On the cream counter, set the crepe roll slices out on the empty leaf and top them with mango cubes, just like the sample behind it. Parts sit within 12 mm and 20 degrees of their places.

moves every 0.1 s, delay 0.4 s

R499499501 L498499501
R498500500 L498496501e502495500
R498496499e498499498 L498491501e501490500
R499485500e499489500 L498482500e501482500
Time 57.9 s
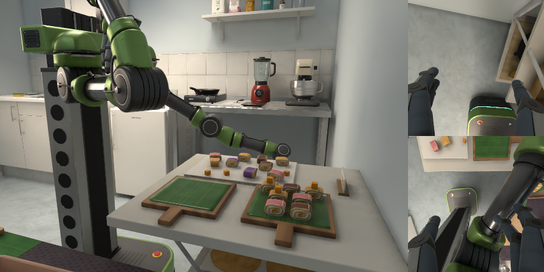C512 R438498469503600500473501404116t500425646i512574647m488544653e464513416 L585649548501600500473500404126t500575645i512426647m488426647e509563578

R499475500e501478501 L498474500e499478500
R499467501e502470502 L498466500e496479500
R499467501e502470502 L498467501e497477500
R499470501e502472502 L498468501e499475500
R499473501e502475502 L498472501e501472500
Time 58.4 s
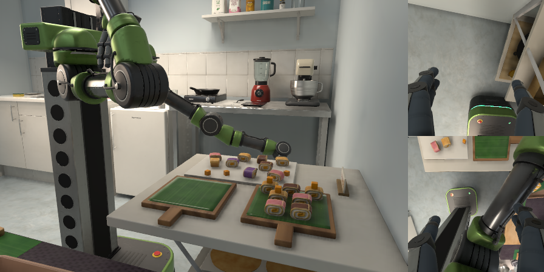C512 R438496469503600499473500404126t500425646i512574647m488573647e464511416 L585646548501600500473500404126t500575645i512426647m488426647e509561578

R499473501e502476502 L498473501e501471500
R499474501e502476502 L498474501e502470500
R498474501e502476502 L498473501e502470500
R498473501e502476502 L498472500e502470500
R499474501e502476502 L498472500e502469499
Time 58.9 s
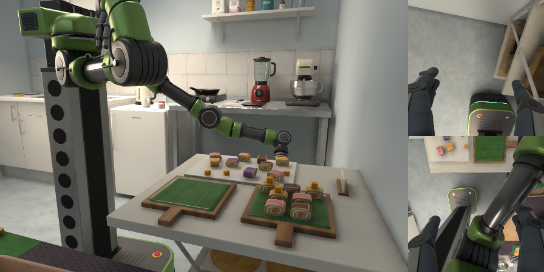C512 R438483469503600500473500404126t500425646i512574647m488574647e464499416 L585634548501600500473500404126t500575645i512426647m488426647e508553578

R499478501e503480502 L498477500e506463499
R499485501 L498485501e507467499
hold
hold
hold
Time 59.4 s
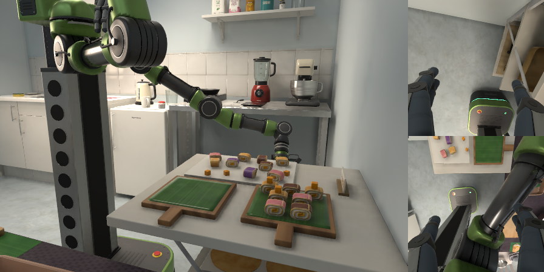C512 R438473469503600500473500404126t500425646i512574647m488574647e464488416 L585623548501600500473500404126t500575645i512426647m488426647e508542578

hold
hold
hold
R499494507504498504500t500506500i500494500m500494500
R499489514510496508500t500512500i500488500m500488500
R501481522517493516500i500489500m500489500
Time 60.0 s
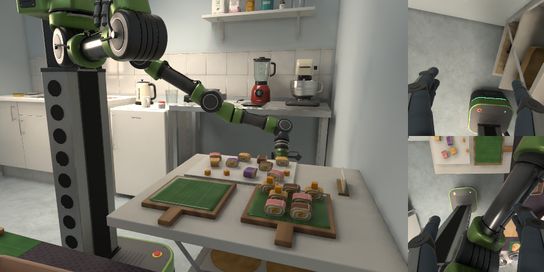C512 R438470469503600500473500404126t500425646i512574647m488574647e464484416 L585621548501600500473500404126t500575645i512426647m488426647e509534578

R503475526522490523500t500511499i500490499m500490499
R509471524526488530500t500511500i500489500m500489500
R515470520527486534500t500511500i500489500m500489500
R522474513527486537500t500512500i500488500m500488500
R529479508526485539500t500511500i500489500m500489500
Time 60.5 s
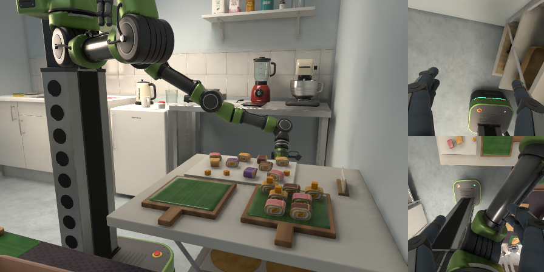C512 R438467473492599511478509403109t500436646i512562647m488562647e468486419 L585621548501600500473500404126t500575645i512426647m488426647e509534578

R536485504525485540500t500511500i500489500m500489500
R542491502524485540500t500512500i500488500m500488500
R547497501524486541500t500512500i500488500m500488500
R551502501523486541500t500511500i500488500m500488500
R555506501523487541500t500509498i500493499m500493499
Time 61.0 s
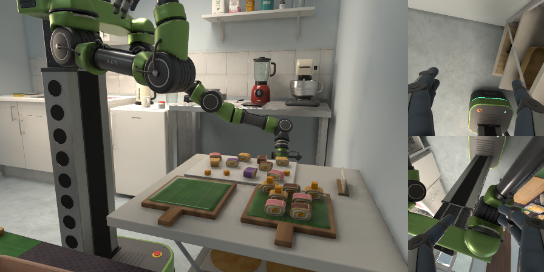C512 R445455480443573538485536408076t500453646i512546647m488546647e479504437 L585621548501600500473500404126t500575645i512426647m488426647e509534578

R558508502523488542500t500503500i500497500m500497500
R561510504523490542500t500509498i500493499m500493499
R563510505523491543500t500518495i500485497m500485497
R566510505522492543500t500505499i500496499m500496499
R570510505522493544500t500493502i500504501m500504501
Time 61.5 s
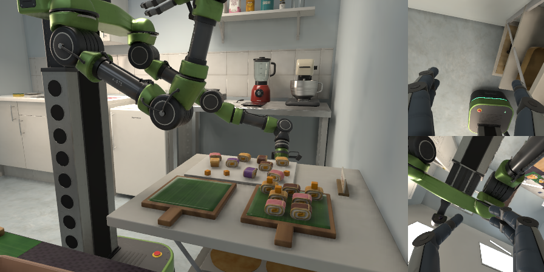C512 R464453481409515539475555420045t500469645i512531646m488531646e477530456 L585621548501600500473500404126t500575645i512426647m488426647e509534578

R574509505521494544500
R578508505521494545500
R582507504520495545500
R584507503520495545500
R586507501519496544500
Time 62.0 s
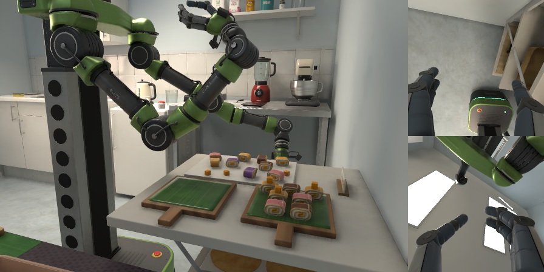C512 R491456482416450522450556434035t500474644i512526646m488526646e467549470 L585621548501600500473500404126t500575645i512426647m488426647e509534578

R586507500520496543500
R586507497520496543500
R585509496521496543500
R584511495522496543500
R582513494523496543500
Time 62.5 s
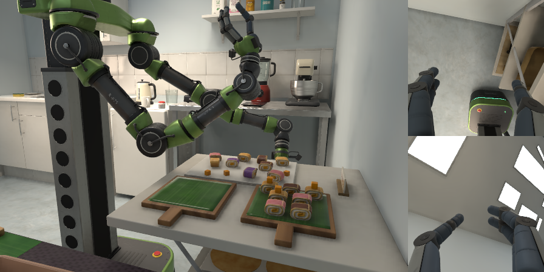C512 R527458482461408496425534443043t500469646i512529647m488529647e460557480 L585621548501600500473500404126t500575645i512426647m488426647e509534578

R577515494525496543500
R570519494526496543500
R561523497527496543500
R552527499527495543500
R541532502527494543500
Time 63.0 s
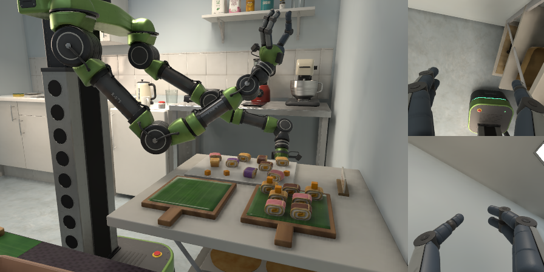C512 R563463480519408466417503444043t500469646i512529647m488529647e461556486 L585621548501600500473500404126t500575645i512426647m488426647e509534578

R530537504527493543500
R518544508525492543500
R508551511524491543500
R496562511521489543500
R487571511519488542500
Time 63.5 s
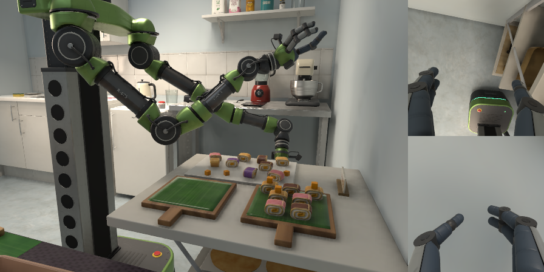C512 R588476478566452442427478435043t500469646i512529647m488529647e468550491 L585621548501600500473500404126t500575645i512426647m488426647e509534578

R479578507516486539500
R474581504514485535500
R471583499513484530500
R469584495512484525500
R468583492512486520500
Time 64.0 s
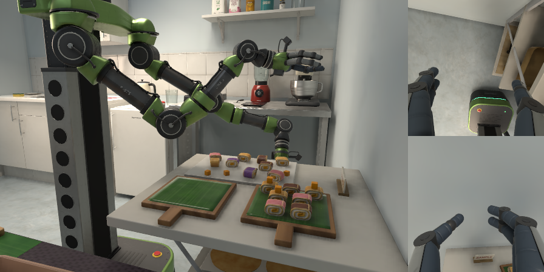C512 R590501482584515447455466418043t500469646i512529647m488529647e472545492 L585621548501600500473500404126t500575645i512426647m488426647e509534578

R468581490511487516500
R470572491511490511500
R473560491510492508500
R477546493508494505500
R482534494506496504500
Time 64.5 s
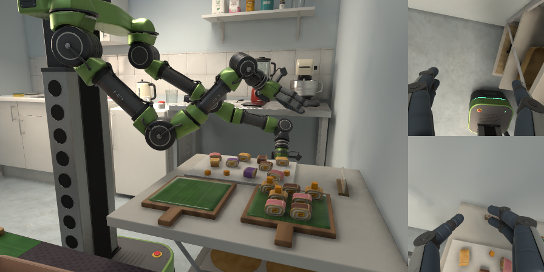C512 R579536482579553471486470406043t500469646i512529647m488529647e465553484 L585621548501600500473500404126t500575645i512426647m488426647e509534578

R489521497
R494510498
hold
hold
hold
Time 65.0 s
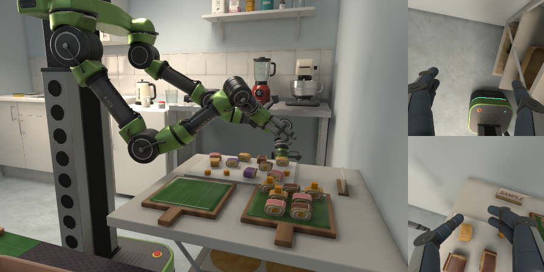C512 R569558480576564486498480402043t500469646i512529647m488529647e453562479 L585621548501600500473500404126t500575645i512426647m488426647e509534578

hold
hold
hold
R498498500
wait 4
R499500500 L498497500
Re500497500 L498495500e501494500
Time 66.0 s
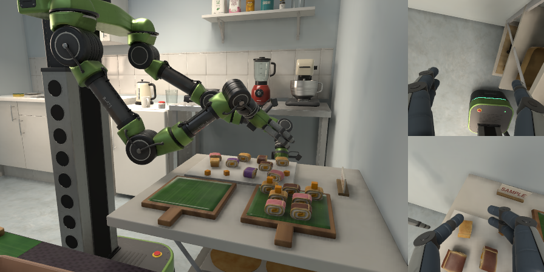C512 R568559480575564487499481402043t500469646i512529647m488529647e451563479 L585621548501600500473500404126t500575645i512426647m488426647e509534578

Re498495500 L498492500e501491500
Re497492500 L497489500e501488500
Re496490500 L497486500e502485500
R499500500e495488500 L497483500e502482500
Re494486500 L497481500e502479500
Re493484500 L497478500e502476500
Re493482500 L497476500e502474500
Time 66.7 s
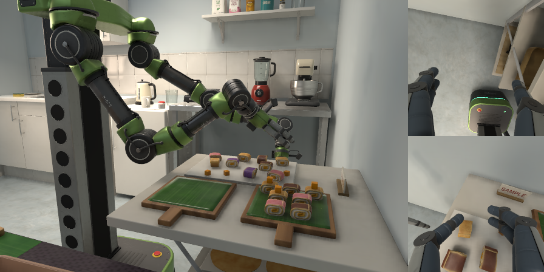C512 R568559480575564487499481402043t500469646i512529647m488529647e451562479 L585619548501600500473500404126t500575645i512426647m488426647e509533578

Re492480500 L497474500e502472500
Re492478500 L497473500e502470500
Re492477500 L497471500e502469500
Re492476500 L498470500e502469500
Re493476500 L498469501e501472500
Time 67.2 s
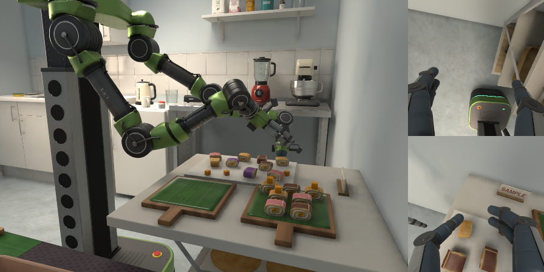C512 R568559480575564487499481402043t500469646i512529647m488529647e448557479 L585612548501600500473500404126t500575645i512426647m488426647e509526578

Re494476500 L497469501e500474500
Re494476500 L497468501e499474500
Re495475500 L497468500e500473500
Re495475500 L497469500e501471500
Re496474500 L498470500e501470500
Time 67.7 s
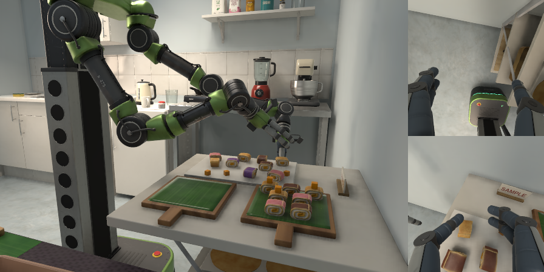C512 R568560480575564487499481402043t500469646i512529647m488529647e444548480 L585601548501600500473500404126t500575645i512426647m488426647e509515578

Re497474500 L498470500e502469500
Re497474500 L498472500e503468499
Re498474500 L497473500e504467499
Re498473500 L497476500e506464499
Re499474500 L497477500e506463499
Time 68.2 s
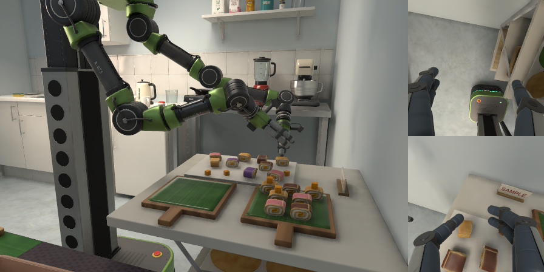C512 R568560480575564487499481402043t500469646i512529647m488529647e442538480 L585589548501600500473500404126t500575645i512426647m488426647e508506578

Re500478500 L498480500e506469499
R499498500e501482499 L498482500e504476499
Re501486499 L498485500e503482500
L498488500e501485500
L497491500e502489500
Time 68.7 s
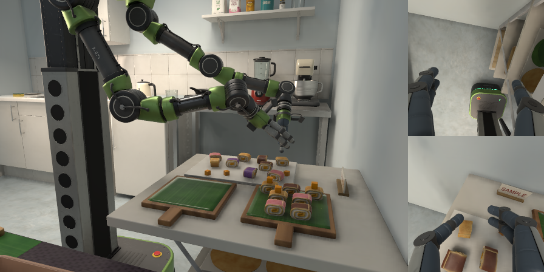C512 R568560480575564487499481402043t500469646i512529647m488529647e440528480 L585579548501600500473500404126t500575645i512426647m488426647e508494578

hold
hold
hold
hold
R493498506501500500500
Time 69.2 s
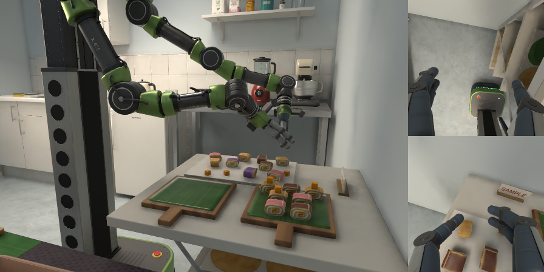C512 R568559480575564487499481402043t500469646i512529647m488529647e440523480 L585574548501600500473500404126t500575645i512426647m488426647e509487578

R487499512
R484504516501501500500
R486509516
R492514511
R498516507500501500500
R501515503
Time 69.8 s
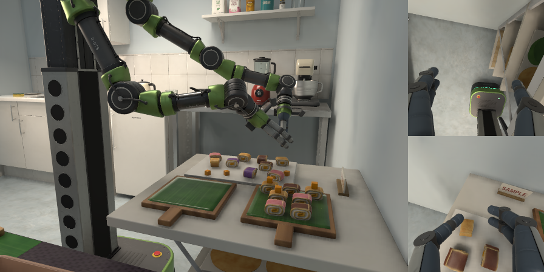C512 R567559481575565487499482402043t500469646i512529647m488529647e438523481 L585573548500600500473500404126t500575645i512426647m488426647e509487578

R502510501
R501506500
hold
hold
hold
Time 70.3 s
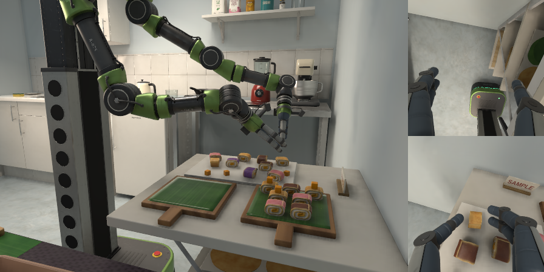C512 R564565486575565486497482402043t500469646i512529647m488529647e435524482 L585573548501600500473500404126t500575645i512426647m488426647e509487578

R502509499500499499500
R506518498500498499500
R507522498
R507519498
R504512499
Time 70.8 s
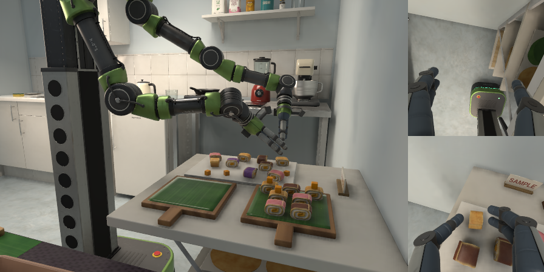C512 R565566486575565486497482402043t500469646i512529647m488529647e436524482 L585573548501600500473500404126t500575645i512426647m488426647e509487578

hold
hold
hold
hold
Rt500509500i500491500m500491500
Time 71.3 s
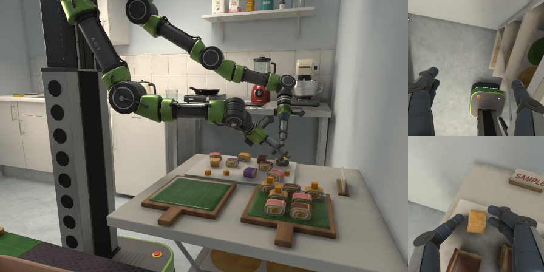C512 R568574485576564488499482402043t500469646i512529647m488529647e439523482 L585573548501600500473500404126t500575645i512426647m488426647e509487578

Rt500502500i500499500m500499500
Rt500505499i500496499m500496499
Rt500505500i500495500m500495500
Rt500505500i500495500m500495500
Rt500504500i500496500m500496500
Rt500501500m500499500
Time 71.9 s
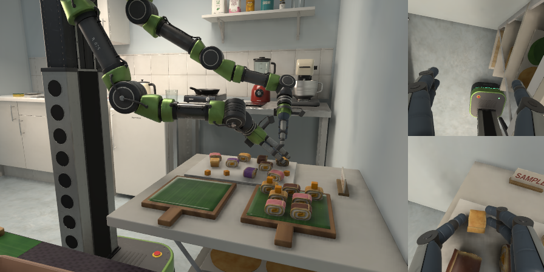C512 R568574485576564488499482402035t500473646i512525647m488525647e439522482 L585573548501600500473500404126t500575645i512426647m488426647e509487578

Rt500503499i500498499m500497499
Rt500505498i500497499m500495499
hold
R499498500t500505499i500497500
R499496500m500495499
R499491500i500499500
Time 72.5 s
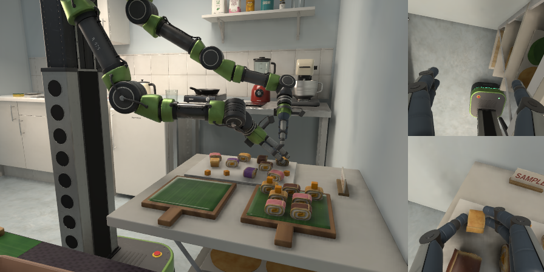C512 R568574485576564488499482402027t500477646i512520646m488522647e439522482 L585573548501600500473500404126t500575645i512426647m488426647e509487578

R499485500i500499499m500493498
R499480500
R499478500
R498481500
R498487500
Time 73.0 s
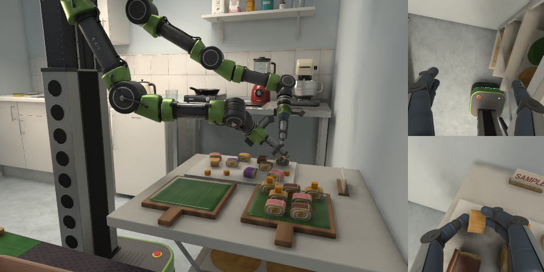C512 R568573485576564488499482402022t500480645i512517646m488522647e439522482 L585573548501600500473500404126t500575645i512426647m488426647e509487578

hold
R499497500
hold
hold
R491496493
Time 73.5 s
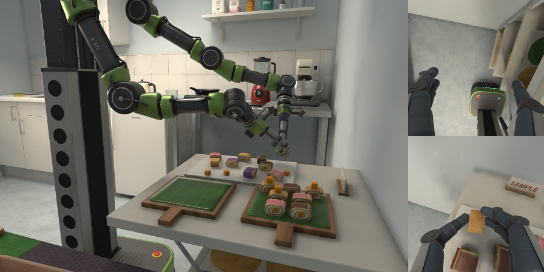C512 R568566485576564488499482402021t500480645i512516645m488521646e439523482 L585573548501600500473500404126t500575645i512426647m488426647e509487578

R482493485500501500500
R467492471500503500500
R455492460500504500500
R444495451500505500500
R439496447500506500500
R436498445499506500500
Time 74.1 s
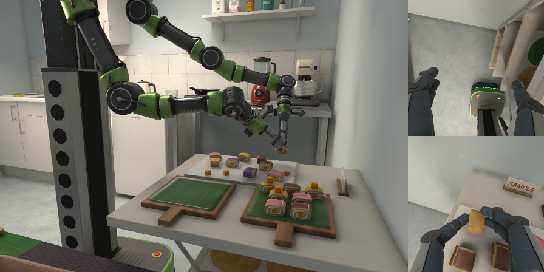C512 R566565483576564487499482402021t500480645i512516645m488520646e437524481 L585573548500600500473500404126t500575645i512426647m488426647e509487578

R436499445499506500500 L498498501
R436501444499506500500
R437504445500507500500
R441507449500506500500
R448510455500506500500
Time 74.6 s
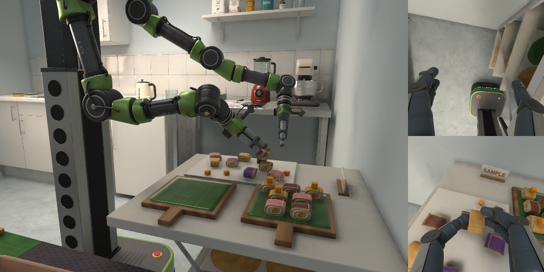C512 R545563465575564483492482402021t500480645i512516645m488520646e418529480 L585573548501600500473500404126t500575645i512426647m488426647e509487578

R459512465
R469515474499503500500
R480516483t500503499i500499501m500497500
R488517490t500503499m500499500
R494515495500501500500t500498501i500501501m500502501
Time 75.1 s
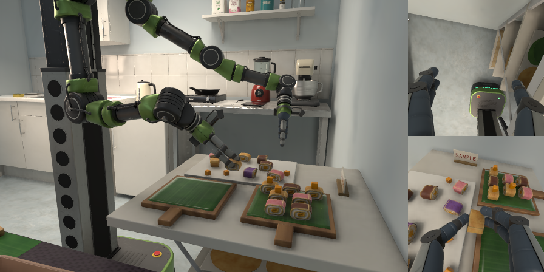C512 R520565443573564477485482403021t500480645i512516645m488520646e402531484 L585573548501600500473500404126t500575645i512426647m488426647e509487578

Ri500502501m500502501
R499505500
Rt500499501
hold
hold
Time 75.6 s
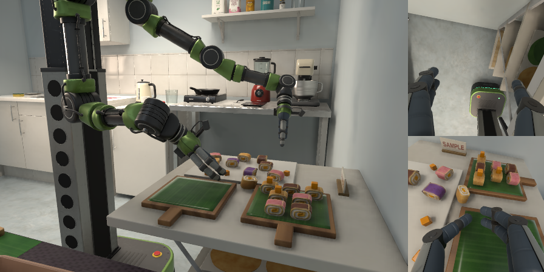C512 R512571436573564474482482403014t500484644i512516646m488516645e399531486 L585573548501600500473500404126t500575645i512426647m488426647e509486578

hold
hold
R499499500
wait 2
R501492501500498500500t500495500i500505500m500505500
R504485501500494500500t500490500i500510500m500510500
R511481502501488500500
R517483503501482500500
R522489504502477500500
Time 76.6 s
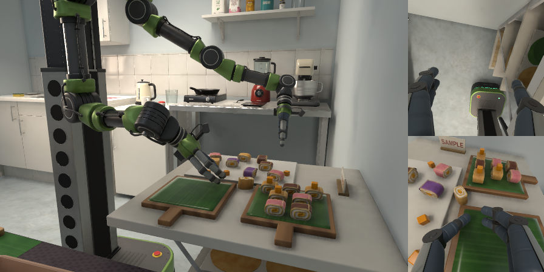C512 R512573436572564474482482403019t500481646i512518646m488517646e399531486 L585573548501600500473500404126t500575645i512426647m488426647e509486578

R526494505502473500500
R526498505502472500500
R524500505501474500500
R519502504501478500500
R514503504501484500500
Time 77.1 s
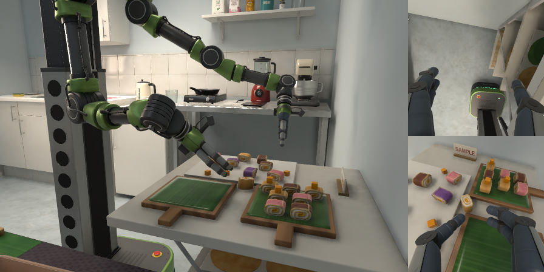C512 R517567437576564488498483402038t500472646i512527647m488527646e406531480 L585573548501600500473500404126t500575645i512426647m488426647e509486578

R509503503501489500500
R506503502
R503502501500497500500
hold
R499500500500499500500
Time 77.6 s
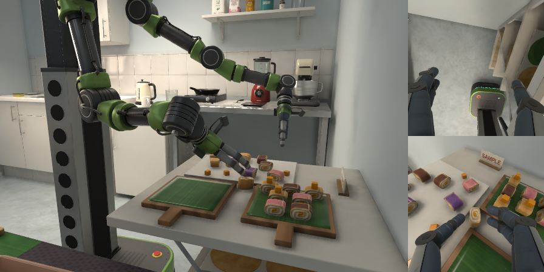C512 R526568439575564515531485406039t500472646i512528647m488527646e421527468 L585573548501600500473500404126t500575645i512426647m488426647e509487578

R499499500
hold
hold
R502508501500497500500
R505516502500494501500
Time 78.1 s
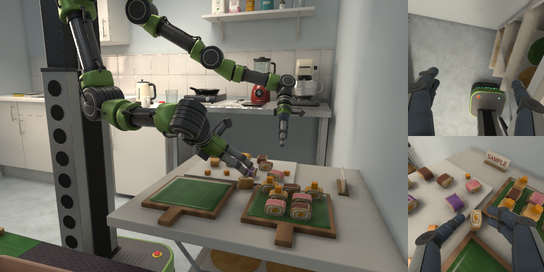C512 R528569440574564519537485408039t500472646i512528647m488527646e424526466 L585573548501600500473500404126t500575645i512426647m488426647e509487578

R507520502500494501500
R506518502
R504512502
hold
hold
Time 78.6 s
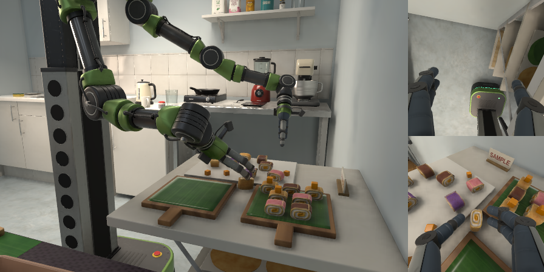C512 R529572440573564522540485410039t500472646i512528647m488527646e426525465 L585573548501600500473500404126t500575645i512426647m488426647e509487578

hold
hold
R499500500t500504500i500496500m500496500
Rt500511500i500489500m500489500
R499498500t500504499i500498500m500498500
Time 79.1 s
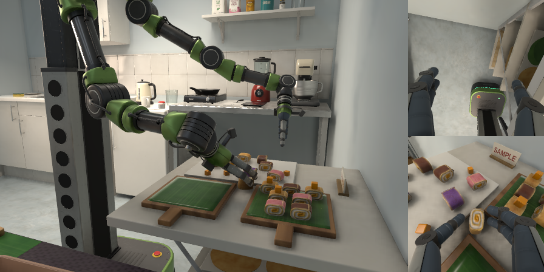C512 R530576441572565524542486411039t500472646i512528647m488527646e429524463 L585573548501600500473500404126t500575645i512426647m488426647e509487578

R499494500t500502500i500498500m500498500
R499488501t500501500i500499500m500499500
R499483501t500505499i500496499m500496499
R499478501t500503500i500497500m500497500
R499476501
R499482500t500502500i500498500m500498500
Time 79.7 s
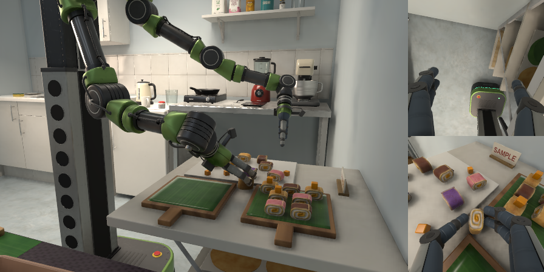C512 R530576440572565524542486411028t500478645i512523647m488522646e429524463 L585573548501600500473500404126t500575645i512426647m488426647e509487578

Rt500502500i500497500m500498500
Ri500498500
Rt500505498i500496499m500496499
Rt500501500i500499500m500499500
Rt500503499i500497499m500497499
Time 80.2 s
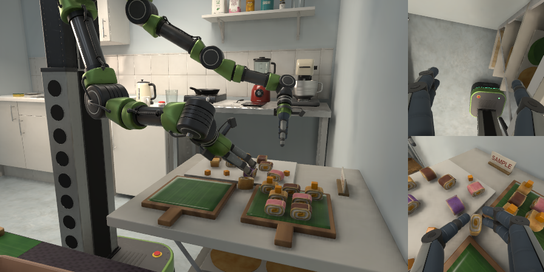C512 R530568441572565524542486411021t500481645i512519646m488519646e428524464 L585573548501600500473500404126t500575645i512426647m488426647e509487578

R499500501t500488502i500510501m500510501
R499502501t500487501i500512501m500512501
R499506501m500511501
R499511501
R499515501i500502500
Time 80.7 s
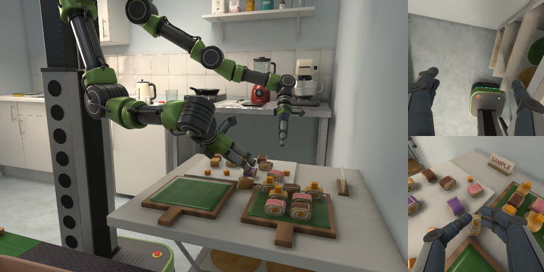C512 R530567440572565524542486411014t500485644i512516646m488516646e428524464 L585573548501600500473500404126t500575645i512426647m488426647e509487578

R499518500
R499517500
R499514500
R499509501
hold
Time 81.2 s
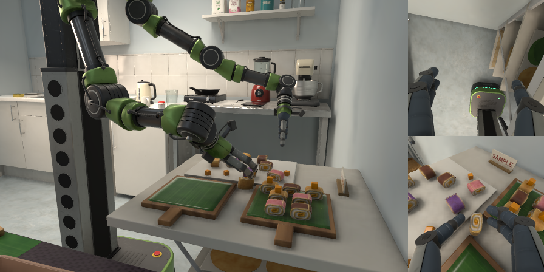C512 R530571441572565524542486411038t500472646i512527647m488527647e428524464 L585573548501600500473500404126t500575645i512426647m488426647e509487578

hold
hold
hold
hold
Rt500504500i500495500m500495500
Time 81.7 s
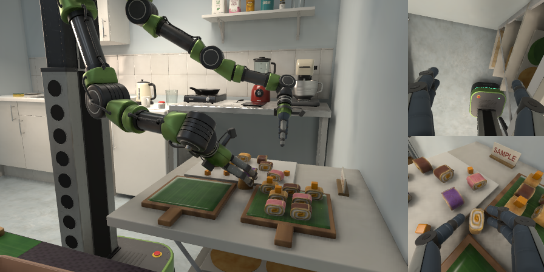C512 R530576441572565524542486411039t500472646i512527647m488527647e429524463 L585573548501600500473500404126t500575645i512426647m488426647e509487578

Rt500509500i500492500m500492500
Rt500504499i500496499m500497499
Rt500502500i500497500m500497500
Rt500505500i500494500m500495500
Rt500504500i500495500m500496500
Rt500505500m500495500
Rt500501499m500498499
Rt500504498i500497498m500496498
Ri500498499
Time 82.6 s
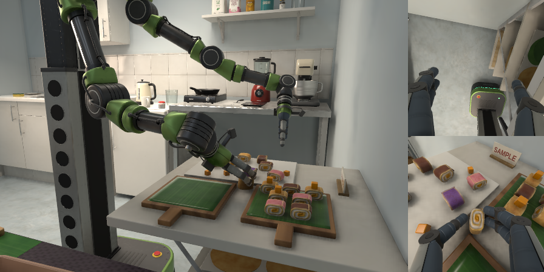C512 R530576441572565524542486411026t500478645i512521647m488521647e429524463 L585573548501600500473500404126t500575645i512426647m488426647e509487578

Rt500505499i500497499m500495499
R499497500
R499494500
R499488500t500503499m500494498
R499483500i500499500m500493498
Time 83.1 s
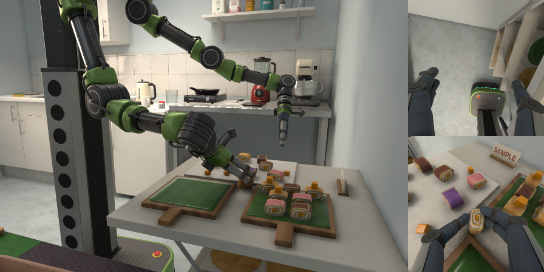C512 R530576441572565524542486411019t500481644i512515645m488519646e429524463 L585573548501600500473500404126t500575645i512426647m488426647e509487578

R500479500
R499478501
R499483501
hold
hold
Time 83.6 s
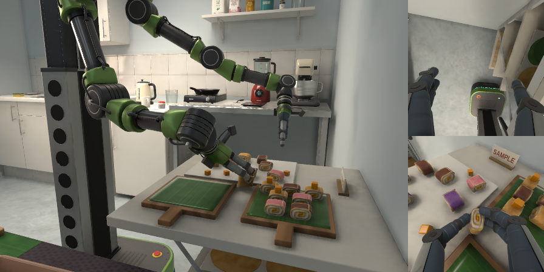C512 R530573440572565524542486411016t500483645i512514645m488519647e429524463 L585573548501600500473500404126t500575645i512426647m488426647e509487578

hold
hold
R497496500500504499500
R494494499500509499500
R489493498500517500500
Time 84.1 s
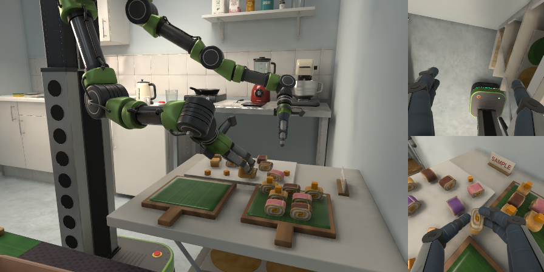C512 R530568441572565524542486411016t500483644i512513645m488518646e428524464 L585573548501600500473500404126t500575645i512426647m488426647e509487578

R486493498500524500500
R483495497500529500500
R482496497500532499500
R481497497500534499500
R481497496500535499500
R481498496500535500500
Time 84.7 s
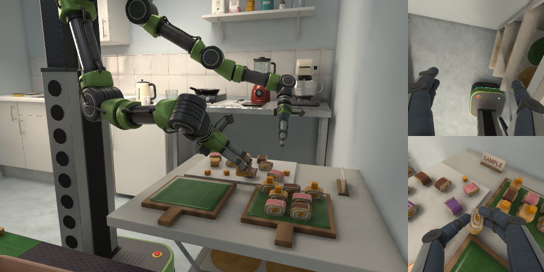C512 R528566439575565513528486405016t500483644i512513645m488518646e422527468 L585573548501600500473500404126t500575645i512426647m488426647e509487578

R481498496500534500500
R481498496500534500500
R482499496499534499500
R482500496499534499500
R482500496499534499500
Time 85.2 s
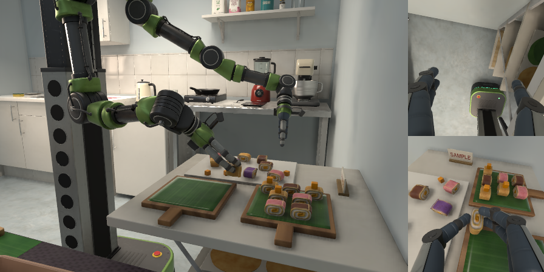C512 R521565437573565477482485403016t500483644i512513645m488518646e406531481 L585573548501600500473500404126t500575645i512426647m488426647e509487578

R483501495500534499500
R484502495500534499500
R485503496500531499500
R487504497500527499500
R489505497500522499500
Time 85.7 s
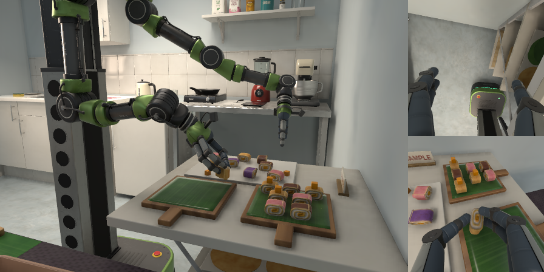C512 R513565434553565446440485422016t500483644i512513645m488518646e394531488 L585573548501600500473500404126t500575645i512426647m488426647e509486578

R491506497500518499500
R493509498499513500500
R495511499499508500500
R497512500500504500500
R499510499500502500500
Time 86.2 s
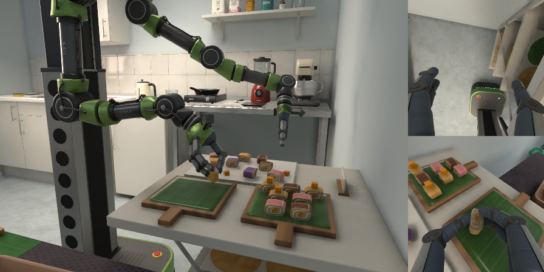C512 R507567432528565429413485453016t500483644i512513645m488518646e393531487 L585573548501600500473500404126t500575645i512426647m488426647e509486578

R499507500
hold
hold
hold
R499500500t500502500m500496499
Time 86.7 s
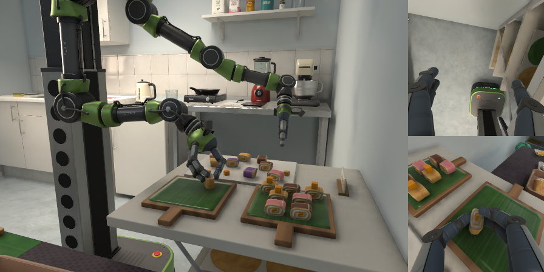C512 R505571432519564426408485464016t500483644i512513645m488518646e394531487 L585573548501600500473500404126t500575645i512426647m488426647e509486578

R499501500t500501500m500499500
Rt500499500i500501500m500501500
Rt500498500i500502500m500502500
Rt500496500i500504500m500503500
R499497500t500496500i500505500m500504500
R499488500t500487500i500515501m500512500
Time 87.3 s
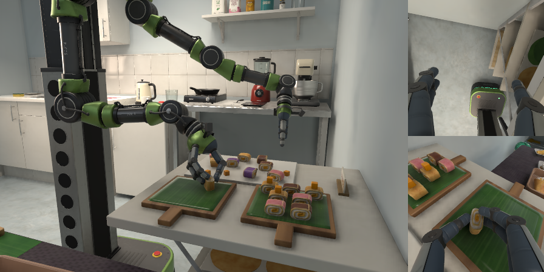C512 R505572432519564426408485464016t500482645i512513645m488518647e394531486 L585573548501600500473500404126t500575645i512426647m488426647e509486578

R499478500500500501500t500486500i500518501m500514500
R499468500500498506500i500515501
R499464500500495512500
R499469500500489519500t500497500
R498478499502482524500i500502500
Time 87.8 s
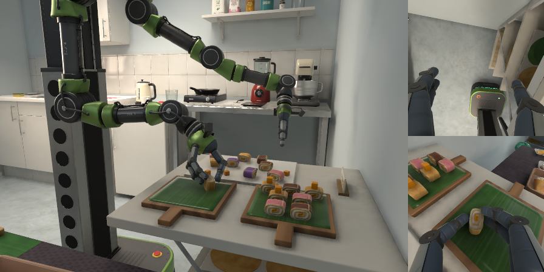C512 R505572432519564426408485464028t500476645i512519645m488524647e394531486 L585573548501600500473500404126t500575645i512426647m488426647e509486578

R497486499504475525500
R497489499507469523500
R496491499509465518500
R496491499511462511500
R495492499512461503500
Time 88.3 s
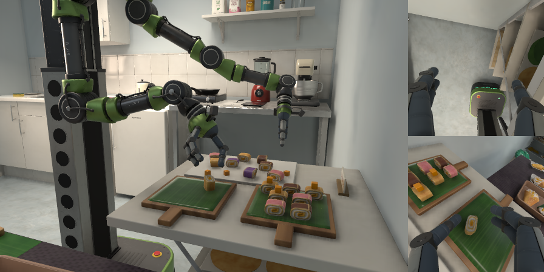C512 R505560432514567427416469455053t500464645i512534646m488535647e399531485 L585573548501600500473500404126t500575645i512426647m488426647e509486578

R495492498512461496500
R495492498511462489500
R495493497510463484500
R495494498509465478500
R495495498507468474500
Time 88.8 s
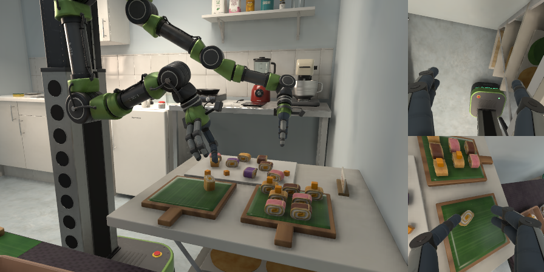C512 R504557432528579446455461419053t500464645i512535646m488535647e405531483 L585573548501600500473500404126t500575645i512426647m488426647e509487578

R495497498505471470500
R496501498504475469500
R496509499502480471500
R497517499501485476500
R498524500500491484500
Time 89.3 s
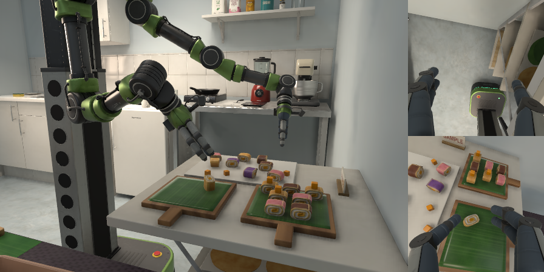C512 R503555431565574481496479402054t500464645i512535646m488535647e404531482 L585573548501600500473500404126t500575645i512426647m488426647e509487578

R499526500500495491500
R499522500
R499516500
R499509501
R499504501
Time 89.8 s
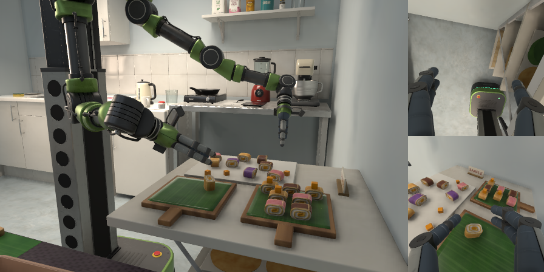C512 R503558431589545505515480403054t500464645i512535646m488535647e403531481 L585573548501600500473500404126t500575645i512426647m488426647e509486578

hold
hold
hold
R499506501500499500500
R499513501500498500500
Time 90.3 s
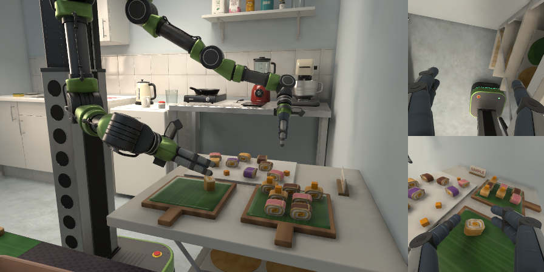C512 R503565431590542506516479404054t500464645i512535646m488535647e404531480 L585573548501600500473500404126t500575645i512426647m488426647e509486578

R499519501
R499520500
R499517500500499500500
R499513500
hold
hold
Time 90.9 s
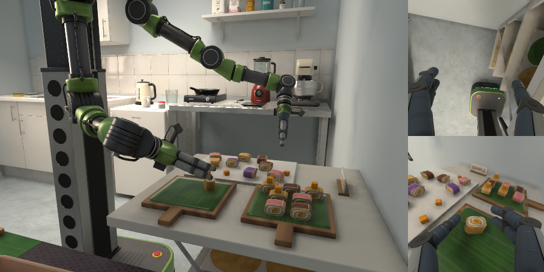C512 R503568431590542507518479404054t500464645i512535646m488535647e404531480 L585573548501600500473500404126t500575645i512426647m488426647e509486578

hold
hold
Rt500504500i500496500m500496499
Rt500511500i500489500m500489499
Rt500503500i500498500m500497500
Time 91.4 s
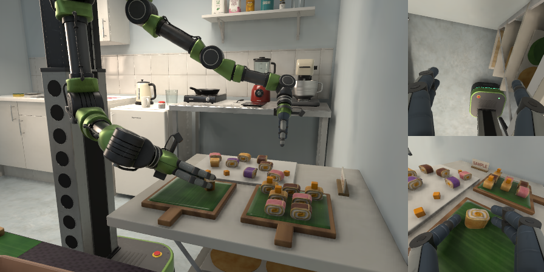C512 R503574431590542508518479404054t500464645i512535646m488535647e405531479 L585573548501600500473500404126t500575645i512426647m488426647e509486578

Rt500502500i500498500m500498500
Rt500504500i500495500m500496500
Rt500504500i500495500
Rt500504500i500495500
Rt500501500i500500499m500499500
Rt500504499i500498499m500497499
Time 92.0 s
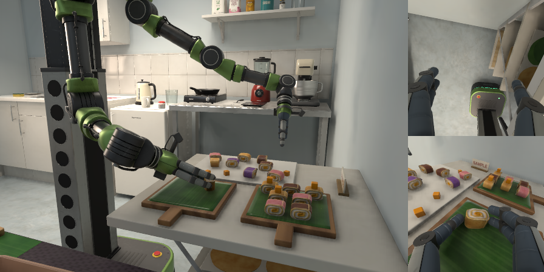C512 R503574431590542508518479404043t500470645i512530646m488529646e405531479 L585573548501600500473500404126t500575645i512426647m488426647e509486578

Rt500506498i500497499m500496499
hold
R499497501t500505499i500497500m500494499
R500494501
R500488501m500493499
R499484500i500499500
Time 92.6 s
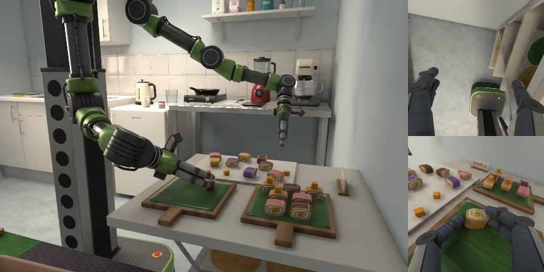C512 R503574431590542508518479404035t500474645i512524646m488527646e405531479 L585573548501600500473500404126t500575645i512426647m488426647e509486578

R499481500t500505500i500499500m500493499
R499482500
R499487501t500505499i500499500
R499493501t500505499i500498500m500492499
Rm500493499
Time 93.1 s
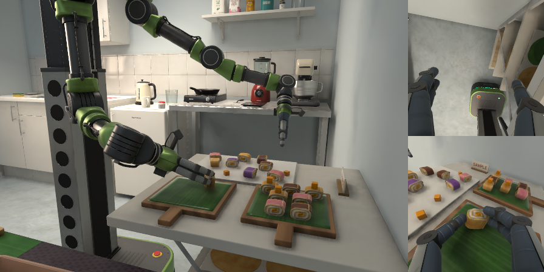C512 R503571432590542508518479404031t500475645i512521646m488526647e405531479 L585573548501600500473500404126t500575645i512426647m488426647e509486578

Rt500503499i500499500m500494498
Rt500502500i500501501m500495499
Rt500501500i500502501m500496499
R499494500t500501500i500503501
R499483500m500497499
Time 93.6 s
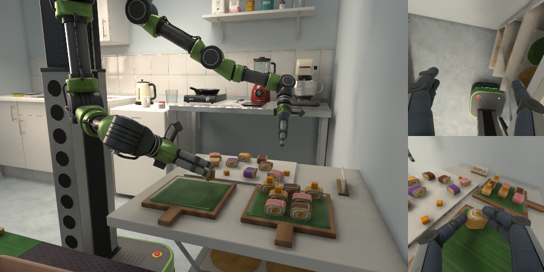C512 R503566432590542508518479404029t500476645i512519645m488526647e404531479 L585573548501600500473500404126t500575645i512426647m488426647e509486578

R500470500501501502500t500501500
R500457501502504505500
R501456502505508510500t500501500i500501500
R502463502508513516500m500498500
R504477502512517522500
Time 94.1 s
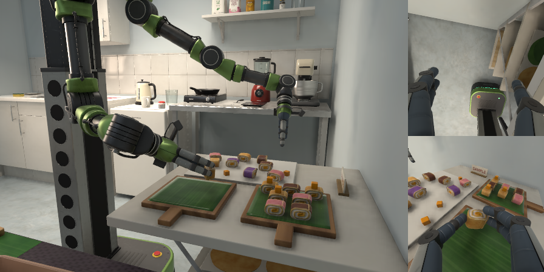C512 R503565431590542508518479404031t500475646i512521646m488525647e404531480 L585573548501600500473500404126t500575645i512426647m488426647e509486578

R505489501514521526500
R505496501515525527500
R505500501516527528500
R505501502516528527500
R506502502517529526500
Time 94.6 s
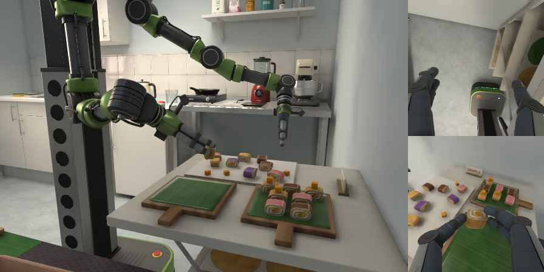C512 R503550431583556501509489401032t500475646i512522647m488526647e405531480 L585573548501600500473500404126t500575645i512426647m488426647e509486578

R506502501516530525500
R506503501517531524500
R506503501517531523500
R506503501517532521500
R505504500517533520500
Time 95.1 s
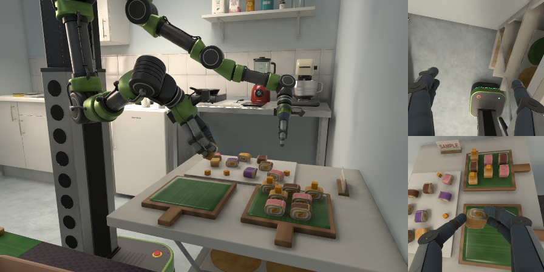C512 R505551431554584492473508404032t500475646i512522647m488526647e410530476 L585573548501600500473500404126t500575645i512426647m488426647e509487578

R505504500517534519500
R505504500517535518500
R505504500518535516500
R505504499518535515500
R505504499518536513500
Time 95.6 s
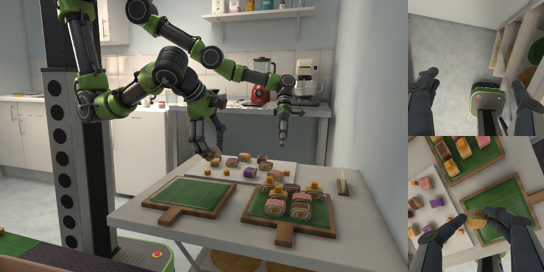C512 R507553432522598497432513428032t500475646i512522647m488526647e418528471 L585573548501600500473500404126t500575645i512426647m488426647e509487578

R505507499518535512500
R504511499517534510500
R503521499515529507500
R501534500511523505500
R500541501508515503500
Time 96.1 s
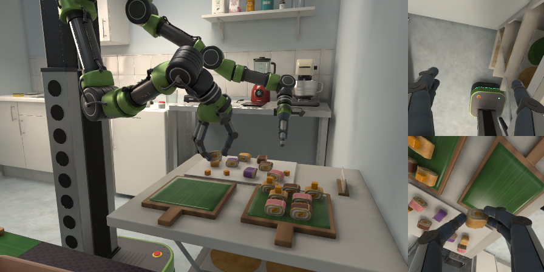C512 R509555431502598517404507472032t500475646i512522647m488526647e425526467 L585573548501600500473500404126t500575645i512426647m488426647e509487578

R499540501
R499531500
R499522500
R499513500
hold
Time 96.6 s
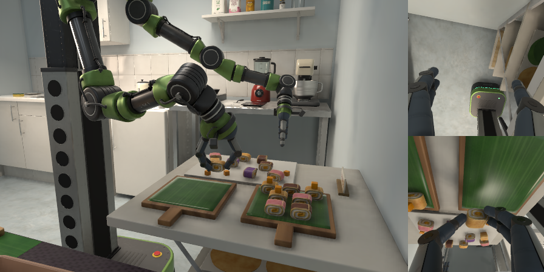C512 R511565432502593536401498511032t500475646i512522647m488526647e425526466 L585573548501600500473500404126t500575645i512426647m488426647e509487578

R499502501
hold
hold
hold
R500499500500496500500
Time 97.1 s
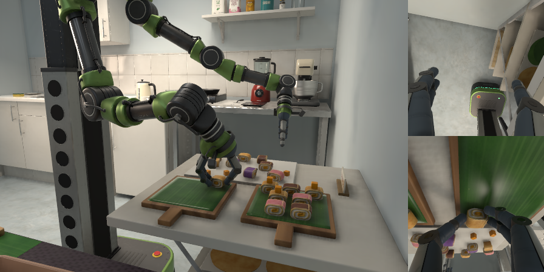C512 R511574431502593538401497513032t500475646i512522647m488526647e424526466 L585573548501600500473500404126t500575645i512426647m488426647e509487578

R501499499500492500500
R501499499500490500500
R501500499500491500500
R500499499500494500500
hold
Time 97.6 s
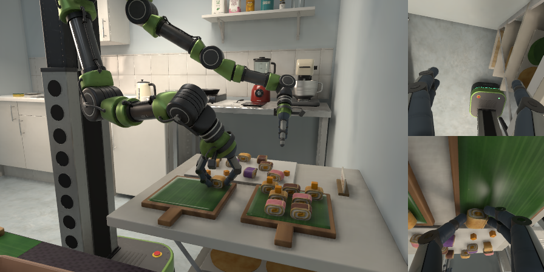C512 R511574432502593537401497513032t500475646i512522647m488526647e424526466 L585573548501600500473500404126t500575645i512426647m488426647e509487578

R499499500
hold
hold
R500500501t500501500m500499500
Rt500499500m500499500
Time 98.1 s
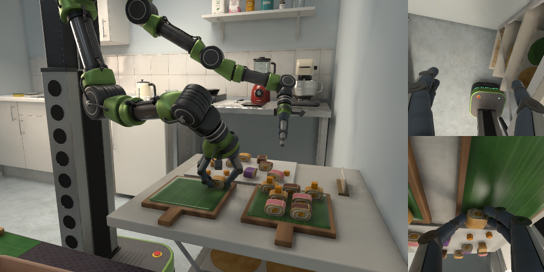C512 R511574431498593538400497502032t500475646i512522647m488526647e427525464 L585573548501600500473500404126t500575645i512426647m488426647e509487578

Rt500498500i500502500m500502500
R499500500t500497500i500503500m500503500
Rt500496500i500505500m500505500
R499498500t500492500i500509500m500508500
R499489501i500509500m500506500
R499479502499499500500m500503499
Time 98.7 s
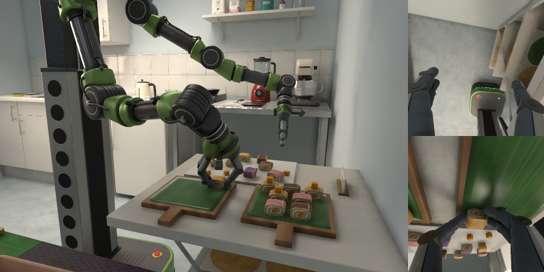C512 R511575431498593538400497502034t500474646i512523647m488527647e427525464 L585573548501600500473500404126t500575645i512426647m488426647e509487578

R501468507497496498500
R503463514494491497500
R507467526489485494500
R510476536484479492500
R512485544480474489500
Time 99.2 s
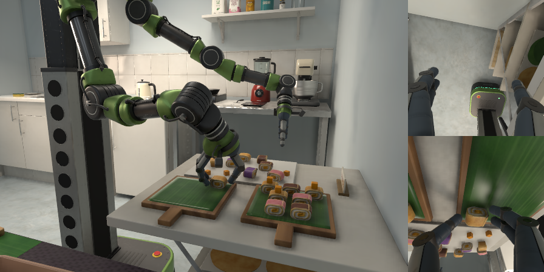C512 R511572431498593537400497502051t500466646i512532647m488534647e427525464 L585573548501600500473500404126t500575645i512426647m488426647e509487578

R514490548478471487500
R514493550478470486500
R514493550478470486500
R514494550478470486500
R513494550478470485500
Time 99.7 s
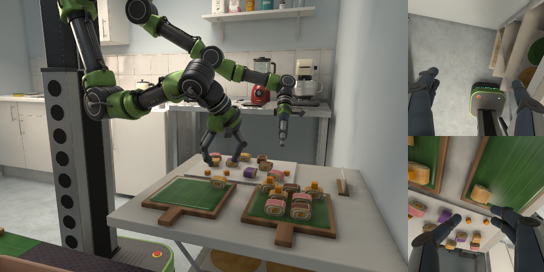C512 R515561441499598521402504480052t500465646i512534647m488534646e425526470 L585573548501600500473500404126t500575645i512426647m488426647e509487578

R513495550478470484500
R513495549479470483500
R513495549479471483500
R513495549479471483500
R513495549479471482500
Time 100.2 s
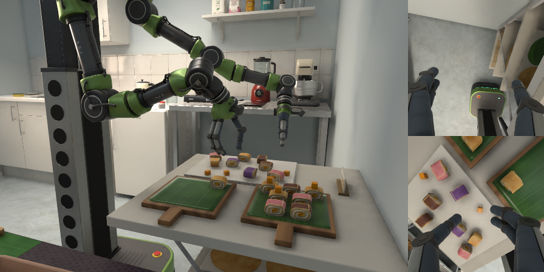C512 R521559460516598492421508440052t500465646i512534647m488534646e419529479 L585573548501600500473500404126t500575645i512426647m488426647e509487578

R512496548480471482500
R512498546481472482500
R511503542482474482500
R509513534485478485500
R506522526489484488500
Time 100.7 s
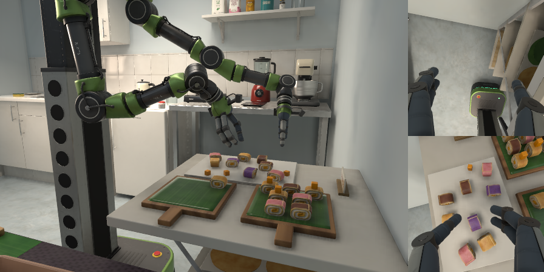C512 R528557480544586475453499412052t500465646i512534647m488534646e411530484 L585573548501600500473500404126t500575645i512426647m488426647e509487578

R503527515494490493500
R501526508
R500521502
R499515500
R499509500
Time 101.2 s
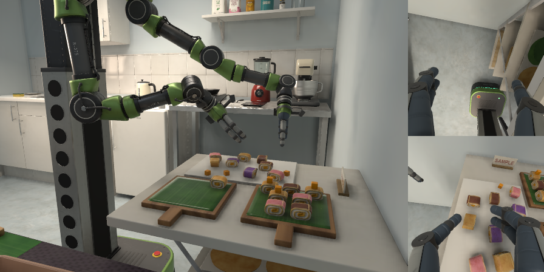C512 R533559495570567476483483403052t500465646i512534647m488534646e406531485 L585573548501600500473500404126t500575645i512426647m488426647e509487578

hold
hold
hold
hold
R502507499500499500500t500502499i500499500
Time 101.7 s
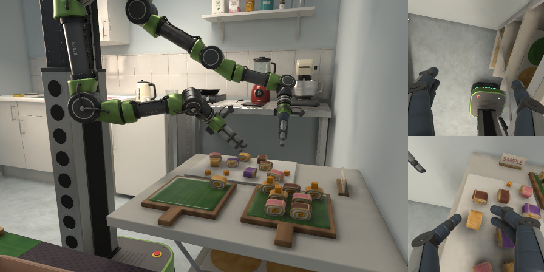C512 R534567497573564478487482403052t500465646i512534647m488534646e404531485 L585573548501600500473500404126t500575645i512426647m488426647e509487578

R506515499500497500500t500505499i500497500m500497500
R507519498t500504499
R507517498i500498500m500498500
R504511499t500505499i500495499m500496499
Rt500501500i500499500m500499500
Rt500504500i500496500m500497500
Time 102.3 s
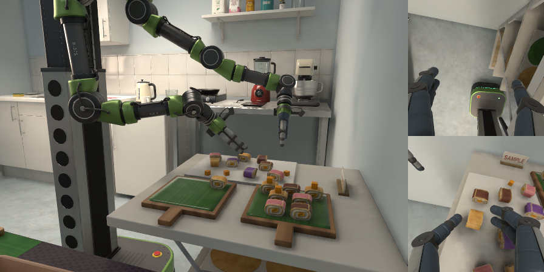C512 R535570497573565479488482402049t500467645i512533647m488534646e405531485 L585573548501600500473500404126t500575645i512426647m488426647e509487578

Rt500498501i500501501m500500501
Ri500501500
Ri500501500
Rt500509500i500491500m500492500
Rt500511500i500488500m500488500
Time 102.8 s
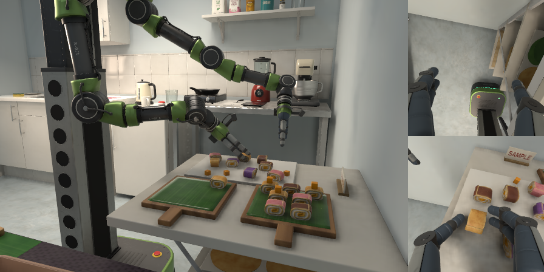C512 R537574497574565480489482402040t500472645i512529646m488530646e407531485 L585573548501600500473500404126t500575645i512426647m488426647e509487578

Rt500502500i500499500m500498500
Rt500505499i500496499m500495499
Rt500505498i500497498m500495498
Rt500507498i500494499m500494499
hold
Rm500494499
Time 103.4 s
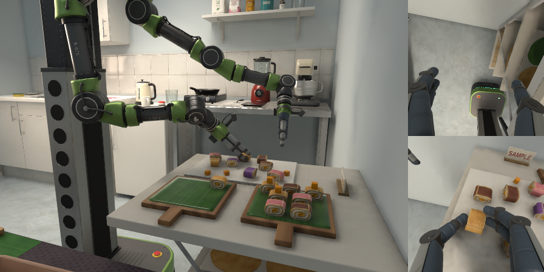C512 R537574497574565480489482402030t500477646i512523647m488524647e407531485 L585573548501600500473500404126t500575645i512426647m488426647e509487578

R499498500
R499496500
R499491500
R499486500
R499481500
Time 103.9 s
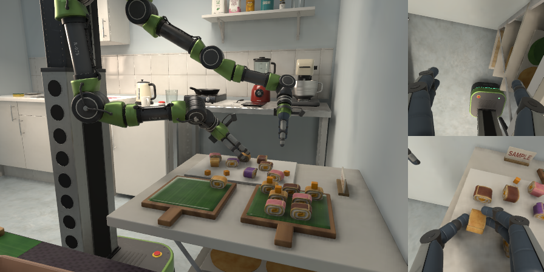C512 R537574497574565480489482402023t500480644i512517646m488522647e407531485 L585573548501600500473500404126t500575645i512426647m488426647e509487578

R499478500
R499480500
hold
hold
hold
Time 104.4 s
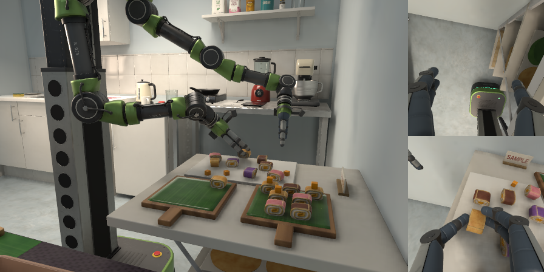C512 R537570497574565480489482402022t500480644i512517646m488522647e407531485 L585573548501600500473500404126t500575645i512426647m488426647e509487578

hold
R492495492
R483492483500499499500
R470491469
R458493457500498500500
R449495448500498500500t500503500i500499500m500494498
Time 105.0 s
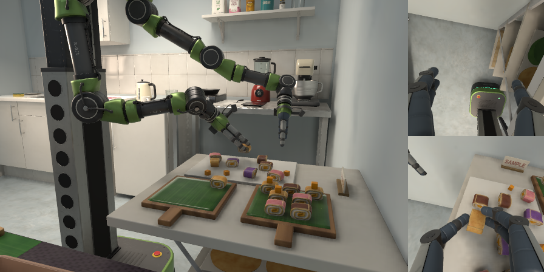C512 R537566497574565480489482402022t500481644i512517646m488522647e407531485 L585573548501600500473500404126t500575645i512426647m488426647e509487578

R444496443500497500500
R442498440
R441499440500498500500
R441502439500498500500
R442504441500498500500
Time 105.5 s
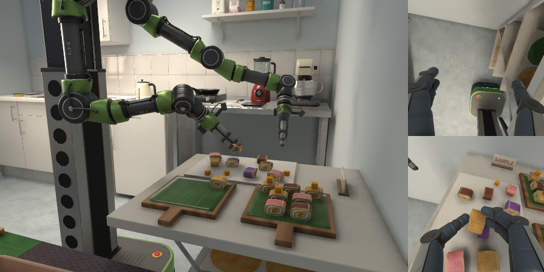C512 R525563485574564482491482402022t500481644i512517646m488521647e396531485 L585573548501600500473500404126t500575645i512426647m488426647e509487578

R447507445499498500500
R453510452499498500500
R463513462
R472516472
R482517482
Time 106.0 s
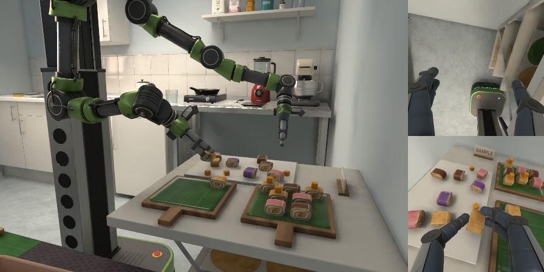C512 R502564461575564485495483402021t500481645i512516646m488521646e384529495 L585573548501600500473500404126t500575645i512426647m488426647e509486578

R489517489
R495515495
R498512498
R499508499
R499504500
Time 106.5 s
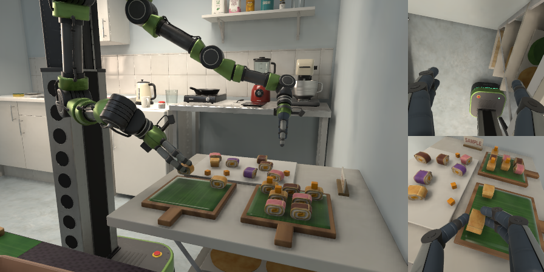C512 R487569446576564486497482402021t500481645i512516646m488521646e387529501 L585573548501600500473500404126t500575645i512426647m488426647e509486578

hold
hold
hold
hold
Rt500502500m500497500
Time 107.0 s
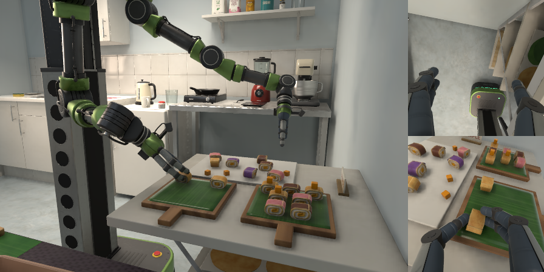C512 R486573444575564486497482402021t500481645i512516646m488521646e387529501 L585573548501600500473500404126t500575645i512426647m488426647e509486578

R499501500t500501500m500500501
Rt500498500i500502500m500502500
Rt500497500i500503500m500503500
R499500500t500496500i500505500m500504499
R499498500t500492500i500510501m500508500
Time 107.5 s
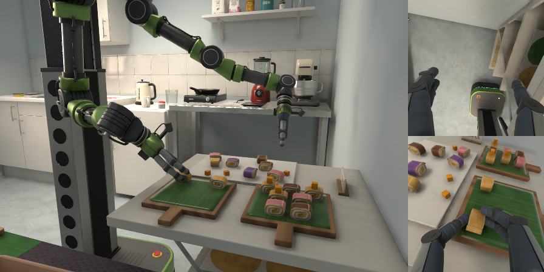C512 R486574444575564486497482402021t500480645i512516646m488521646e387529501 L585573548501600500473500404126t500575645i512426647m488426647e509486578

R498492500t500492500i500510501m500506500
R499485501
R507479502500502500500
R520476504500504500500i500502500
R541479507500508500500
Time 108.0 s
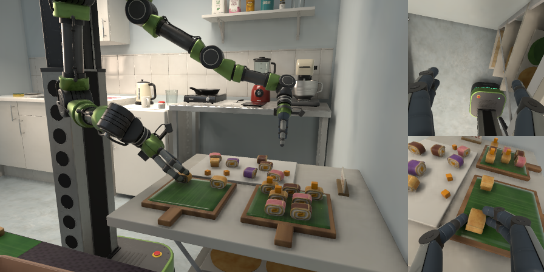C512 R486574444575564486497482402031t500476646i512521646m488526646e387529501 L585573548501600500473500404126t500575645i512426647m488426647e509486578

R560483509500512499500
R574489511500515499500
R582493513500516499500
R586496514500517499500
R587498514501517499500
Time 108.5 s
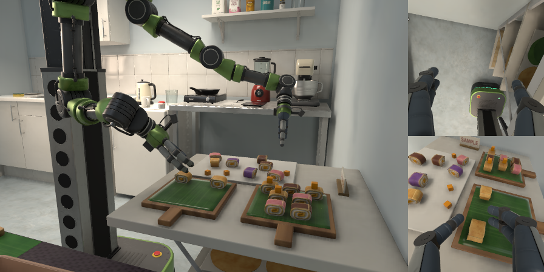C512 R491567445574565483493482402042t500470646i512529647m488529647e387529498 L585573548501600500473500404126t500575645i512426647m488426647e509486578

R585500513501517499500
R580502512500516499500
R567504509500513499500
R551505507500510499500
R533506503
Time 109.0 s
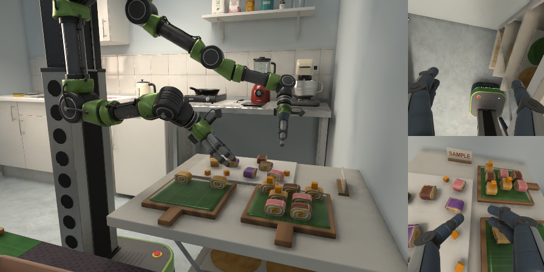C512 R523564449569565466471481406043t500470646i512529647m488529647e400531485 L585573548501600500473500404126t500575645i512426647m488426647e509486578

R519506501500504500500
hold
hold
hold
hold
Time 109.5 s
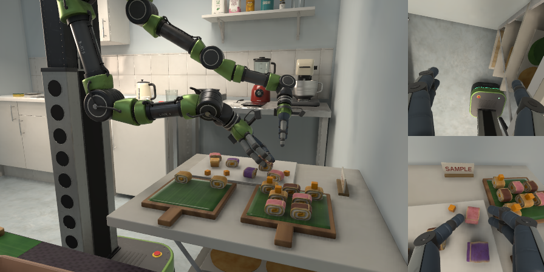C512 R549566452562564455455482412043t500470646i512529647m488529647e422528480 L585573548501600500473500404126t500575645i512426647m488426647e509487578

R503509497500499500500
R506517495500498500500
R508521494
R507518496
R504511497
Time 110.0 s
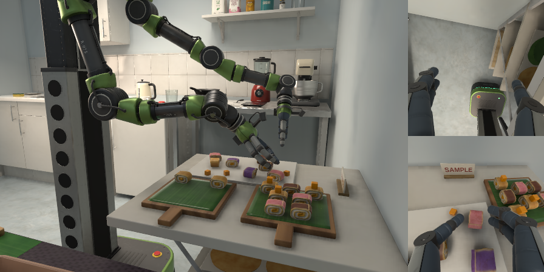C512 R552567452561564454454482413043t500470646i512529647m488529647e424528480 L585573548501600500473500404126t500575645i512426647m488426647e509487578

hold
hold
hold
Rt500504500i500496500m500496500
Rt500512500i500488500m500488500
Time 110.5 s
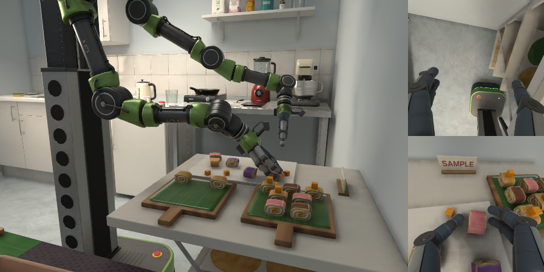C512 R555575450562565455455482412043t500470646i512529647m488529647e428527479 L585573548501600500473500404126t500575645i512426647m488426647e509487578

Rt500503500i500498500m500498500
Rt500502500i500498500m500498500
Rt500501500i500498500m500499500
Rt500506499i500495499m500495499
Rt500508498i500494499m500494499
Rt500501500i500499500m500499500
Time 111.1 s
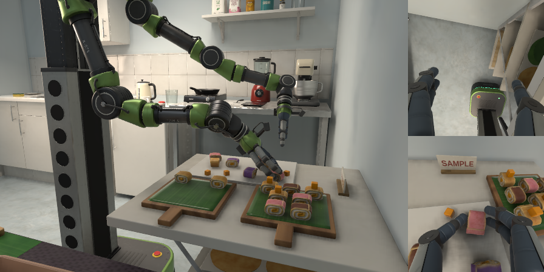C512 R555575450562565455455482412029t500477646i512522647m488523647e428527479 L585573548501600500473500404126t500575645i512426647m488426647e509487578

Rt500502499i500499500m500497499
Rt500503499i500498500m500495499
Rt500504499
R499497500t500504499m500495499
R499494500t500504499
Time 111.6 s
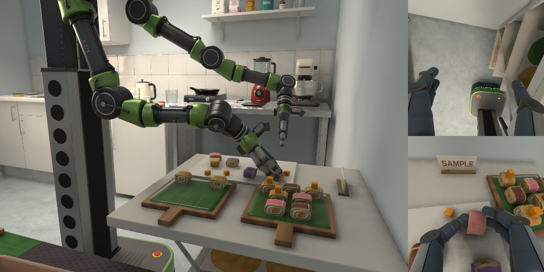C512 R555575450562565455455482412025t500479645i512519646m488523647e428527479 L585573548501600500473500404126t500575645i512426647m488426647e509487578

R499488500i500499499m500494498
R499483500
R499479500
R498478501
R499484501
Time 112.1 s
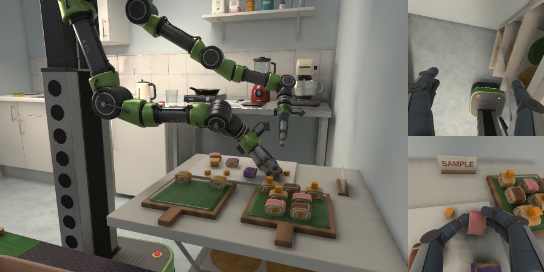C512 R555574450562565455455482412023t500480645i512517646m488522647e428527479 L585573548501600500473500404126t500575645i512426647m488426647e509487578

hold
R499496500
hold
hold
hold
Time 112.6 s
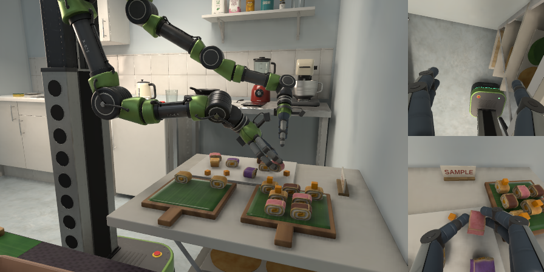C512 R555567450562565455455482412021t500480645i512516645m488521646e427527479 L585573548501600500473500404126t500575645i512426647m488426647e509487578

R490496495500498499500
R478492490500496499500
R460491480500494500500
R445492473500492500500
R433495467500490500500
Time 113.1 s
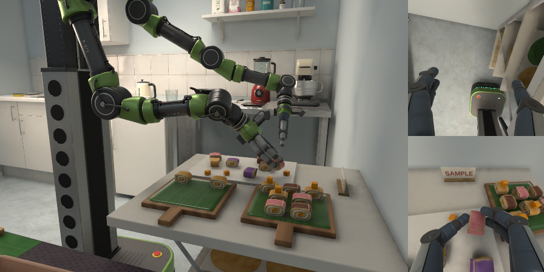C512 R555566450562564455455482412021t500480645i512516645m488521646e427527479 L585573548501600500473500404126t500575645i512426647m488426647e509487578

R427497464500489500500
R425500462500489500500
R425502462500489500500
R430506465500490500500
R438509470499491500500
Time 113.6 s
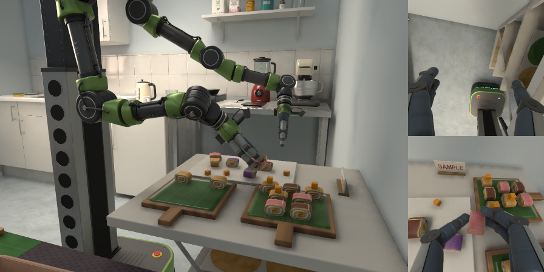C512 R536564441566564462464482408021t500480645i512516645m488521646e415530479 L585573548500600500473500404126t500575645i512426647m488426647e509487578

R451514477499493500500
R464516482500495500500
R477518489500497500500
R487518493
R493516497
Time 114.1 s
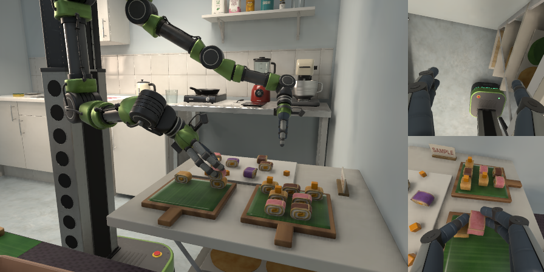C512 R508565427572564472478482404021t500480645i512516645m488521646e401531484 L585573548501600500473500404126t500575645i512426647m488426647e509486578

R497512499
R498507500
hold
hold
hold
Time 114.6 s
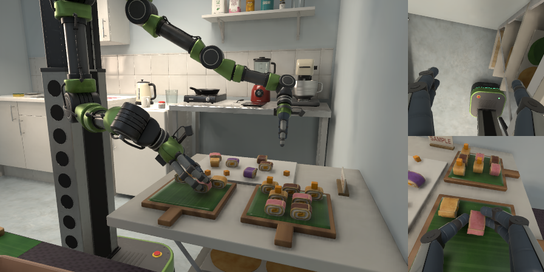C512 R501573423573564475482482403021t500480645i512516645m488521646e400531486 L585573548501600500473500404126t500575645i512426647m488426647e509486578

hold
hold
R500501501
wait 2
R499500500
hold
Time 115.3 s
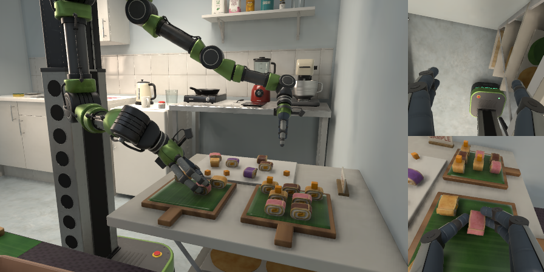C512 R500574423573564474482482403021t500480645i512516645m488521646e400531486 L585573548501600500473500404126t500575645i512426647m488426647e509486578

hold
Rt500502500m500498500
R499501501t500501500m500500501
Rt500498500i500502500m500502500
Rt500497500i500503500m500503500
Rt500496500i500504500m500503499
R499498500
R498492500500499500500m500500499
R498485501t500499500i500502500m500499500
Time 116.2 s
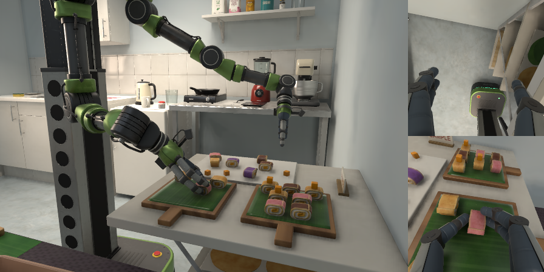C512 R500574424572564474482482403022t500480645i512517645m488522647e400531486 L585573548501600500473500404126t500575645i512426647m488426647e509486578

R499474504500497500500t500498500i500503501m500500501
R502467510500494500500i500504501
R513467523500487500500
R525473536500480500500i500502501
R536481549500473500500
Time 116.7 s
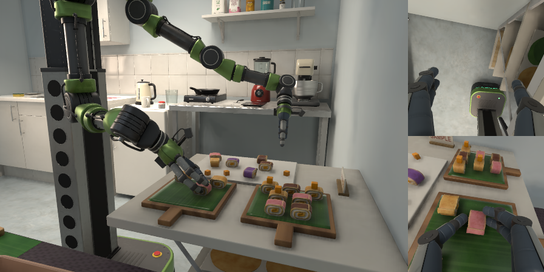C512 R500573424573564475482482403029t500476645i512520645m488524646e400531486 L585573548501600500473500404126t500575645i512426647m488426647e509486578

R543487556500468500500
R547492560500466500500
R549494561500465500500
R549497561501465500500
R549498561501464500500
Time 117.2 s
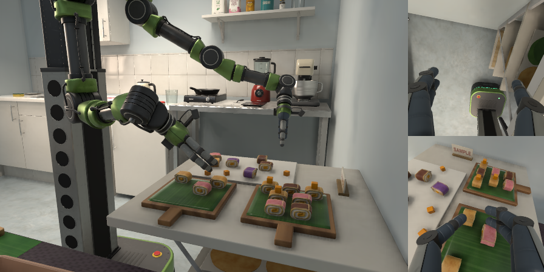C512 R507562434576564489501482402033t500474645i512524646m488525647e403531483 L585573548501600500473500404126t500575645i512426647m488426647e509486578

R549500562501464500500
R549502561500465500500
R548506559500467500500
R545509555500469500500
R536513545500475500500
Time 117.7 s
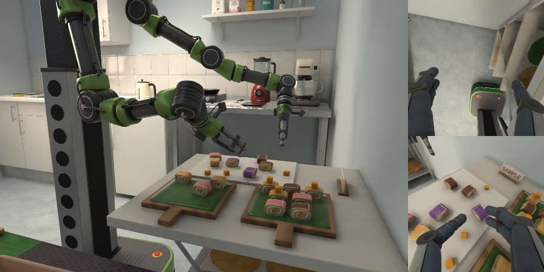C512 R527560459572564525547482413033t500474645i512525647m488525647e420528473 L585573548501600500473500404126t500575645i512426647m488426647e509487578

R525515533500482500500
R513515520500489500500
R505511510
R501507504
hold
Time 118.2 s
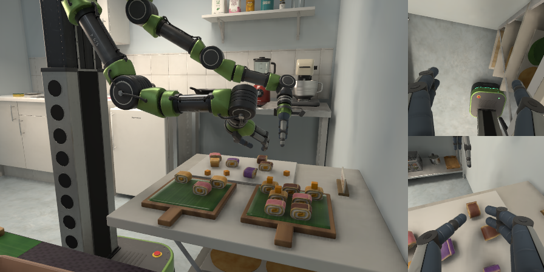C512 R546563482554564555580482443033t500474645i512525647m488525647e448516469 L585573548501600500473500404126t500575645i512426647m488426647e509487578

hold
hold
hold
R501507503500499500500t500495501i500505500m500505500
R503515505t500494501i500506500m500506500
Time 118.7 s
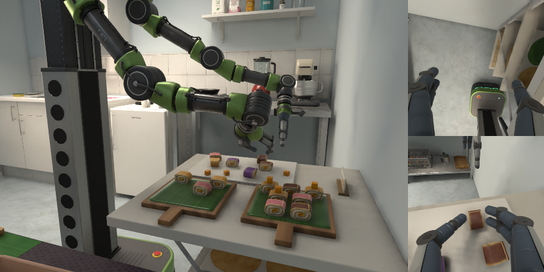C512 R550568488548564560585482451033t500474645i512524647m488525647e456511469 L585573548501600500473500404126t500575645i512426647m488426647e509487578

R504519507
R504517506t500497500
R502511504
hold
hold
hold
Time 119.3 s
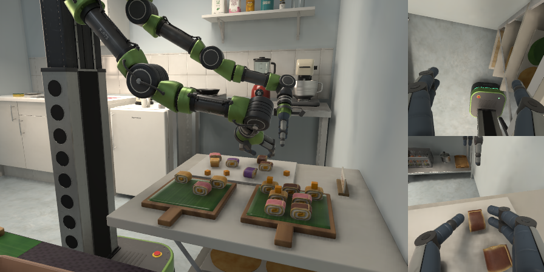C512 R551572489547564560586482452043t500469646i512529647m488530647e459509469 L585573548501600500473500404126t500575645i512426647m488426647e509487578

hold
hold
hold
R498498500
hold
hold
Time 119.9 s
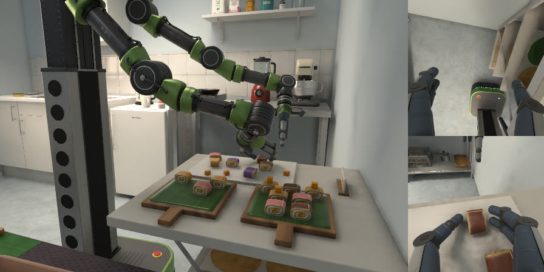C512 R552575490547564560586482452045t500468646i512530647m488531647e461507469 L585573548501600500473500404126t500575645i512426647m488426647e509487578

hold
Rt500505500i500496500m500496500
Rt500512500i500488500m500488500
Rt500513500i500488500m500488500
Rt500503499i500498499m500498499
Rt500505498i500497499m500496499
Ri500498499m500495498
hold
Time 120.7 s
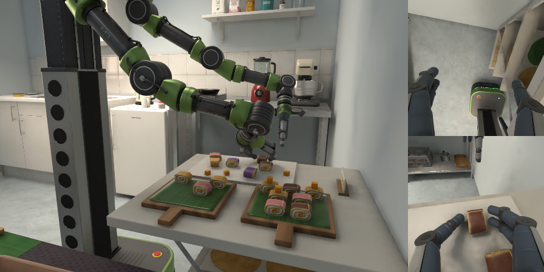C512 R552574490547564560586482451037t500472646i512527647m488527647e461507469 L585573548501600500473500404126t500575645i512426647m488426647e509487578

R498496500
R498493500i500498500m500494499
R498488500
R499483500t500504499
R499478500
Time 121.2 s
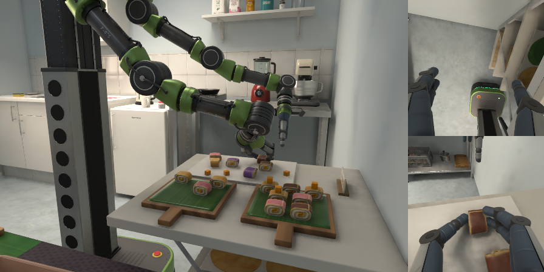C512 R552574490547564560586482451025t500479645i512519646m488523646e461507469 L585573548501600500473500404126t500575645i512426647m488426647e509487578

R499478500
R498483500i500499500
hold
hold
hold
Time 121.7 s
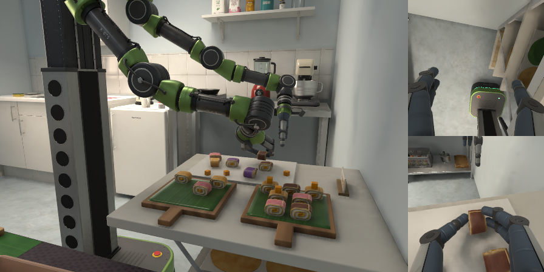C512 R552570490547564560586482451023t500479645i512518646m488522646e459509469 L585573548501600500473500404126t500575645i512426647m488426647e509487578

hold
R493496495500505499500
R486493489500511500500
R475493480500519500500
R467493473500526500500
R460495467500531499500
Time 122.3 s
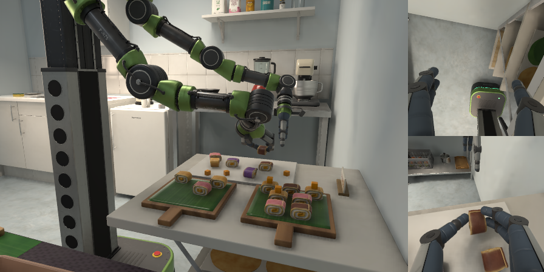C512 R552566490547564560586482451023t500480645i512517646m488522646e458510470 L585573548501600500473500404126t500575645i512426647m488426647e509487578

R457495464501534499500
R455497463501535499500
R455497463501536500500
R456498463500536500500
R456499463500536500500m500494499
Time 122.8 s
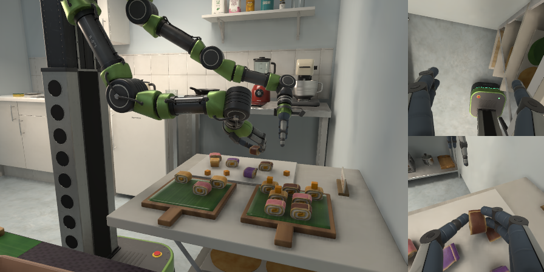C512 R543564481561565545570482431022t500480645i512517646m488522646e439522472 L585573548500600500473500404126t500575645i512426647m488426647e509487578

R457500463500536500500
R457501463500536499500
R457502462500537499500
R458504462500536499500
R460506465500534500500
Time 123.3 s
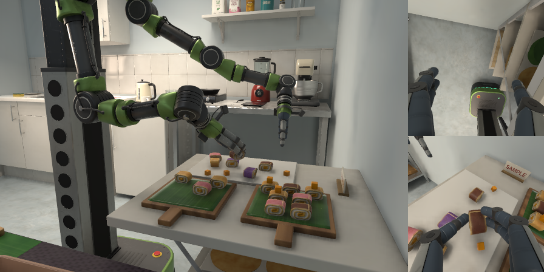C512 R526563465576565510528482406022t500480645i512517646m488521647e410530480 L585573548501600500473500404126t500575645i512426647m488426647e509487578

R464509468500531500500
R471511474499525500500
R477513479499520500500
R484515486499514500500
R490516492
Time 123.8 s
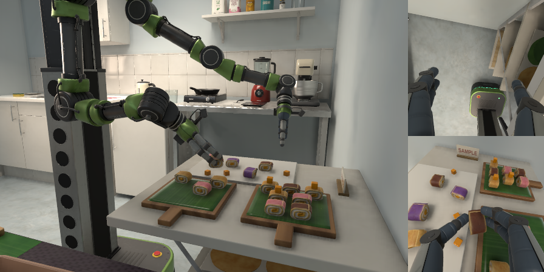C512 R509565449572564473479483404022t500480645i512517646m488521647e390530491 L585573548501600500473500404126t500575645i512426647m488426647e509486578

R494516496500504500500
R497513499
R498508500500501500500
hold
R499501500
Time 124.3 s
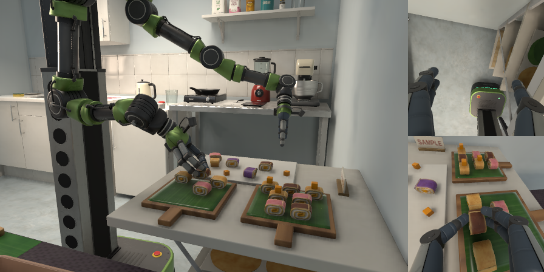C512 R500570440561564454454482413022t500480645i512517646m488521647e383529496 L585573548501600500473500404126t500575645i512426647m488426647e509486578

hold
hold
R499501500t500503500m500495499
Rt500501500m500498500
Rt500499500i500501500m500501500
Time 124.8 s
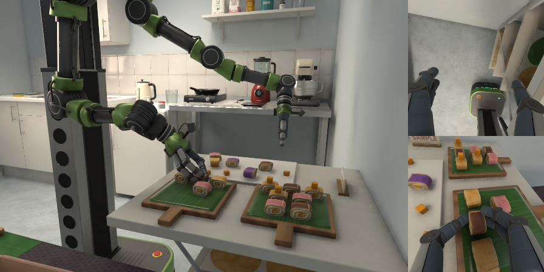C512 R499574440561564453453482414022t500480645i512517646m488521647e383529496 L585573548501600500473500404126t500575645i512426647m488426647e509486578

Rt500498500i500503500m500503500
Rt500497500i500504500m500504500
R499498500t500496500i500505500m500505500
R498492500t500491500i500511501m500508500
R498485502500501500500
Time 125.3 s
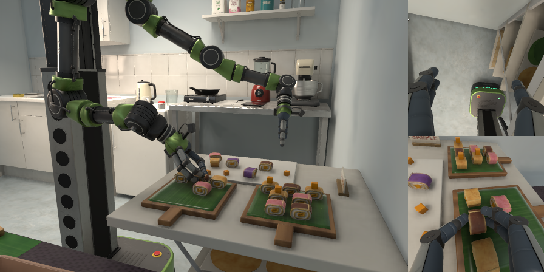C512 R499574440561564453453482414023t500479645i512517646m488521647e383529496 L585573548501600500473500404126t500575645i512426647m488426647e509486578

R498476509500504500500
R500471518500507500500i500504500
R504474533500514500500
R509479547500519500500
R513486558500523500500
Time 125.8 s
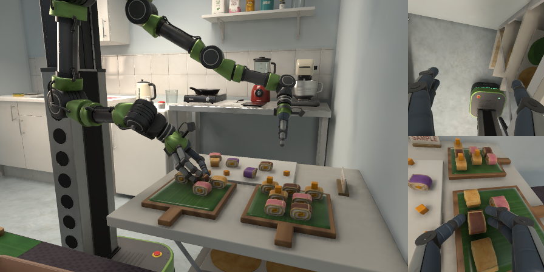C512 R499572440561564453453482414040t500471645i512527646m488529647e383529496 L585573548501600500473500404126t500575645i512426647m488426647e509486578

R515491563500525499500
R517494565500526498500
R518498568500527498500
R519502569500528498500
R516506560500525498500
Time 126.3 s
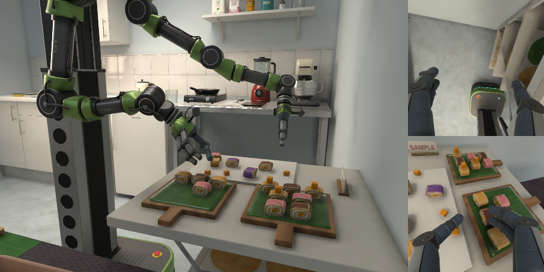C512 R501564453549565442437481424045t500468645i512530647m488531647e378528490 L585573548501600500473500404126t500575645i512426647m488426647e509486578

R513509546500520498500
R507511526500513498500
R503511511501507499500
hold
R499504499
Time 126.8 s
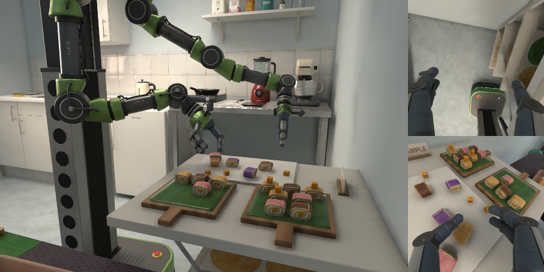C512 R508564479526564428414481452045t500468645i512531647m488531647e396531484 L585573548501600500473500404126t500575645i512426647m488426647e509486578

hold
hold
hold
hold
hold
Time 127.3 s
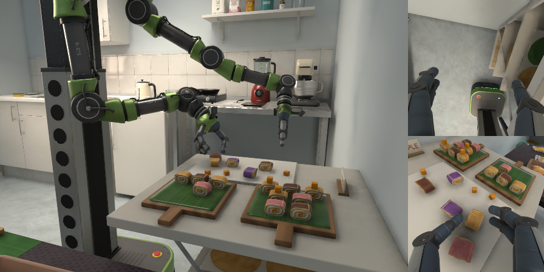C512 R510567485518564426409482462045t500468645i512531647m488531647e404531486 L585573548501600500473500404126t500575645i512426647m488426647e509487578

R500508496
R501516493
R502520491
R501517492
R501511495
R500506498500500500500
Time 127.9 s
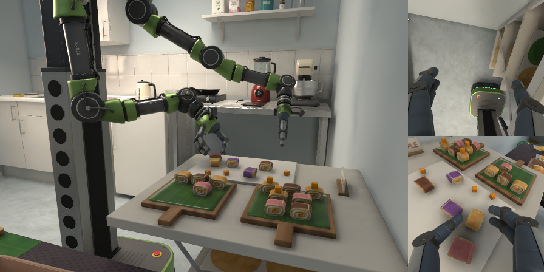C512 R510569485518564426409482462045t500468645i512531647m488531647e404531486 L585573548501600500473500404126t500575645i512426647m488426647e509486578

R499502499
hold
hold
hold
Rt500504500i500496500m500495499
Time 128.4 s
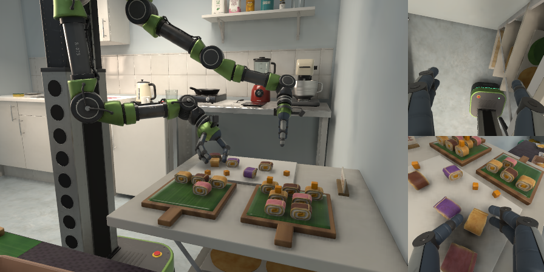C512 R511575483518564426409482462045t500468645i512531647m488531647e404531486 L585573548501600500473500404126t500575645i512426647m488426647e509486578

R499499500t500512500i500488500m500487499
Rm500488500
Rt500501500i500499500m500499500
Rt500503499i500498499m500497499
Rt500504498i500498499m500496498
Rt500507499i500495499m500494499
R499497500t500505499
R499494500
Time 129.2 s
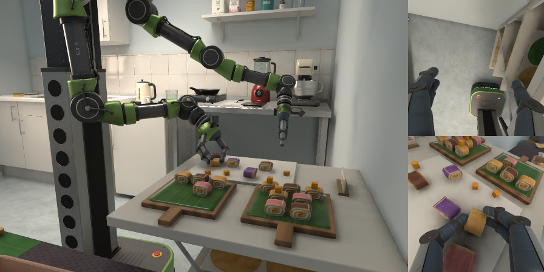C512 R511575483518564426409482462028t500477646i512521647m488523647e404531486 L585573548501600500473500404126t500575645i512426647m488426647e509486578

R499488500i500498500m500493499
R499483500
R499479500
R499478500
R499484499
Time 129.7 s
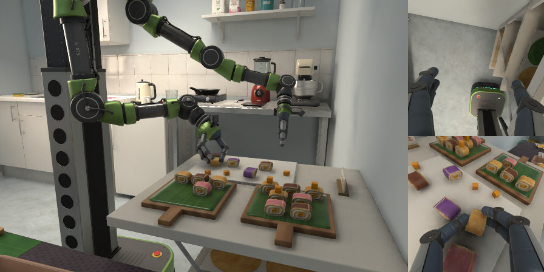C512 R511574483518564426409482462024t500479645i512518646m488523647e404531486 L585573548501600500473500404126t500575645i512426647m488426647e509486578

hold
hold
R499498500
hold
hold
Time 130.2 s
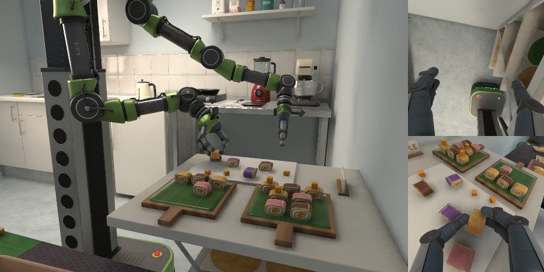C512 R511567483518564426409482462023t500479645i512517646m488521647e404531486 L585573548501600500473500404126t500575645i512426647m488426647e509486578

R497493496500498500500
R495489491500494500500
R490487480500487500500
R485489471500481500500
R480492462500474500500
R478494456500470500500
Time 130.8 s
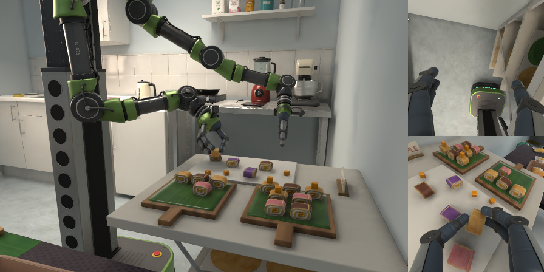C512 R511566482518564426409482462022t500480645i512517646m488521647e404531486 L585573548501600500473500404126t500575645i512426647m488426647e509486578

R477496454499469499500
R478496454499469499500
R479497455499470499500
R480497455500469499500
R480497454500468498500
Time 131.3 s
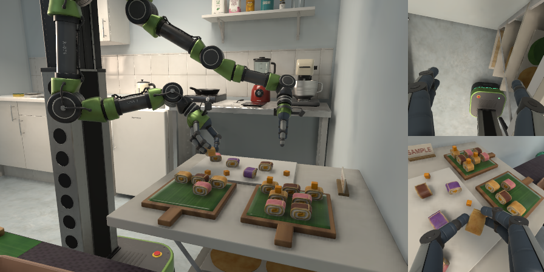C512 R506562471537565434423481439022t500480645i512517646m488521647e386530483 L585573548501600500473500404126t500575645i512426647m488426647e509487578

R480498453500467498500
R480500452500466497500t500504500i500499500m500494498
R480503452500466498500
R481506454500469499500
R482509459500473500500
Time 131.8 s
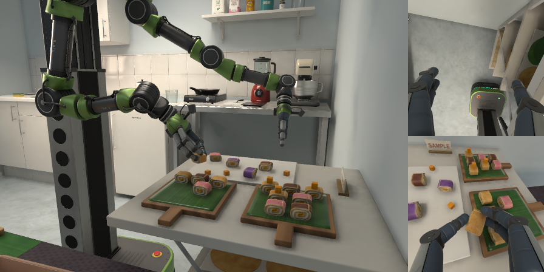C512 R497562452560566455456481413022t500480645i512517646m488521647e376527495 L585573548501600500473500404126t500575645i512426647m488426647e509486578

R485513467500479500500t500505499i500499500m500493498
R488518476500484500500
R492519485500490500500
R496519493
R498516498
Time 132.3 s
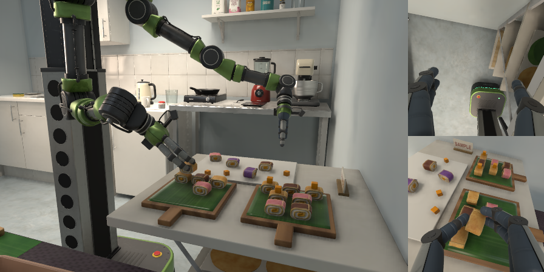C512 R490564435576564486497482402021t500480645i512516646m488521647e394530493 L585573548501600500473500404126t500575645i512426647m488426647e509486578

R499513500
R499508500
hold
hold
hold
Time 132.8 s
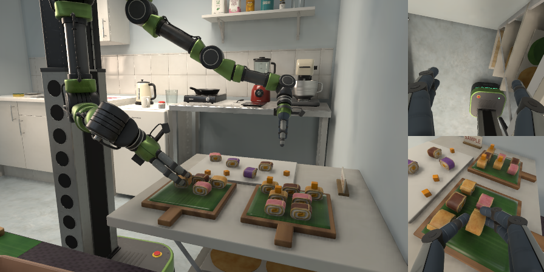C512 R487571428577564498512482402020t500481645i512515646m488521647e400531486 L585573548501600500473500404126t500575645i512426647m488426647e509486578

hold
hold
hold
R500500501
hold
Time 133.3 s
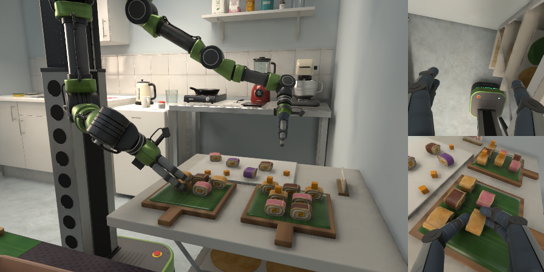C512 R487573428577564497512482402020t500481645i512515646m488521647e400531486 L585573548501600500473500404126t500575645i512426647m488426647e509486578

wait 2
R500500500t500502499m500495499
R500501500t500501500m500499500
Rt500499500i500501500m500501500
Rt500498500i500503500m500503500
Rt500496500i500504500m500504500
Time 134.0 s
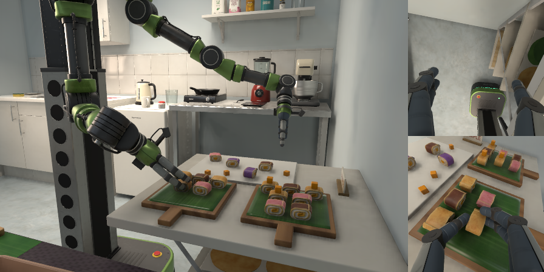C512 R487574429577564497512482402020t500481645i512515646m488521647e400531486 L585573548501600500473500404126t500575645i512426647m488426647e509486578

R499498500t500494500i500507500m500505500
R498493500t500494500i500507501
R498486501t500496500i500506501m500501500
R498478507500499500500i500504501
R500472515500498500500
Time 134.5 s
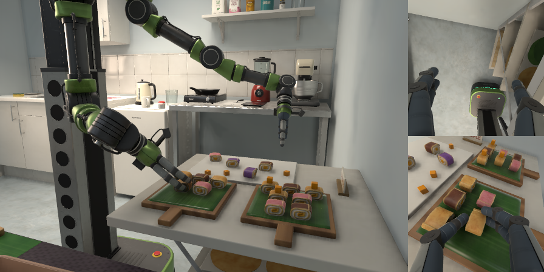C512 R487574428577564497512482402026t500477646i512518646m488524647e400531486 L585573548501600500473500404126t500575645i512426647m488426647e509486578

R505474533501497500500i500502500
R511479550502496500500
R516486565503494500500
R519490573504493500500
R521494578504493500500
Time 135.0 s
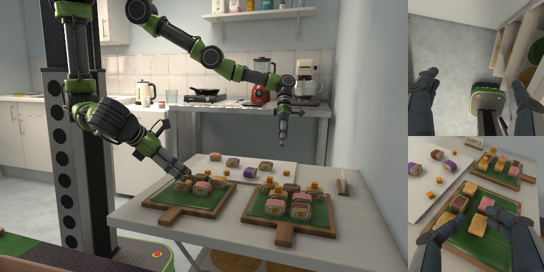C512 R487567431577564498513482403036t500473646i512525647m488526647e399531487 L585573548501600500473500404126t500575645i512426647m488426647e509486578

R521497579504493500500
R522500580504493500500
R522502579504493500500
R522504576504493500500
R521506570504493500500
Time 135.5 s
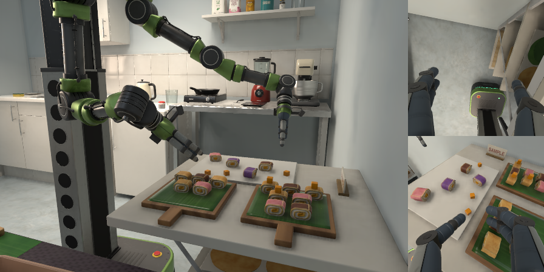C512 R495562458576565507521486403036t500473646i512526646m488526647e392530493 L585573548501600500473500404126t500575645i512426647m488426647e509486578

R519509556503494500500
R515511541
R511512524502497499500
R506510512
R503507505
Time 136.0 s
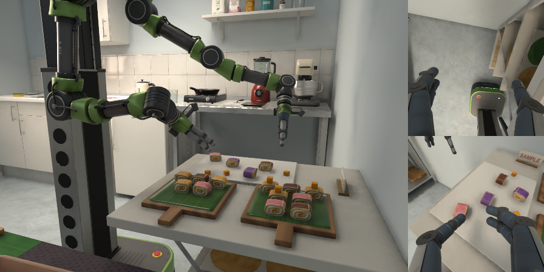C512 R504564488574565516529490405036t500473646i512526646m488526647e386530491 L585573548501600500473500404126t500575645i512426647m488426647e509486578

hold
R500501500500500500500
hold
R499499500
hold
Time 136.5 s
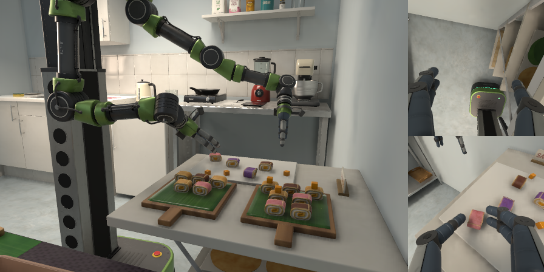C512 R508568497574564520532492406036t500473646i512526646m488526647e388530488 L585573548501600500473500404126t500575645i512426647m488426647e509486578

R501503501t500497500i500504500m500504500
R504512501
R507518502500501500500t500497500
R507519502
R505514501
R502508501
hold
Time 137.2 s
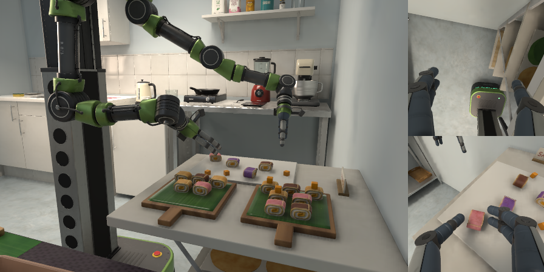C512 R509570497574564520532492406042t500470646i512529647m488529647e388530488 L585573548501600500473500404126t500575645i512426647m488426647e509486578

hold
hold
Rt500505500i500496500m500495500
Rt500512500i500488500m500488500
Ri500488500
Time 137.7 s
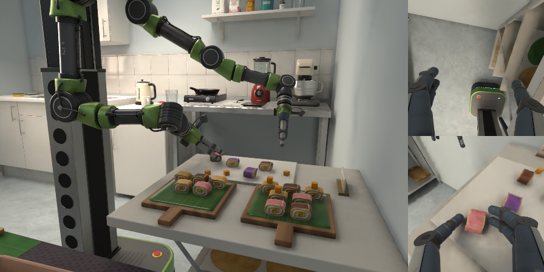C512 R511575497574564519531492405044t500469646i512530647m488530647e390530487 L585573548501600500473500404126t500575645i512426647m488426647e509486578

Rt500504499i500497500m500496499
Rt500505498i500497499m500495498
hold
R499499500t500506498i500496499m500493498
R499497500t500505499
R499494500m500493498
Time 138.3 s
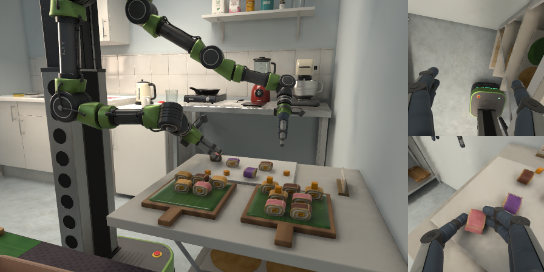C512 R511575497574564519531492405026t500478646i512520647m488522648e390530487 L585573548501600500473500404126t500575645i512426647m488426647e509486578

R499488500
R499483500m500492498
R499479500
R499479500
R499484500
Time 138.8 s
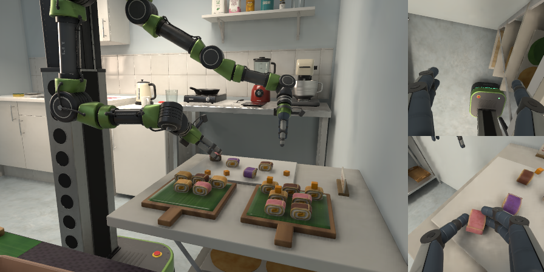C512 R511574497574564519531492405022t500480645i512517646m488522647e390530487 L585573548501600500473500404126t500575645i512426647m488426647e509486578

hold
R499496500
hold
hold
hold
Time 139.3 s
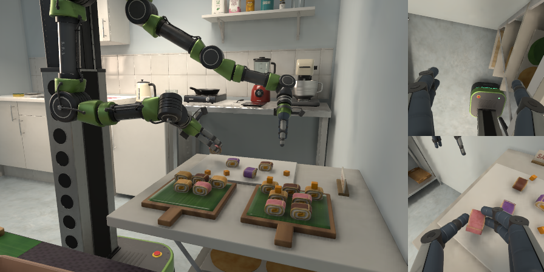C512 R511567497574564519531492405021t500480645i512517646m488521647e390530487 L585573548501600500473500404126t500575645i512426647m488426647e509486578

R497493493
R494488484500502500500
R488486466500504500500
R482489450500506500500
R477492435500508499500
R473495425500509499500
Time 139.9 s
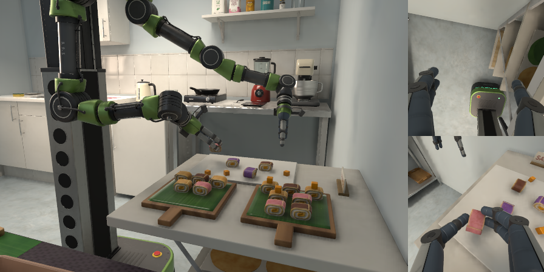C512 R511566497574564519532492405021t500480645i512517646m488520647e390530487 L585573548501600500473500404126t500575645i512426647m488426647e509486578

R472497420500510500500
R471498418500510500500
R471500418500510500500
R471501417499510500500
R471503418499510500500
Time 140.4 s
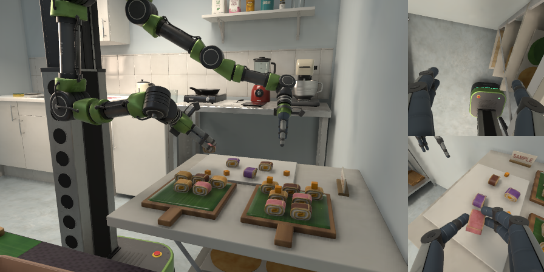C512 R504562477576564514524492403021t500480645i512517646m488520647e389530491 L585573548501600500473500404126t500575645i512426647m488426647e509486578

R472505418499510500500
R473509424500510501500
R476512432500509501500
R481516447500507501500
R486519461499505500500
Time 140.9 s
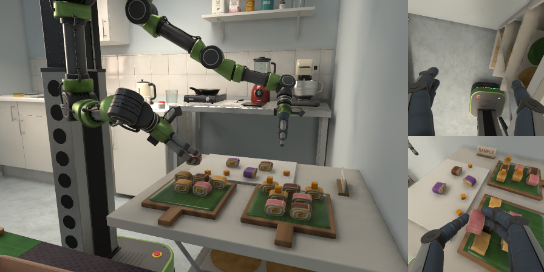C512 R493562444577563504511493401021t500480645i512517646m488520647e396531490 L585573548501600500473500404126t500575645i512426647m488426647e509486578

R491520477499503500500
R495519488
R498516496
R499513499
R499508500
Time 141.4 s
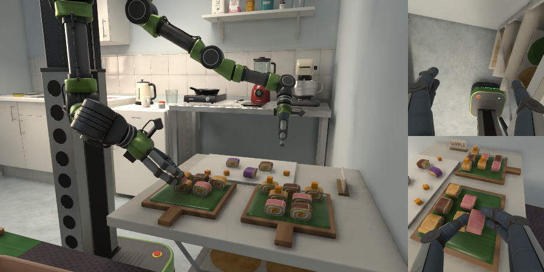C512 R484567418577564496500493400021t500480645i512517646m488520647e403531481 L585573548501600500473500404126t500575645i512426647m488426647e509486578

hold
hold
R499500501
hold
hold
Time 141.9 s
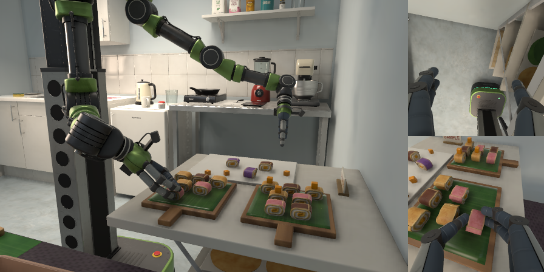C512 R483574415577564494499492400021t500480645i512517646m488520647e403531479 L585573548501600500473500404126t500575645i512426647m488426647e509486578

Rt500502500m500497499
R499501501t500499500m500499500
Rt500499500i500502500m500502500
Rt500497500i500503500m500503500
Rt500496500i500505500m500504500
R499498500
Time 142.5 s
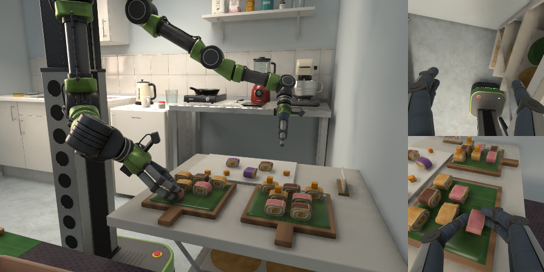C512 R483574415577564494499492400021t500480645i512517646m488520647e403531479 L585573548501600500473500404126t500575645i512426647m488426647e509486578

R498492500i500504500
R498484501i500502500
R500474504i500502501
R505468510t500499500
R519468523i500502501
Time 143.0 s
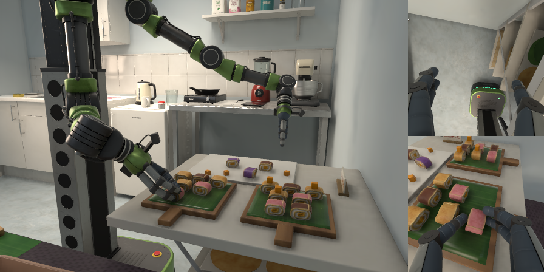C512 R483574415577564494499492400030t500476645i512521646m488524647e403531479 L585573548501600500473500404126t500575645i512426647m488426647e509486578

R534474535
R548481547
R557487554
R561492558
R563495559
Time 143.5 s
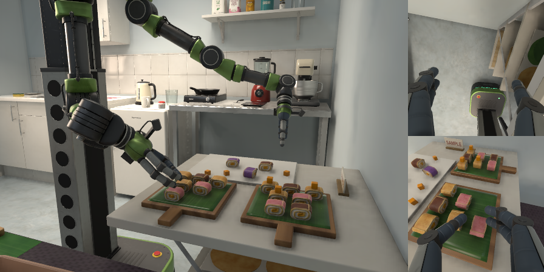C512 R484565418577564494499492400033t500475645i512524647m488525647e403531481 L585573548501600500473500404126t500575645i512426647m488426647e509486578

R563497559
R564499559
R565501559
R565503559
R563505556
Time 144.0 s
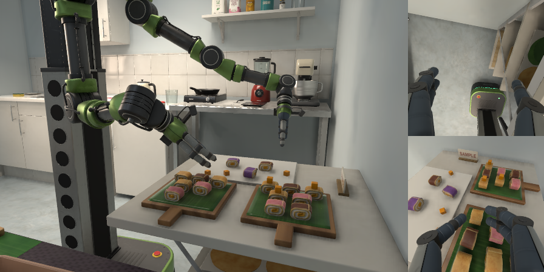C512 R507560438576564494498492400033t500474645i512525647m488525647e402531484 L585573548501600500473500404126t500575645i512426647m488426647e509486578

R559509552500499500500
R548514540
R536517527
R522516514
R512513506
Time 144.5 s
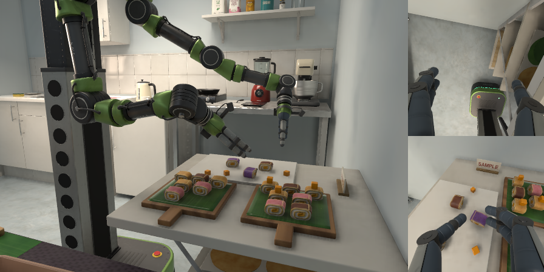C512 R533561461577564494498492400033t500474645i512525647m488525647e411530481 L585573548501600500473500404126t500575645i512426647m488426647e509487578

R505508502
hold
hold
hold
hold
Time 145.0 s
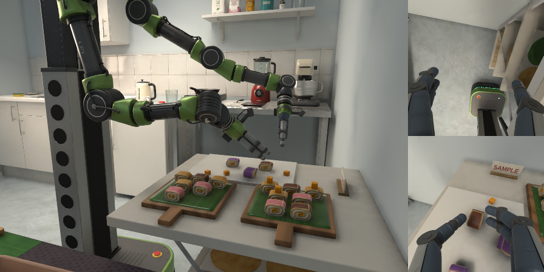C512 R548567472576564494499492400033t500474645i512525647m488525647e421528480 L585573548501600500473500404126t500575645i512426647m488426647e509487578

R503508500500502500500t500495500i500505500m500505500
R507515500500503499500
R508519500500503499500
R507517500
R504511500500501500500
R501505500
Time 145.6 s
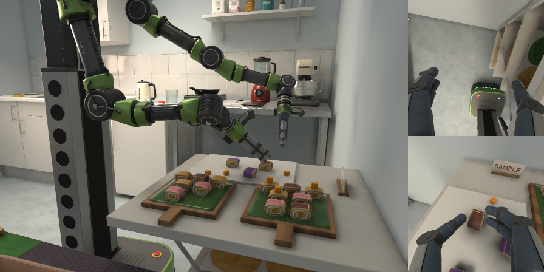C512 R549568472576564494499492400035t500473645i512525647m488526647e422528479 L585573548501600500473500404126t500575645i512426647m488426647e509487578

hold
hold
Rt500504500i500496500m500495500
Rt500512500i500488500m500488500
Rt500506500i500495500m500495500
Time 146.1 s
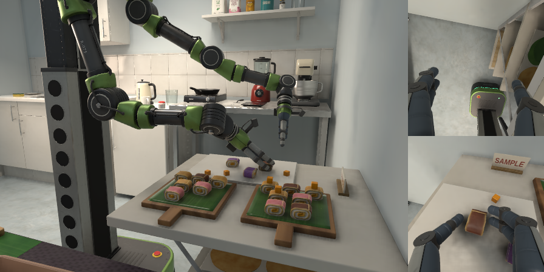C512 R552574472577564492496492400043t500469645i512529647m488530647e424528479 L585573548501600500473500404126t500575645i512426647m488426647e509487578

Rt500504499i500496499m500496499
Rt500505498i500496498m500495498
hold
hold
R499497500i500498500
R499494500m500495499
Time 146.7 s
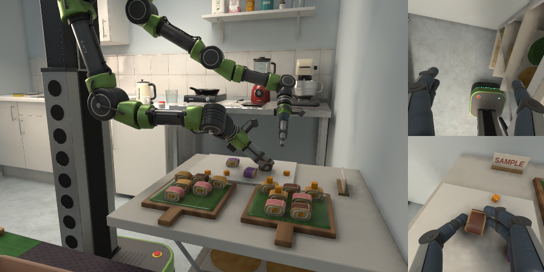C512 R552574472576564492496492400029t500477645i512522647m488523647e424528479 L585573548501600500473500404126t500575645i512426647m488426647e509487578

R499488500t500502500
R499483500
R499479500m500495499
R499478500t500503499i500499500
R499484500
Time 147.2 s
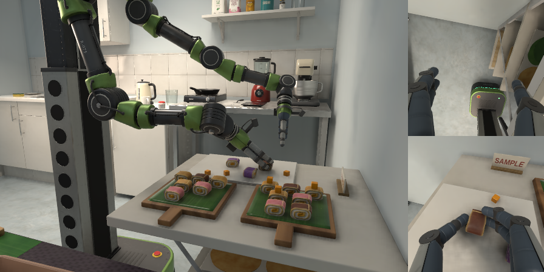C512 R552574472576564492496492400024t500479644i512518645m488522646e424528479 L585573548501600500473500404126t500575645i512426647m488426647e509487578

R499490500
Rm500495499
hold
hold
R494493495t500503500
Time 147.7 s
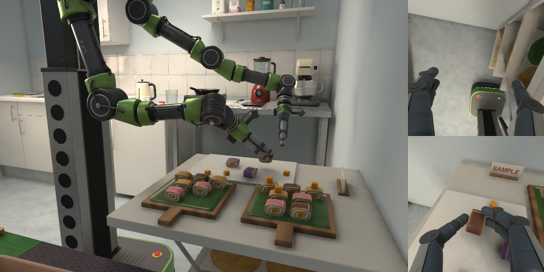C512 R552567472576564492496492400023t500479644i512517645m488521646e424528479 L585573548501600500473500404126t500575645i512426647m488426647e509487578

R488488488
R476486475
R465489462i500499500m500494498
R454492450
R447495442
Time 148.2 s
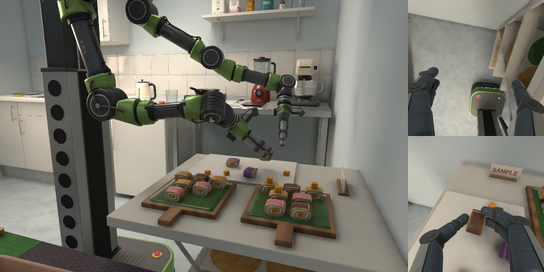C512 R551565471576564492496492400022t500480645i512517645m488521647e424528479 L585573548501600500473500404126t500575645i512426647m488426647e509487578

R444497439
R443498438500500500500
R442500438
R442501437
R442503437500500500500
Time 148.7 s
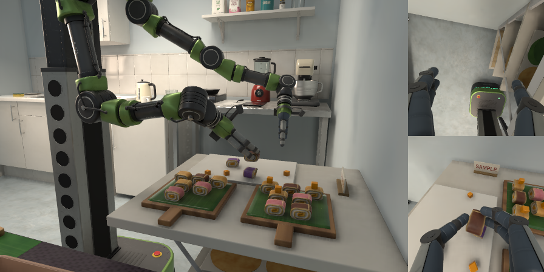C512 R535561454577564492496492400022t500480645i512516645m488521646e415530479 L585573548501600500473500404126t500575645i512426647m488426647e509487578

R443506438
R447509443
R454513450
R464517462
R474520473
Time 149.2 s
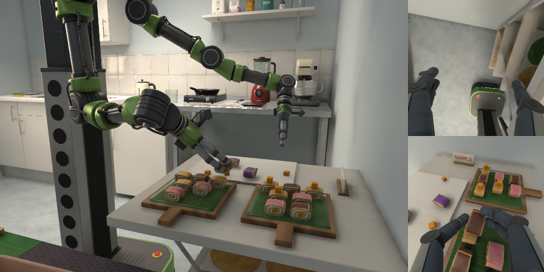C512 R512562429577564493497493400022t500480645i512516645m488521646e408530478 L585573548501600500473500404126t500575645i512426647m488426647e509487578

R485520484
R492518492
R497515498
R498512500
R499508500
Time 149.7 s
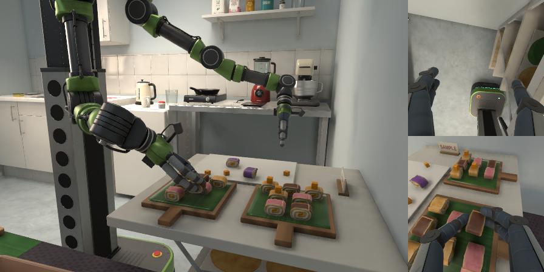C512 R496568412577563493497493400022t500480645i512516645m488521646e408530473 L585573548501600500473500404126t500575645i512426647m488426647e509487578

hold
Rt500504499m500495499
hold
hold
R499501501t500502499m500498499
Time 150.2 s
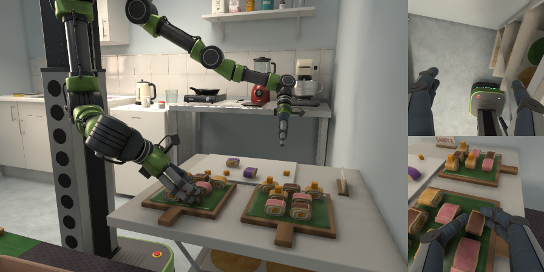C512 R495574410577564493497492400022t500480645i512516645m488520646e408530472 L585573548501600500473500404126t500575645i512426647m488426647e509487578

Rt500499500m500500499
Rt500498500i500502500m500502500
Rt500497500i500503500m500503500
Rt500497500i500504500m500503500
R499498500i500504500m500503500
R499493500
R499486501i500503500m500501500
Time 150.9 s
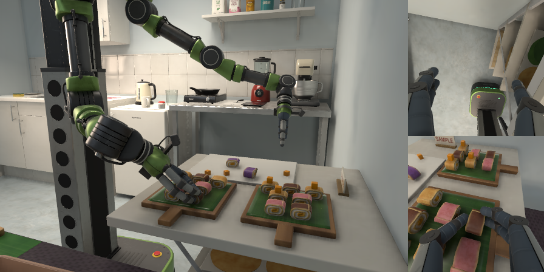C512 R495574411577564492496492400023t500478645i512516645m488521646e408530472 L585573548501600500473500404126t500575645i512426647m488426647e509486578

R502478505500501500500t500499500i500503501m500499500
R509473512499502500500i500503501m500500501
R523474523498505501500i500503501
R538478535497508501500
R551484545496510502500
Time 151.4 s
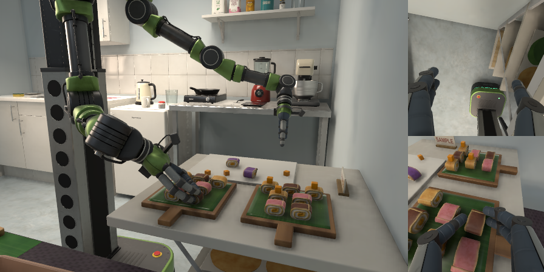C512 R495573410577564492496492400030t500475645i512521645m488525646e408530472 L585573548501600500473500404126t500575645i512426647m488426647e509487578

R559489551495511502500
R563493553495512501500
R564496554495512501500
R565497555495512501500
R566498555495512501500
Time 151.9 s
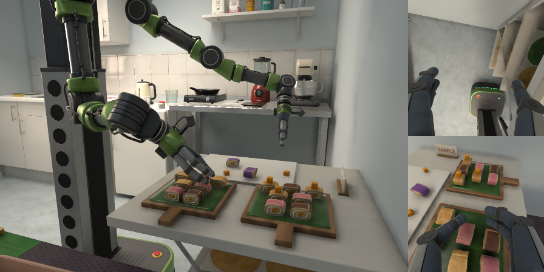C512 R505564420574565485489489401033t500475645i512524646m488525647e407530477 L585573548501600500473500404126t500575645i512426647m488426647e509487578

R566500555495512501500
R566502553495512501500
R564505550496511501500
R561508546496510501500
R550512536497508501500
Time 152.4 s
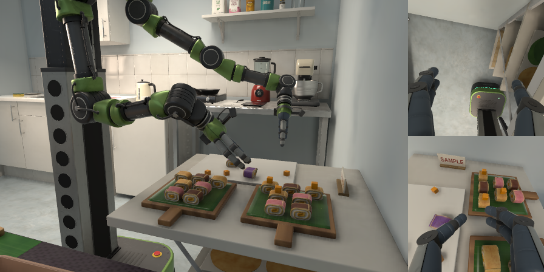C512 R532562440568566468473482405033t500475645i512524646m488525647e411530480 L585573548501600500473500404126t500575645i512426647m488426647e509487578

R537514524497506501500
R522513512
R511511504499502500500
hold
hold
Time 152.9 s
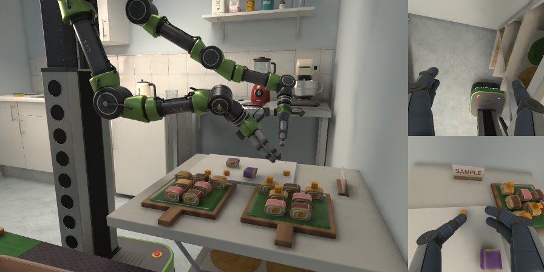C512 R557565459560565454459475412033t500475645i512524646m488525647e430526481 L585573548501600500473500404126t500575645i512426647m488426647e509487578

hold
hold
R503508498500509500500t500503501i500497501m500495500
R506515496500516500500t500502500i500499500m500497499
R507518495500516500500t500505499i500496500m500495499
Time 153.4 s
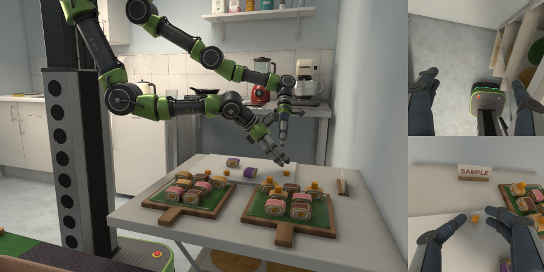C512 R563569462558564451456474414033t500475645i512524646m488525647e436524482 L585573548501600500473500404126t500575645i512426647m488426647e509487578

R506515495500511499500t500501500i500499500m500499500
R503510497t500504499i500497499m500497499
Rt500500501i500499500m500500501
Rt500502500i500498500m500498500
Rt500499501i500501501m500501501
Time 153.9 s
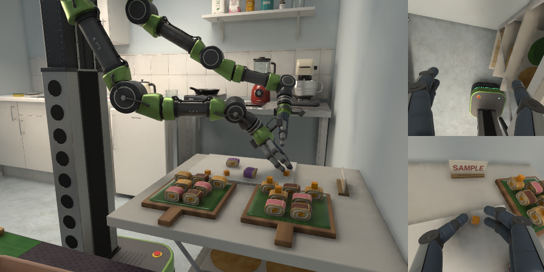C512 R565574460551565443445474421027t500478645i512522646m488521646e440522483 L585573548501600500473500404126t500575645i512426647m488426647e509487578

Ri500500501
R499499500
Rt500505500i500495500m500495500
R499500500t500506500i500494500m500494500
R499501500t500506500i500494500
Rt500506500i500494500m500494500
Rt500505500i500494500m500494500
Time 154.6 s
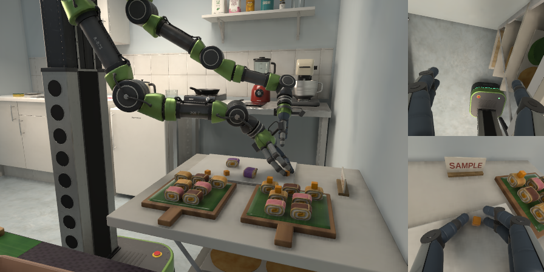C512 R565576459549564441442474423025t500479646i512521647m488520647e442521483 L585573548501600500473500404126t500575645i512426647m488426647e509487578

Rt500504499i500496499m500496499
Rt500504498i500497498m500496498
Rt500506498i500496499m500494498
R499498500i500497499
R499495500
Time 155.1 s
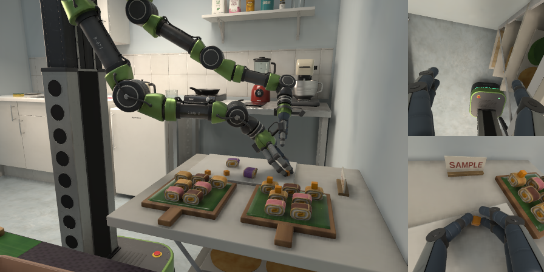C512 R565576460550564441442474423010t500486646i512513647m488514647e442521483 L585573548501600500473500404126t500575645i512426647m488426647e509487578

R499491500m500493498
R498485500
R498481500
R498478500
R499481500
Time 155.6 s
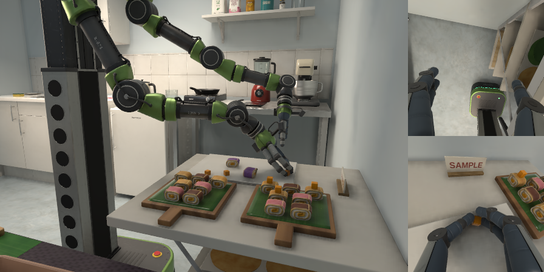C512 R565576460549564441442474423005t500489645i512508646m488514647e442521483 L585573548501600500473500404126t500575645i512426647m488426647e509487578

R499487499
hold
hold
hold
R492491497500498500500
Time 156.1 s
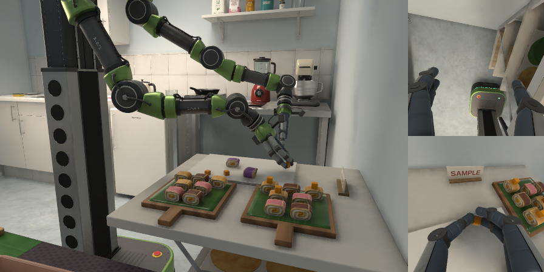C512 R565569460550564442442474423005t500489645i512508645m488513648e441522483 L585573548501600500473500404126t500575645i512426647m488426647e509487578

R483484493500496500500
R466481484500492500500
R449482476500488500500
R434487470500485500500
R426491467500483500500
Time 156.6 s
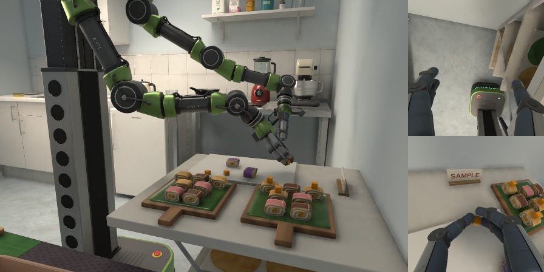C512 R564567459550564442443474422005t500489645i512508645m488513648e440522483 L585573548500600500473500404126t500575645i512426647m488426647e509487578

R423496465500482500500
R424499465500482500500
R430502468500483500500
R438504472500485500500
R450506477500488500500
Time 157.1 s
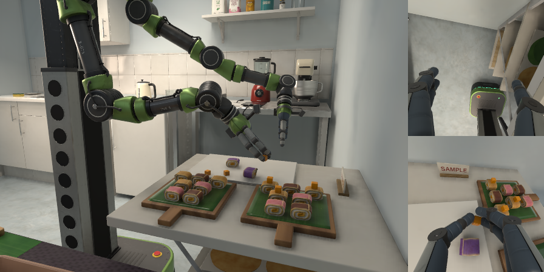C512 R542561449559565452458474413005t500489645i512508645m488513648e420529481 L585573548500600500473500404126t500575645i512426647m488426647e509487578

R461509482499491500500
R474512488499494500500
R483514493
R491513497
R496511498
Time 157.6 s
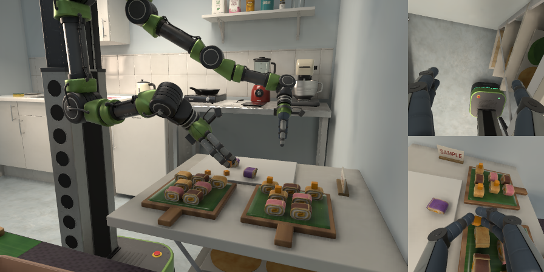C512 R517563438569565466478474406005t500489645i512508645m488513648e402531484 L585573548501600500473500404126t500575645i512426647m488426647e509486578

R498507500
R499504500t500503499m500493497
hold
hold
hold
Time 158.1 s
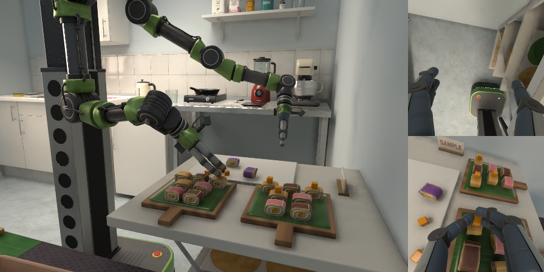C512 R512568435570564469482474405005t500489645i512508645m488513648e399531486 L585573548501600500473500404126t500575645i512426647m488426647e509486578

Rt500502499m500495498
R499500500t500501500m500498500
Rt500499500i500501500m500501500
Rt500498500i500503500m500502500
Rt500497499i500504500m500503499
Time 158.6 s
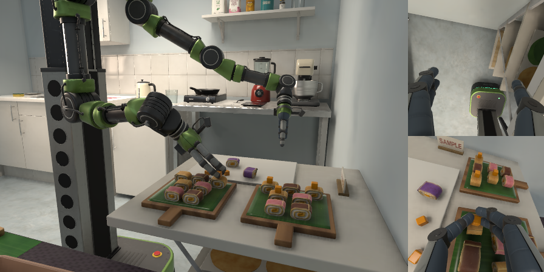C512 R511569435570564469482474405005t500488646i512508645m488513647e399531486 L585573548501600500473500404126t500575645i512426647m488426647e509486578

R499498501t500496499i500505500m500504499
R499493501t500492500i500509501m500507500
R498488502i500508501m500505500
R495486507t500496500i500507501m500502500
R492487515500501500500
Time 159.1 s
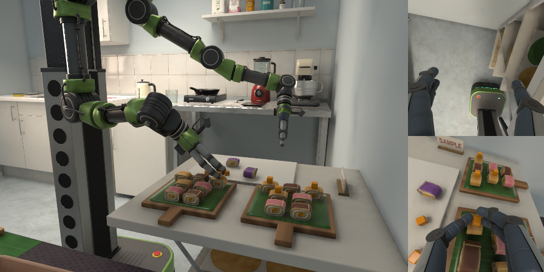C512 R511569435570564469482474405010t500486645i512510645m488516647e399531486 L585573548501600500473500404126t500575645i512426647m488426647e509486578

R486491530
R481494544500503500500
R476498555500503500500
R475502559500504500500
R480508550
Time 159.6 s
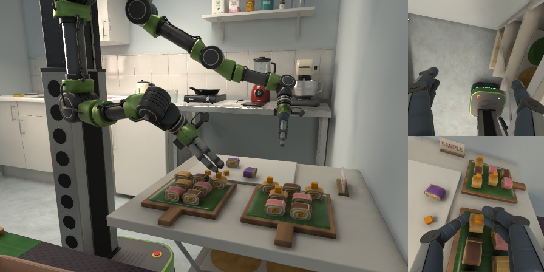C512 R510565438569565468481474405024t500479645i512520646m488521647e397531487 L585573548501600500473500404126t500575645i512426647m488426647e509486578

R487512537501502499500
R494513521
R498512510
hold
R500503501500500500500
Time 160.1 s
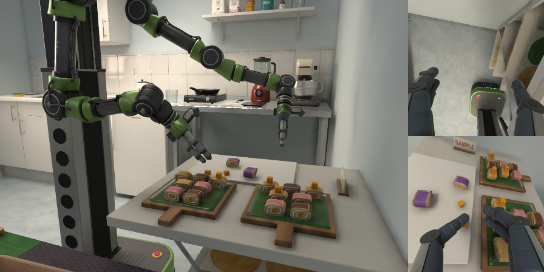C512 R502565459568565465477473406024t500479645i512520646m488520647e381528493 L585573548501600500473500404126t500575645i512426647m488426647e509486578

hold
hold
hold
R503508499500505500500
R506516498500509499500
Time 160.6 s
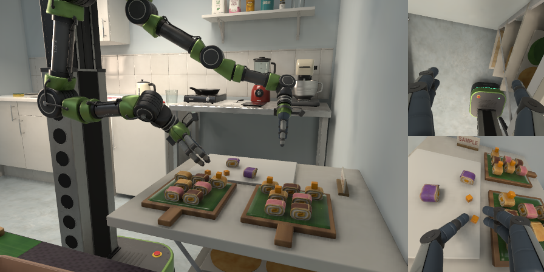C512 R501569462568565465476474406024t500479645i512520646m488520647e377528493 L585573548501600500473500404126t500575645i512426647m488426647e509486578

R507519497
R506517497500505499500
R503511498500502500500
hold
hold
hold
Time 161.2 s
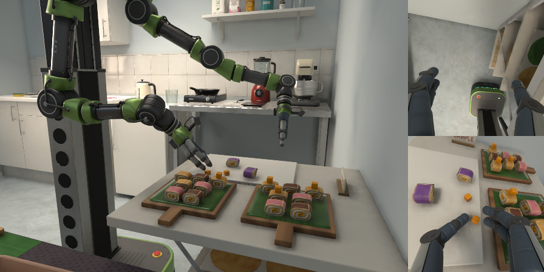C512 R503573462566564460470474408024t500479645i512520646m488520647e378528491 L585573548501600500473500404126t500575645i512426647m488426647e509486578

hold
R499500500t500504500i500495500m500494500
R500501500
Rt500504500
Rt500504500i500495500m500494500
R499500500t500504500i500495500m500495500
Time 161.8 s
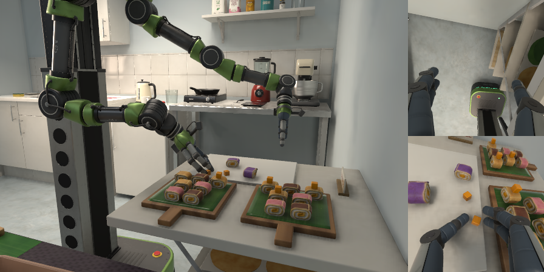C512 R504576461565564459468474409024t500479645i512520646m488520647e379528491 L585573548501600500473500404126t500575645i512426647m488426647e509486578

Rt500504500i500495500
Rt500501500i500499500m500498499
R499499500t500503499i500499499m500496498
R499497500i500499499m500495498
R499494500t500504498i500498499m500494498
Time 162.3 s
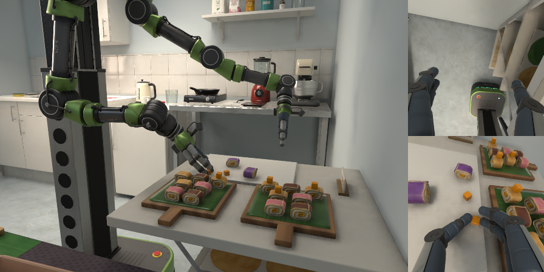C512 R504576461565564459468474409011t500485645i512513647m488513647e379528491 L585573548501600500473500404126t500575645i512426647m488426647e509486578

R499488500
R499483500
R499479500t500503499i500499500
R499479500
R499484500
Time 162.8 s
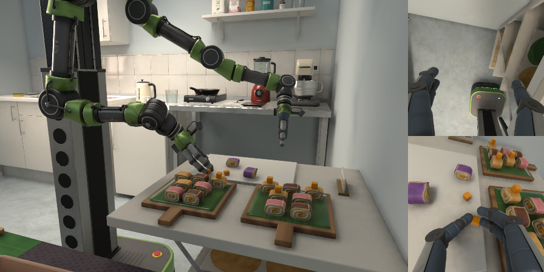C512 R504575461565564459468474409008t500486645i512510646m488512647e379528491 L585573548501600500473500404126t500575645i512426647m488426647e509486578

hold
hold
hold
hold
R496490497500499500500
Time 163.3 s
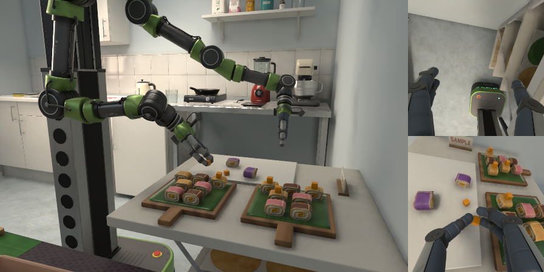C512 R504568461565564459468474409007t500487645i512509646m488512647e379528491 L585573548501600500473500404126t500575645i512426647m488426647e509486578

R491483493500496500500
R480479481500490500500
R469482471499484500500
R462489464499481500500
R462496465500480499500
R468504470500483499500
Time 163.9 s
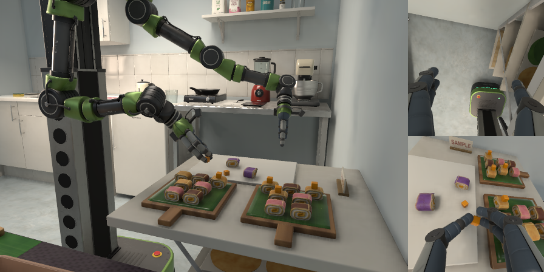C512 R503565460566565461471474408007t500487645i512509646m488512647e379528492 L585573548501600500473500404126t500575645i512426647m488426647e509486578

R475510477500486500500
R484514485
R490515492500495501500
R495513496
R497511499
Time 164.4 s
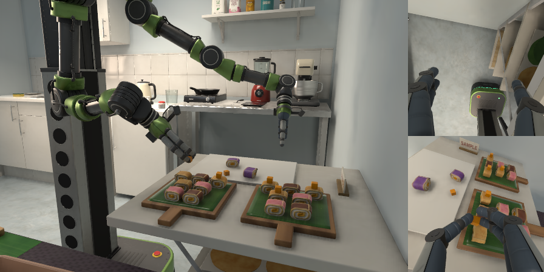C512 R489562447574564478494474404007t500487645i512509646m488512647e382528500 L585573548501600500473500404126t500575645i512426647m488426647e509486578

R499507499
hold
hold
hold
hold
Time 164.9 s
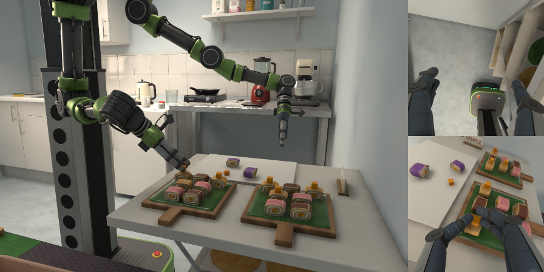C512 R486568445575564483500474403007t500487645i512509646m488512647e386528501 L585573548501600500473500404126t500575645i512426647m488426647e509486578

R499500501t500501500m500497499
R499501501t500499500m500499500
Rt500498500i500502500m500502500
Rt500497500i500503500m500503500
Rt500496500i500505500m500504500
R499498500t500494500i500508500m500507499
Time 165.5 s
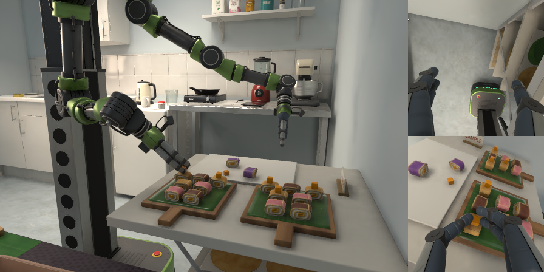C512 R486569444574565483500474404007t500486645i512509646m488512647e386528501 L585573548501600500473500404126t500575645i512426647m488426647e509486578

R498493500t500496501i500508501m500506500
R499487501m500504500
R504486504500497499500
R513487509500494499500t500499500
R529491516500489499500i500501500
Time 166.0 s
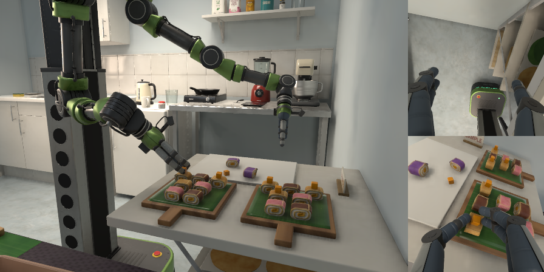C512 R486569445574565483500474403019t500481645i512515646m488518647e386528501 L585573548501600500473500404126t500575645i512426647m488426647e509486578

R544495524500484500500
R556500529500480500500
R560504532500478500500
R553508527500481500500
R540511521500485500500
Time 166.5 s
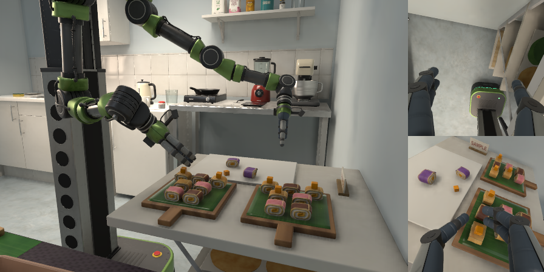C512 R492564448576564488507474404024t500479646i512519646m488520647e387529498 L585573548501600500473500404126t500575645i512426647m488426647e509486578

R525511513500491500500
R513510507500495500500
R506506503
hold
hold
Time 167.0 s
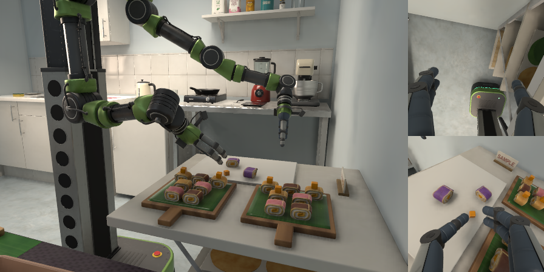C512 R513567459576564507531473409024t500478646i512520646m488520647e401531485 L585573548501600500473500404126t500575645i512426647m488426647e509486578

hold
hold
R502507501501499499500
R505515501
R507519501
R506517501500499500500
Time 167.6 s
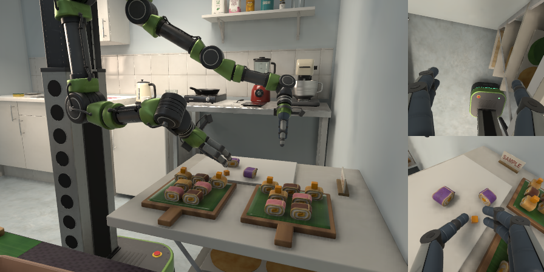C512 R516569460576565510534474410024t500478646i512520646m488520647e405531483 L585573548501600500473500404126t500575645i512426647m488426647e509487578

R504511501
hold
hold
hold
hold
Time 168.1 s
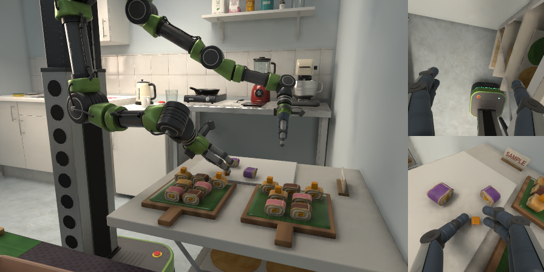C512 R518575460576564511535474410024t500478646i512520646m488520647e406531482 L585573548501600500473500404126t500575645i512426647m488426647e509487578

R499500500t500505500i500496500m500494500
R499501500
Rt500505500i500496500
Rt500505500i500495500m500494500
Rt500505500m500495500
Rt500505500i500495500
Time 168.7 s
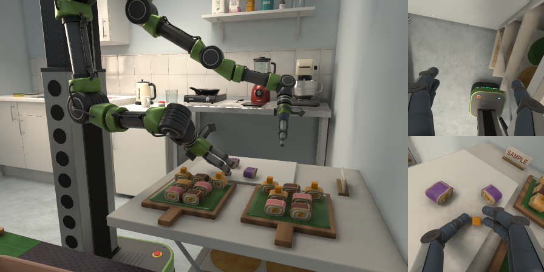C512 R518576460576564511535474410021t500480646i512518646m488518647e407531481 L585573548501600500473500404126t500575645i512426647m488426647e509487578

Rt500502499i500499500m500498499
Rt500504498i500498499m500495498
R499497500
R499494500t500505498i500498499m500494498
R499488500t500504499
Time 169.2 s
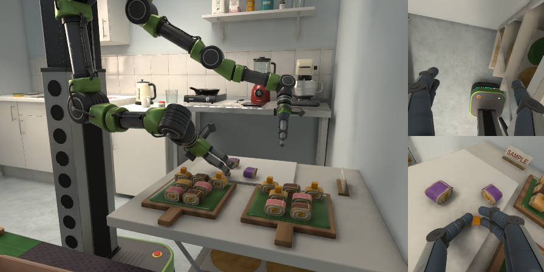C512 R518576460576564511535474410009t500486646i512512646m488513648e407531481 L585573548501600500473500404126t500575645i512426647m488426647e509487578

R499483500
R499479500m500493498
R499479500
R499484500
hold
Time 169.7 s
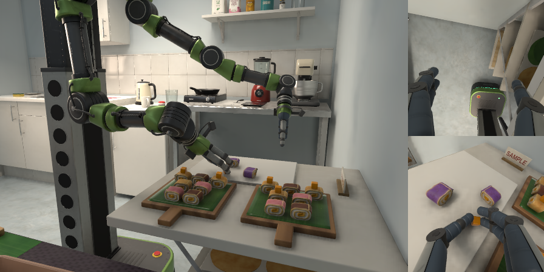C512 R518574460576564511535474410007t500487645i512511645m488513647e407531481 L585573548501600500473500404126t500575645i512426647m488426647e509487578

hold
hold
hold
R495491497500503500500
R490484492500507500500
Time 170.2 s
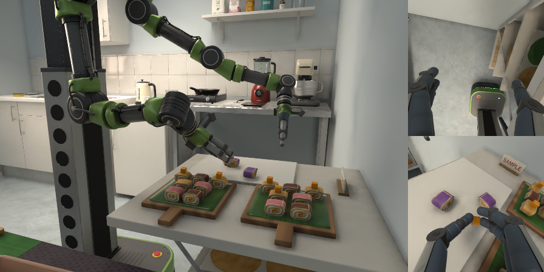C512 R518568460576564511535474410007t500487645i512510645m488512647e407531481 L585573548501600500473500404126t500575645i512426647m488426647e509487578

R480481481500514500500
R470483472500520500500
R462488463500526500500
R457492459500530500500
R456496457500532500500
R456500457500531500500
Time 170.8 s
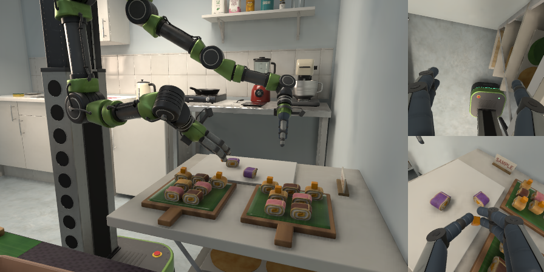C512 R515564456576564504527474407007t500487645i512510645m488512647e404531483 L585573548501600500473500404126t500575645i512426647m488426647e509487578

R461503461500528500500
R466505467499524500500
R473507474499520500500
R479509480499515500500
R486512487500510500500
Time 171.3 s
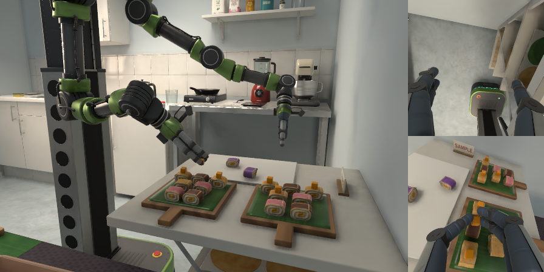C512 R498561439572565474488475404007t500487645i512510645m488512647e392530492 L585573548501600500473500404126t500575645i512426647m488426647e509486578

R491513492500506500500
R495513496
R498511499
R499507500
hold
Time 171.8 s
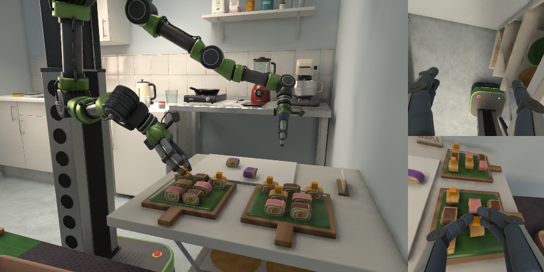C512 R488565429564565458466474410007t500487645i512510645m488512647e387529499 L585573548501600500473500404126t500575645i512426647m488426647e509486578

hold
hold
R499501500t500502499m500497499
Rt500499500m500499500
R499501500t500498500i500502500m500502500
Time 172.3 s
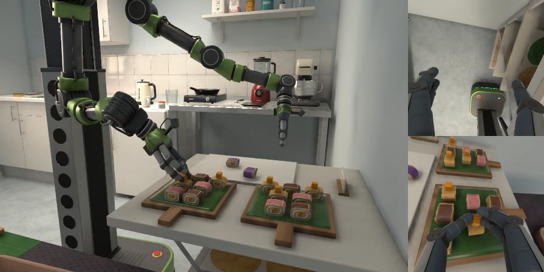C512 R488568429563565456464474410007t500487645i512510645m488512647e386529500 L585573548501600500473500404126t500575645i512426647m488426647e509486578

Rt500497500i500503500m500503500
Rt500497500i500505500m500504500
R499498500t500495500i500506501m500506500
R498492501i500505501m500505499
R497484501i500504501m500503499
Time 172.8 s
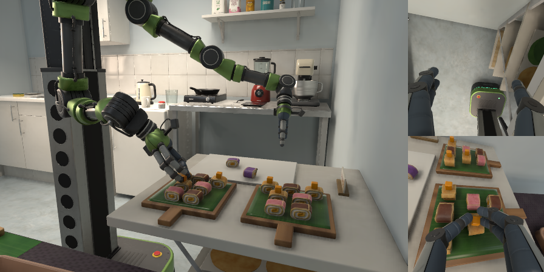C512 R488569429563565456464474410010t500485646i512511645m488514648e386529500 L585573548501600500473500404126t500575645i512426647m488426647e509486578

R496468502
R495453503
R495444503i500501500
R496444503
R500455500
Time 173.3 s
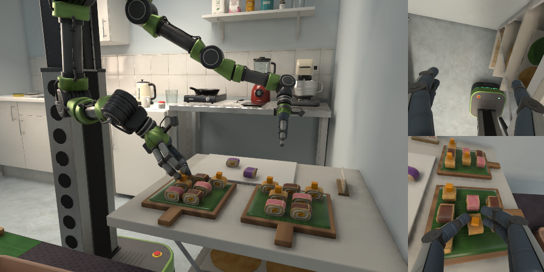C512 R487566429563565457464474410021t500480646i512517646m488519647e386529500 L585573548501600500473500404126t500575645i512426647m488426647e509486578

R504469497
R505484496
hold
hold
hold
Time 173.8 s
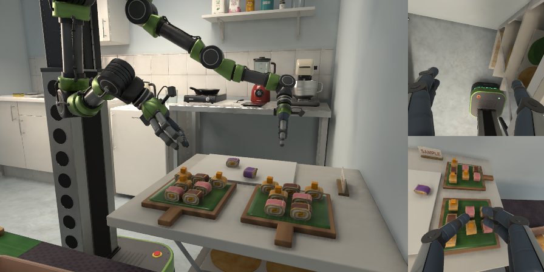C512 R486546430563565456464474410022t500480646i512519646m488519647e387529499 L585573548501600500473500404126t500575645i512426647m488426647e509486578

hold
R499499500
R499499500
hold
hold
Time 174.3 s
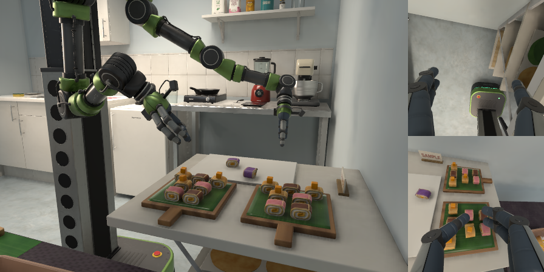C512 R488544429563565457464474410022t500480646i512519646m488519647e389530497 L585573548501600500473500404126t500575645i512426647m488426647e509486578

hold
hold
hold
hold
hold
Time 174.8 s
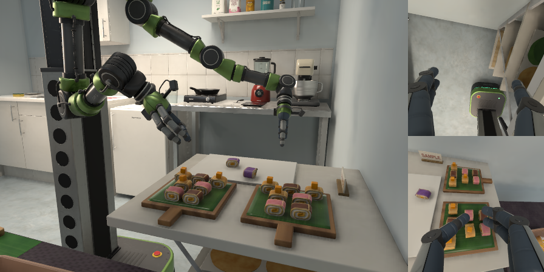C512 R488544429563565457464474410022t500480646i512519646m488519647e389530497 L585573548501600500473500404126t500575645i512426647m488426647e509486578

done
